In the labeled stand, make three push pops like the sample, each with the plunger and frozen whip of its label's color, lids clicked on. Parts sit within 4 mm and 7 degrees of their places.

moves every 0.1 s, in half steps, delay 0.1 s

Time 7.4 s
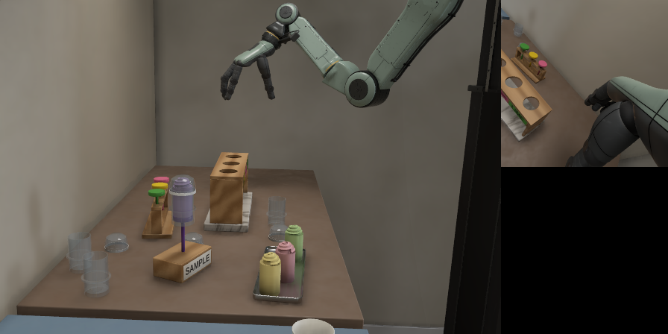C513 R500534646500600500403500475115t519487648i527625649m505626650r484626645e582525612

hold
B501500503
B505500509
B510500518
B514500527
R495502496 B518501536
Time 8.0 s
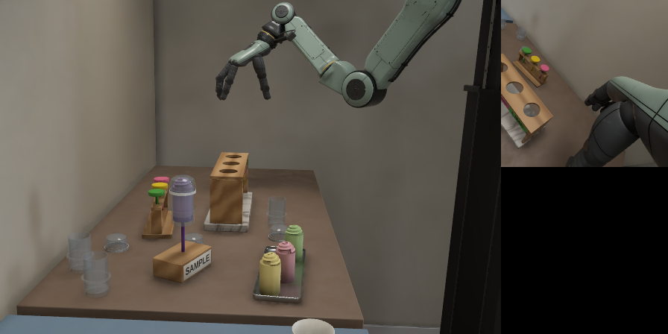C513 R494534637500600500405500470115t519487648i527625649m505626650r484626645e577525608

B523501544
B526501549
R499500497 B529501554
B531502559
B533502562
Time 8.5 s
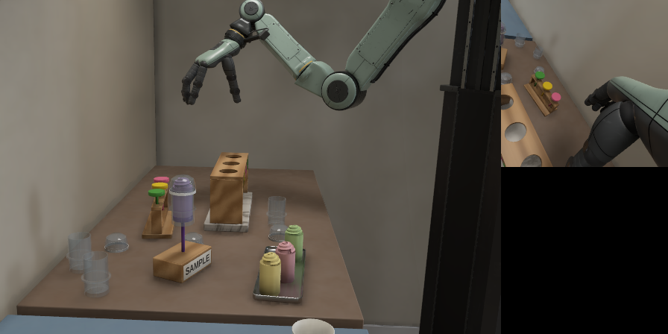C513 R471534601500600500412500452115t519487648i527625649m505626650r484626645e559525589

R500500497 B534502563
B534502563
B533502563
B532502560
B530502557
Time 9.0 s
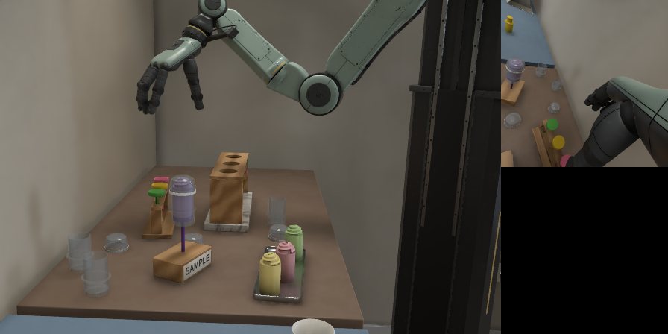C513 R455534556500600500425500434115t519487648i527625649m505626650r484626645e544525566

B527502552
B524501545
B521501538
B517501532
B513501524
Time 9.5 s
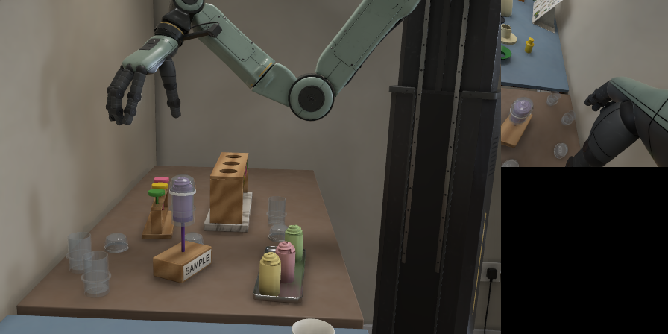C513 R449534518500600500438500421115t519487648i527625649m505626650r484626645e535525542

R502498504 B508501515
R501498506
hold
hold
R500500500
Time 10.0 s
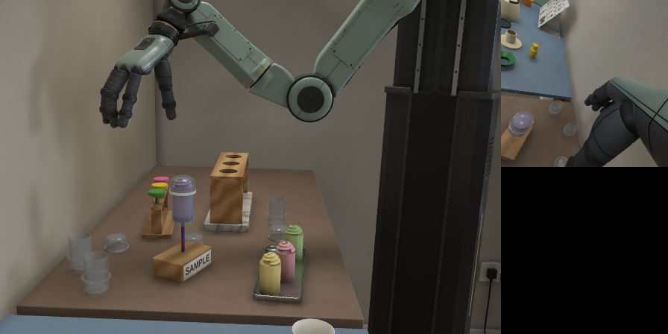C513 R449534511500600500441500419115t519487648i527625649m505626650r484626645e533525536

hold
hold
hold
hold
B500500500 E498500
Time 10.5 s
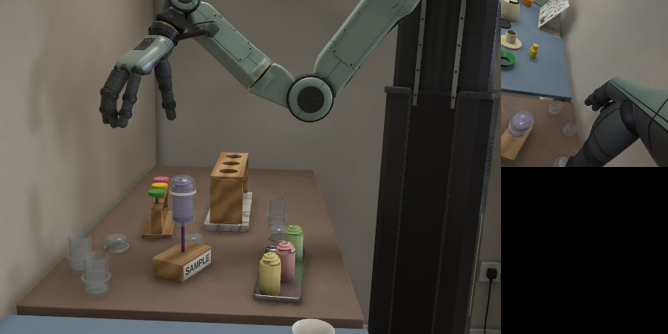C513 R449534510500600500441500419115t519487648i527625649m505626650r484626645e533525536

E485500
E460500
E428500
E396500
E371500
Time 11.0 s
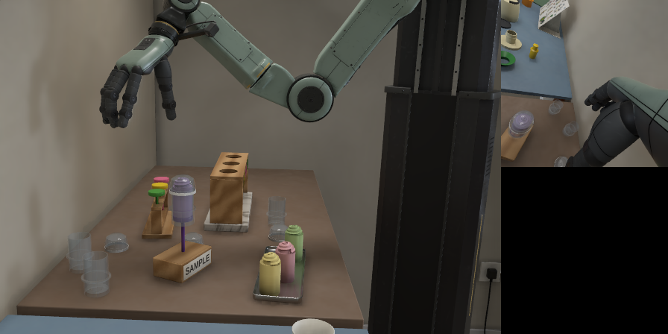C513 R449534510500600500441500419115t519487648i527625649m505626650r484626645e533525536

E355500
E350500
E355500
E371500
E397500
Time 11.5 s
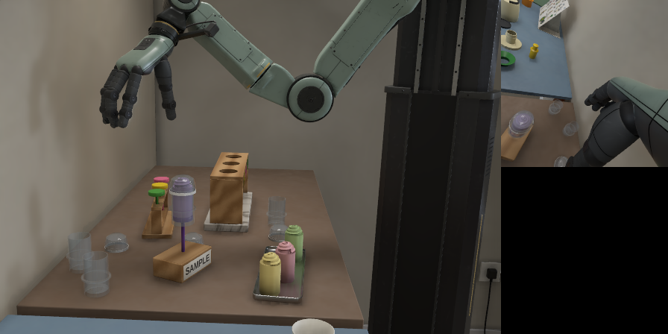C513 R449534510500600500441500419115t519487648i527625649m505626650r484626645e533525536

E430500
hold
hold
hold
hold
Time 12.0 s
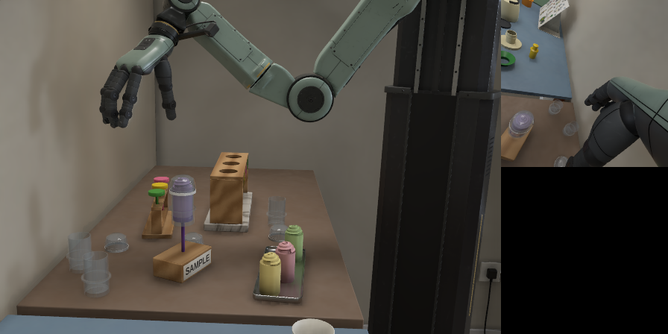C513 R449534510500600500441500419115t519487648i527625649m505626650r484626645e533525536

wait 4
Ri501500500r500492501
Ri502500500m501500500r500462497
Ri503500500m502500500r502429468
Rm503500500r502437444
Rr504468442
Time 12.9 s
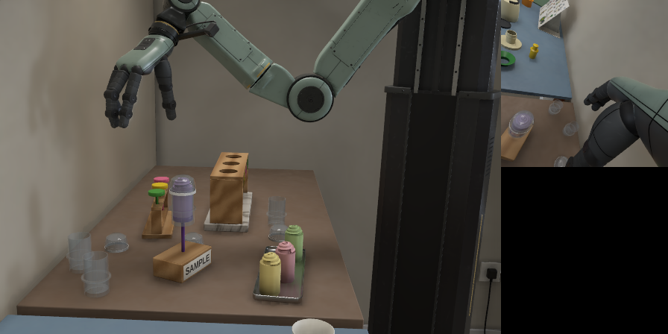C513 R449534510500600500441500419115t519487648i530625649m507626650r483565627e533525536

Rr501493467
hold
Rr500500497
R497506492t500503501i500494501m500497500
R492518479t500506501i500491501m500493500
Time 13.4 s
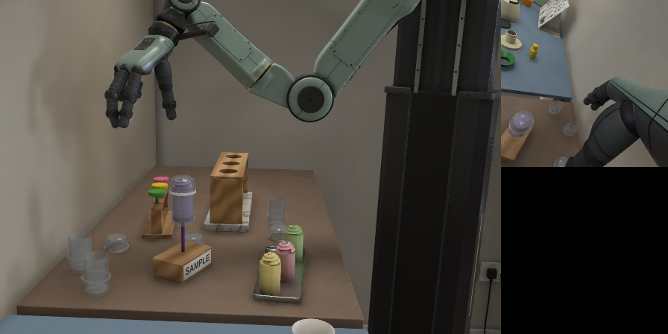C513 R449534510500600500441500419115t519487648i530623650m508625650r486549580e533525536

R487536464500504500500t500509501i500489500m500491500
R480554445500512500500t500510500i500490500m500490500
R475566433500516500500t500510500i500490500m500490500
R473570430500516502500t500510500i500490500m500489500
R472572428500516502500t500511500i500490500m500489500
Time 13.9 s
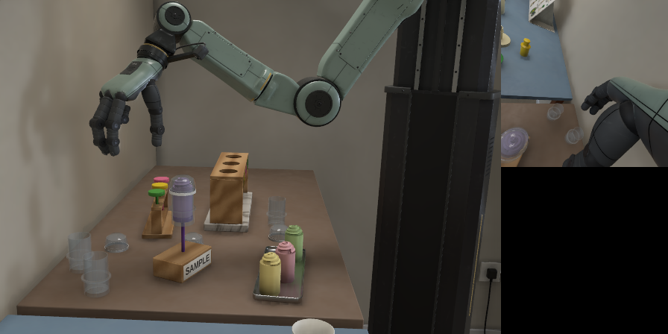C513 R444547497501600500434501424088t520501649i530607650m508611650r486549580e536527531

R475574429500518502500t500511500i500496500m500489500
R475574431499518504500t500504500i500496500m500495500
R475576431499518504500t500503500i500497500m500495500
R475576433499518504500t500499500i501500500m500499500
R476576437501516504500t500508500i500497500m500496500r500500498
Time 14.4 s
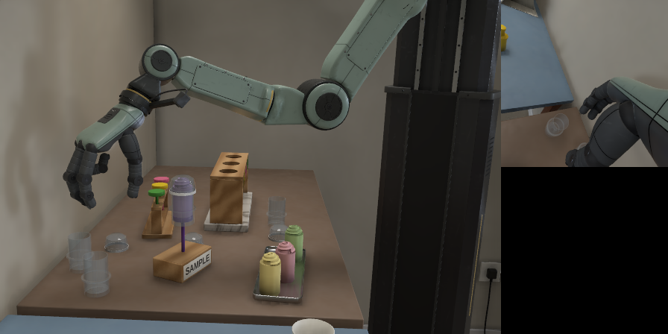C513 R437568478501600500423501436067t520512649i530598650m508599650r486549580e538527522

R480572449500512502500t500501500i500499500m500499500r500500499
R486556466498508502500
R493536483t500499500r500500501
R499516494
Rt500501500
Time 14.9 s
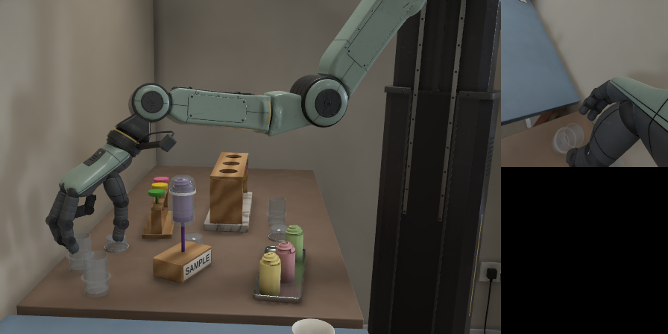C513 R433583468501600500418501443064t520514649i530597650m508597650r486549580e536525516

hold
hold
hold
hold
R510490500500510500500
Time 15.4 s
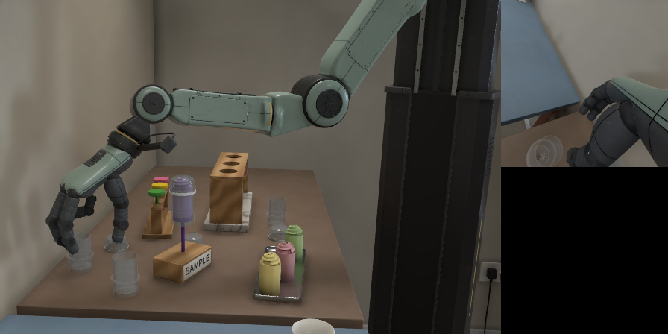C513 R433583468500600500418500443063t520515649i530597650m508597650r486549580e536525516

R520482500500520500500
R530486498500528500500
R535494500500532500500
R536500499502534500500
R535504500502532500500
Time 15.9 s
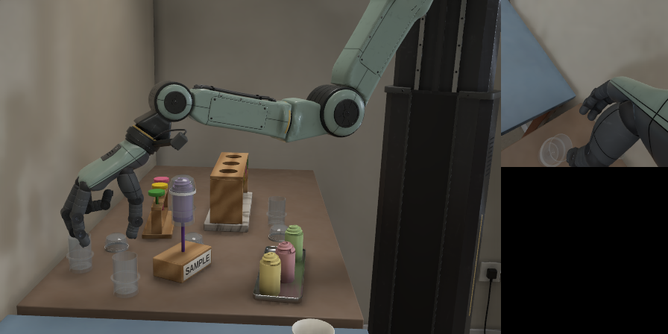C513 R440581468500600499407500463063t520515649i530597650m508597650r486549580e544530516

R531512500500528500500
R524516500500524500500
R512512500
hold
R500502500
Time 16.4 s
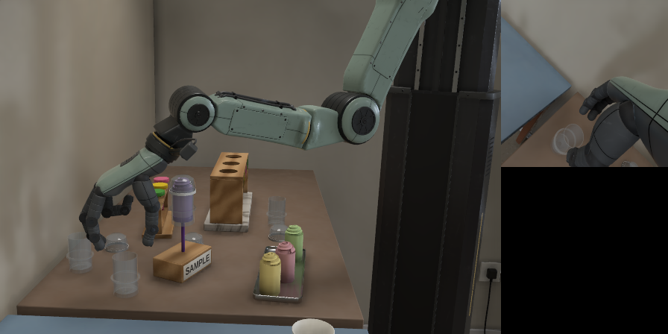C513 R446583468500600500402500483063t520515649i530597650m508597650r486549580e552533516

R500500500500500500500
hold
R500502500t500502500i500498500m500498500
R502514500t500505500i500495500m500495500
R502526500m500495500
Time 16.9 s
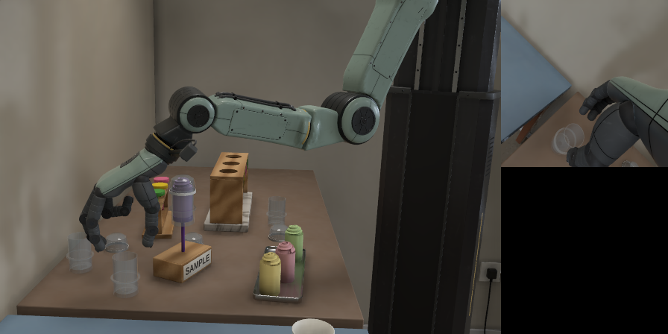C513 R446584468500600500402500483061t520516649i530596650m508596650r486549580e552533516

R502534500t500504500i500495500m500495500
R502536500t500504500i500495500m500495500
R500528500t500504500i500494500m500495500
R500518500t500504500i500495500m500495500
R500510500t500504500i500494500m500495500
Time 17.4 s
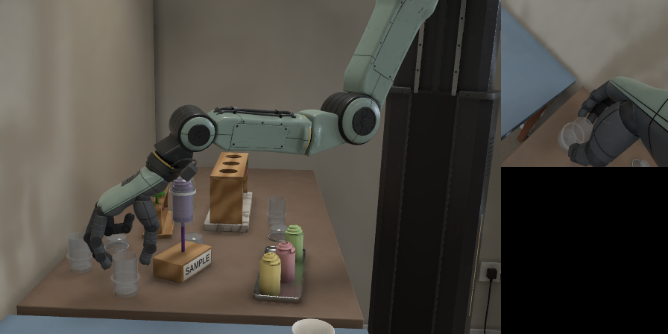C513 R446592468500600500402500483046t520522649i530587650m508588650r486549580e552533516

Rt500504500i500494500m500495500
Rt500505500i500494500m500495500
Rt500503499i500499499m500499499
Rt500507499i500498499m500499499r500500498
R500498502t500511498i499496499m500497499r500500496
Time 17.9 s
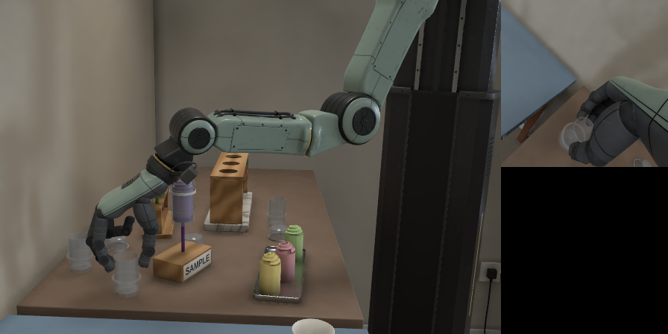C513 R446593468500600500402500483040t520524649i531583650m508584650r486549580e552533516

R500486500m500496499
R500470500t501511498i499493499m500494498r500500496
R500448500r500500497
R500436500r500500497
R500456500r500501497
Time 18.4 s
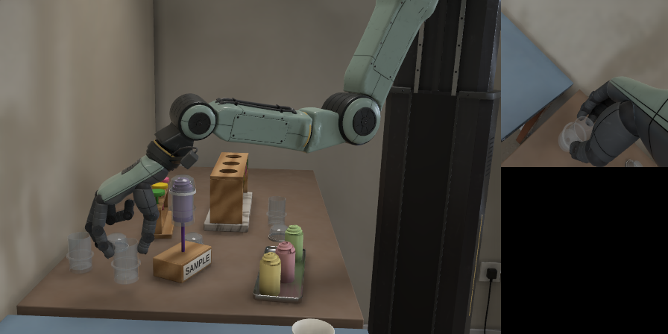C513 R446583468499600500402499483038t520526649i531583650m508583649r486549574e552533516

hold
R500500500m500495499r500501497
hold
R500496500r500501497
R501480504
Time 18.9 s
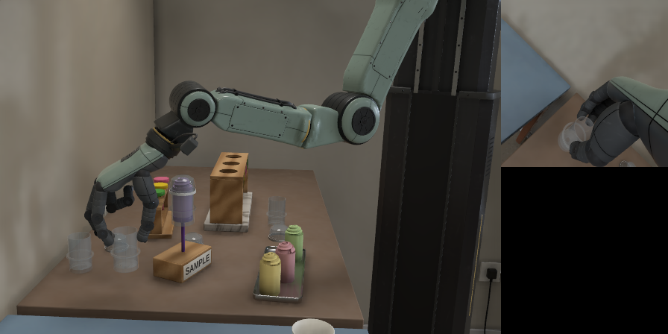C513 R446581468500600500402500483038t520526649i531583650m508583650r486550569e552533516

R498460513502502500500
R494442534502504500500
R490432557500506500500
R490436577500508498500
R490446591500508498500
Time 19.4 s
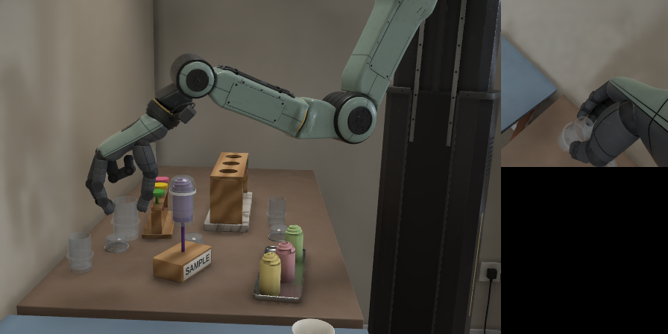C513 R445567477499600500401499486038t520526649i531583650m508583650r486551568e551533517

R494456597500510500500
R500464600502510500500
R506468601502510498500
R513472601502510498500
R519476602500510500500
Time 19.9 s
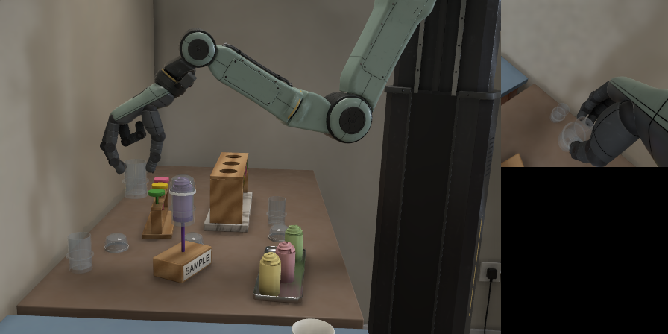C513 R444556504500600500400500495038t520526649i531583650m508583650r486551568e551534525

R527480601500510500500
R537482599502510500500
R542486596502510498500
R550488592502510498500
R557492589502510500500
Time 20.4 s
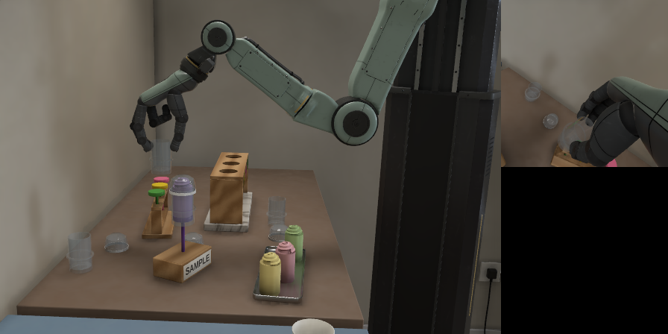C513 R454551532500600499400500505038t520526649i531583650m508583650r486551568e557537534

R564496584502510500500
R570498579502508498500
R575500576502510498500
R578504571500510498500
R581508564500508498500
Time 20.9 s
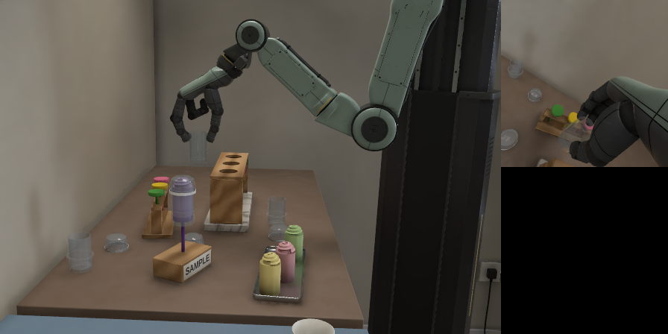C513 R473550554499600500401499514038t520526649i531583650m508583650r486551568e571541539

R579514554502506498500
R560520540502504498500
R537522524
R516516511
hold
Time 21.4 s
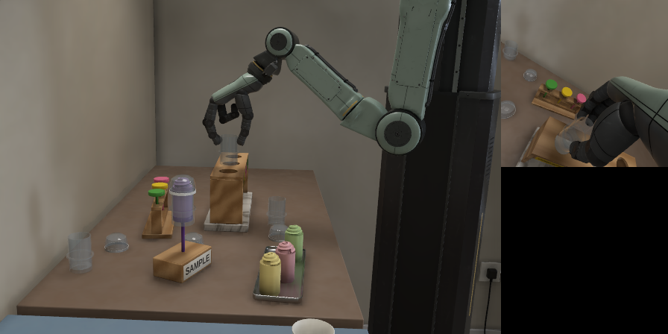C513 R489554566500600500402500518038t520526649i531583650m508583650r486551568e585543537

hold
hold
R500510498500500502500
R498520498498500502500
R498524500498500502500
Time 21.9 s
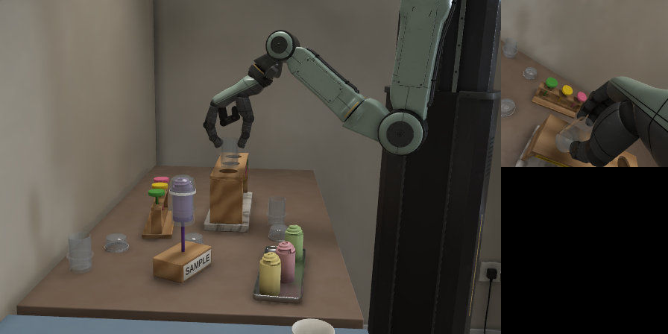C513 R488557566499600499402499518038t520526649i531583650m508583650r486551568e588543536

R500522502
R500526500
R500528500
R500526500
R500522500
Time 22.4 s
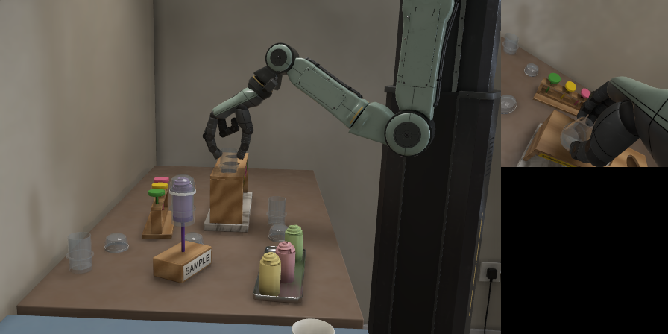C513 R488564566499600499402499518038t520526649i531583650m508583650r486551568e591543534

R502514498
hold
R500498500
Rt502511498r500501499
hold
hold
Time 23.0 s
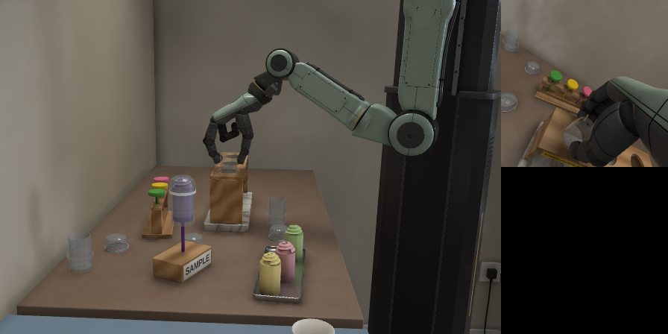C513 R488565566499600499402499518038t520526649i531583650m508583650r486551568e592543534

R500502500t500505499i500497499m500497499
Rt499500500i500499500m500501500r500499501
Rt499500500i500501500
Rt499500500m500501500
Rt500499500i500501500m500501500
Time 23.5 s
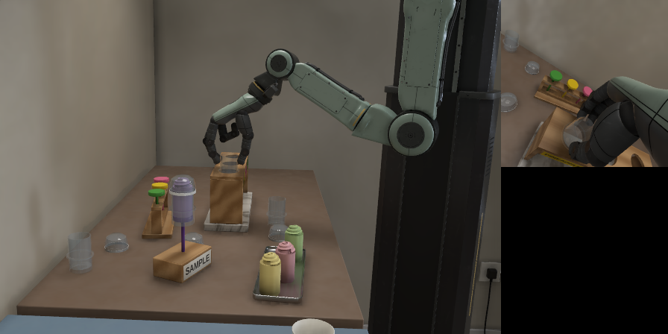C513 R488566566499600499402499518041t520524649i531584650m508584650r486551568e592543534

R500498500i500501500m500501500
R500484500t500495500i500506500m500505500
R498468498t500492500i500510500m500509500r500499505
R493458493t500491500i500511500m500511500r500497507
R485460484t500495500r500498508
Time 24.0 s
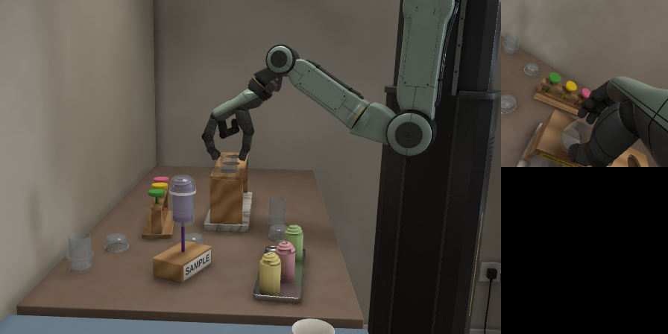C513 R488561565498600499402499518055t520518649i531592650m508592650r486550571e589543535

R465474466500504500500r500499506
R447492445500508500500r500500504
R435506433500510498500
R432514427500512500500t500501500r500500501
R430518428500514500500r500500501
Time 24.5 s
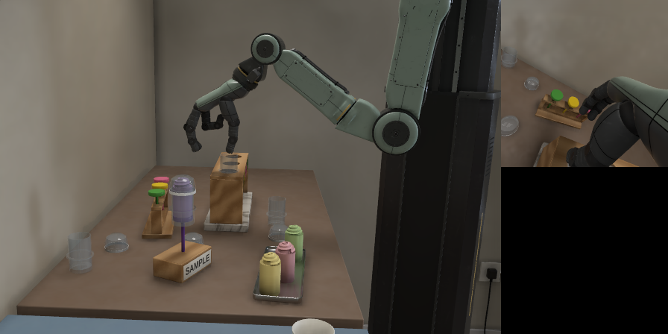C513 R477557554499600500403499523064t520514649i531597650m508597650r486548579e581542537

R430520430498514502500
R432520429498512502500
R432522427500512500500
R430524428500512500500
R430524430500512502500
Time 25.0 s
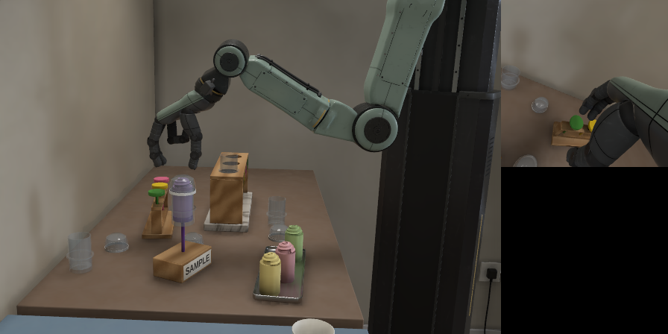C513 R456563532500600500407500537063t520515649i531597650m508597650r486548580e563539532

R432524429500514502500
R432524429498514502500
R432526431498512502500
R432528431500512500500
R435528433500512500500
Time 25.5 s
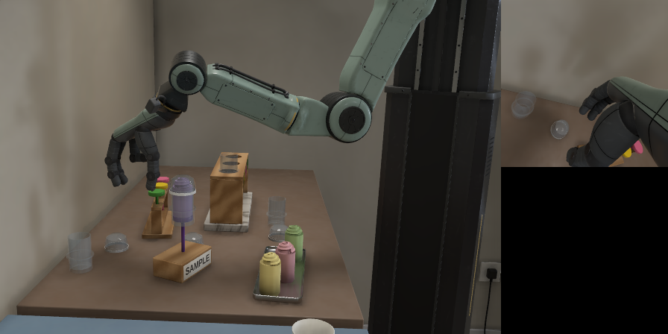C513 R437570512500600500412500548063t520515649i531597650m508597650r486548580e545531522

R437528436500512502500
R445528445500510502500
R452526452498508502500
R458528459498508502500
R468530469
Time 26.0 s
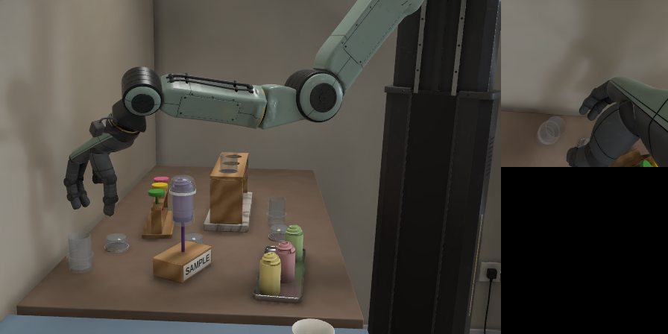C513 R421578496500600500418500557063t520515649i531597650m508597650r486548580e528518511

R478530482
R490520492
hold
hold
hold
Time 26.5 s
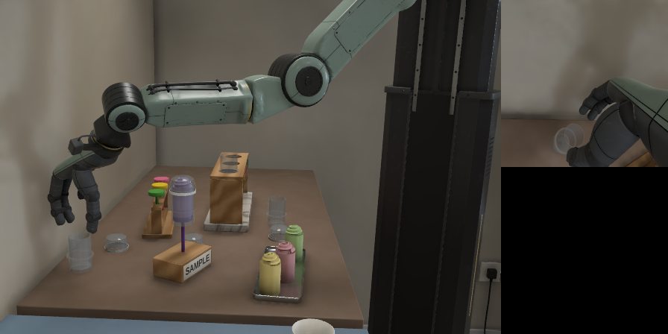C513 R417583492500600500418500558063t520515649i531597650m508597650r486548580e525514509

R500514502t500502500i500498500m500498500
R500530502t500505500i500495500m500495500
R502536502m500495500
R502534500t500504500i500494500m500495500
R502528500t499504500i500494500m500495500
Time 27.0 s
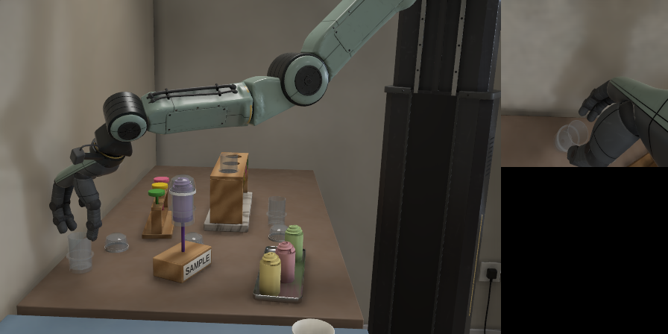C513 R418588492500600500418500558055t520519649i531593650m508593650r486548580e524513509

R500518500t499504500i500493500m500495500
R500510500t500504500i500493500m500495500
Rt500504500i500493500m500495500
Rt500504500i500493500m500495500
Rt500499500i500498499m500495500
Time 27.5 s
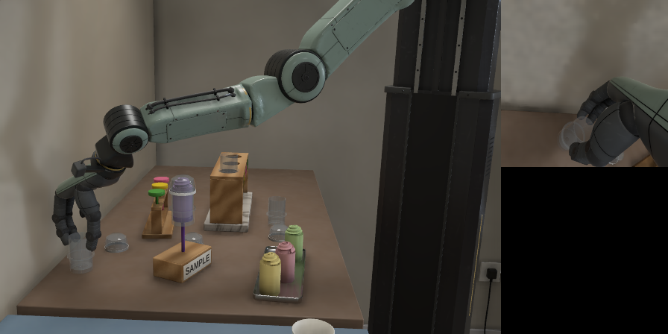C513 R418593492500600500418500558042t519524649i531584651m508585650r486548580e523512508

Rm500495500
R500498500t501504499i499496499m500499499
R500486500t501509499i499494499m500500499r500500499
R500470500t501512498i499494499m500499499r500500496
R502448500m500497499
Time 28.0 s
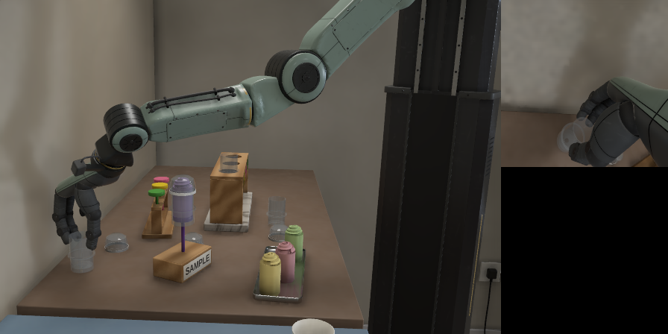C513 R418592492499600500418500558040t519523649i531581650m508582650r486548579e523513508

R502438500i499493499r500500496
R500456500m500496499r500500497
R500486500500500498500t500511499i499492499r500500497
Rt500512498i499491498r500501497
Ri499492498r500501497
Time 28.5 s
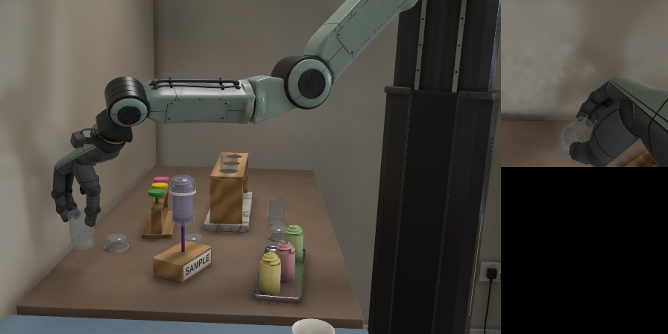C513 R418581492500600500418500558038t519524649i531581651m508582650r486548573e526515509

R500496502t502512498r500501497
R505480507m500496499r500501497
R513466516
R524458532
R535452546r500502499
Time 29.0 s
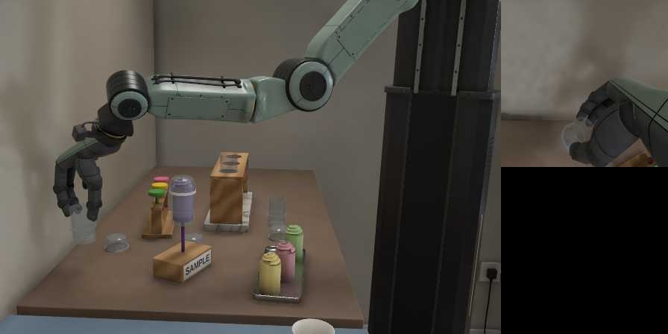C513 R419577494500600500418500558038t519524649i531581651m508582650r486550569e527517511

R543452557
R549452564500498498500
R554454571502496498500
R557456575
R557460577
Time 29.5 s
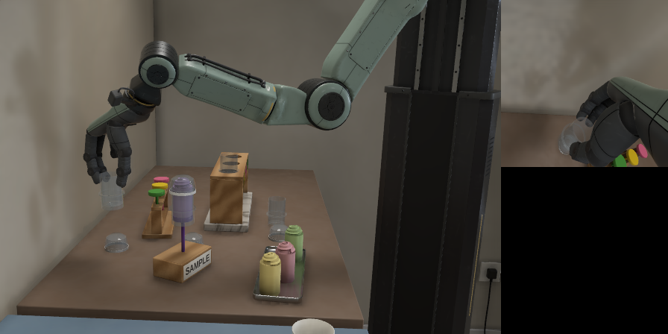C513 R433562512499600500417500556038t519524649i531581651m508582650r486552568e542529522

R557462579500498498500
R559462579
R559464579502498498500
R560468580502498498500
R560470580500498498500
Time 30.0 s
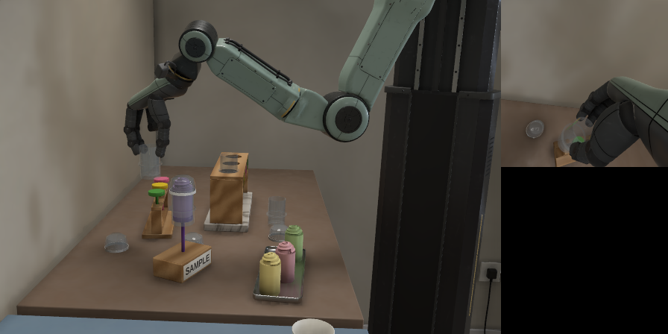C513 R447553532499600500416500555038t519524649i531581651m508582650r486552568e551535529

R560472580
R560474582502498500500
R562476582
R562480582502498498500
R560484582
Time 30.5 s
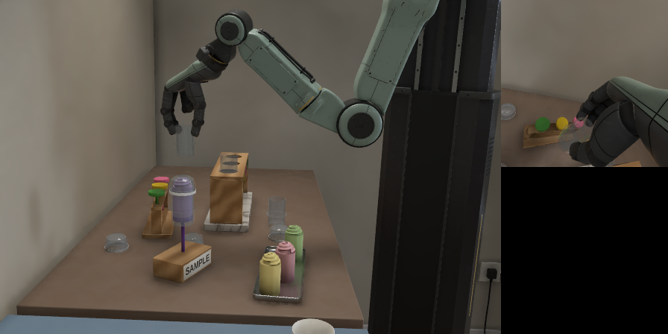C513 R466544556499600500415499553038t519524649i531581651m508582650r486552568e564539538

R562488584500498498500
R562496584
R562504584502498498500
R559518577
R551538566
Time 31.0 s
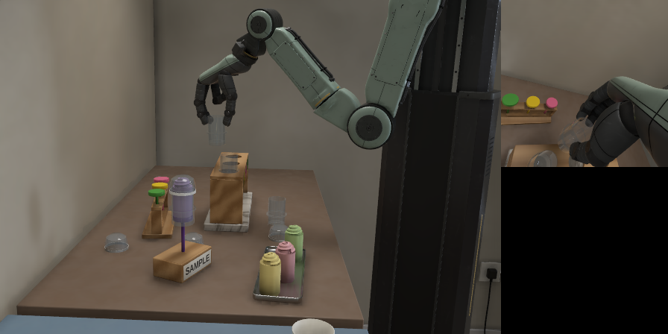C513 R483543579500600500414500551038t519524649i531581651m508582650r486552568e574541542

R535550548500500500500
R519548525
R508536509502500500500
hold
hold
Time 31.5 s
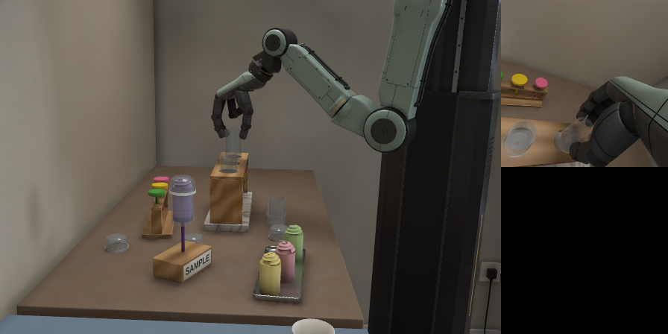C513 R490554588500600500414500550038t519524649i531581651m508582650r486552568e581542540

hold
R500500500
R498506500498500502500
R496516503495500505500
R497520505493500505500
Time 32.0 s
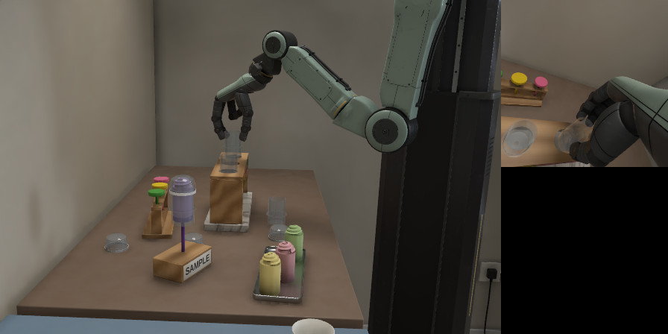C513 R489555588499600499414500550038t519524649i531581651m508582650r486552568e582542540

R499520504
R498524502500500502500
R500530498
R500528498
R500524500
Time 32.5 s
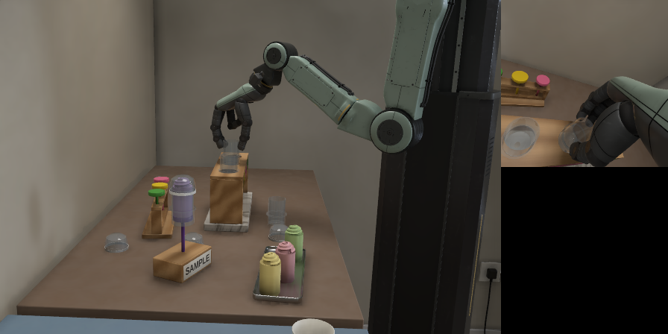C513 R489562589497600497414499550038t519524649i531581651m508582650r486552568e585542538

R502518500
hold
hold
hold
R500502500t501506499i500496499m500498499
Rt500501500i500499500m500499500
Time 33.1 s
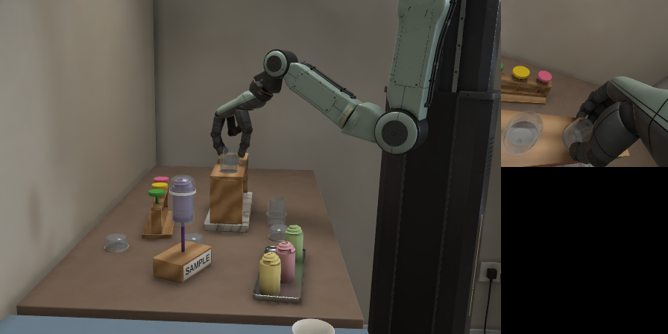C513 R489565589497600497414499550038t519524649i531581651m508582650r486552568e586543537

Rt500499500i500501500m500501500
Rm500501500
Rt500499500i500501500m500501500
R500498500t500499500i500501500m500502500
R500486500t500495500i499505500m500505500r500500501
R500470500t500493500i499511499m500509500r500498505
R504452497t501491500i500513499m500511500r500497508
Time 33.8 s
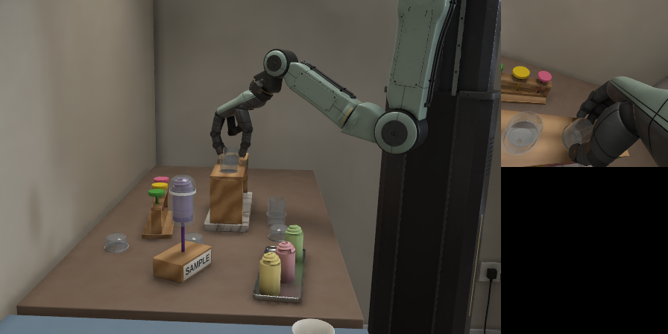C513 R489563589497600497414499550048t519519649i531586651m509587650r486552568e585543538

R512444490t501494500m500509500r500497508
R532452474500496498500t500498500i500504500r500499506
R553468458502492498500t500501500r500500504
R567492447502492498500t500502500
R573514442502490498500
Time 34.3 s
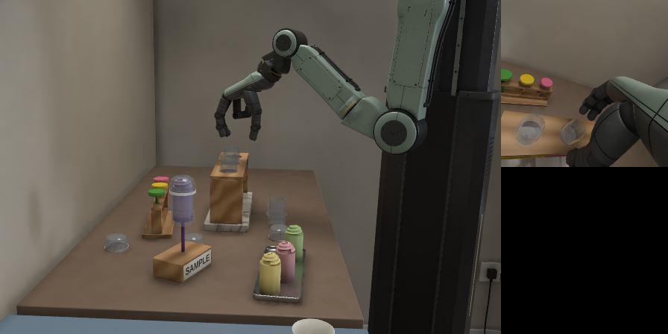C513 R497552582497600498412498547064t519514649i531597650m509597650r486549579e591543534

R571536444500490498500
R566552449500490498500
R555566455502490498500
R546576463502492498500
R533584471502492498500
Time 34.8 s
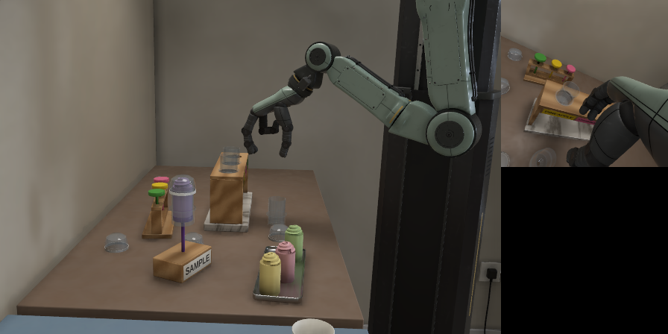C513 R514563569499600499408499540063t519515649i531597650m509597650r486549579e612540522

R523584481502492498500
R512568490500494500500
R506548497
R502524500
hold
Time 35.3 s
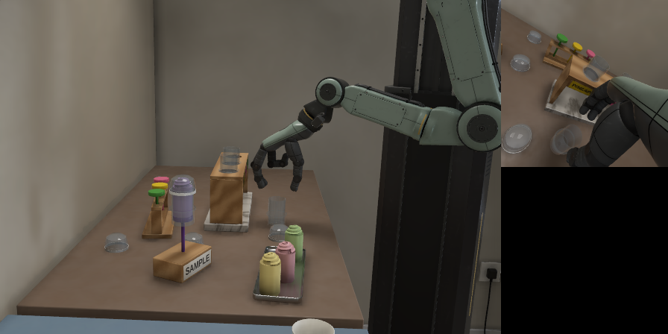C513 R520582565500600500406500534063t519515649i531597650m509597650r486549579e623536515

R500500500
hold
R500502500t500502500i500498500m500498500
R500514500t500505500i500495500m500495500
R500528500i500495500
R500534500t500504500i500495500m500495500
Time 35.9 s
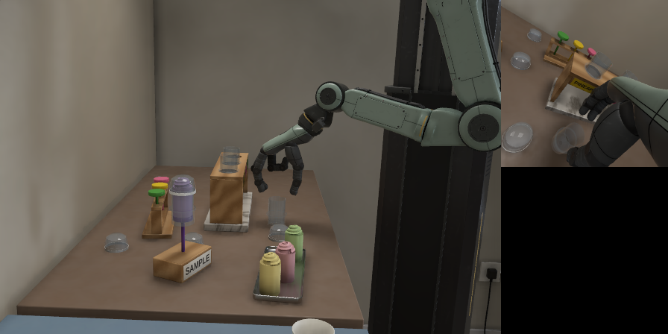C513 R520585565500600500406500535059t520516649i531595650m509595650r486549579e623535515

R500534500t500504500i500495500m500495500
R500528500t500504500i500495500m500495500
R500520500t500504500i500495500m500495500
Rt500504500i500495500m500495500
R500502500t500504500i500495500m500495500
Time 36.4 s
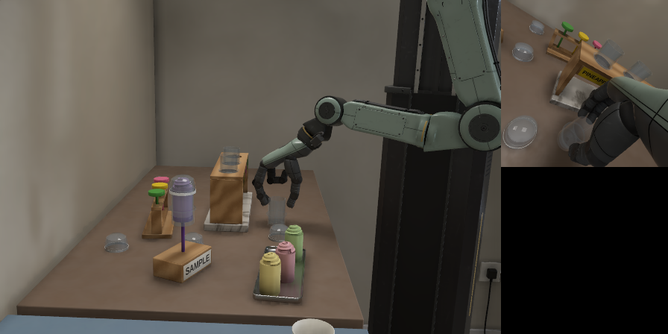C513 R520593565500600500406500535045t520523649i531587650m509587650r486549579e624535515

Rt500505500i500495500m500495500
Rt500502500i500499500m500499500
Rt500506499i500498499m500498499r500500499
R500498500t500510498i499497499m499497498r500500496
R500488500t501511498i499495499m499495498
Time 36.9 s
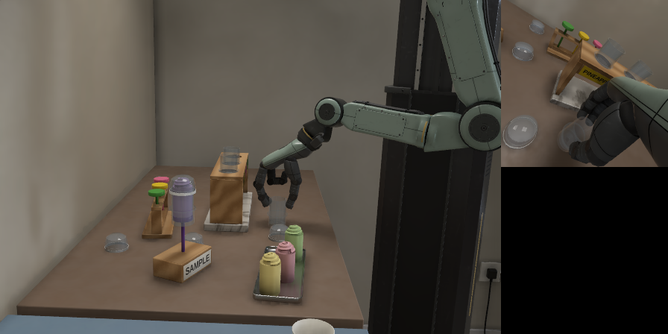C513 R520593565500600500406500535039t520525649i531584650m509584650r486549579e624535515

R500472500t501511498i499494499m500494498r500500496
R500448500r500500497
R500436500r500501497
R500458500t500511498r500501497
R500486500500500498500
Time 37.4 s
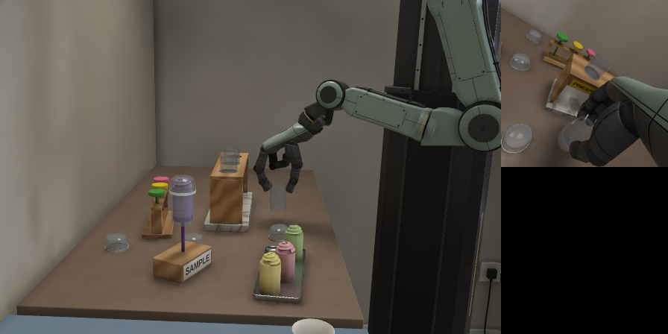C513 R520581565499600500406499535038t520526649i531583650m508583650r486549573e623535515

Rr500501497
hold
R500498500r500501497
R501482504
R500464510
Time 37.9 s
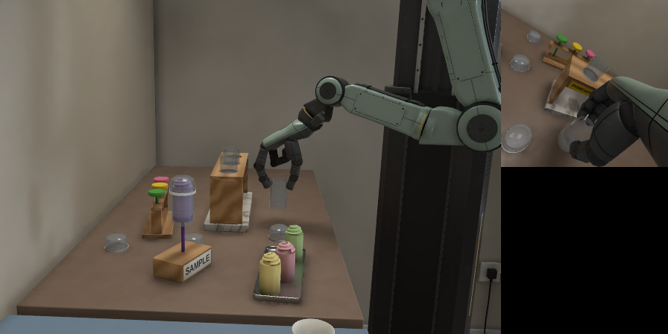C513 R520580565500600500406500535038t520526649i531583650m508583650r486551568e623536515

R499446529500504500500
R499434547500506500500
R496436564500506500500
R490442575500508498500
R481448583500508498500
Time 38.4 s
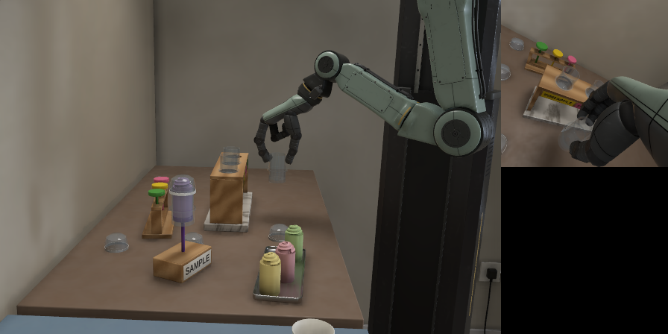C513 R519563579500600500408500539038t520526649i531583650m509583650r486551568e608540520

R471454585500508498500
R460462581500508498500
R451466576502508500500
R440472570502508500500
R430480564500508500500
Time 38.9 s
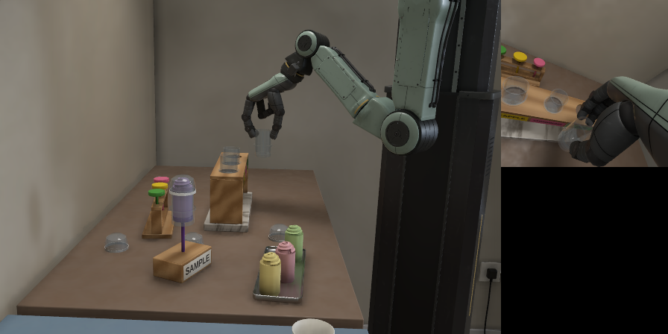C513 R509554599500600500411500545038t520526649i531583650m509583650r486551568e590543535

R427490554500508500500
R431498543502508502500
R448510526502504502500
R470520512
R486514503
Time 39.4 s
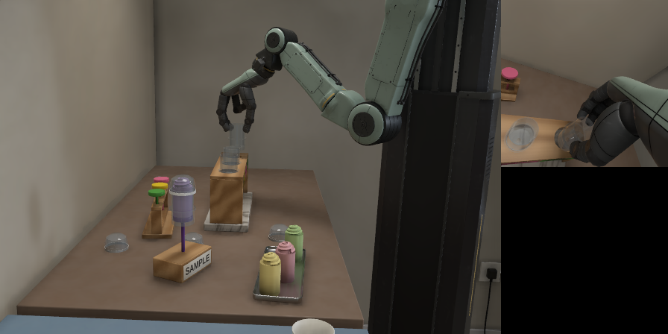C513 R491553611501600499414501550038t520526649i531583650m509583650r486551568e574540550

R498504500
hold
hold
R498512500498500502500
R496522501
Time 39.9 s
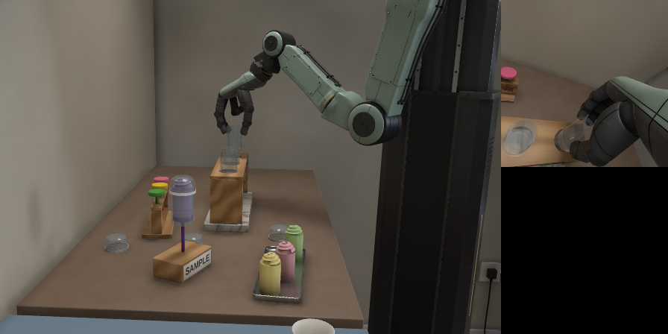C513 R490555611500600500414500550038t520526649i531583650m509583650r486551568e574540550

R498522500
R500522500
R502526500500500502500
R502528500
R500526500
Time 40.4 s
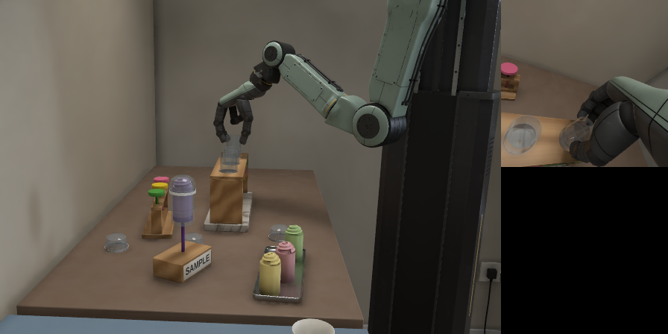C513 R490562611499600499414500550038t520526649i531583650m509583650r486551568e576541548

R500522498
R500514498
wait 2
Rt501508499i500495499m500496499
R500502500t500503500i500498500m500499500
Rt500499500i500501500m500501500
hold
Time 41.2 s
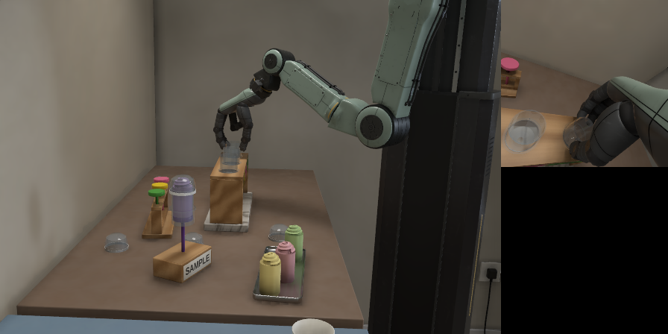C513 R490566611499600499414499550041t519524649i531585650m509585650r486551568e578541547

Rt500499500i500501500m500501500
R500498500i500501500m500501500
R500484500t500497500i500503500m500503500
R500466500t500494500i500508500m500507500r500499503
R493452493t500492500i500509500m500509500r500499506
R481448483t500495500r500499506
R457462465500496498500t500498500r500499507
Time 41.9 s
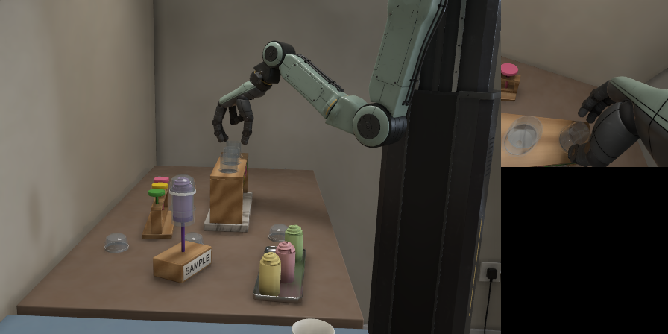C513 R489558610498600499414499550057t519517649i531593650m509593650r486550572e574540549

R433478447500492498500r500499506
R421496437500492498500
R419508434500490500500
R419518434500490502500
R421526435500492502500
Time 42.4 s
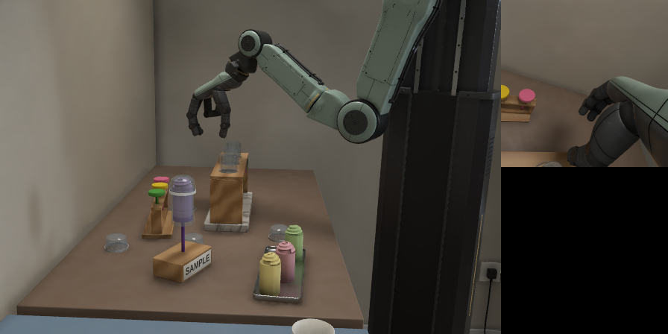C513 R469555594500600499410500544059t519517649i531595650m509595650r486549579e564538549

R423534437500492500500
R426542439500490500500
R430550442500490502500
R440556450500492502500
R459554467
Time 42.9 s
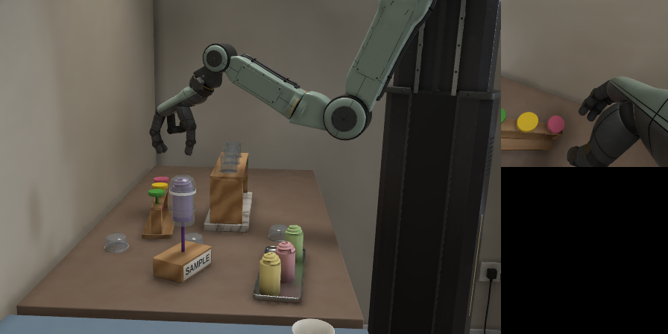C513 R451565579501600500407501537059t519517649i531595650m509595650r486549579e557536546

R479544484501498504500
R495526495
R502510500r500500501
hold
hold
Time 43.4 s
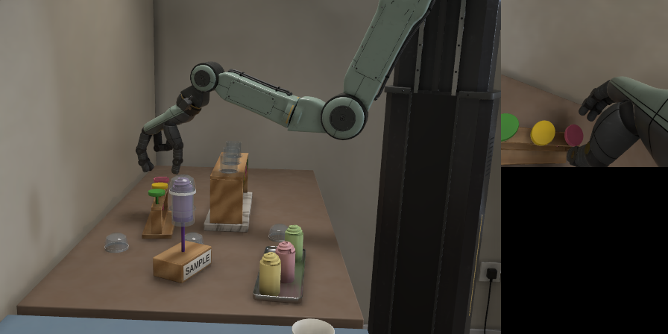C513 R445574574500600500406500535059t519517649i531595650m509595650r486549580e556536545

R500510502t500502500i500498500m500498500
R500522502t500506500i500495500m500495500
R500526500i500495500
R500526500t500505500i500494500m500495500
R500520500t500505500i500494500m500495500
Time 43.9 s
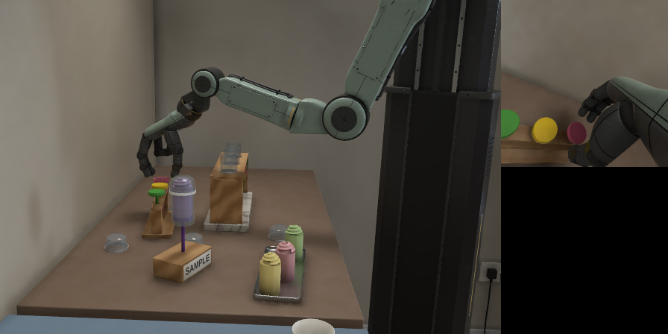C513 R445579574500600500406500535049t519522649i531590650m509590650r486549580e556536544

R500514500t500504500i500494500m500495500
R500506500t500505500i500494500m500495500
Rt500505500i500494500m500495500
Rt500505500i500494500m500495500
Rt500501500i500499500m500495500
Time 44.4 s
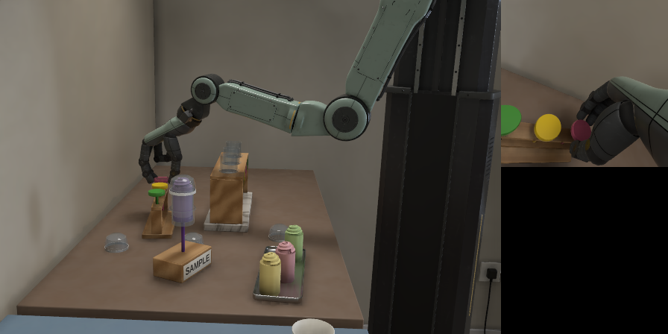C513 R445582574500600500406500535035t519528649i531581650m509582650r486549580e557536544

Rm500498500
Rt500507498i499496499r500500499
R500488500t501511498i499494499m499498499r500500496
R500472500
R500450500m500497498r500500496
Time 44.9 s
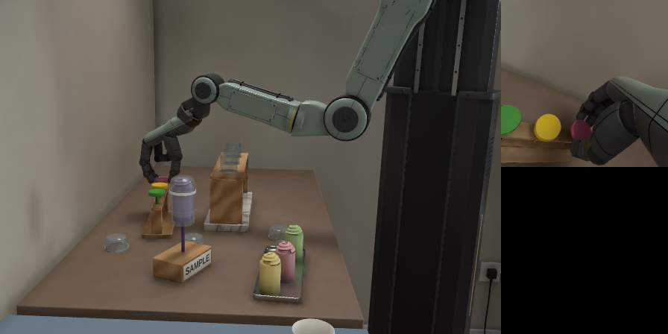C513 R445580574500600500406500535033t519529649i531580650m508581650r486549577e557536544

R500434500r500500497
R500428500i499494498r500500497
R500436500t501510498m500496499r500501497
R500462500t501511498i499493498m500495499r500501497
Rt501512498r500501497
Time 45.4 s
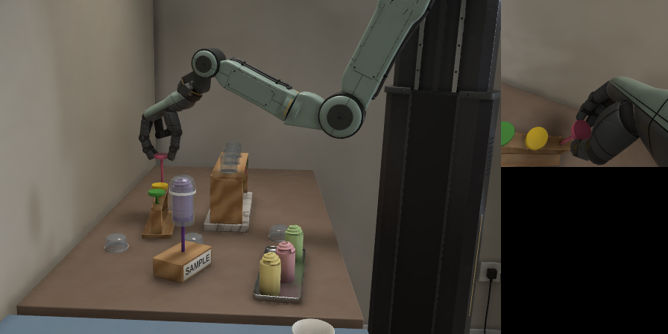C513 R445564574499600501406499535032t519529649i531580650m508581649r486549573e554535545

Rr500501497
Rr500501497
R500496500
R507478503
R515458505
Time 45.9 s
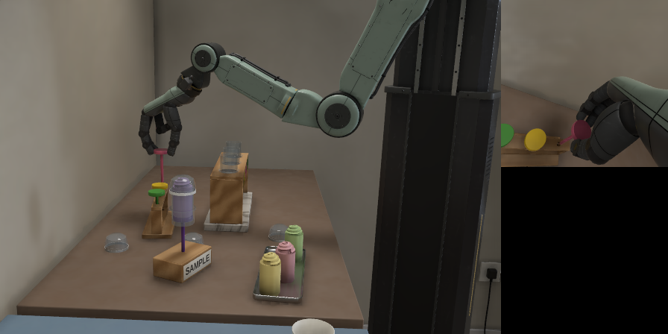C513 R445562574500600500406500535032t519529649i531580650m508581650r486551568e553535546

R537442511498502498500
R560432517498504498500
R578434524500506500500
R586440527500506498500
R593450528500506498500
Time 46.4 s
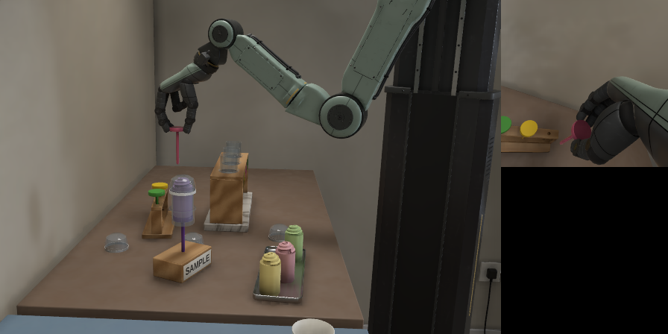C513 R460545579499600500407499538032t519529649i531580650m508581650r486551568e558536547

R593456530500504498500
R595466531499504496500
R593476530499506496500
R575496523
R552518517
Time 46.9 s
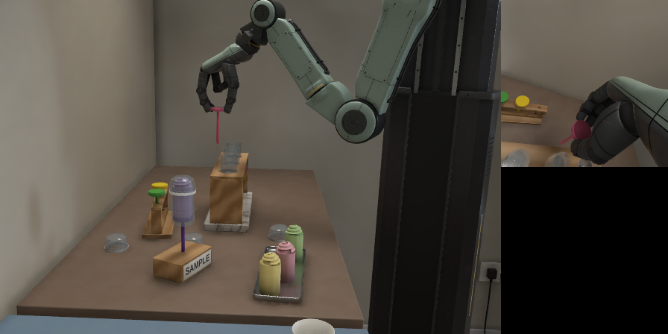C513 R483536586499600500409499542032t519529649i531580650m509581650r486551568e566539548

R526536509
R509542502
R500528500
hold
hold
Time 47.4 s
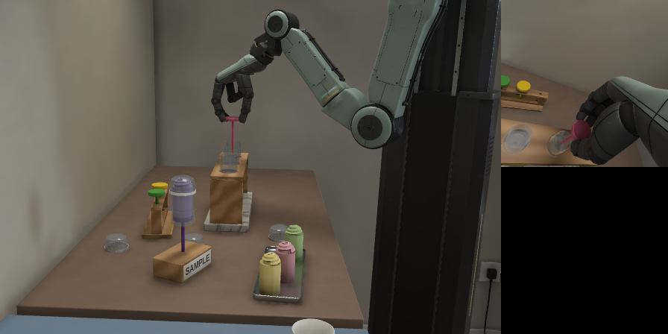C513 R490543589500600500409500542032t519529649i531580650m509581650r486551568e574541545

hold
R500516498
R498534498502500502500
R498542498t503512497r500501499
R500540500502500502500
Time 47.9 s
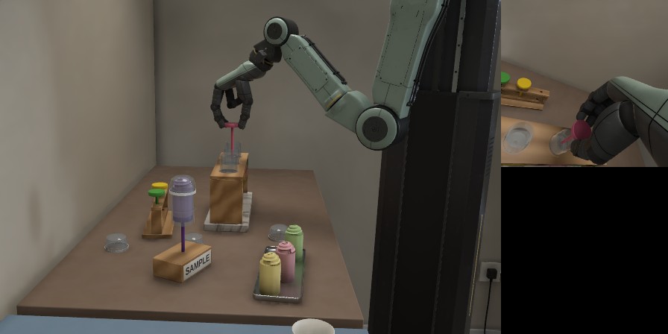C513 R489548588500600501409500542032t519529649i531580650m509581650r486551568e577541543

R500534500
R498524500
R500522500
R500526500
R500526500
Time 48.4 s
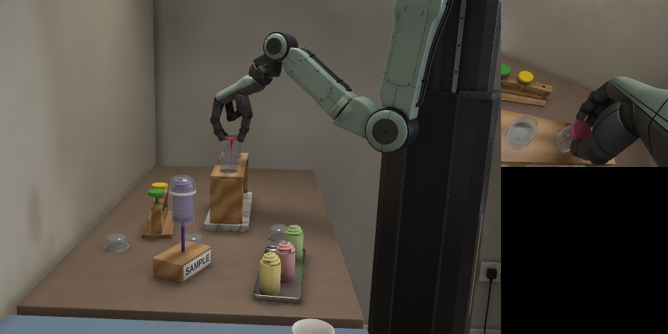C513 R489556588500600501409499542032t520529649i531580650m508581650r486552567e582542540

R502520500t501511498
R502512500
hold
hold
Rt500509499i499495499m500497499
R498502500t500503500i500498500m500499500
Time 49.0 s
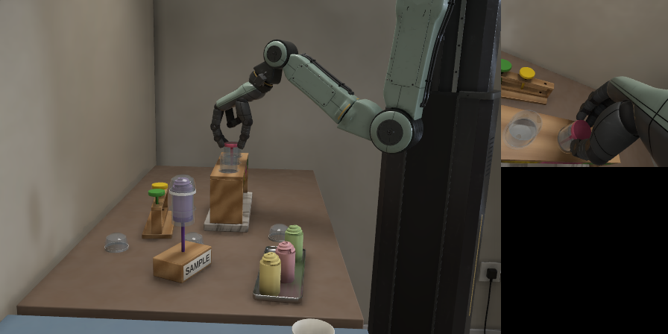C513 R489560588499600501409499542032t520529649i531580650m508580650r486552567e584542539

Rt501500500i500501500m500501500
Rt501500500
Rt500500499i500501500m500502500
Rt500499499i500501500
Rt500497500i500503500m500504501
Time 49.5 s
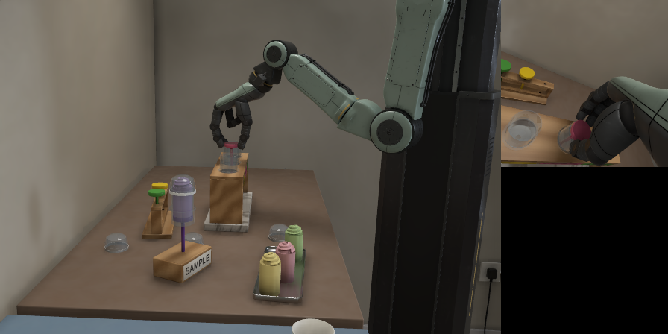C513 R489560589499600501409499542035t520527649i531581650m508581649r486552567e584542539

Rt500494500i500508500m500509501r500498504
Rt500495500m500510501r500497507
Rt500499500m500509501r500497508
Ri499501500m500501500r500499507
Rr500500505
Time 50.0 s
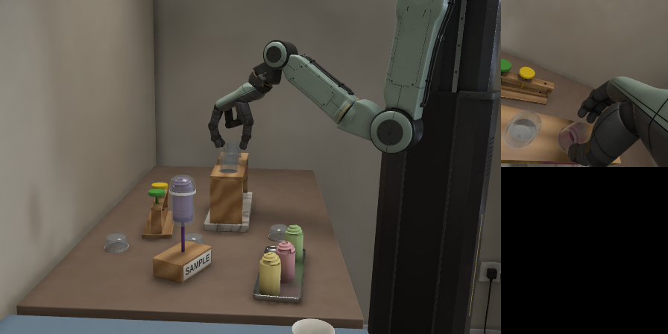C513 R489560588499600501409499542049t520522649i531589650m508591650r486549574e584542539

Rm500497500r500500504
R500496498t499499500i500501500m500500499
R497484494t499495500i500505500m500504500
R490470488t500494500i500506500m500506500
R470470469500496500500m500504500
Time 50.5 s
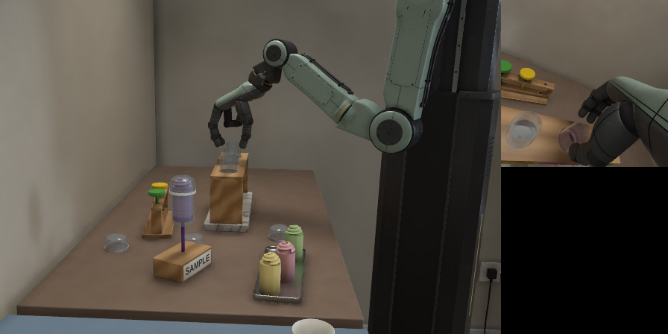C513 R488558588499600502409499542053t519520649i531592650m508592650r486548580e582542540

R452476450500492500500t500498500
R440488438500490498500
R435500433500488498500
R432510431498488500500
R434516431498488502500
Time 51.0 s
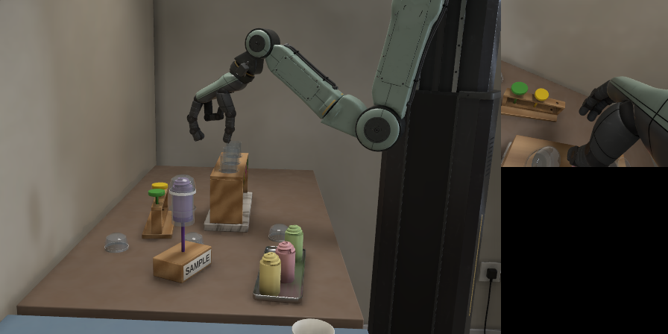C513 R476554574500600502407500536059t519517649i531595650m508595650r486548580e574541541

R437524432498488502500
R437528432498488500500
R437534436498488500500
R440538438498488502500
R447548443498488502500
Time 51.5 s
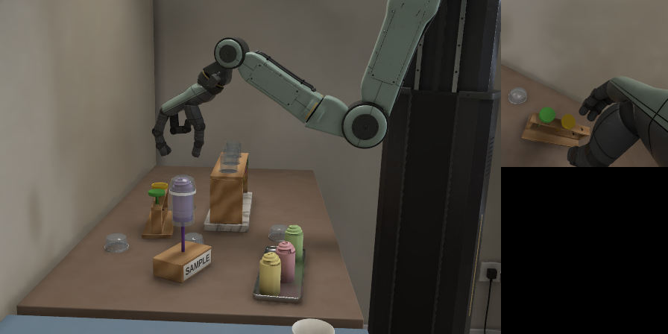C513 R458561555501600501403500525059t519517649i531595650m508595650r486548580e565539539

R454552452498490502500
R470548469
R485538484498498502500
R495524497
hold
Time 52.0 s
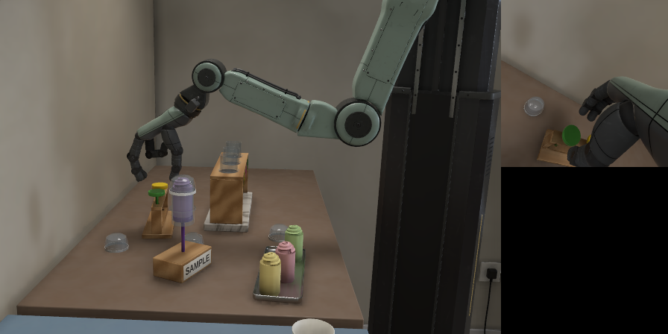C513 R447573544501600500402500518059t519517649i531595650m508595650r486548580e560538537

hold
hold
R500510500t500503500i500498500m500498500
R500522500t500506500i500495500m500495500
R500528500i500495500
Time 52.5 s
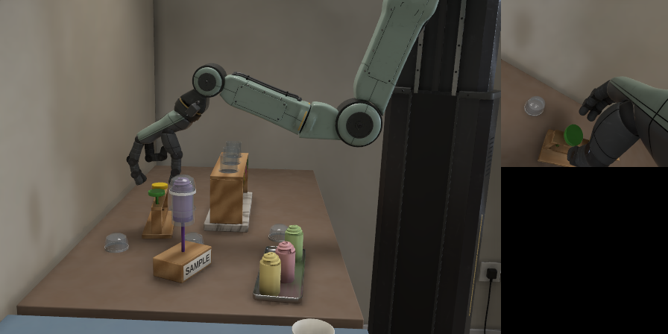C513 R447575544500600500402500518058t519518649i530595650m508595650r486548580e561538537

R500526500t500505500i500494500m500495500
R502520500t500504500i500494500m500495500
R502514500t500504500i500494500m500495500
R500508500t500504500i500494500m500495500
Rt500504500i500494500m500495500
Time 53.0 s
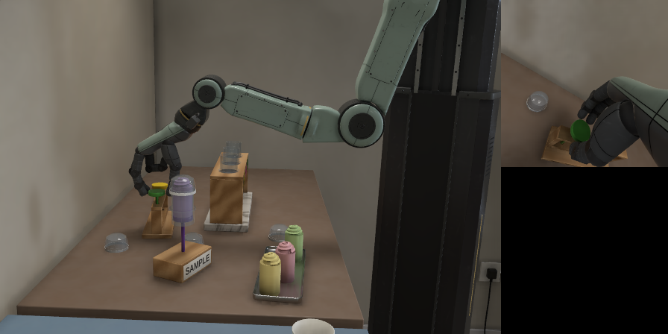C513 R447581544500600500402500518040t520526649i530585650m508586650r486548580e562539537

Rt500504500i500494500m500495500
Rt500501500i500497500m500495500
Rt500500499i500499499m500495500
R500498500t500504499i500496499m500499500
R500488500t500510498i500495499m500499499r500500498
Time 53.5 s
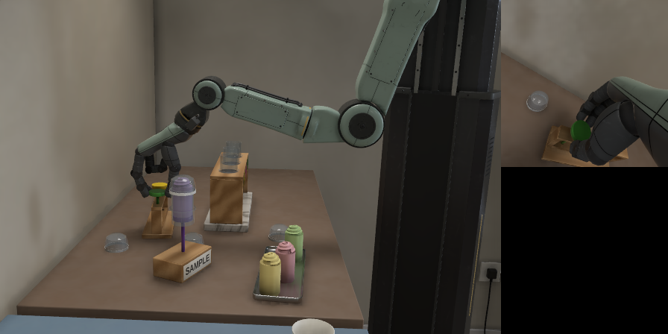C513 R447582544500600500402500518034t520526649i531580650m508579650r486548580e562539537

R500472500t501511499r500500496
R502450500m500498499
R500434500t501508499i499495499m500497499r500500496
R500428498t501508498r500500497
R500436498t501510498i499494498m499496498r500500497
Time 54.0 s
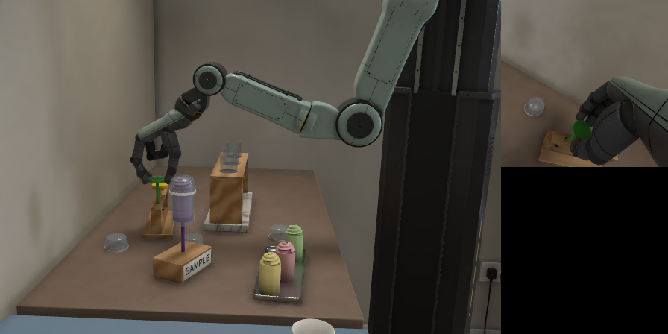C513 R447572544499600500402499518032t519529649i531580650m508581650r486549575e561538537

R500462500t501511498i499493498m499495498r500501497
Rr500501497
Rm500496499r500501497
Rr500501497
R500496500
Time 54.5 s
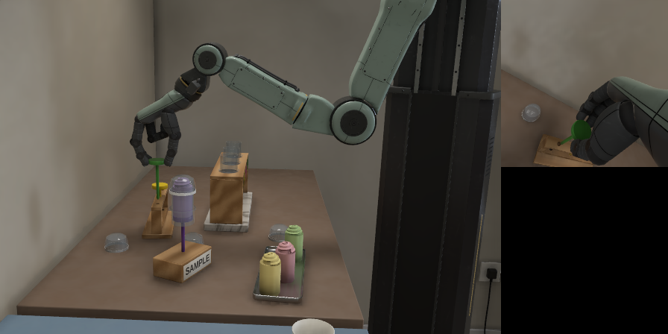C513 R447563544500600500402500518032t519529649i531579650m508580649r486550570e558537537

R503482506
R509464517r500501499
R523452536500506500500
R537448556500510500500
R547452569500512498500
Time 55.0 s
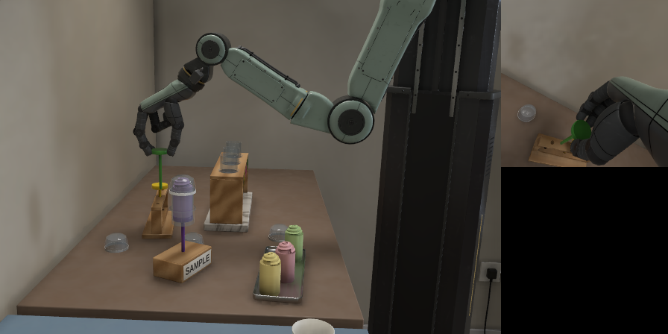C513 R451554550499600500402499521032t519529649i531579650m508580649r486551568e558537539

R551456576500512498500
R551462578500514498500
R551466580502514498500
R554468582502514498500
R556470581500514498500
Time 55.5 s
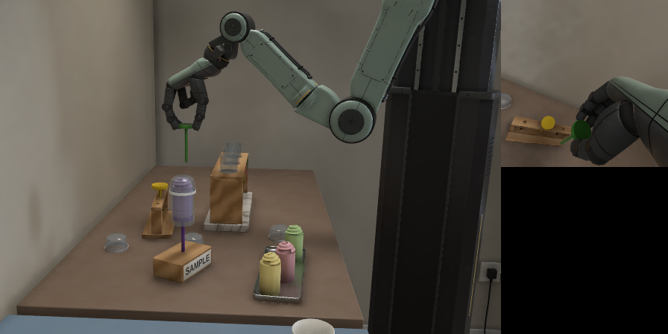C513 R463544569499600500405499531032t519529649i531579650m508580649r486551568e560538544

R556474583500512498500
R554476584502512498500
R554480584502514498500
R554482584502514498500
R554488584500514500500
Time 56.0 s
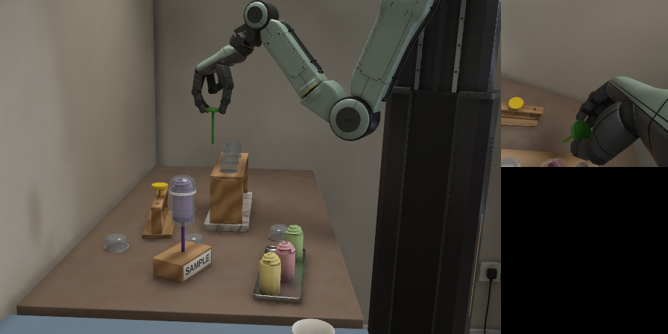C513 R478537592500600500410500543032t519529649i531579650m508580649r486551568e563537551

R551494578500512500500
R540508560
R526524540502502498500
R513536518
R503538504
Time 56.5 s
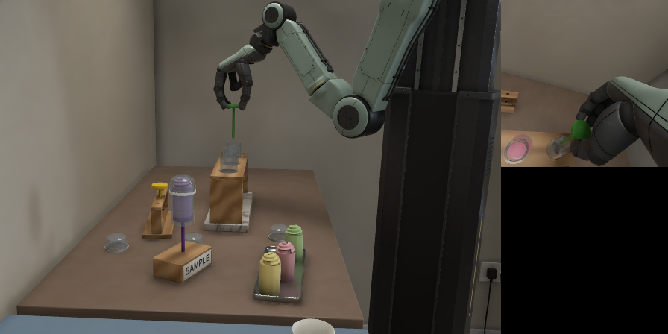C513 R490538610500600499413500550032t519529649i531579650m508580649r486551568e566537557

R500526500
hold
hold
hold
R500516498
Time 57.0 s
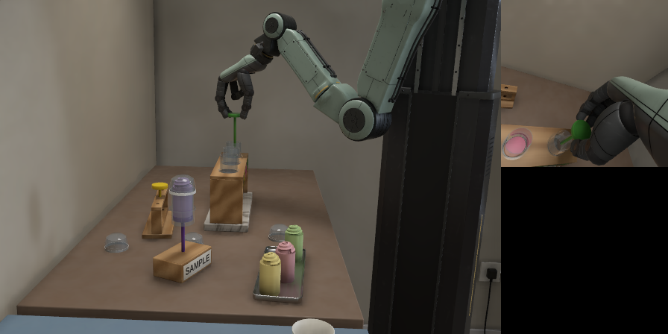C513 R490543611500600500413500550032t519529649i531579650m508580649r486551568e569538554

R498532498500500502500
R498540500
R498540500
R500534500t502511498
R500526500
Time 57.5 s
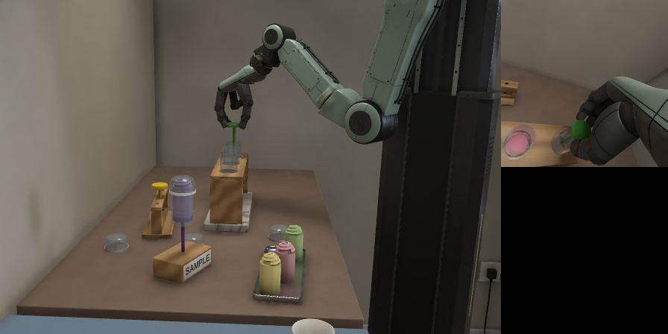C513 R490551611500600500413500550032t519529649i531579650m508580649r486551568e573540551

R500522500
R500524500
R500526500
R500522500
R500510500502500502500
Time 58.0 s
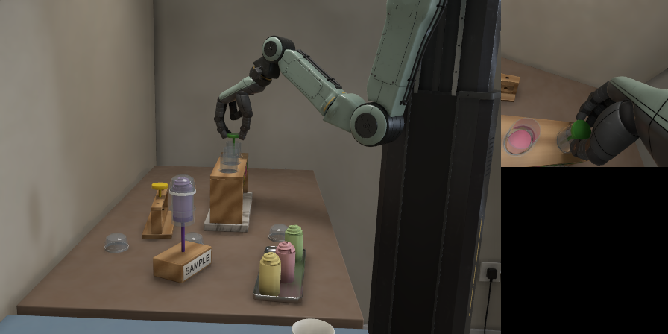C513 R490558611499600500413500550032t520529649i531579650m508580649r486551568e575541549

R500502500
hold
hold
Rt501506499i499497499m500498499
R500502500t500501500i500499500m500499500
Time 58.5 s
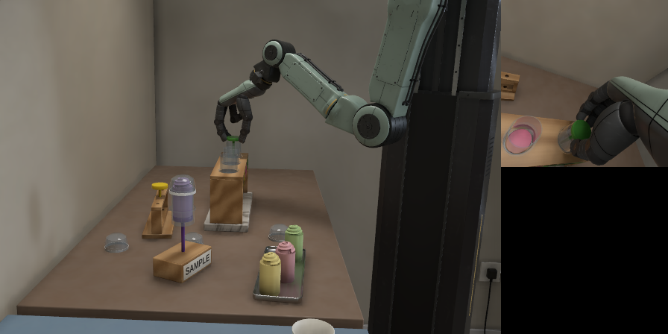C513 R490560611499600501413499550032t520529649i531579650m508580649r486551568e576541548

Rt500499500i500501500m500501500
hold
Rt500499500i500501500m500501500
Ri500501500m500502500
Rt500495500i500505500m500505500r500500501
Rt500494500i500508500m500507500r500498506
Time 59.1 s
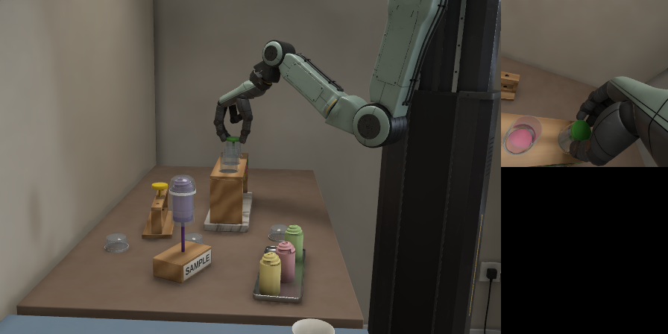C513 R490560611499600501413499550036t520526649i531581650m508582650r486551568e576541548

Rt500497500r500499506
Rr500499507
R500496498t500502500r500499506
R495482493t500498500i500503500m500504500r500499505
R487470484t500494500i500506500m500506500
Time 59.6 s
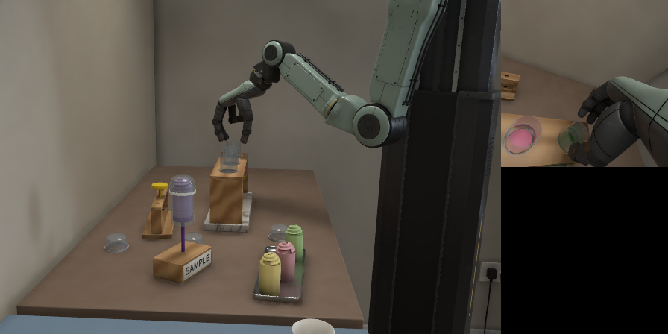C513 R490560611499600501413499550047t520523649i531589650m508589650r486549576e576541548

R466470461500496500500
R448476440498492498500m500503500r500500501
R437488426500490498500
R435502423500488500500
R434510421498488500500
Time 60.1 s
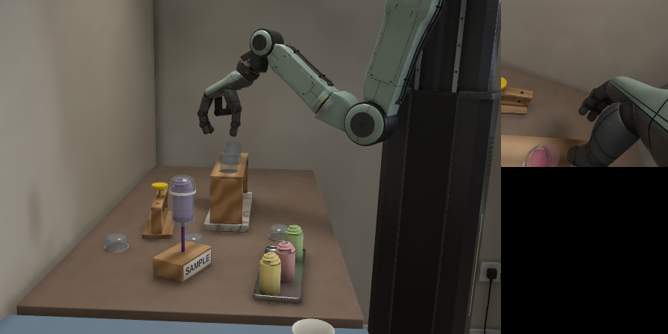C513 R477554596500600501411499545059t520517649i531595650m508595650r486549580e569540547

R437516422498488500500
R435522425500488502500
R435528425500488502500
R435532425498488500500
R440538428498488500500
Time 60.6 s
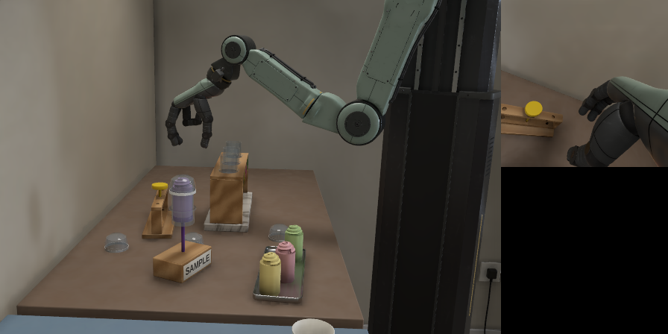C513 R459560575500600501406500534059t520517649i531595650m508595650r486549580e562538543

R443546433498490502500
R451552442500490502500
R468550461
R484542481498498502500
R495524493
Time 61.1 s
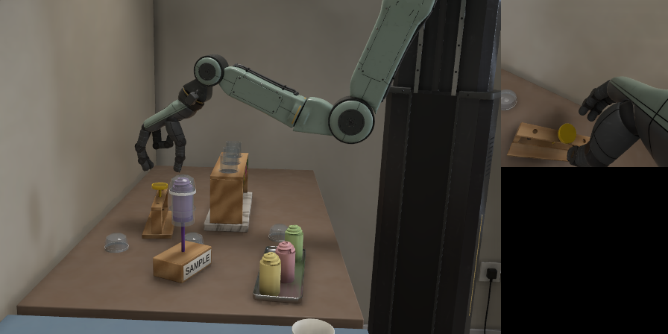C513 R447572559501600501404501527059t520517649i531595650m508595650r486549580e559537540

hold
hold
hold
R500500500
R500506500t500505500i499496500m500497500
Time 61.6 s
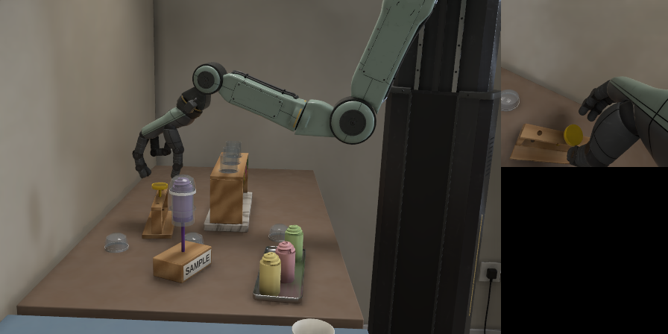C513 R446574559500600500404500527059t520517649i531595650m508595650r486549580e559537540

R500516500t500506500i499494500m500495500
R500524500t500506500m500495500
R500528500t500505500i500494500m500495500
R500524500t500504500i500494500m500495500
R500518500t500504500i500494500m500495500
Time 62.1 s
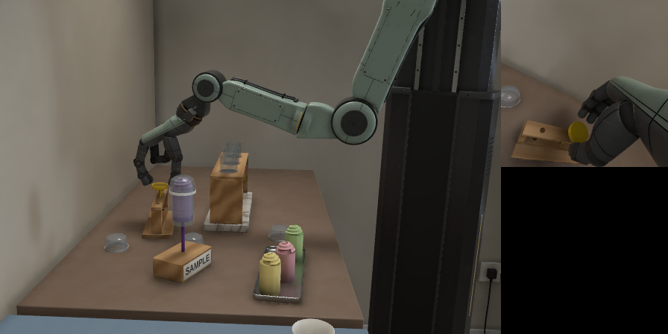C513 R446580559500600500404500527043t520525649i530586650m508588650r486549580e560538540

R502510500t500505500i500494500m500495500
R502504500t500505500i500494500m500495500
Rt500505500i500494500m500495500
Rt500500499i500499499m500495500
Rt500504499i500497499m500499500
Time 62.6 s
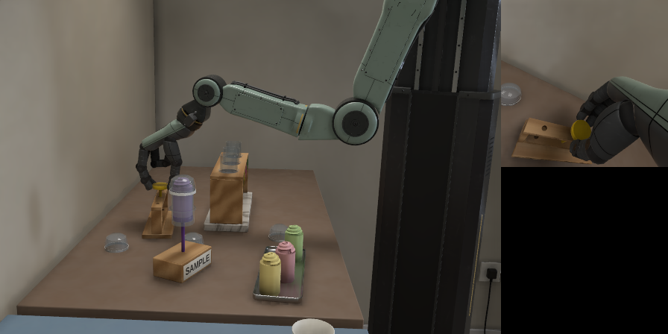C513 R446581559500600500404500527034t520528649i531580651m508581650r486549580e560538540

Rt500509498i500495499m500499499r500500499
R500494500t500513498i500494499m500498499r500500496
R500482500t501510498
R500460500r500500496
R500440500r500500497
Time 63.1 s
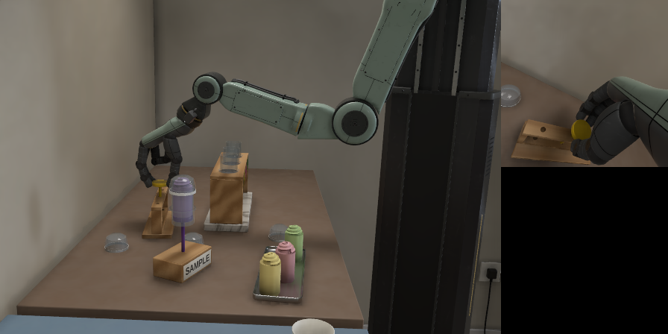C513 R446579559500600500404500527032t519529649i532580650m508582650r486549576e560538540

R500430500m500496499r500500497
R500430500t501510498i498493498m500496498r500501497
R500448498t502511498m500495498r500501497
R500476498r500501497
Rt502512498r500501497
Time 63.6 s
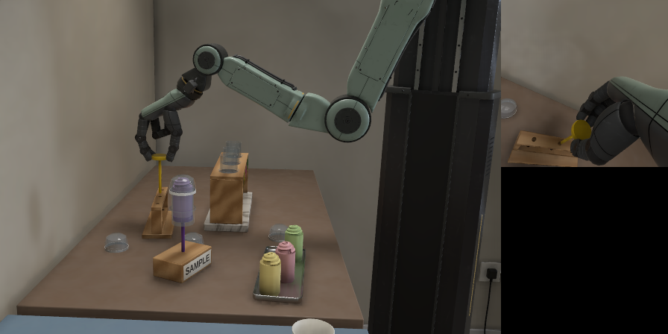C513 R446563559499600500404499527032t520529649i531580650m508581649r486550571e556536541

Rt501512498r500501497
Rr500501498
R502488502
R507470503
R523452504
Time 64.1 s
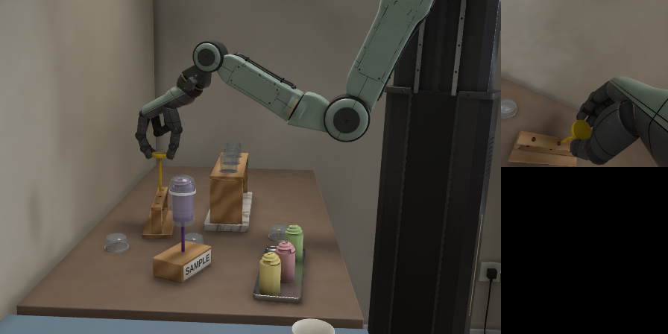C513 R447561559500600500404500527032t520529649i531580650m508581649r486551568e556536541

R546436506
R565430510
R579436512
R586444513
R590450514
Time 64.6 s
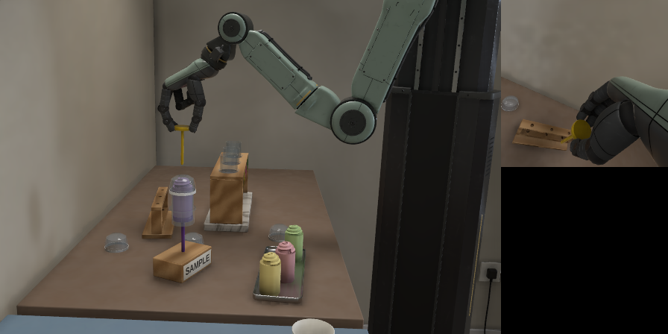C513 R465542562498600500404498527032t520529649i531580650m508581649r486551568e562538542

R592458515
R594470515
R582488513
R558510507
R533528504
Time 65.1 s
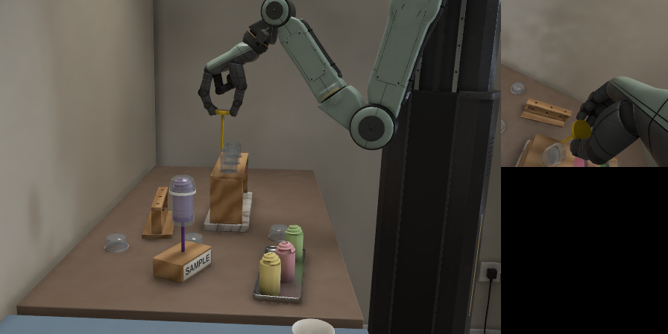C513 R487536566499600500404499527032t520529649i531580650m508581649r486551568e574541541

R513542502
R502536502
R500516500
hold
hold
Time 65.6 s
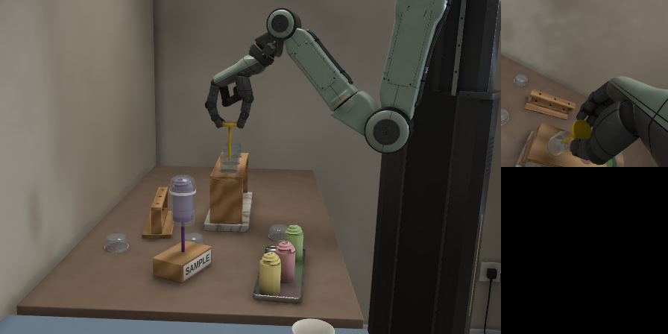C513 R489543566500600500404500527032t520529649i531580650m508581649r486551568e580542539

R500516500
R498534500500500498500
R498542500
R498540498
R500534498500500500500
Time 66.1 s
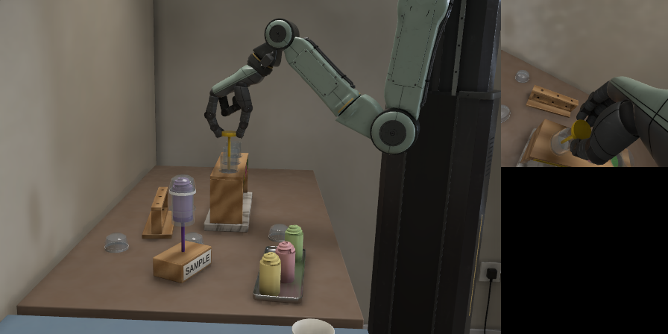C513 R488550566501600500404501527032t520529649i531580650m508581649r486551568e583542538

R500524500
R500524500
R500526500
R500524500
R502520500
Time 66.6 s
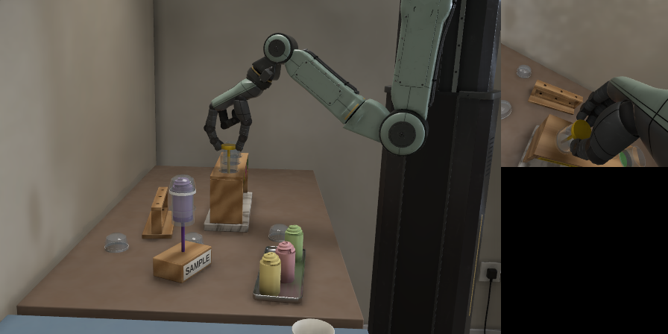C513 R488558566501600500404501527032t520529649i531580650m508581649r486551568e587543536

R502512500
hold
hold
R498502502t500506499i500496499m500498499
Rt500501500i500499500m500499500
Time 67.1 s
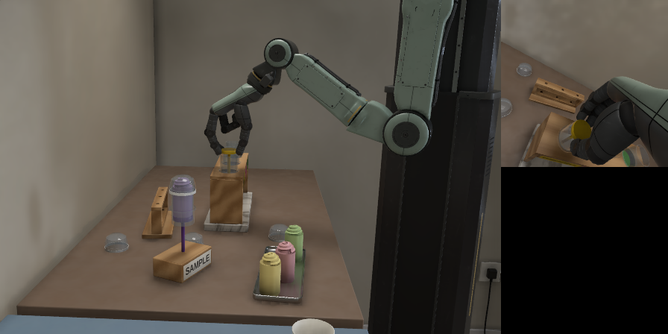C513 R488560566501600500404501527032t520529649i531580650m508581649r486551568e589543535

Rt500499500i500501500m500501500
hold
Rt500500499i500502500m500502500
Rt500499500
Rt500496500i500505500m500506501r500500501
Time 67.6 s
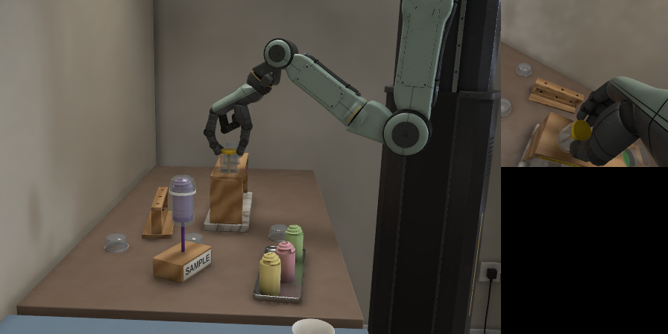C513 R488560566501600500404501527036t520527649i531582650m508582649r486551568e589543535

Rt500494500i500507500m500510501r500498506
Rt500497500m500511501r500499506
Rr500499507
Rt500501500m500499500r500499506
Rr500499505
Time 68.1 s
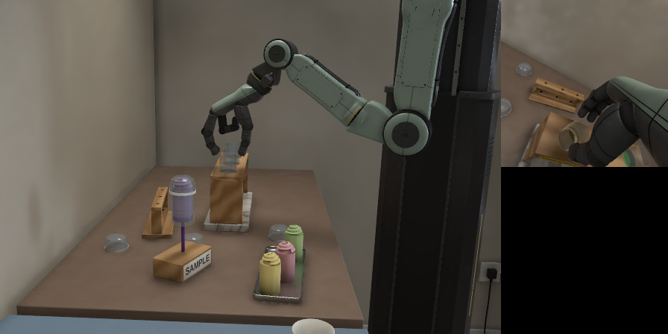C513 R488560566501600500404501527049t520522649i531589650m508593650r486549576e589543535

R500498500t500499500i500501500m500498500
R505486493t500495500i500505500m500504500
R509472484500498500500
R520472468500486500500r500500501
R530482456500472500500
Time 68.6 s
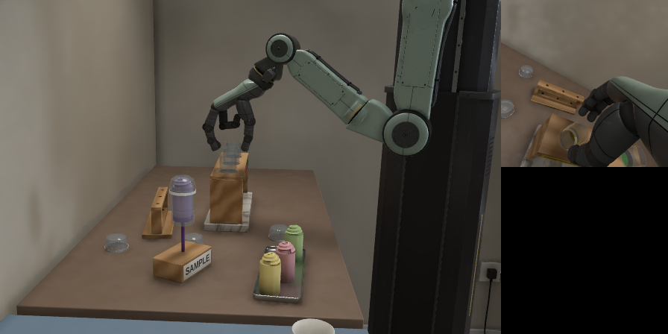C513 R491556562501600500402501522056t520518649i531594650m508594650r486549579e590543535

R535494449500466500500
R535502447498464500500
R533508447498464500500
R533512449500464498500
R535514449500464498500
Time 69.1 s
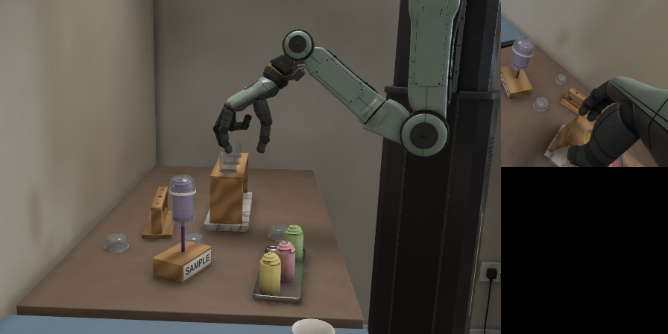C513 R499556549500600500400500492057t520518649i531594650m508595650r486549580e597542532

R533516449498464500500
R533518449498462500500
R533520449498462498500
R533522449498464498500
R532524451498464500500
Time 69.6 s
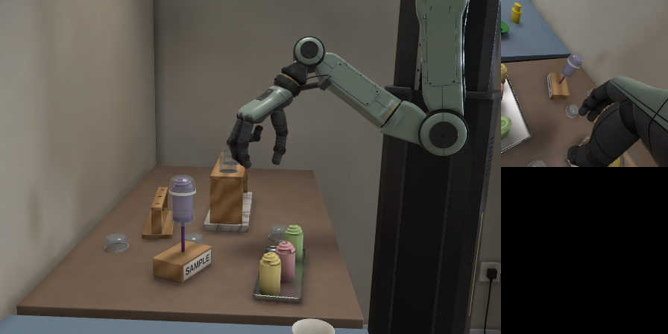C513 R509561535500600501409501458057t520518649i531594650m508595650r486549580e606541530

R532524451500464500500
R532524451500464500500
R532526451498464500500
R530530454498466498500
R528532456498466498500
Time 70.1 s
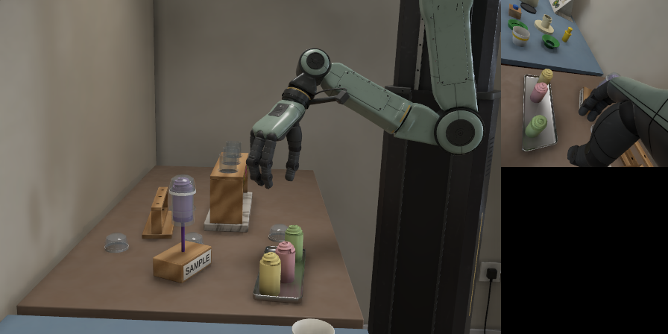C513 R518568522500600501429500429057t520518649i531594650m508595650r486549580e614540529

R528532456498464500500
R529536458500464500500
R526540463500466500500
R519542472498478500500
R511540482498490498500
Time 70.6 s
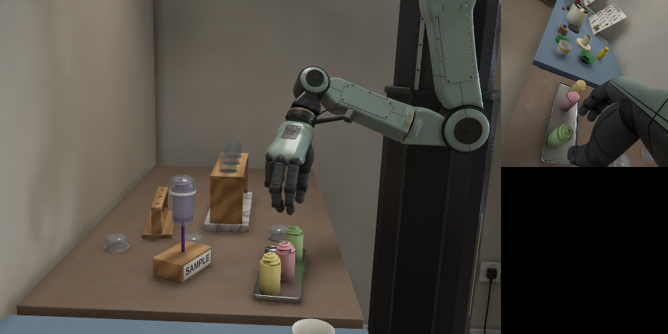C513 R525578510500600501456501410057t520518649i531594650m508595650r486549580e617539532

R506526491
hold
hold
hold
R498516500t500503500i500498500m500499500
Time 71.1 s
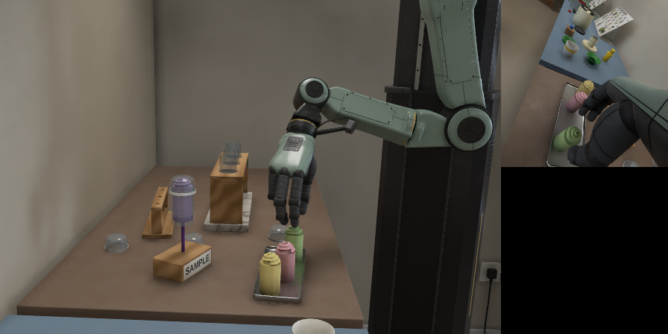C513 R526582509500600500458500409057t520518649i531594650m508595650r486549580e619539533

R498534498t500506500i500494500m500495500
R498540498t500506500
R500540498500500502500t500505500i500494500m500495500
R500532500t500504500i500493500m500495500
R500522500t500504500i500493500m500495500
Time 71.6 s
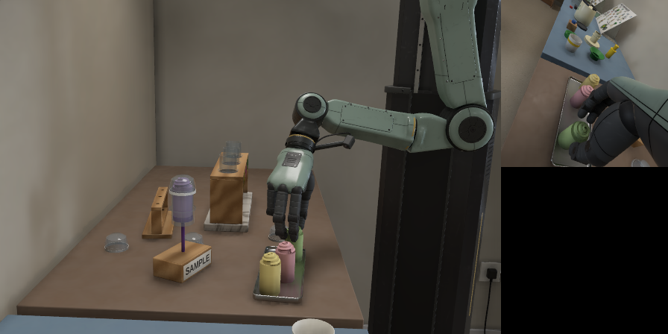C513 R526592508500600500458500409044t520525649i531587650m508589650r486549580e620539533

R500512500t500504500i500493500m500495500
Rt500504500i500493500m500495500
Rt500505500i500498500m500495500
Rt500500499m500495500
Rm500495500
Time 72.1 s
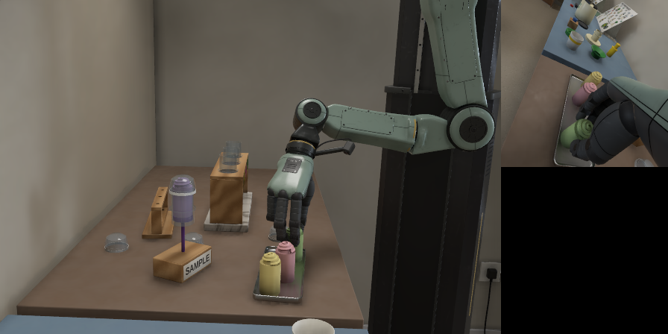C513 R526594508500600500458500409033t520528649i531580651m508581650r486549580e620538533

R500498500t500505499i499494499m500499500r500500499
R500486500t500511499i499493499m500499499r500500496
R500472500m500500499
R500452500m500498498r500500496
R500438500t502509498i499493498m500497498r500500497
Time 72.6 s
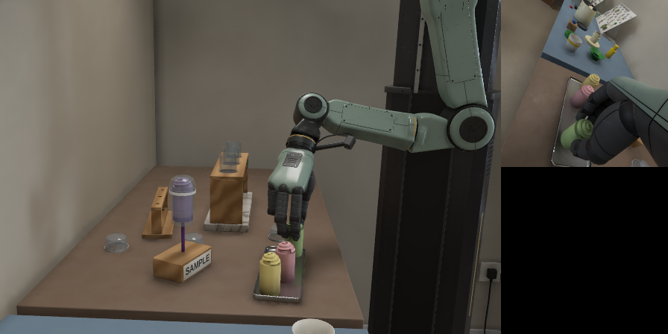C513 R526589508500600500458500409032t519529649i531579651m508581650r486549576e620538533

R500458500t502510498m500496499r500500497
Rt502511498i499492498m500496499r500501497
R500500500t502512498r500501497
Rr500501497
R498496502r500501497
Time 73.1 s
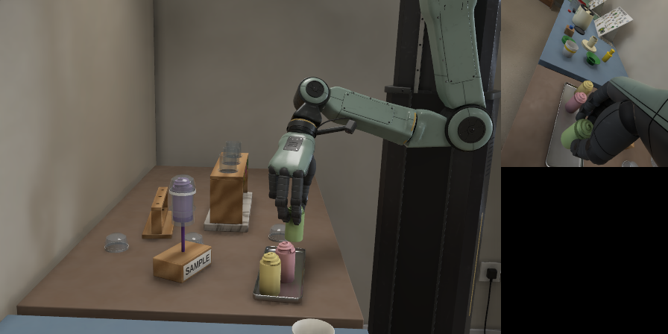C513 R526582508500600500458500409031t519529649i531579651m508580649r486550571e619539533

R496484511
R490470524500502500500r500501498
R482456546500510500500
R476450568500520498500
R474448580500526498500
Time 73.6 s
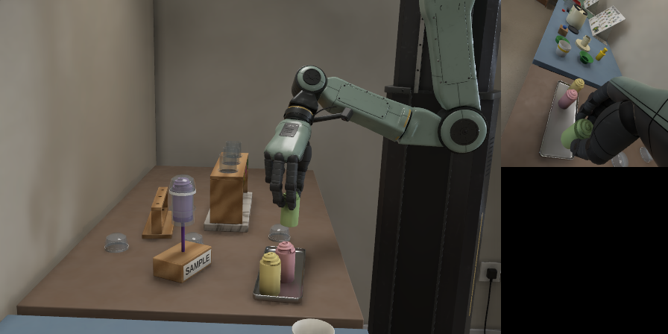C513 R523575516499600500453500412031t519529649i531579651m508580650r486551568e616540531

R471450585502530500500
R469452587502532500500
R470454589502532498500
R470456589502532498500
R468456589502532500500
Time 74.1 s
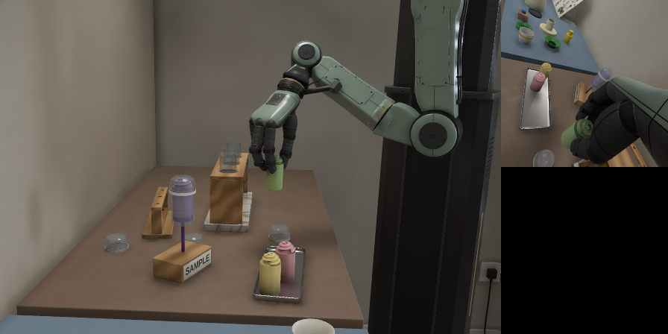C513 R515561539500600499430499429031t519529649i531579651m508580650r486551568e603542529

R468456591502532500500
R468458591502532500500
R468462591502532500500
R468462591502532498500
R468464593502532498500
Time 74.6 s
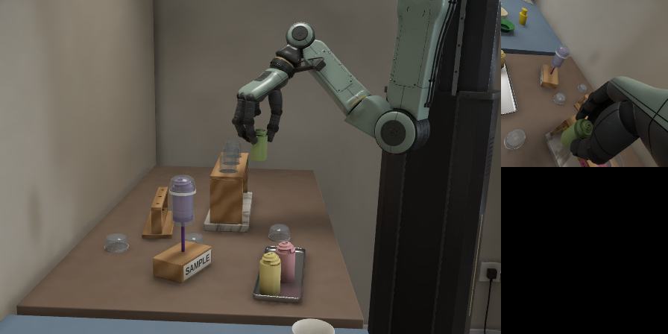C513 R506549567500600499410499456031t519529649i531579651m508580650r486551568e584542541

R468466593502532500500
R468468593502532502500
R467472594502532500500
R467478596502532500500
R467484596502532500500
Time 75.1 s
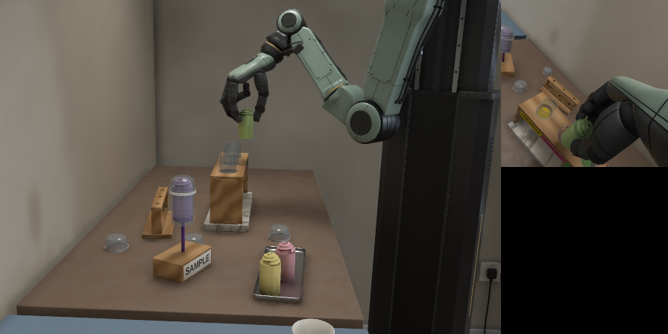C513 R497541590500600499402500482031t519529649i531579651m508580649r486551568e573540553

R468496591502528502500
R472510578502520502500
R483524552
R491532526504504501500
R497524507
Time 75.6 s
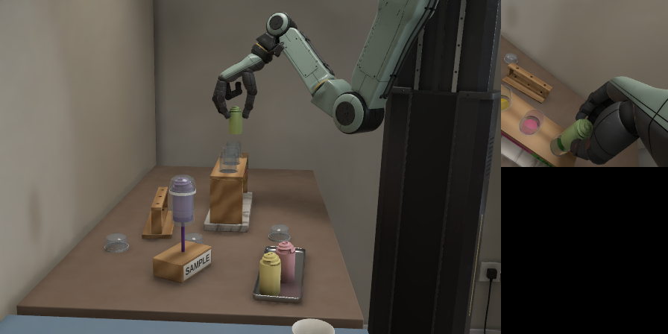C513 R490545611500600499400500500031t519529649i531579651m508580650r486551568e567536562

R500508500502500500500
hold
hold
R498508500498500500500
R496516501496500501500
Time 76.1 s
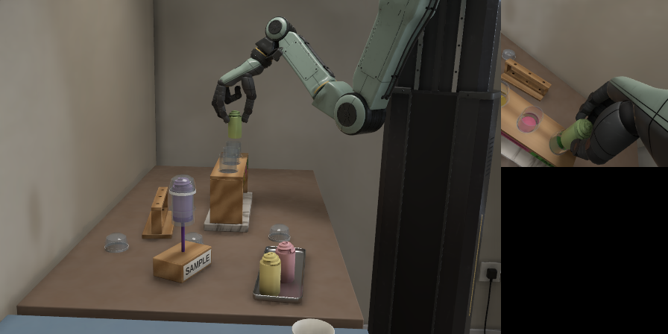C513 R490546611500600500400500500031t519529649i531579651m508580649r486551568e567536562

R498520500496500501500
R500520500
R500524500
R500530498
R500532498
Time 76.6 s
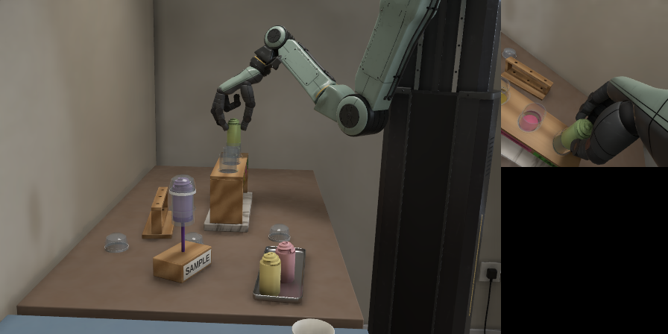C513 R490553611500600497400500500031t519529649i531579651m508580650r486551568e569537561

R500530500
R500526500
R500520500
R500510500t503512497i498491497
hold
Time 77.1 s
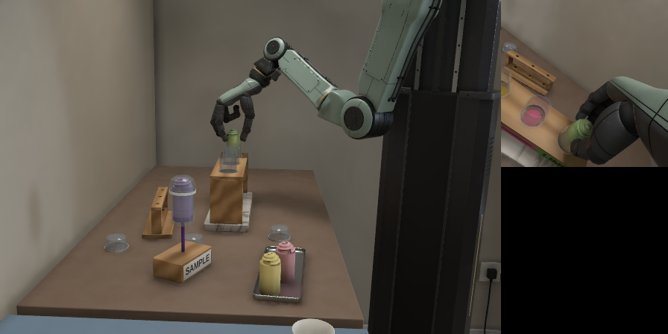C513 R490560611500600498400500500031t519529649i531579651m508580649r486551568e571538558

hold
hold
R502502500t501509498i499493498m500498499
Rt500503500i500498500m500499500
Rt500499500i500501500m500501500
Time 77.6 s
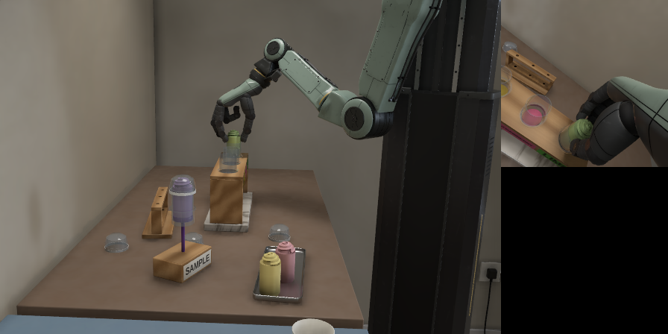C513 R490560611500600498400500500032t520528649i531579650m508580649r486551568e571538558

hold
Ri500501500m500501500
R498498500t500499500i500501500m500502500
R500484500t500497500i500503500m500504501
R499466496t500494500i500508500m500508501r500499503
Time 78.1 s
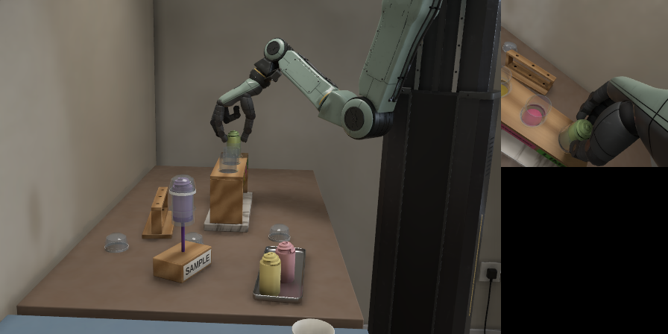C513 R490559611500600498400500500036t520527649i531581651m508582649r486551568e571538558

R499458484t500492499i500511499m500510500r500498507
R497458464t499492500i500511500m500510500r500497508
R496468434500502500500t499496500i500507500m500506500r500499507
R497482407500506500500r500500505
R498494392500508500500r500500503
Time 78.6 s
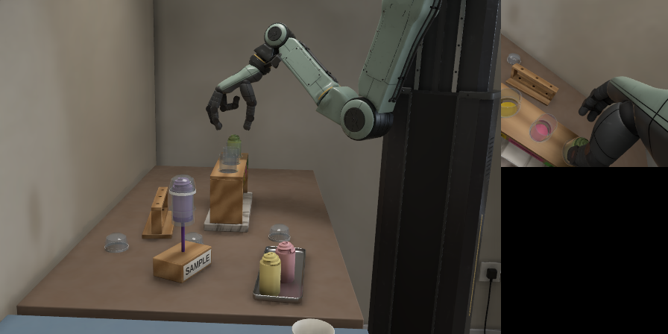C513 R489550600499600498400499502058t519517649i531594650m508594650r486549577e570538556

R502500390500508500500
R504504391500508500500
R507508393498508500500
R511512392498508500500
R513514394500508500500
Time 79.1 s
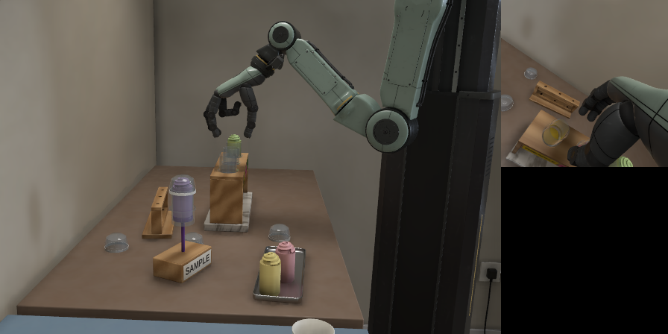C513 R490550570499600499401500510058t519517649i531595650m508595650r486548579e582542540

R516514399500508500500
R517514403498506500500
R518516409498506500500
R521518415498506500500
R522518419498506500500
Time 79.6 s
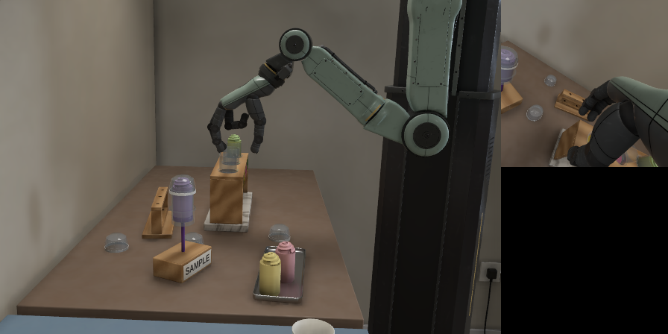C513 R495555543500600500402500518058t519517649i531595650m508595650r486548579e597543533

R522518421498506500500
R522518423498506500500
R525520424500506500500
R527522424500506498500
R529524425498506498500
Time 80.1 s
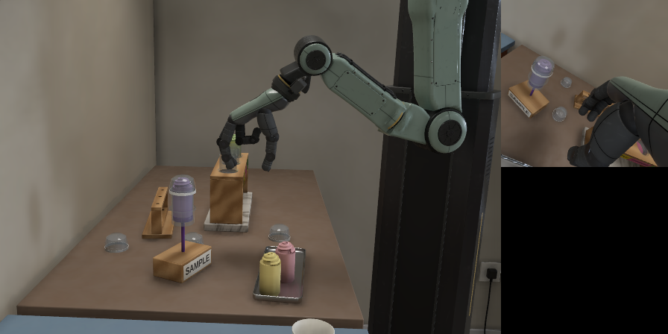C513 R503560519499600500403499525058t519517649i531595650m508595650r486548579e607541540

R529526427498506500500
R531526427498506500500
R533528427500506498500
R533532427500506498500
R535538426498506498500
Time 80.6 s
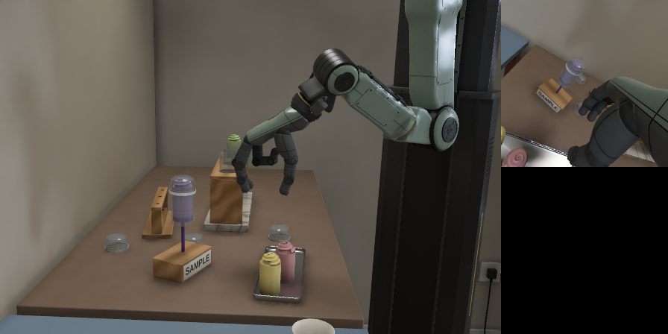C513 R512568499499600501405499531058t519517649i531595650m508595650r486548579e604541545

R537548426498506498500
R536554432500504498500
R526552454
R514544477
R504524491
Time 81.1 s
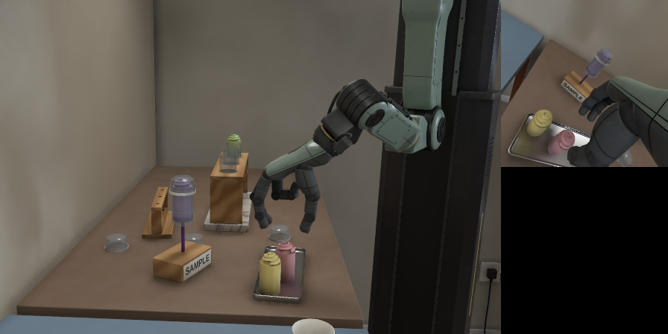C513 R520582484499600501406499534058t519517649i531595650m508595650r486548579e599542546

R500506498498500498500
R500500500
hold
R500504500t500502500i500497500m500498500
R500518500t500505500i500494500m500495500
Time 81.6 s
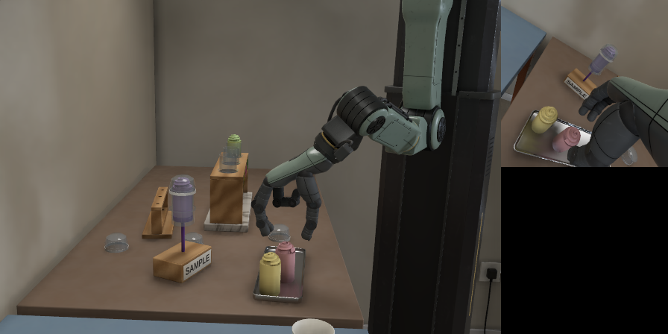C513 R520583484500600500406500534058t519517649i531595650m508595650r486548579e599542546

R500532502t500505500i500494500m500495500
R500540502t500505500i500494500m500495500
R500540500t500504500i500493500m500495500
R500532500t500504500i500493500m500495500
R500522500t500504500i500493500m500495500
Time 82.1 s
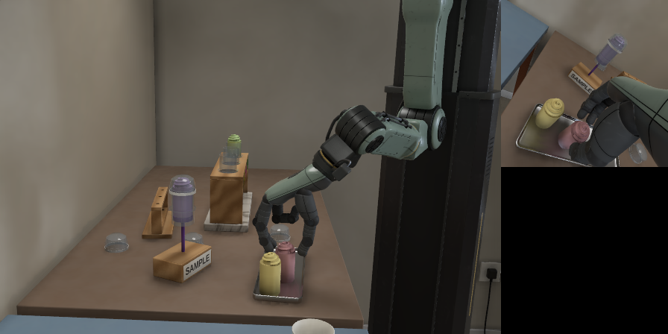C513 R520592484500600500406500534042t519524649i531585650m508587650r486548579e600542547

R500510500t500504500i500493500m500495500
Rt500504500i500493500m500495500
Rt500500499i500498499m500495500
Rm500495500
Rm500495500
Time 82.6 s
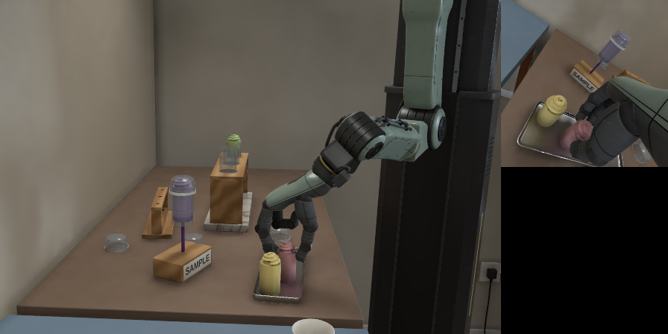C513 R520594484500600500406500534033t519526649i531578650m508579650r486548579e600542547

R500498500t500503500i499498500m500500499
R500486500t500508500i499496500m500499499r500500499
R500470500t501509499i499495499r500500496
R500450500m500497499
R500440500t501508499i499494499m500495499r500500496
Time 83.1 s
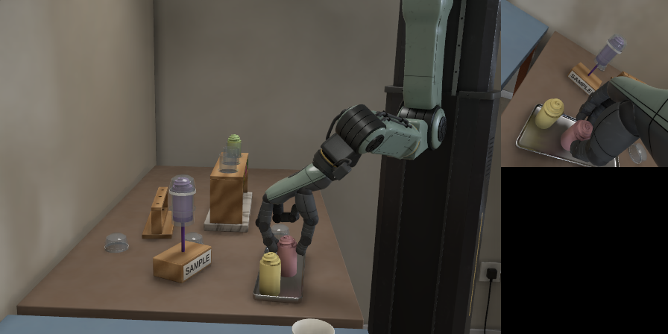C513 R520589484500600500406500534031t519527649i531577650m508578650r486548577e600542547

R500460500t501509499r500500497
Rt501510498i499493498r500501497
Rt501512498m500495498r500501497
Rr500501497
R498496500r500501497
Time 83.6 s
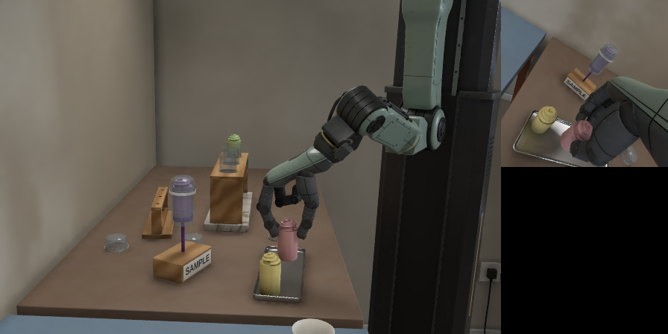C513 R520582484500600500406500534031t519527649i531577650m508577650r486549572e599542546

R495480507r500501497
R487462519
R475448541r500501498
R465442561500502500500
R459444573500504500500
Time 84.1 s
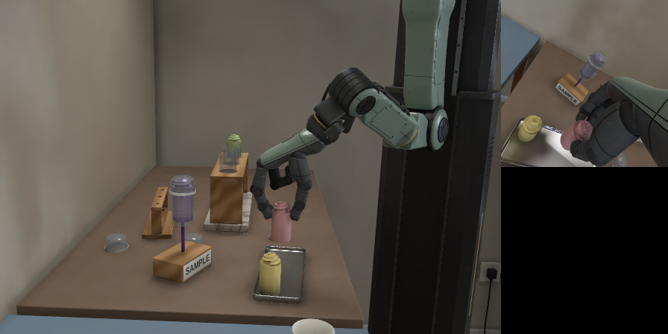C513 R516573490500600500406500534031t519527649i531577650m508577650r486551568e600542545

R456446579
R456450583
R461452585502504502500
R463456584
R465458586
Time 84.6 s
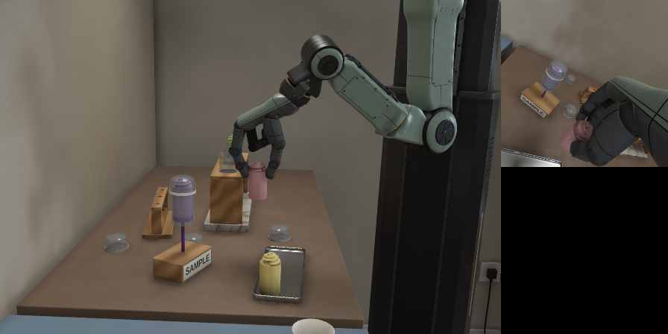C513 R504559513500600499407501537031t519527649i531577650m508577650r486551567e602542541

R467460587502502502500
R469462587502504500500
R472464589502504500500
R474466592
R477468594502502502500
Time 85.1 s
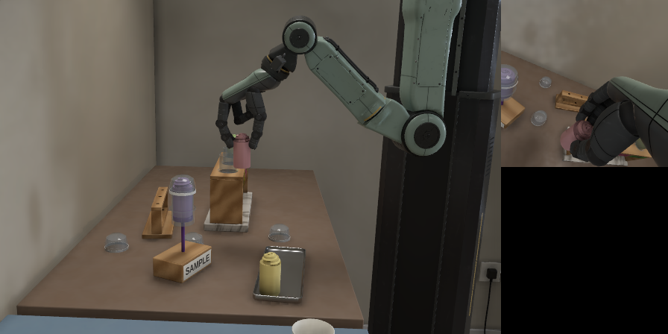C513 R495548540500600499408501539031t519527649i531577650m508577650r486551567e592543535

R479468597502504502500
R484470601
R486474600502504500500
R488480602
R491486603
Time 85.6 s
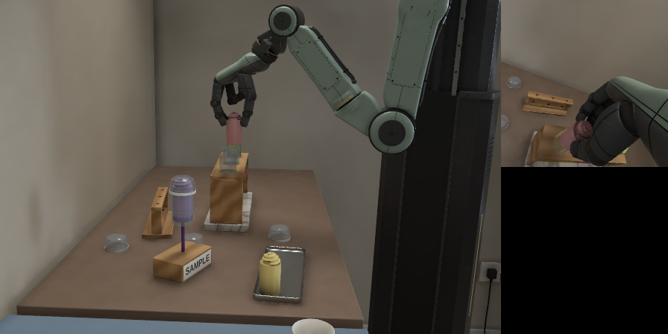C513 R490541565500600499409500541031t519527649i531577650m508577650r486551567e581542537

R496498600502502500500
R499512594502504502500
R500526567
R502536534
R502526510
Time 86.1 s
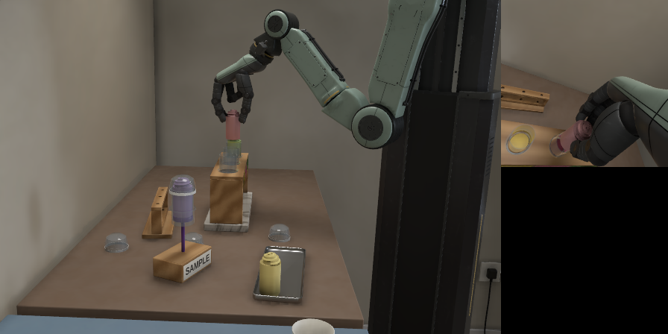C513 R489545589500600499409500542031t519527649i531577650m508577650r486551567e576541544

R500510500
hold
hold
R496508501498500500500
R494516503494500503500
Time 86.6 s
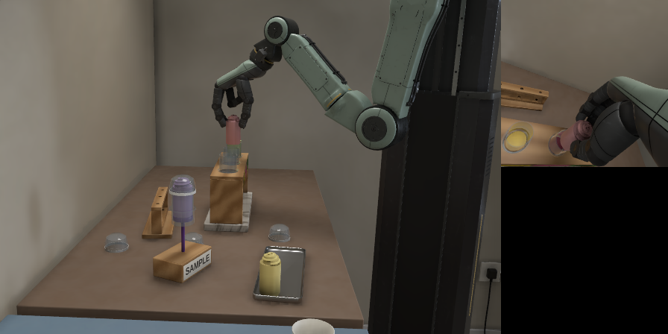C513 R489547589500600499409500542031t519527649i531577650m508577650r486551567e577541544

R496518503
R498518500
R500524500
R502530500
R502532500
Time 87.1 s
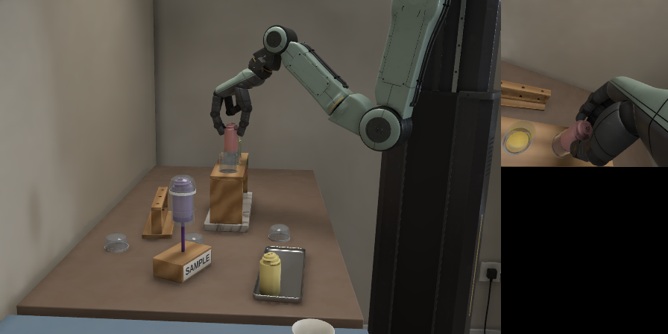C513 R488553589498600498409500542031t519527649i531577650m508577650r486551567e579542543

R500530500
R500528500
R500522500
R500510500
hold
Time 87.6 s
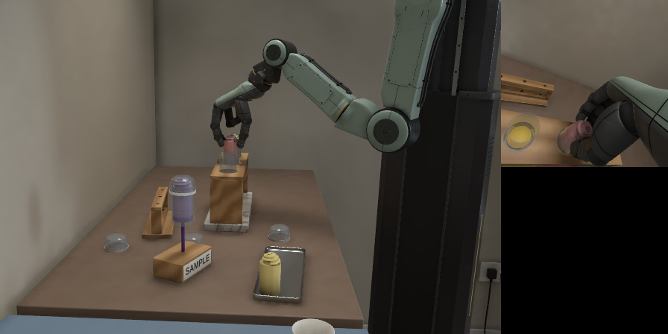C513 R488560589498600498409499542031t519527649i531577650m508577650r486551567e583542540

Rm499496499
hold
Rt501509498i500496499m500497499
R500502500t500503500i500498500m500499500
Rt500499500i500501500m501500500
Rm500501500
Rt500500499i500501500m500502500
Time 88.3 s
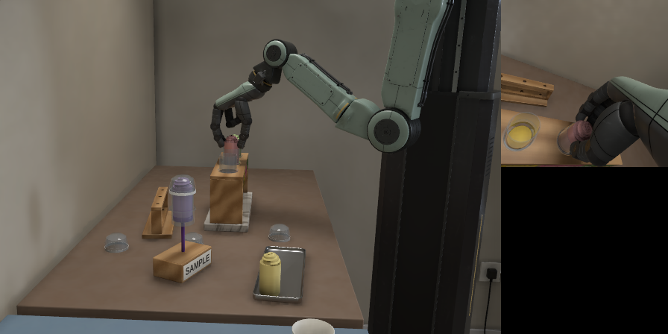C513 R488560589498600498410499543032t519525649i531577650m508577650r486551567e583542540

Rt500500499i500501500m500502500
R500500500t500498500i500503500m500504500
R500484500t500494500i500508499m500511500r500499504
R501466496t500492500i500512499m500515500r500497507
R503458483t500491500i500513500m500513500r500497508
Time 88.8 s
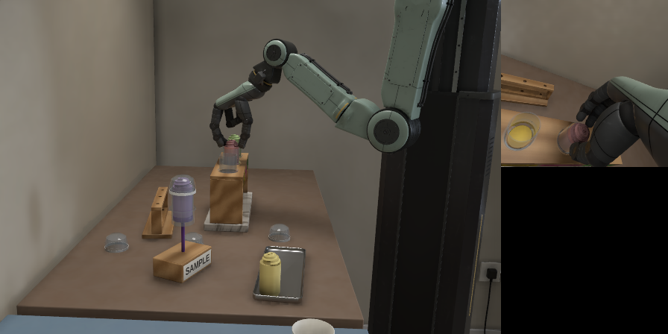C513 R488559589498600498410499543040t519523649i531581650m508583649r486551568e582542540

R506458464t500496500m500507500r500499507
R512472433500494498500r500500505
R517488407500490498500t501502500
R519500397500488500500r500500502
R521508394500486500500
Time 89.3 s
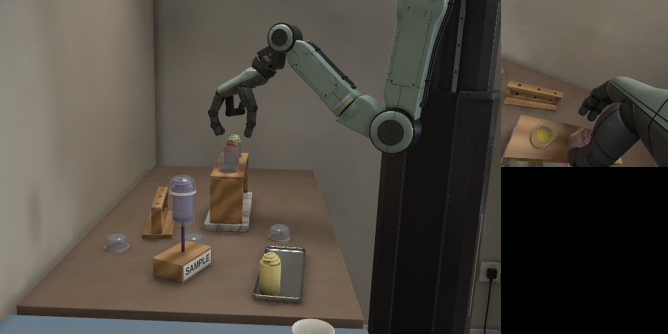C513 R491550575499600498408500539060t519516648i531594650m508595649r486548579e585542538

R521512394498484500500t500501500
R521516394498484500500
R519518395500486498500
R519520395500486498500
R519522397498484500500
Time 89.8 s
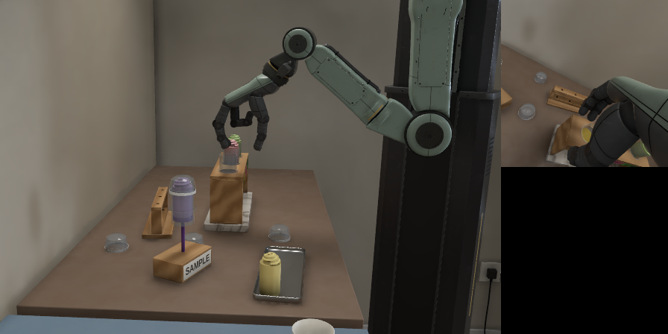C513 R497554543499600500403500526058t520517648i531594650m508595649r486548580e602542534

R520524401498486500500
R518524401498486500500
R518526401498486498500
R519528403498486498500
R517528403498486500500
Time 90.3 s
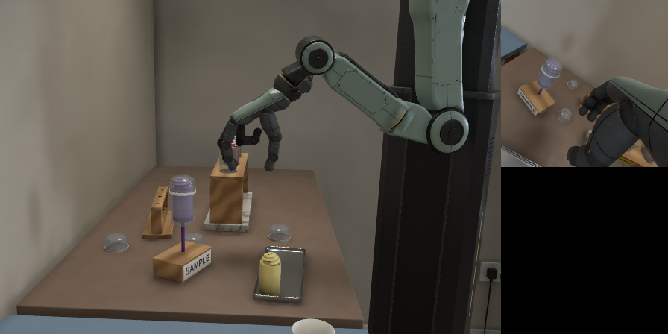C513 R503561516500600500401500513058t520517648i531594650m508595649r486548580e607541540

R518530401498486500500
R520532399498484498500
R518536399498484498500
R518540399498486500500
R517544403500486500500
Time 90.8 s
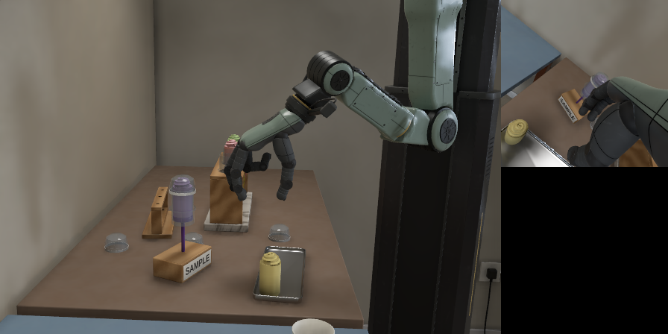C513 R508568491500600500400500500058t520517648i531594650m508595649r486548580e603542543

R516548410500488498500
R514548430498492498500
R508544456
R504530479
hold
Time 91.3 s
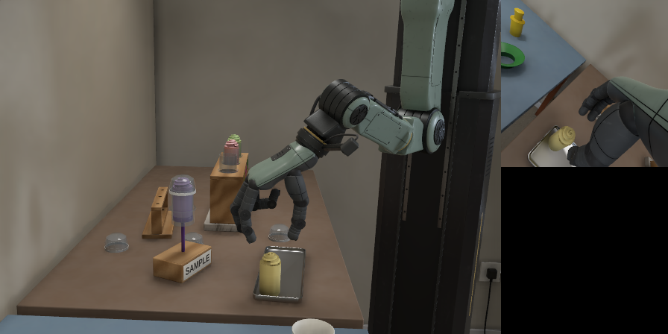C513 R512582470500600501400500492058t520517648i531594650m508595649r486548580e596542541

hold
hold
R498518500i500499500
R498536500t500504500i500496500m500496500
R500542500t500505500i500495500
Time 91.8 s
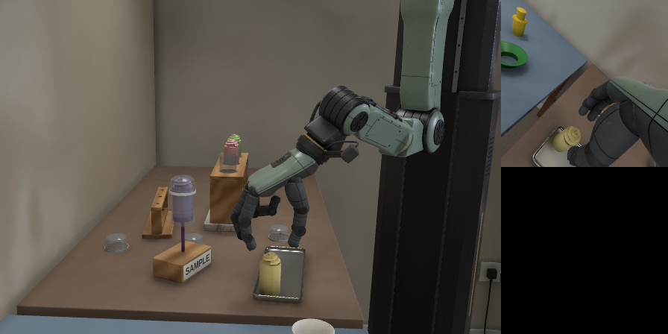C513 R512585470500600500400500492058t520518649i531594650m508595649r486548580e597542541

R500540500t500505500i500495500m500496500
R500534500t500504500i500495500m500496500
R500524502t500504500i500495500m500496500
Ri500495500m500496500
R500502500t500504500i500495500m500496500
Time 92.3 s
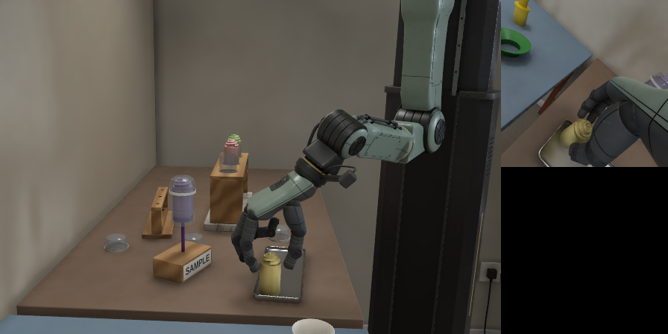C513 R512594470500600500400500492044t520524649i531586650m508589649r486548580e597542542

Rt500504500i500495500m500496500
Rt500504500i500495500m500496500
Rt500504500i500495500m500496500
R500498500t500499500i499500500m500496501
R500488500m500496501
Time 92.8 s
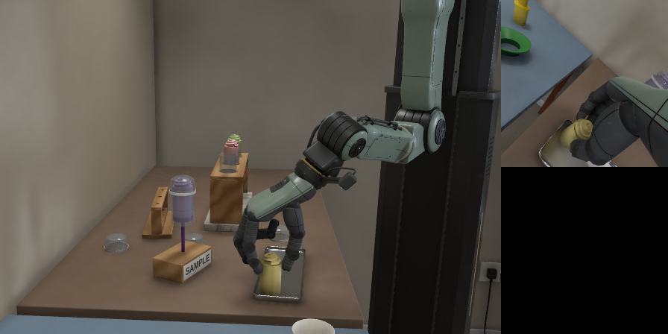C513 R512594470500600500400500492034t520528649i531580650m508582649r486548580e597542542

R500472500m500495500
R500450500m500494500
R500438500t500505499i500497499m500499499
R500458500t500510498i500495499m500499498r500500497
Rt500513498i500494499m500497498r500500496
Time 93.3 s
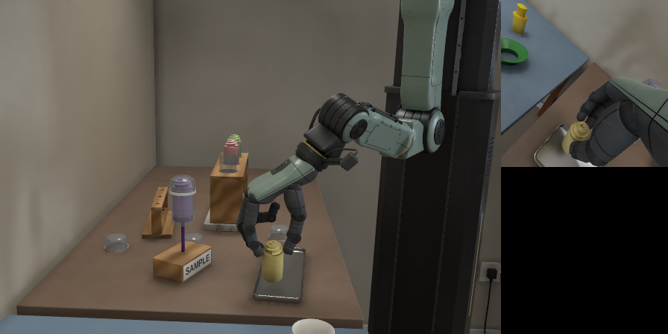C513 R512583470500600500400500492033t520527649i530580650m508578650r486548579e597542541

hold
Rr500500497
R498496502t501510498m500495498r500500497
R498484511r500500497
R494468523r500501497
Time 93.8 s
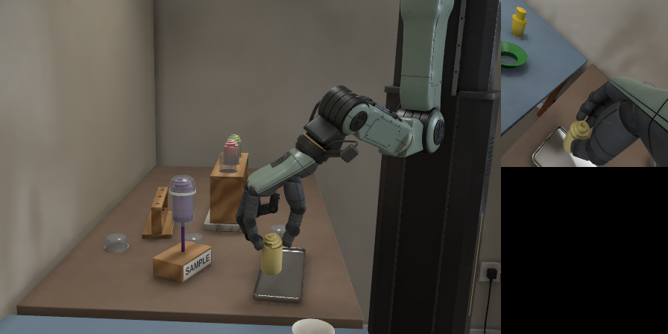C513 R512582470500600500400500492031t519529649i531580650m508579650r486548574e597542541

R489456549500502500500t502510498r500501497
R483452570500506500500
R481450583500506500500r500501497
R480450587502508500500
R478454590502508500500
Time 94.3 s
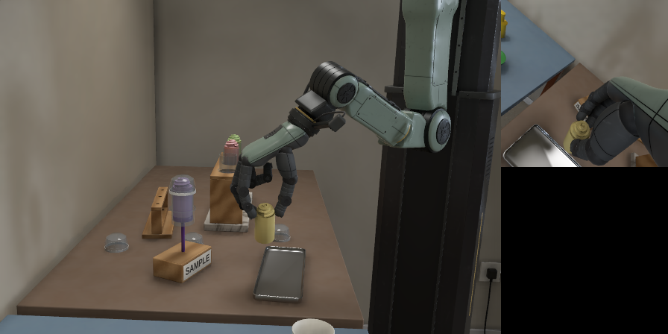C513 R508569487500600499400500495031t520529649i531580650m508578650r486550569e602542543

R478456590502508500500i499494498r500502499
R478458590502508500500
R476458592502508500500
R476460592502510502500
R477462594502510502500
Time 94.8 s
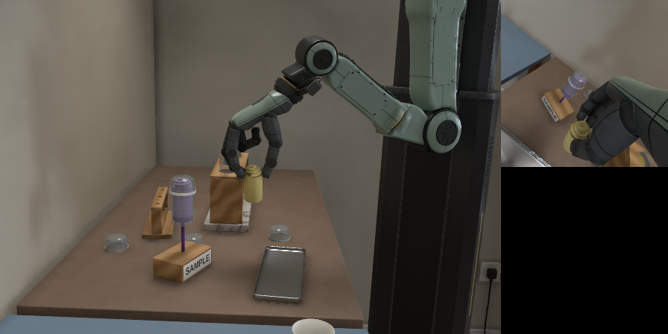C513 R502558510501600499400501502031t520529649i531580650m508578650r486552568e604542539

R477464594502508500500
R477464594502508500500
R477466594502508500500
R475468596502508500500
R475470596502510500500
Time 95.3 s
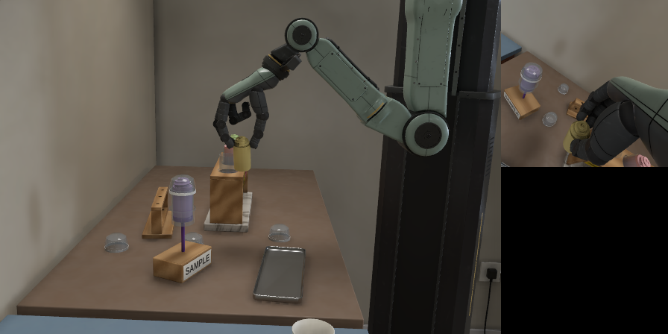C513 R495547538500600499401500511031t520529649i531580650m508578650r486552568e592543534

R475476596502510500500
R477484594502508500500
R479494585502506500500
R485508560
R492522534
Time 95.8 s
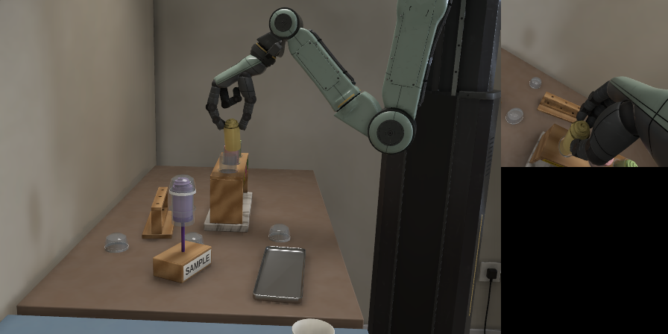C513 R489543563500600499402500517031t520529649i531580650m508578650r486552568e580542539

R496518513
hold
hold
R500498500
R500500502500500502500
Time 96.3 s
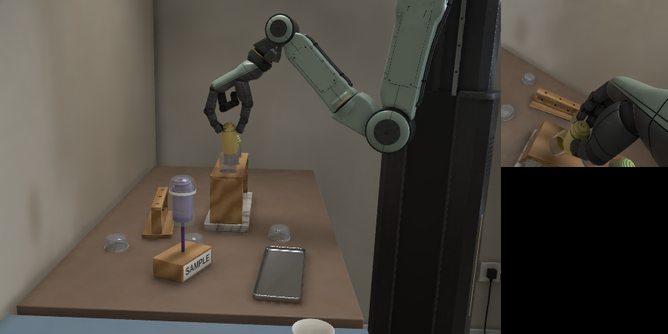C513 R488546566500600499402500517031t520529649i531580650m508578650r486552568e581542539

R503504504490500510500
R505506505479500516500
R506508509475500519500
R504508509477500520500
R503512506484500513500
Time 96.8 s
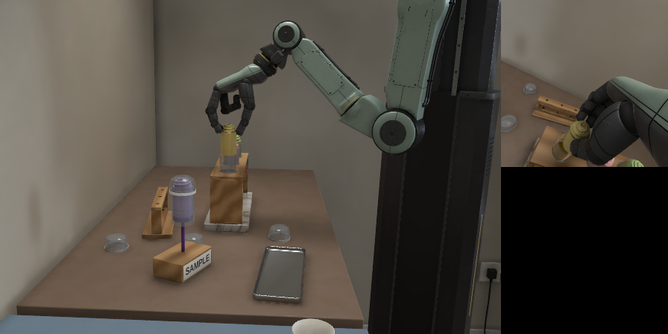C513 R488547567490599487402492518031t520529649i531580650m508578650r486552568e585543538

R500518502491500506500m500496499
R500528500
R500536498
R500534500
R500532500
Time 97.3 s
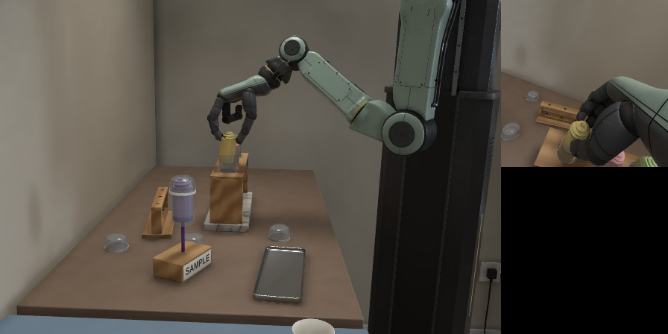C513 R488553567484596478402488519031t520529649i531580650m509578650r486552568e590543535

R500528500
R498522500
R498512500
R500504500
hold
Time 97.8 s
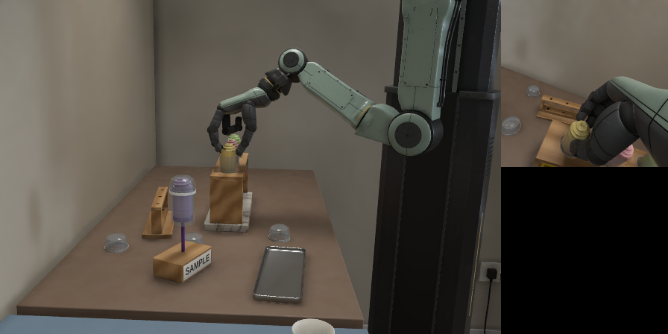C513 R488560567484596479402488519031t520529649i531580650m509578650r486552568e593543533

hold
R498502500t501508498i499495499m500498499
R498504500t500503500i500498500m500499500
Rt500499500i500501500m500501500
hold
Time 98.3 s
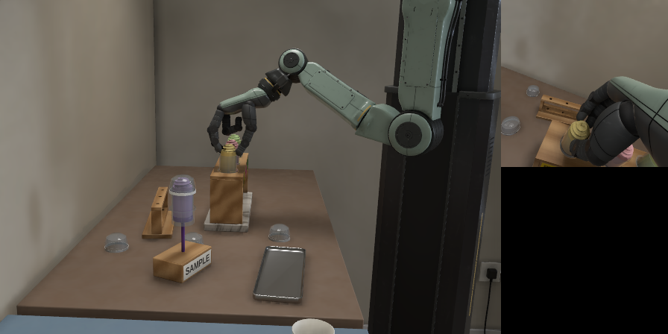C513 R488560567484596479403488519032t520528649i531580650m509578650r486552568e593543533

Ri500501500m500501500
R500498498t500499500i500501500m500501500
R502482500t500497500i500504500m500504500
R500464498t500493500i500508500m500509500r500498503
R496458491t499491500i500510500m500512500r500497507
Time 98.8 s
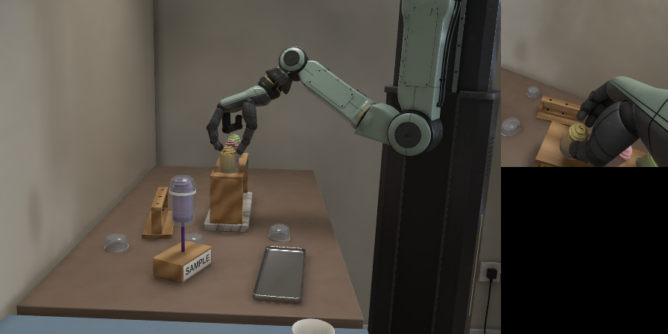C513 R488557567484596479403488519038t520525649i531583650m509582650r486552568e593543533

R490462479t499490500i500511500m500512500r500497508
R479488455504496497500t500491500i500511500m500511500r500499507
R471518430507494495500r500500505
R466542417511492494500t500498500r500500503
R464554413511492494500
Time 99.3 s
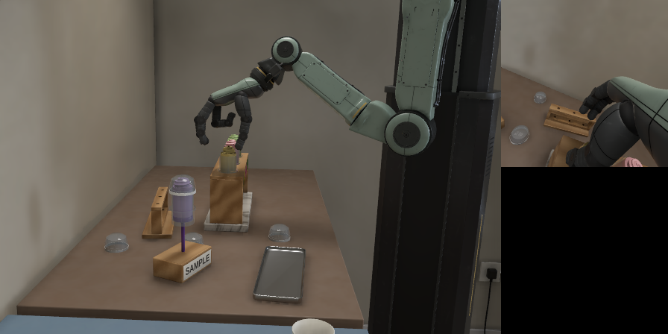C513 R483555555487598482402490515067t520512649i531599650m509599650r486549578e591543535

R464564415511492494500
R465568419511490494500r500500501
R468574425511490494500
R470582428511490494500
R474588438511490494500
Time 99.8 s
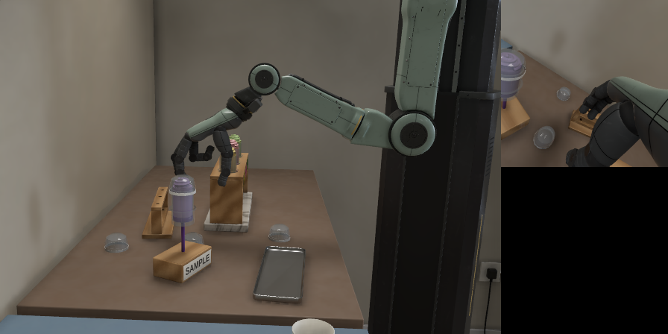C513 R474574533496600493400496506067t520513649i531599650m509599650r486549580e590543535

R479588451511492494500
R486576470508494497500
R494556487
R500530498
hold
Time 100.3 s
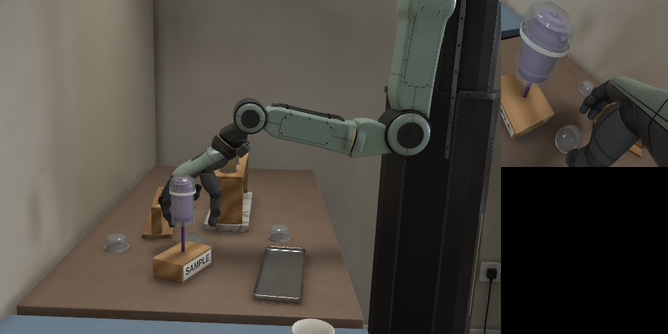C513 R470593524500600500400500500067t520513649i531599650m509599650r486549580e586543534

R500500500500500500500
R500500500
R500504500t500502500i500498500m499498500
R500516500t500505500i500495500m499495500
R500530500t500505500
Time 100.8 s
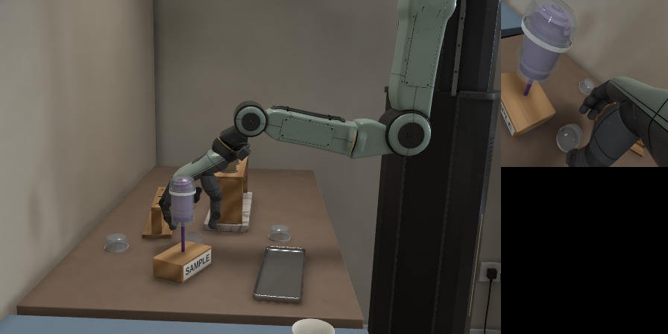C513 R470594524500600500400500500065t520513649i531598650m508598650r486549580e586543534

R500536500t500505500i500495500m500495500
R500538500t500504500i500495500m500495500
R500532500t500504500i500495500m500495500
R500522500t500504500i500495500m500495500
R500510500t500504500i500495500m500495500
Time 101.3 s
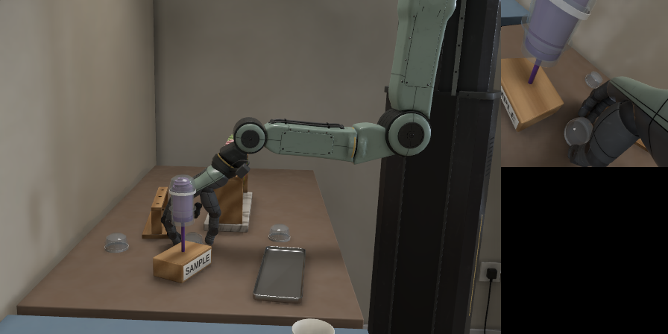C513 R470604524500600500400500500050t520521649i531590650m508590650r486549580e586543534

Rt500504500i500495500m500495500
Rt499500500i499500500m500499500
Rt500504499i499499499m500499499r500500499
Rt500508499i499497500m500498499r500500496
R500498500t501511498i500496499m500496498
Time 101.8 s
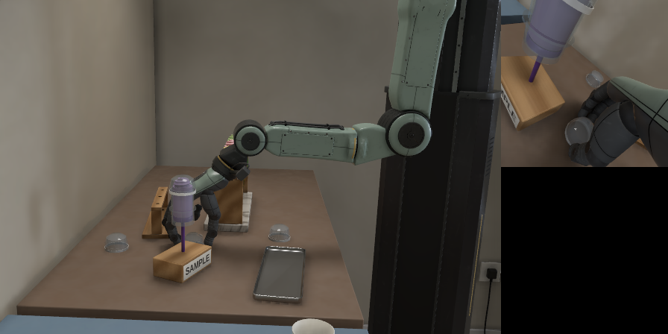C513 R470604524500600500400500500045t520523649i530587650m508587650r486549579e586543534

R500486500t501509499r500500496
R500470500t501510499i500494499m500494499r500500497
R500450500r500500497
R500438500r500501497
R500456500r500501497
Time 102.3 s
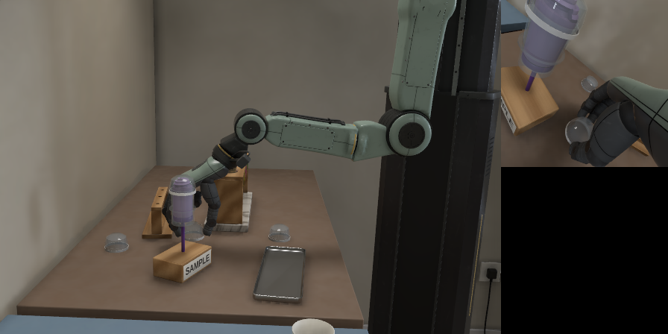C513 R470596524500600500400500500042t520525649i531586650m508585650r486549573e587543534

hold
Rr500501497
hold
R500496500
R500480500t500509498r500501498
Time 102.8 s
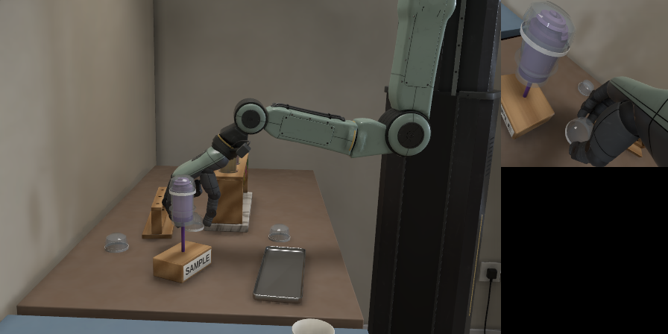C513 R470592524500600500400500500041t520525649i531585650m508585650r486551569e586543534

R501460504
R504436511500504500500
R510416521500506500500
R514410534500508498500
R519412545500508498500
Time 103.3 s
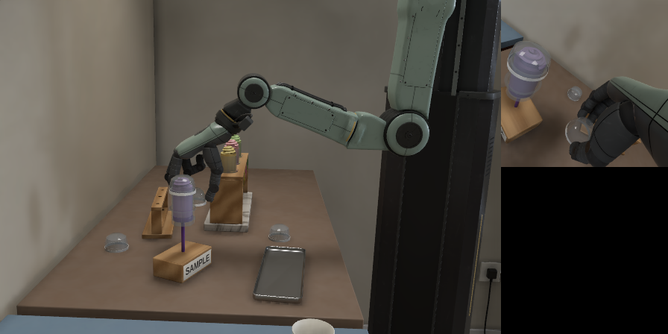C513 R472574529500600500400500504041t520525648i531585650m508585650r486551567e585543534

R522418553500508498500
R525422560500508498500
R529430568502508498500
R532436573502508498500
R535446579500508498500
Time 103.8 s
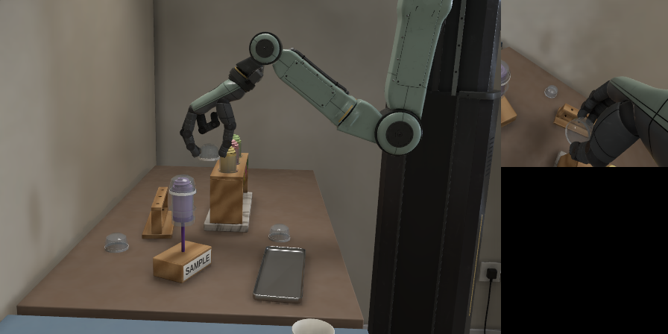C513 R479555544500600500401500511041t520525648i531585650m508585650r486551567e583542535

R536456583500508498500
R533476579502508498500
R529496570502506498500
R519516547502504500500
R510528523
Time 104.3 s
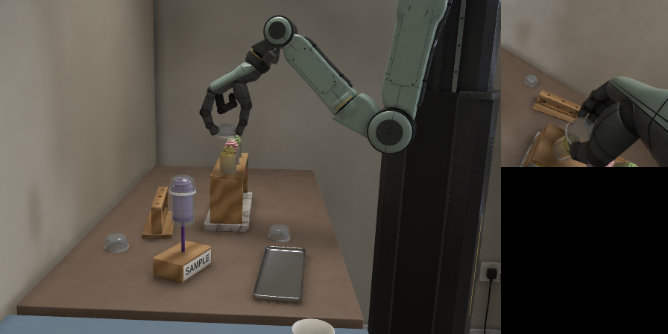C513 R488548565500600499402500517041t520525648i531585650m508585650r486551567e582542538

R505522507
hold
R500502500
hold
R500502500
R498510500
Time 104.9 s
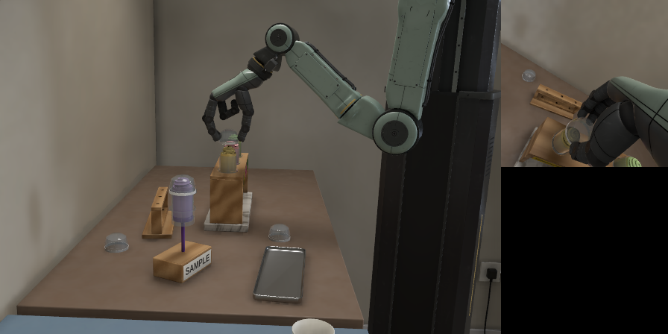C513 R488551566500600500402500518041t520525648i531585650m508585650r486551567e584542537

R498520502
R498524502
R498522502
R500520500
R500518500
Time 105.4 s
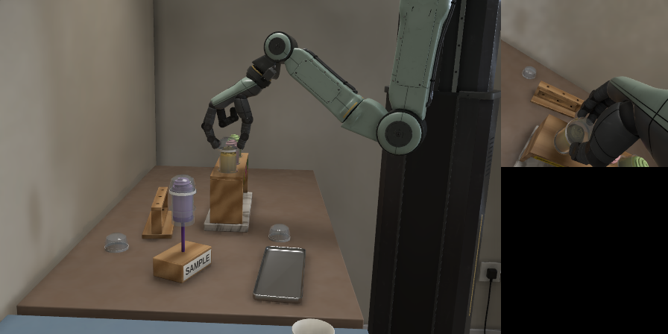C513 R488557566500600500402500518042t519524648i531585650m508585650r486551567e586543537

R500518500
R500516500
R500510500
hold
hold
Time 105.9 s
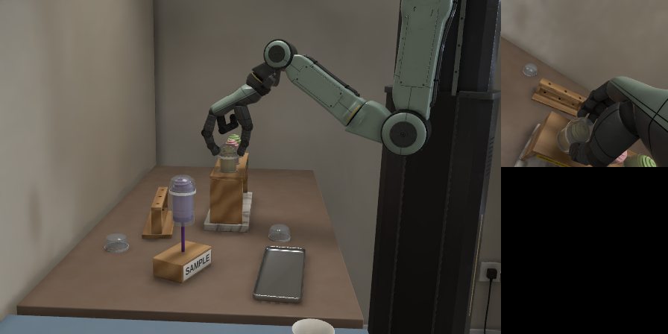C513 R488561566500600500402500518043t519523648i531586650m508586650r486551567e588543536

R500504500t502514498i499494499m500494498r500500501
R500510500t503525495i499489498m500489497r500500502
R500514500t504535491i498484496m499484495r500500501
R500518500
R500522500t503536490i498483496m500484494r500500499
R500526500t503535490
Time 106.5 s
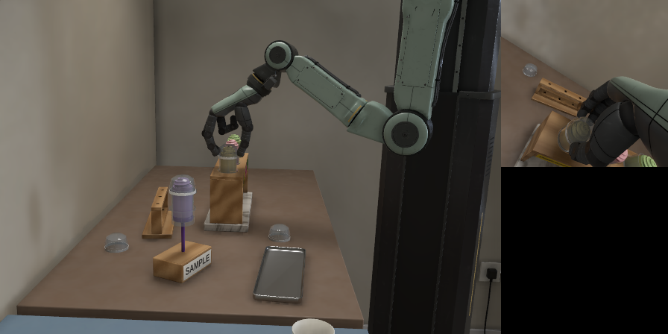C513 R488561566499600500402499518042t520524648i531585650m507585649r486551569e589543535

Rm500484495
hold
R500516500
R500506500
R498496500
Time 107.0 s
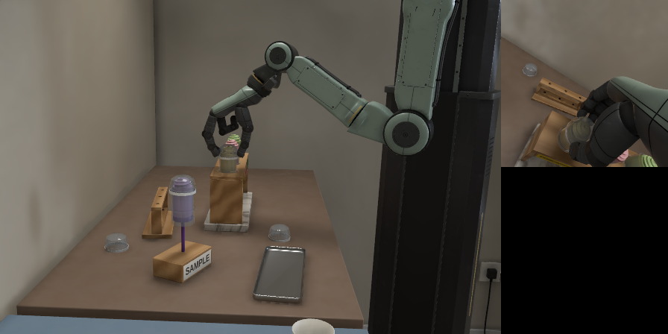C513 R488561566499600500402499518041t520524648i532585650m508585649r486551568e589543535

R500488500
R500488500
hold
hold
hold
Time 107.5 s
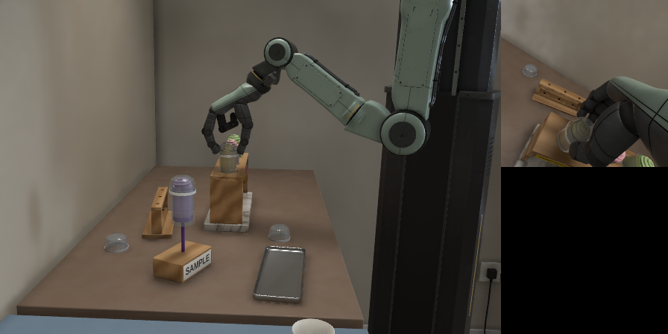C513 R488559566500600500402500518042t520524648i532585650m508585650r486551568e588543536

R500506500t502527494i498487497m500487496
R500510500t501509499i499496499m500496499
R500508500t500499500i500501500m500501500
hold
Ri500501500m500501500
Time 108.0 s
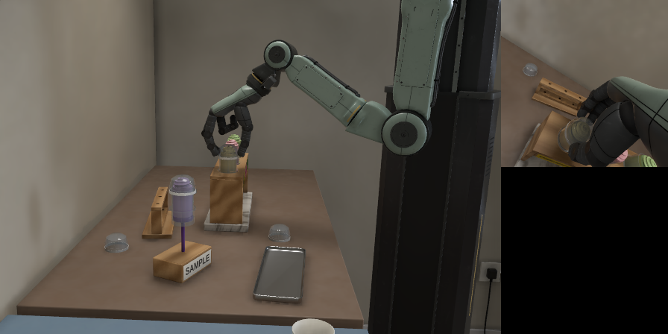C513 R488561566500600500402500518046t520521649i532587650m508586650r486551568e589543535

R500498500t500500499i500501500m500501500
R500478500t500498500i500503500m500503500
R500458500t500495500i500507500m500508500r500499503
R505446495t500492500i499509500m500510500r500498507
R516442487500498500500t500493500i499509500m500509500r500497508
R539452470500488500500r500499507
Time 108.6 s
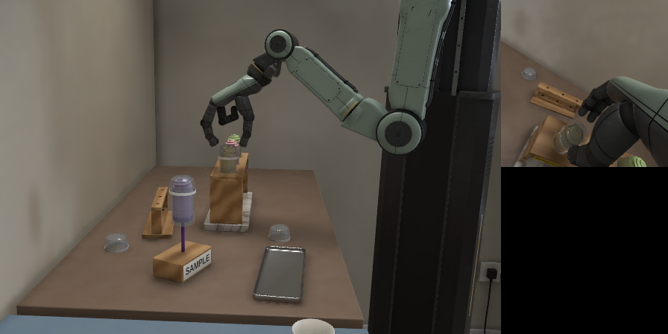C513 R488553566500600500402499518058t520517648i531594650m508594650r486550571e585543537

R563470454498478498500r500499505
R577496443498472498500
R579520441500468498500
R573544444500468498500
R564564451500468498500
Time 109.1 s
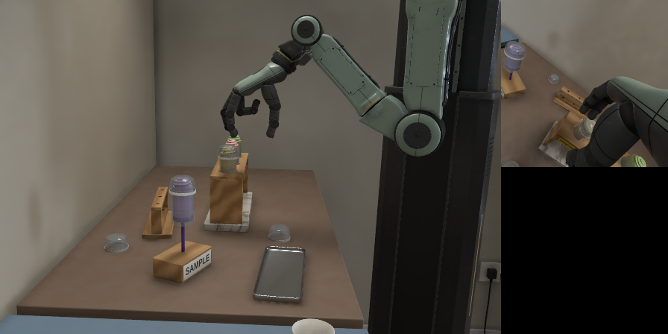C513 R505548554499600501400499497067t520512648i531599650m508599650r486548579e598542532

R552582460498470498500
R541590468498470500500t500501500r500500501
R531596478500468500500
R521600484500470500500
R514600489498472500500
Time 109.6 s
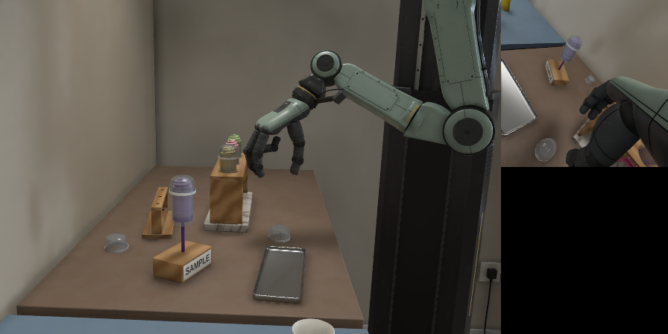C513 R518570544500600501405500468067t520513648i531599650m508599650r486548580e618538520

R509594494500474500500
R506574497500482500500
R504550497
R502526500
hold
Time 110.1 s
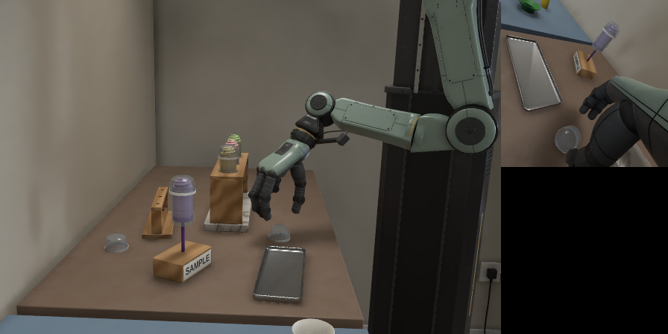C513 R520593542500600500413500450066t520513648i531599650m508599650r486548580e619538518

hold
hold
R498516500t500502500i500498500m500498500
R498532500t500506500i500495500m500495500
R500538500m500495500
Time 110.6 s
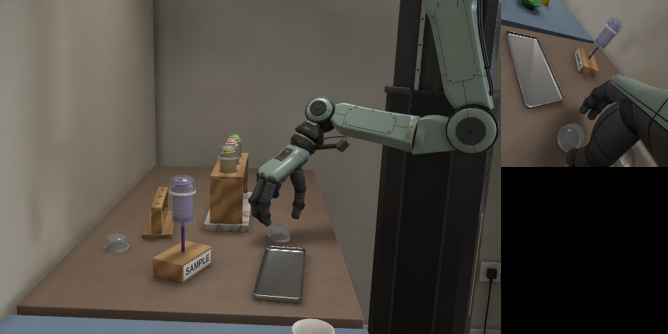C513 R520597542500600500413500450062t520515648i531597650m508597650r486548580e618538519

R500538500t500505500i500495500m500495500
R500530500t500504500i500495500m500495500
R502520500i500495500m500495500
R500510500t500503500i500495500m500495500
R500504500t500503500i500495500m500495500
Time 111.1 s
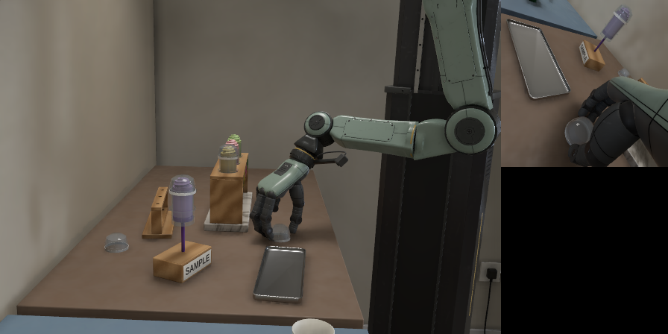C513 R520604542500600500413500450048t520522648i531589650m508589650r486548580e618538519

Rt500504500i500495500m500495500
Rt500499500i500498500m500499500
Rt500503500m500499499r500500499
R500498500t500508499i500497499m500497498r500500497
R500486500t500511499i499496499m500496499r500500496
R500472500m500496499r500500496
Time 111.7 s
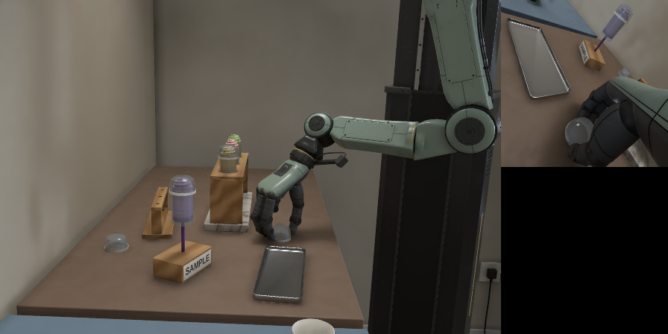C513 R520604542500600500413500450045t520522649i531586650m508586650r486548579e618538519

R502450500t501510498i499495499m500494499r500500496
R500436500i500494499r500500497
R500458500t501510499m500494499r500501497
Rr500501497
R500500500
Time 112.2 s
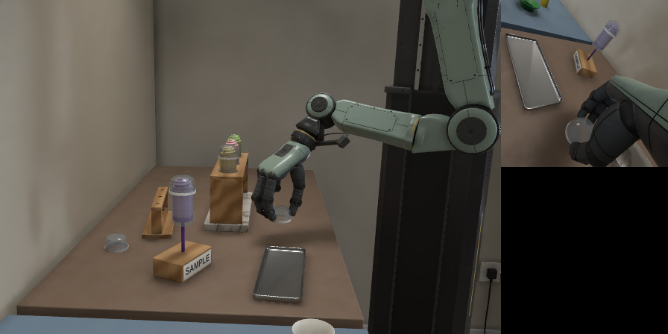C513 R521592542500600500413500450041t520524648i531585650m508585650r486549572e619538518

Rr500501497
R498496500
R498482502
R499464508t501510498r500501498
R500444524500510500500
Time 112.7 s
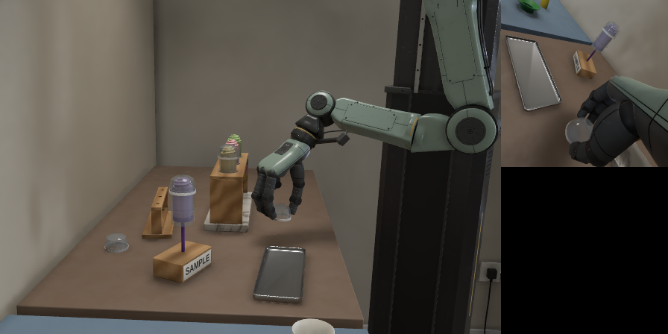C513 R520591542500600500413500450041t520525649i531585650m508585650r486550569e618538518

R499430541500520500500
R496426554500526498500
R493428562500528498500
R486430570500528498500
R481434573502526498500
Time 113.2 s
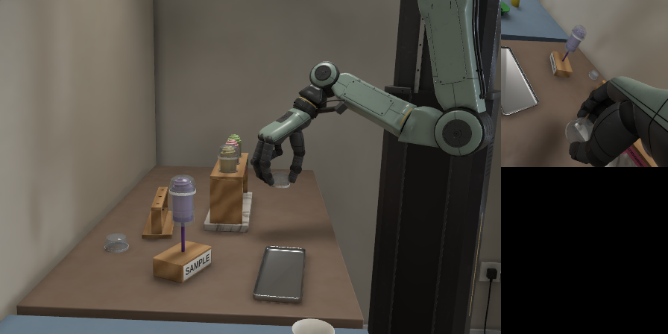C513 R520572554500600500406499467041t520525649i531585650m508585650r486551567e612539518

R473438572502526500500
R464442572500528500500
R456446569500528498500
R445450565502528498500
R436456559502528500500
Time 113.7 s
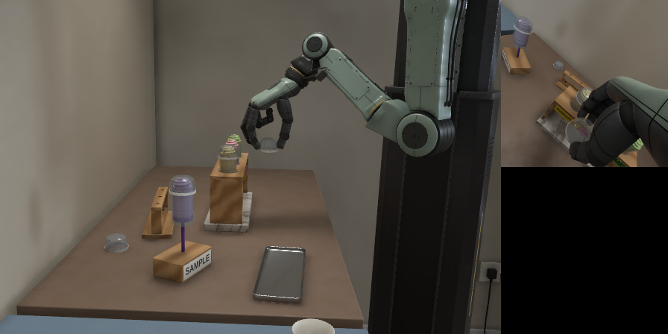C513 R510554575500600499400500495041t520525649i531585650m508585650r486551567e591543535

R431464554502526500500
R429478546500524502500
R434494537500520502500
R453512523
R475524509502502502500
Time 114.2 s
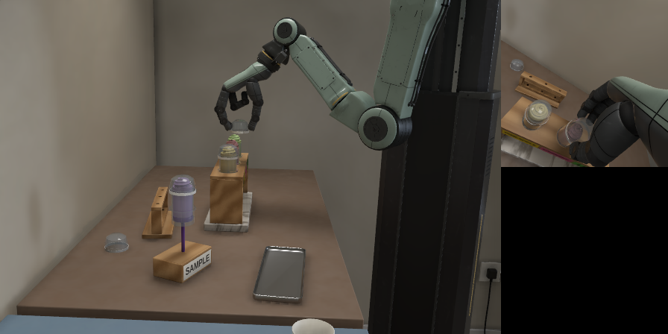C513 R491548588501600499401501517041t520525649i531585650m508585650r486551567e576541546

R492520501
hold
hold
R500500500
R498502500
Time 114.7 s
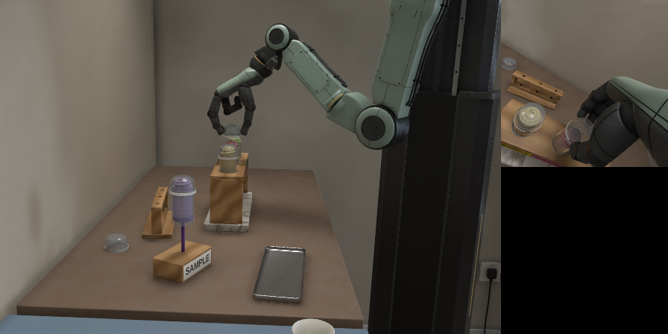C513 R489551589500600500402500517041t520525649i531585650m508585650r486551567e577541545

R498510500
R498520500502500500500
R498524500
R500522500
R500520500
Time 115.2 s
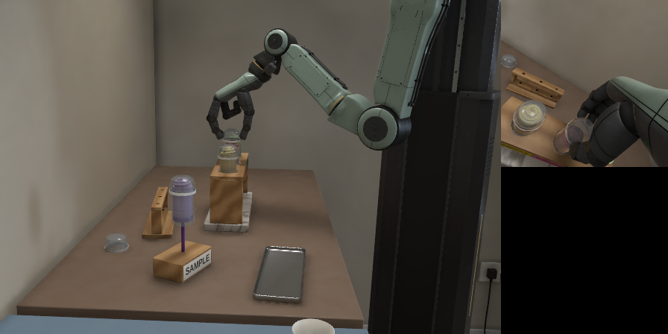C513 R489555589500600501402500517042t520524649i531585650m508585650r486551567e578542544

R500518500
R500516500
R500516500
R500510500
hold
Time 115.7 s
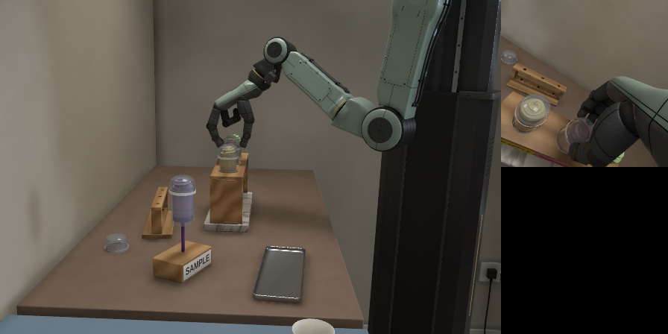C513 R489560589500600501401500517043t520523649i531585650m508585650r486551567e580542542

hold
R500504500t503520496i498491498m500491497r500500501
R500510500t504532492i498485497m500485495
R500514498t504536490i498483496m499484494
R500518498500500498500m499483495r500501500
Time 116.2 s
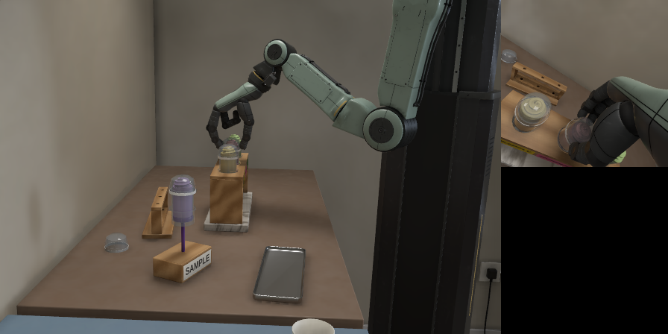C513 R489561589500600501402500517042t520524649i531585650m508585650r486551568e581542542

R500522500i498483496
R500524500r500501499
R500524500t502535490m500483494
R500522500
R500514500
R500506500
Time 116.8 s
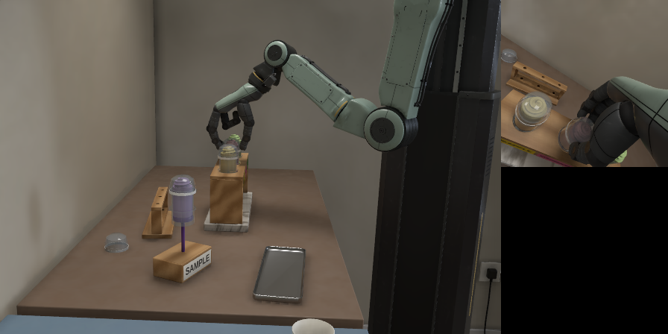C513 R489561589500600501402500517042t520524648i531585650m507584650r486552567e581542542

R500496500
R500488500
R500488500
hold
hold
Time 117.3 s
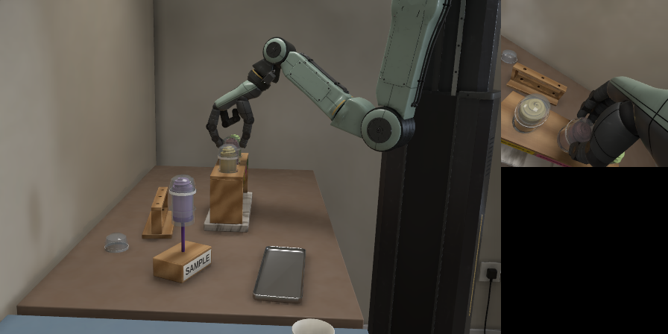C513 R489560589501600501402501517042t520524649i531584650m507585650r486552567e580542543

R500498500
hold
hold
R500506500t501518496i499491498m500491497
R500510500t500499500i500499500m500499500
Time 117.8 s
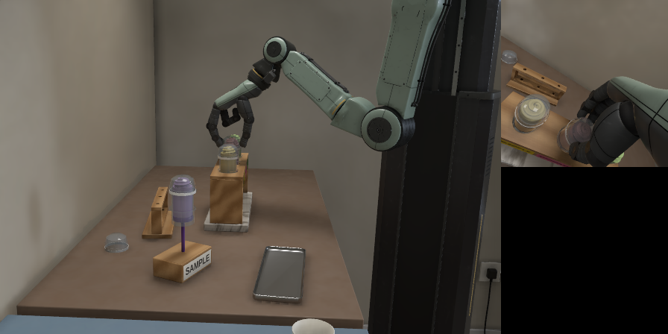C513 R489559589501600501402501517042t520524649i531584650m507585650r486552567e580542543

R500508500i500501500m500501500
hold
Rt500501500i500501500m500501500
R502496500t500501500i500501500m500501500
R500478500t500497500i500506500m500505500r500500501
R500456498t500494500i499510500m500510500r500498505
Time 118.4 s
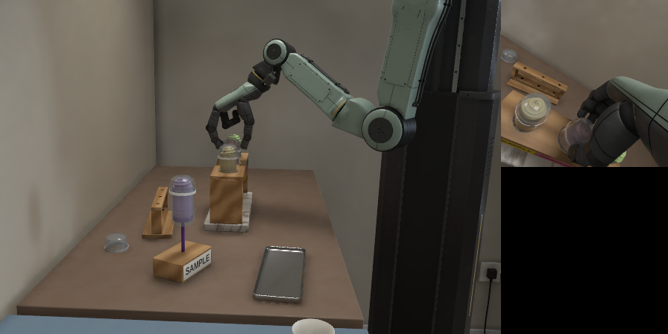C513 R489560589501600501402501517047t520521649i531586650m507587650r486552567e580542542

R497438496t500492500i499511500m500511500r500499506
R490430492r500499506
R475440474m501503500r500499506
R459458453500502500500r500498505
R443484435r500498504
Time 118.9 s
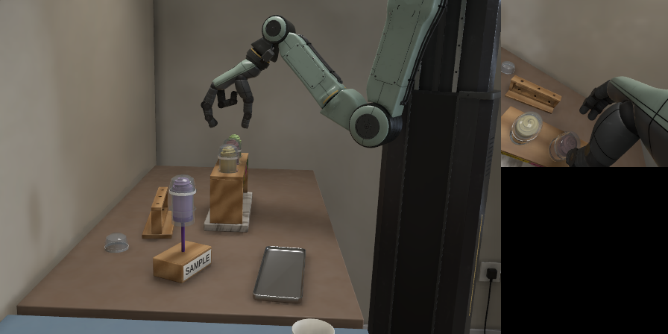C513 R486545586501600501402500517066t520513649i531598650m508599650r486550575e573540547

R433506425500502500500
R431524423t500501500
R433534425498502500500r500500501
R436542428498504502500
R436546430
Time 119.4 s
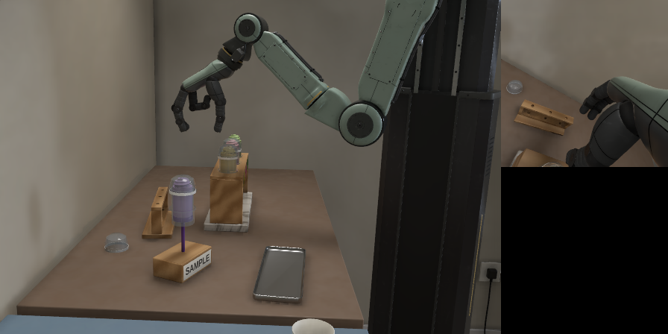C513 R469547566502600501402501520067t520513649i530599650m508599650r486548579e565539543

R436550430498502502500
R438552430498502502500
R439556432500502502500
R441558434500502502500
R441562436498504502500
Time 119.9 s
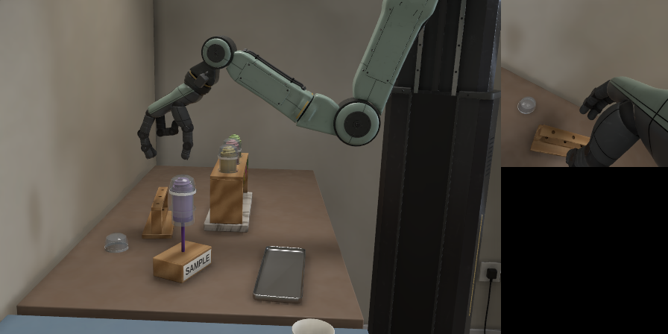C513 R451561547502600501403501522066t520513649i530599650m508599650r486548580e559538537

R444564437
R444568439499502504500
R446570441499502504500
R451572444
R456572451500502502500
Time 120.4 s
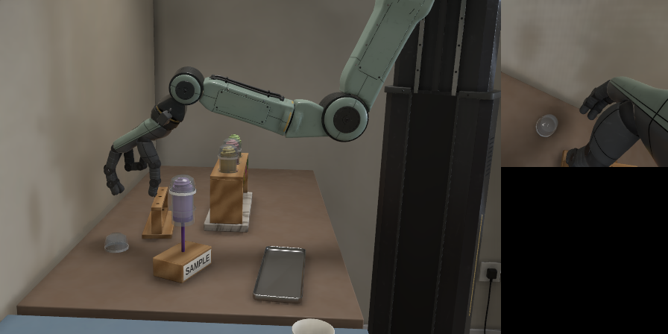C513 R434581527501600500403501525066t520513649i531599650m508599650r486548580e548533531

R469564467
R483548483
R495526495
R500508500
hold
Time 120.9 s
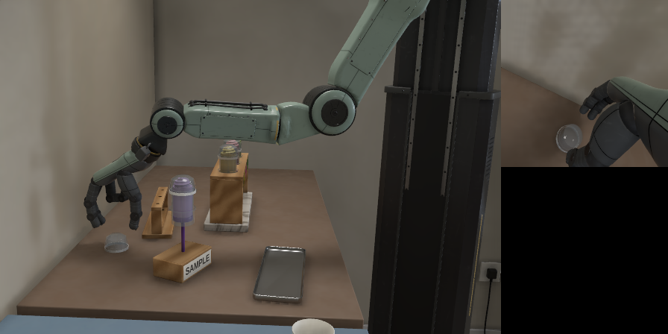C513 R428594521501600501403501526066t520513649i530599650m508599650r486548580e544531528

hold
R498516502t500504500i500497500m500496500
R498532502498500502500t500505500i500495500m500495500
R500538500t500505500m500494500
R502538500t500504500i500495500m500494500
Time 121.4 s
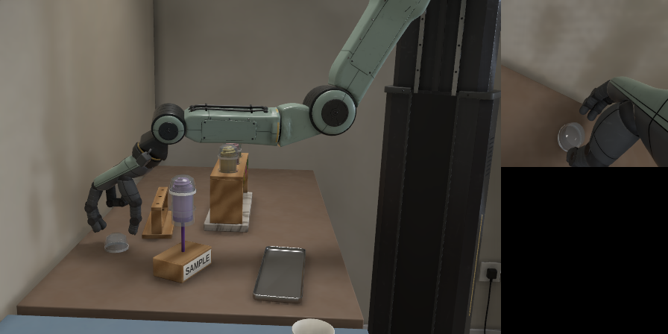C513 R428598521500600500403500526059t520517649i530595650m508595650r486548580e543531529

R502530500t500504500i500495500m500494500
R500522500t500504500i500495500m500494500
R500512500t500504500i500494500m500494500
Rt500504500i500494500m500494500
R502500500t500499500i500494500m500500499
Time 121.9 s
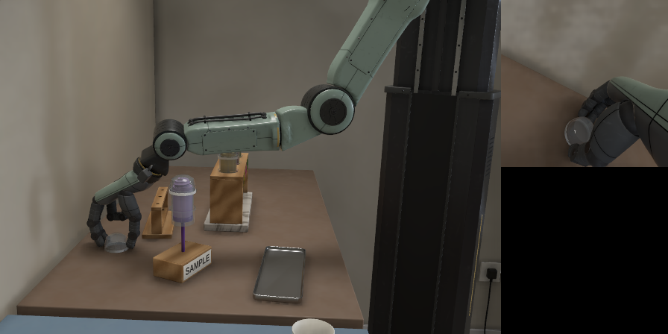C513 R428604521499600500403500526046t520521649i531587650m508586650r486548580e543530528

Rt500503499i500499499m500498499
Rt500507499i500499499m500497499r500500498
R500498500t500512498i500497499m500495499r500500496
R500486500
R500472500i499495500m499494499r500500496
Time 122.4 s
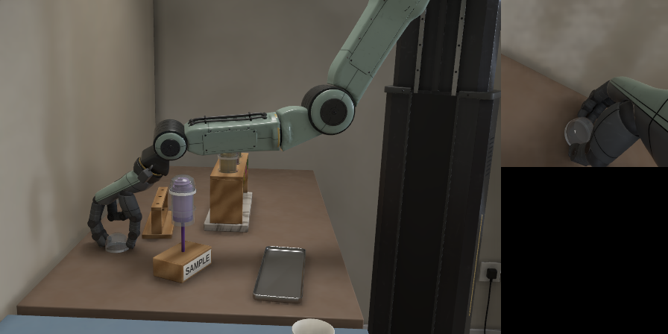C513 R428604521500600500403500526044t520523648i531586650m508585650r486548578e543531528

R500450500t501510499i499495499m499493498r500500497
R500436500r500500497
R500456500r500501497
R500486500
Rm500495499r500501497
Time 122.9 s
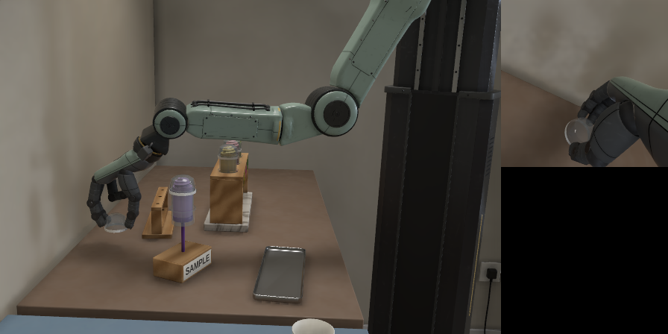C513 R428592521499600500403499526041t520524649i530585650m508584650r486549572e545531529

hold
R500496500r500501497
R505478503
R508460513
R522444531500502500500t500509499r500502499
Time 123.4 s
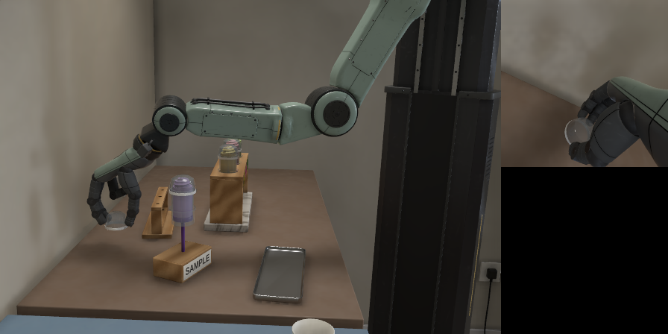C513 R429589522499600500403499526041t520524649i530585650m508584650r486550568e545532529

R535432548500506498500
R544430563500508498500
R548436570500506498500
R550442574502506498500
R553446578502508498500
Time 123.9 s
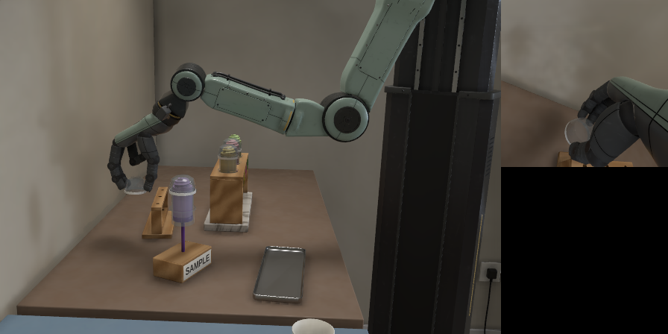C513 R438573535499600499405499530041t520524649i530585649m508584650r486552567e553535533

R555452579500508498500
R555454579500508498500
R556456581502508498500
R556458581502508498500
R556460583500508498500
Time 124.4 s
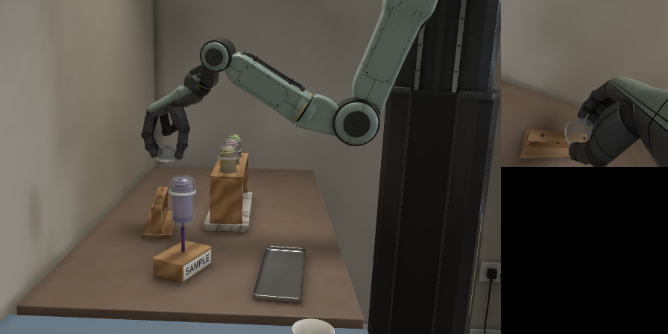C513 R453559557499600500407499537041t520524649i530585649m508584650r486552567e561538539

R556462583500506498500
R558466585502506498500
R559470587502508498500
R559472587500508498500
R559476587500508498500
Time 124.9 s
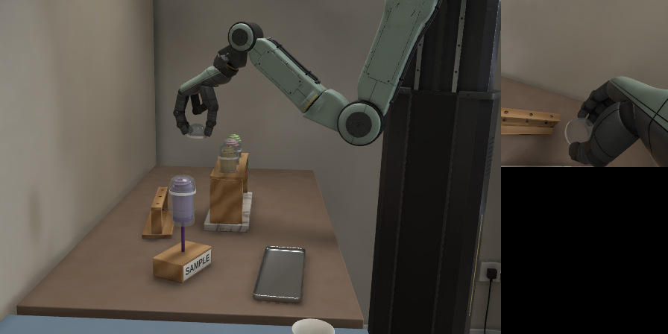C513 R470548582499600500410499544041t520524649i530585649m508584650r486552567e566539546

R561480588502508498500
R561488586502508500500
R558502583502506500500
R553516576500506498500
R534530551
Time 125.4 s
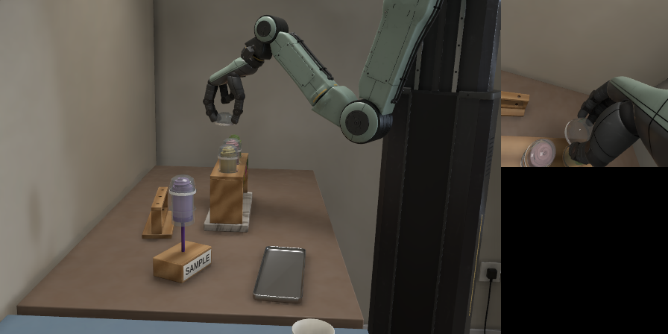C513 R487546606499600500413500549041t520524649i530585649m508584650r486552567e570539552

R517536525
R505524507
Rt499510498i500497500m500495498
R500502500502500500500
hold
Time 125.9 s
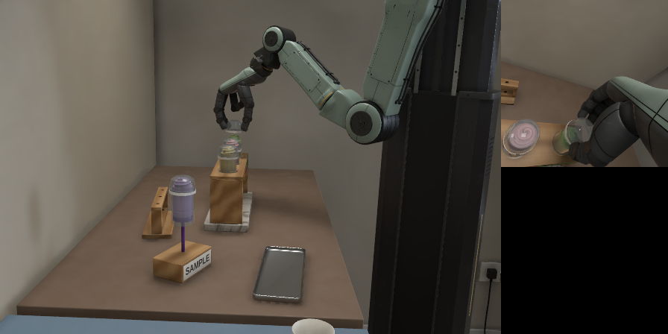C513 R490551611500600499414500550041t520524649i530585650m508584650r486552567e573540551

R500500500
R500500500
R500510500
R500520500
R498522500500500502500
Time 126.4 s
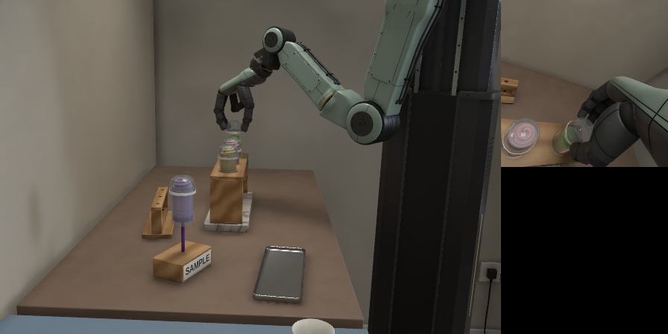C513 R490553611500600500414500550041t519524648i531585650m508584650r486552567e573540551

R498520500
R500520500
R500518500
R500518500
R500516500
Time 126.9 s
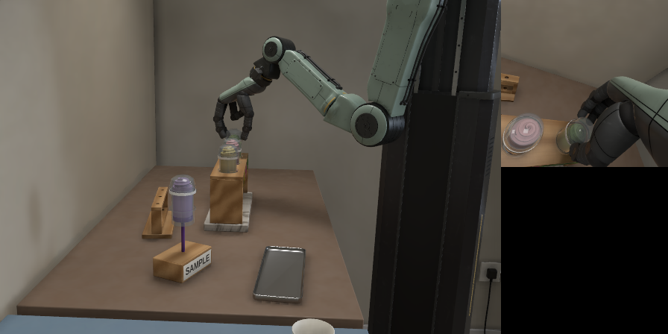C513 R490558611499600500414499550043t519523648i531586650m508585650r486552567e575541549

R500510500
Rt501510499m500493498
hold
hold
R500506500t502519496i499491498m500490496r500499501
R500510500t503531492i498486496m499484494r500499502
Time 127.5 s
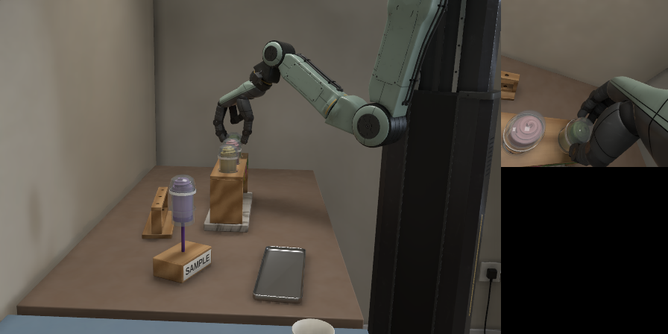C513 R490561611499600500414499550044t519522649i531585650m508585650r486552567e576541548

R502514500t504535491i498484496m499483494r500500501
R500518500
R500522500m500483494r500500499
R500526500r500500499
hold
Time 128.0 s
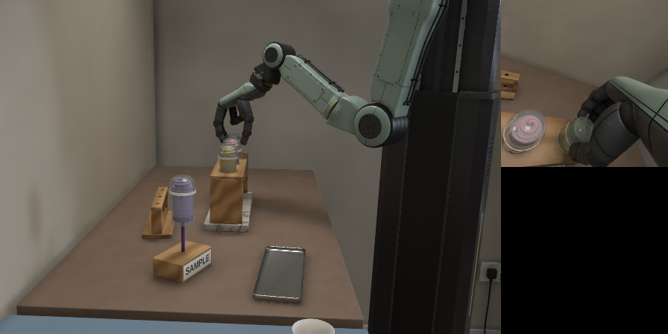C513 R490561611498600500413498550042t520523648i531584650m508584649r486551568e576541548

hold
R500516498
R500506498
R500498500
R502490500
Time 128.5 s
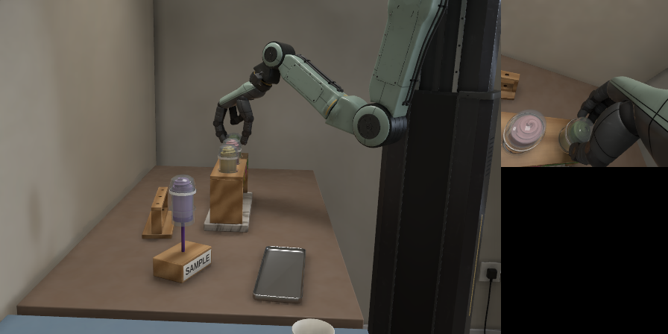C513 R490561611499600500413499550042t520523649i531584650m508584649r486552568e576541548

R502488500
hold
hold
hold
hold
R500506498t501526493i499488497m500488496
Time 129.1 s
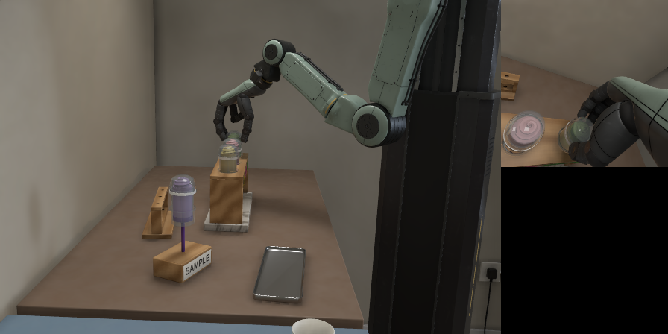C513 R490560611499600500414499550042t520523649i531585650m508584649r486552568e576541548

R500510498t500509499i500496499m500496499
R500508500t500499500i500501500m499500500
Rm500501500
Ri499501500
R500498500t500499500m500501500
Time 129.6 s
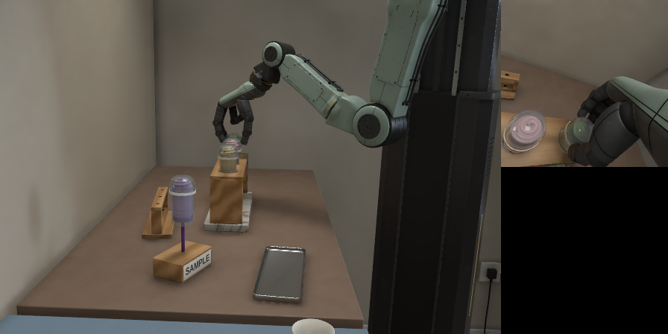C513 R490561611499600500413499550046t520521649i531586650m508585649r486552568e576541548

R500480500t500497500i500503500m500502500
R502462500t500494500i500507500m500508500r500499503
R502446498i500509500m500509500r500499506
R505436495t499497500i500506500r500499506
R516430489t499500500r500499506
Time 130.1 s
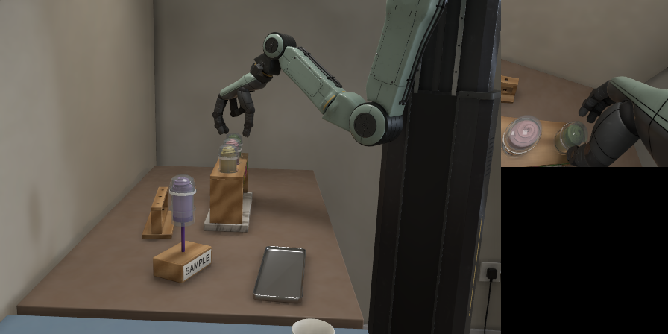C513 R490553611499600500414499550058t520516649i531593650m508593650r486551571e574540550

R525430483m500501500r500499505
R525444481r500498505
R519462484
R510482490498500498500
R504494497
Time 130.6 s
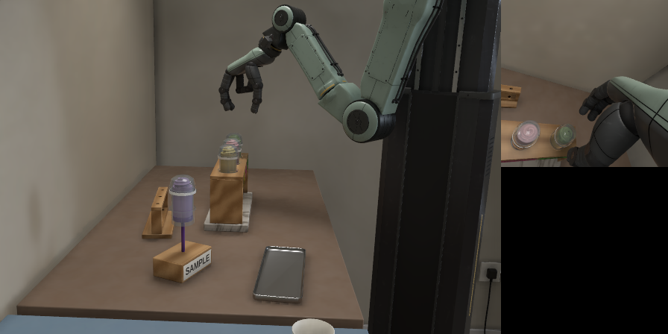C513 R496537607499600500414499550061t519516649i531596650m508596650r486548579e571539553

hold
hold
hold
hold
hold
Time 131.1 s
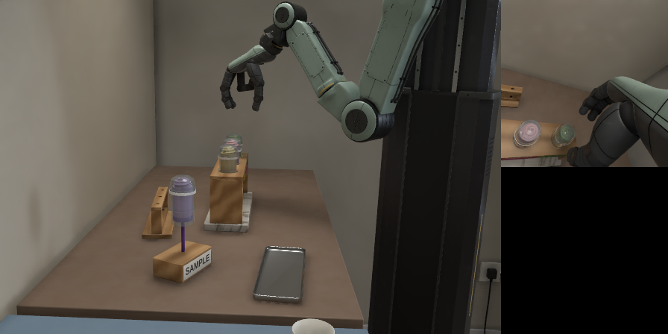C513 R496537607499600500414499550061t519516649i531596650m508596650r486548579e570539554

hold
hold
hold
hold
hold
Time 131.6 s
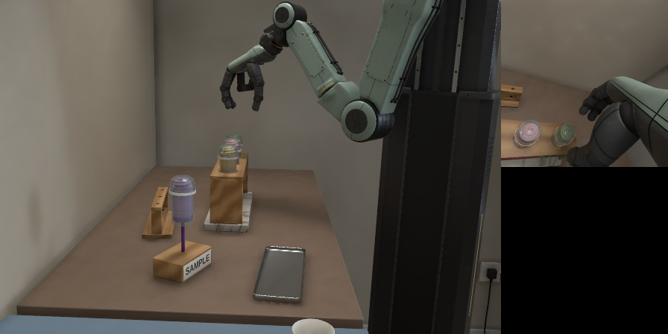C513 R496537607499600500414500550061t519516649i531596650m508596650r486548579e570539554

done
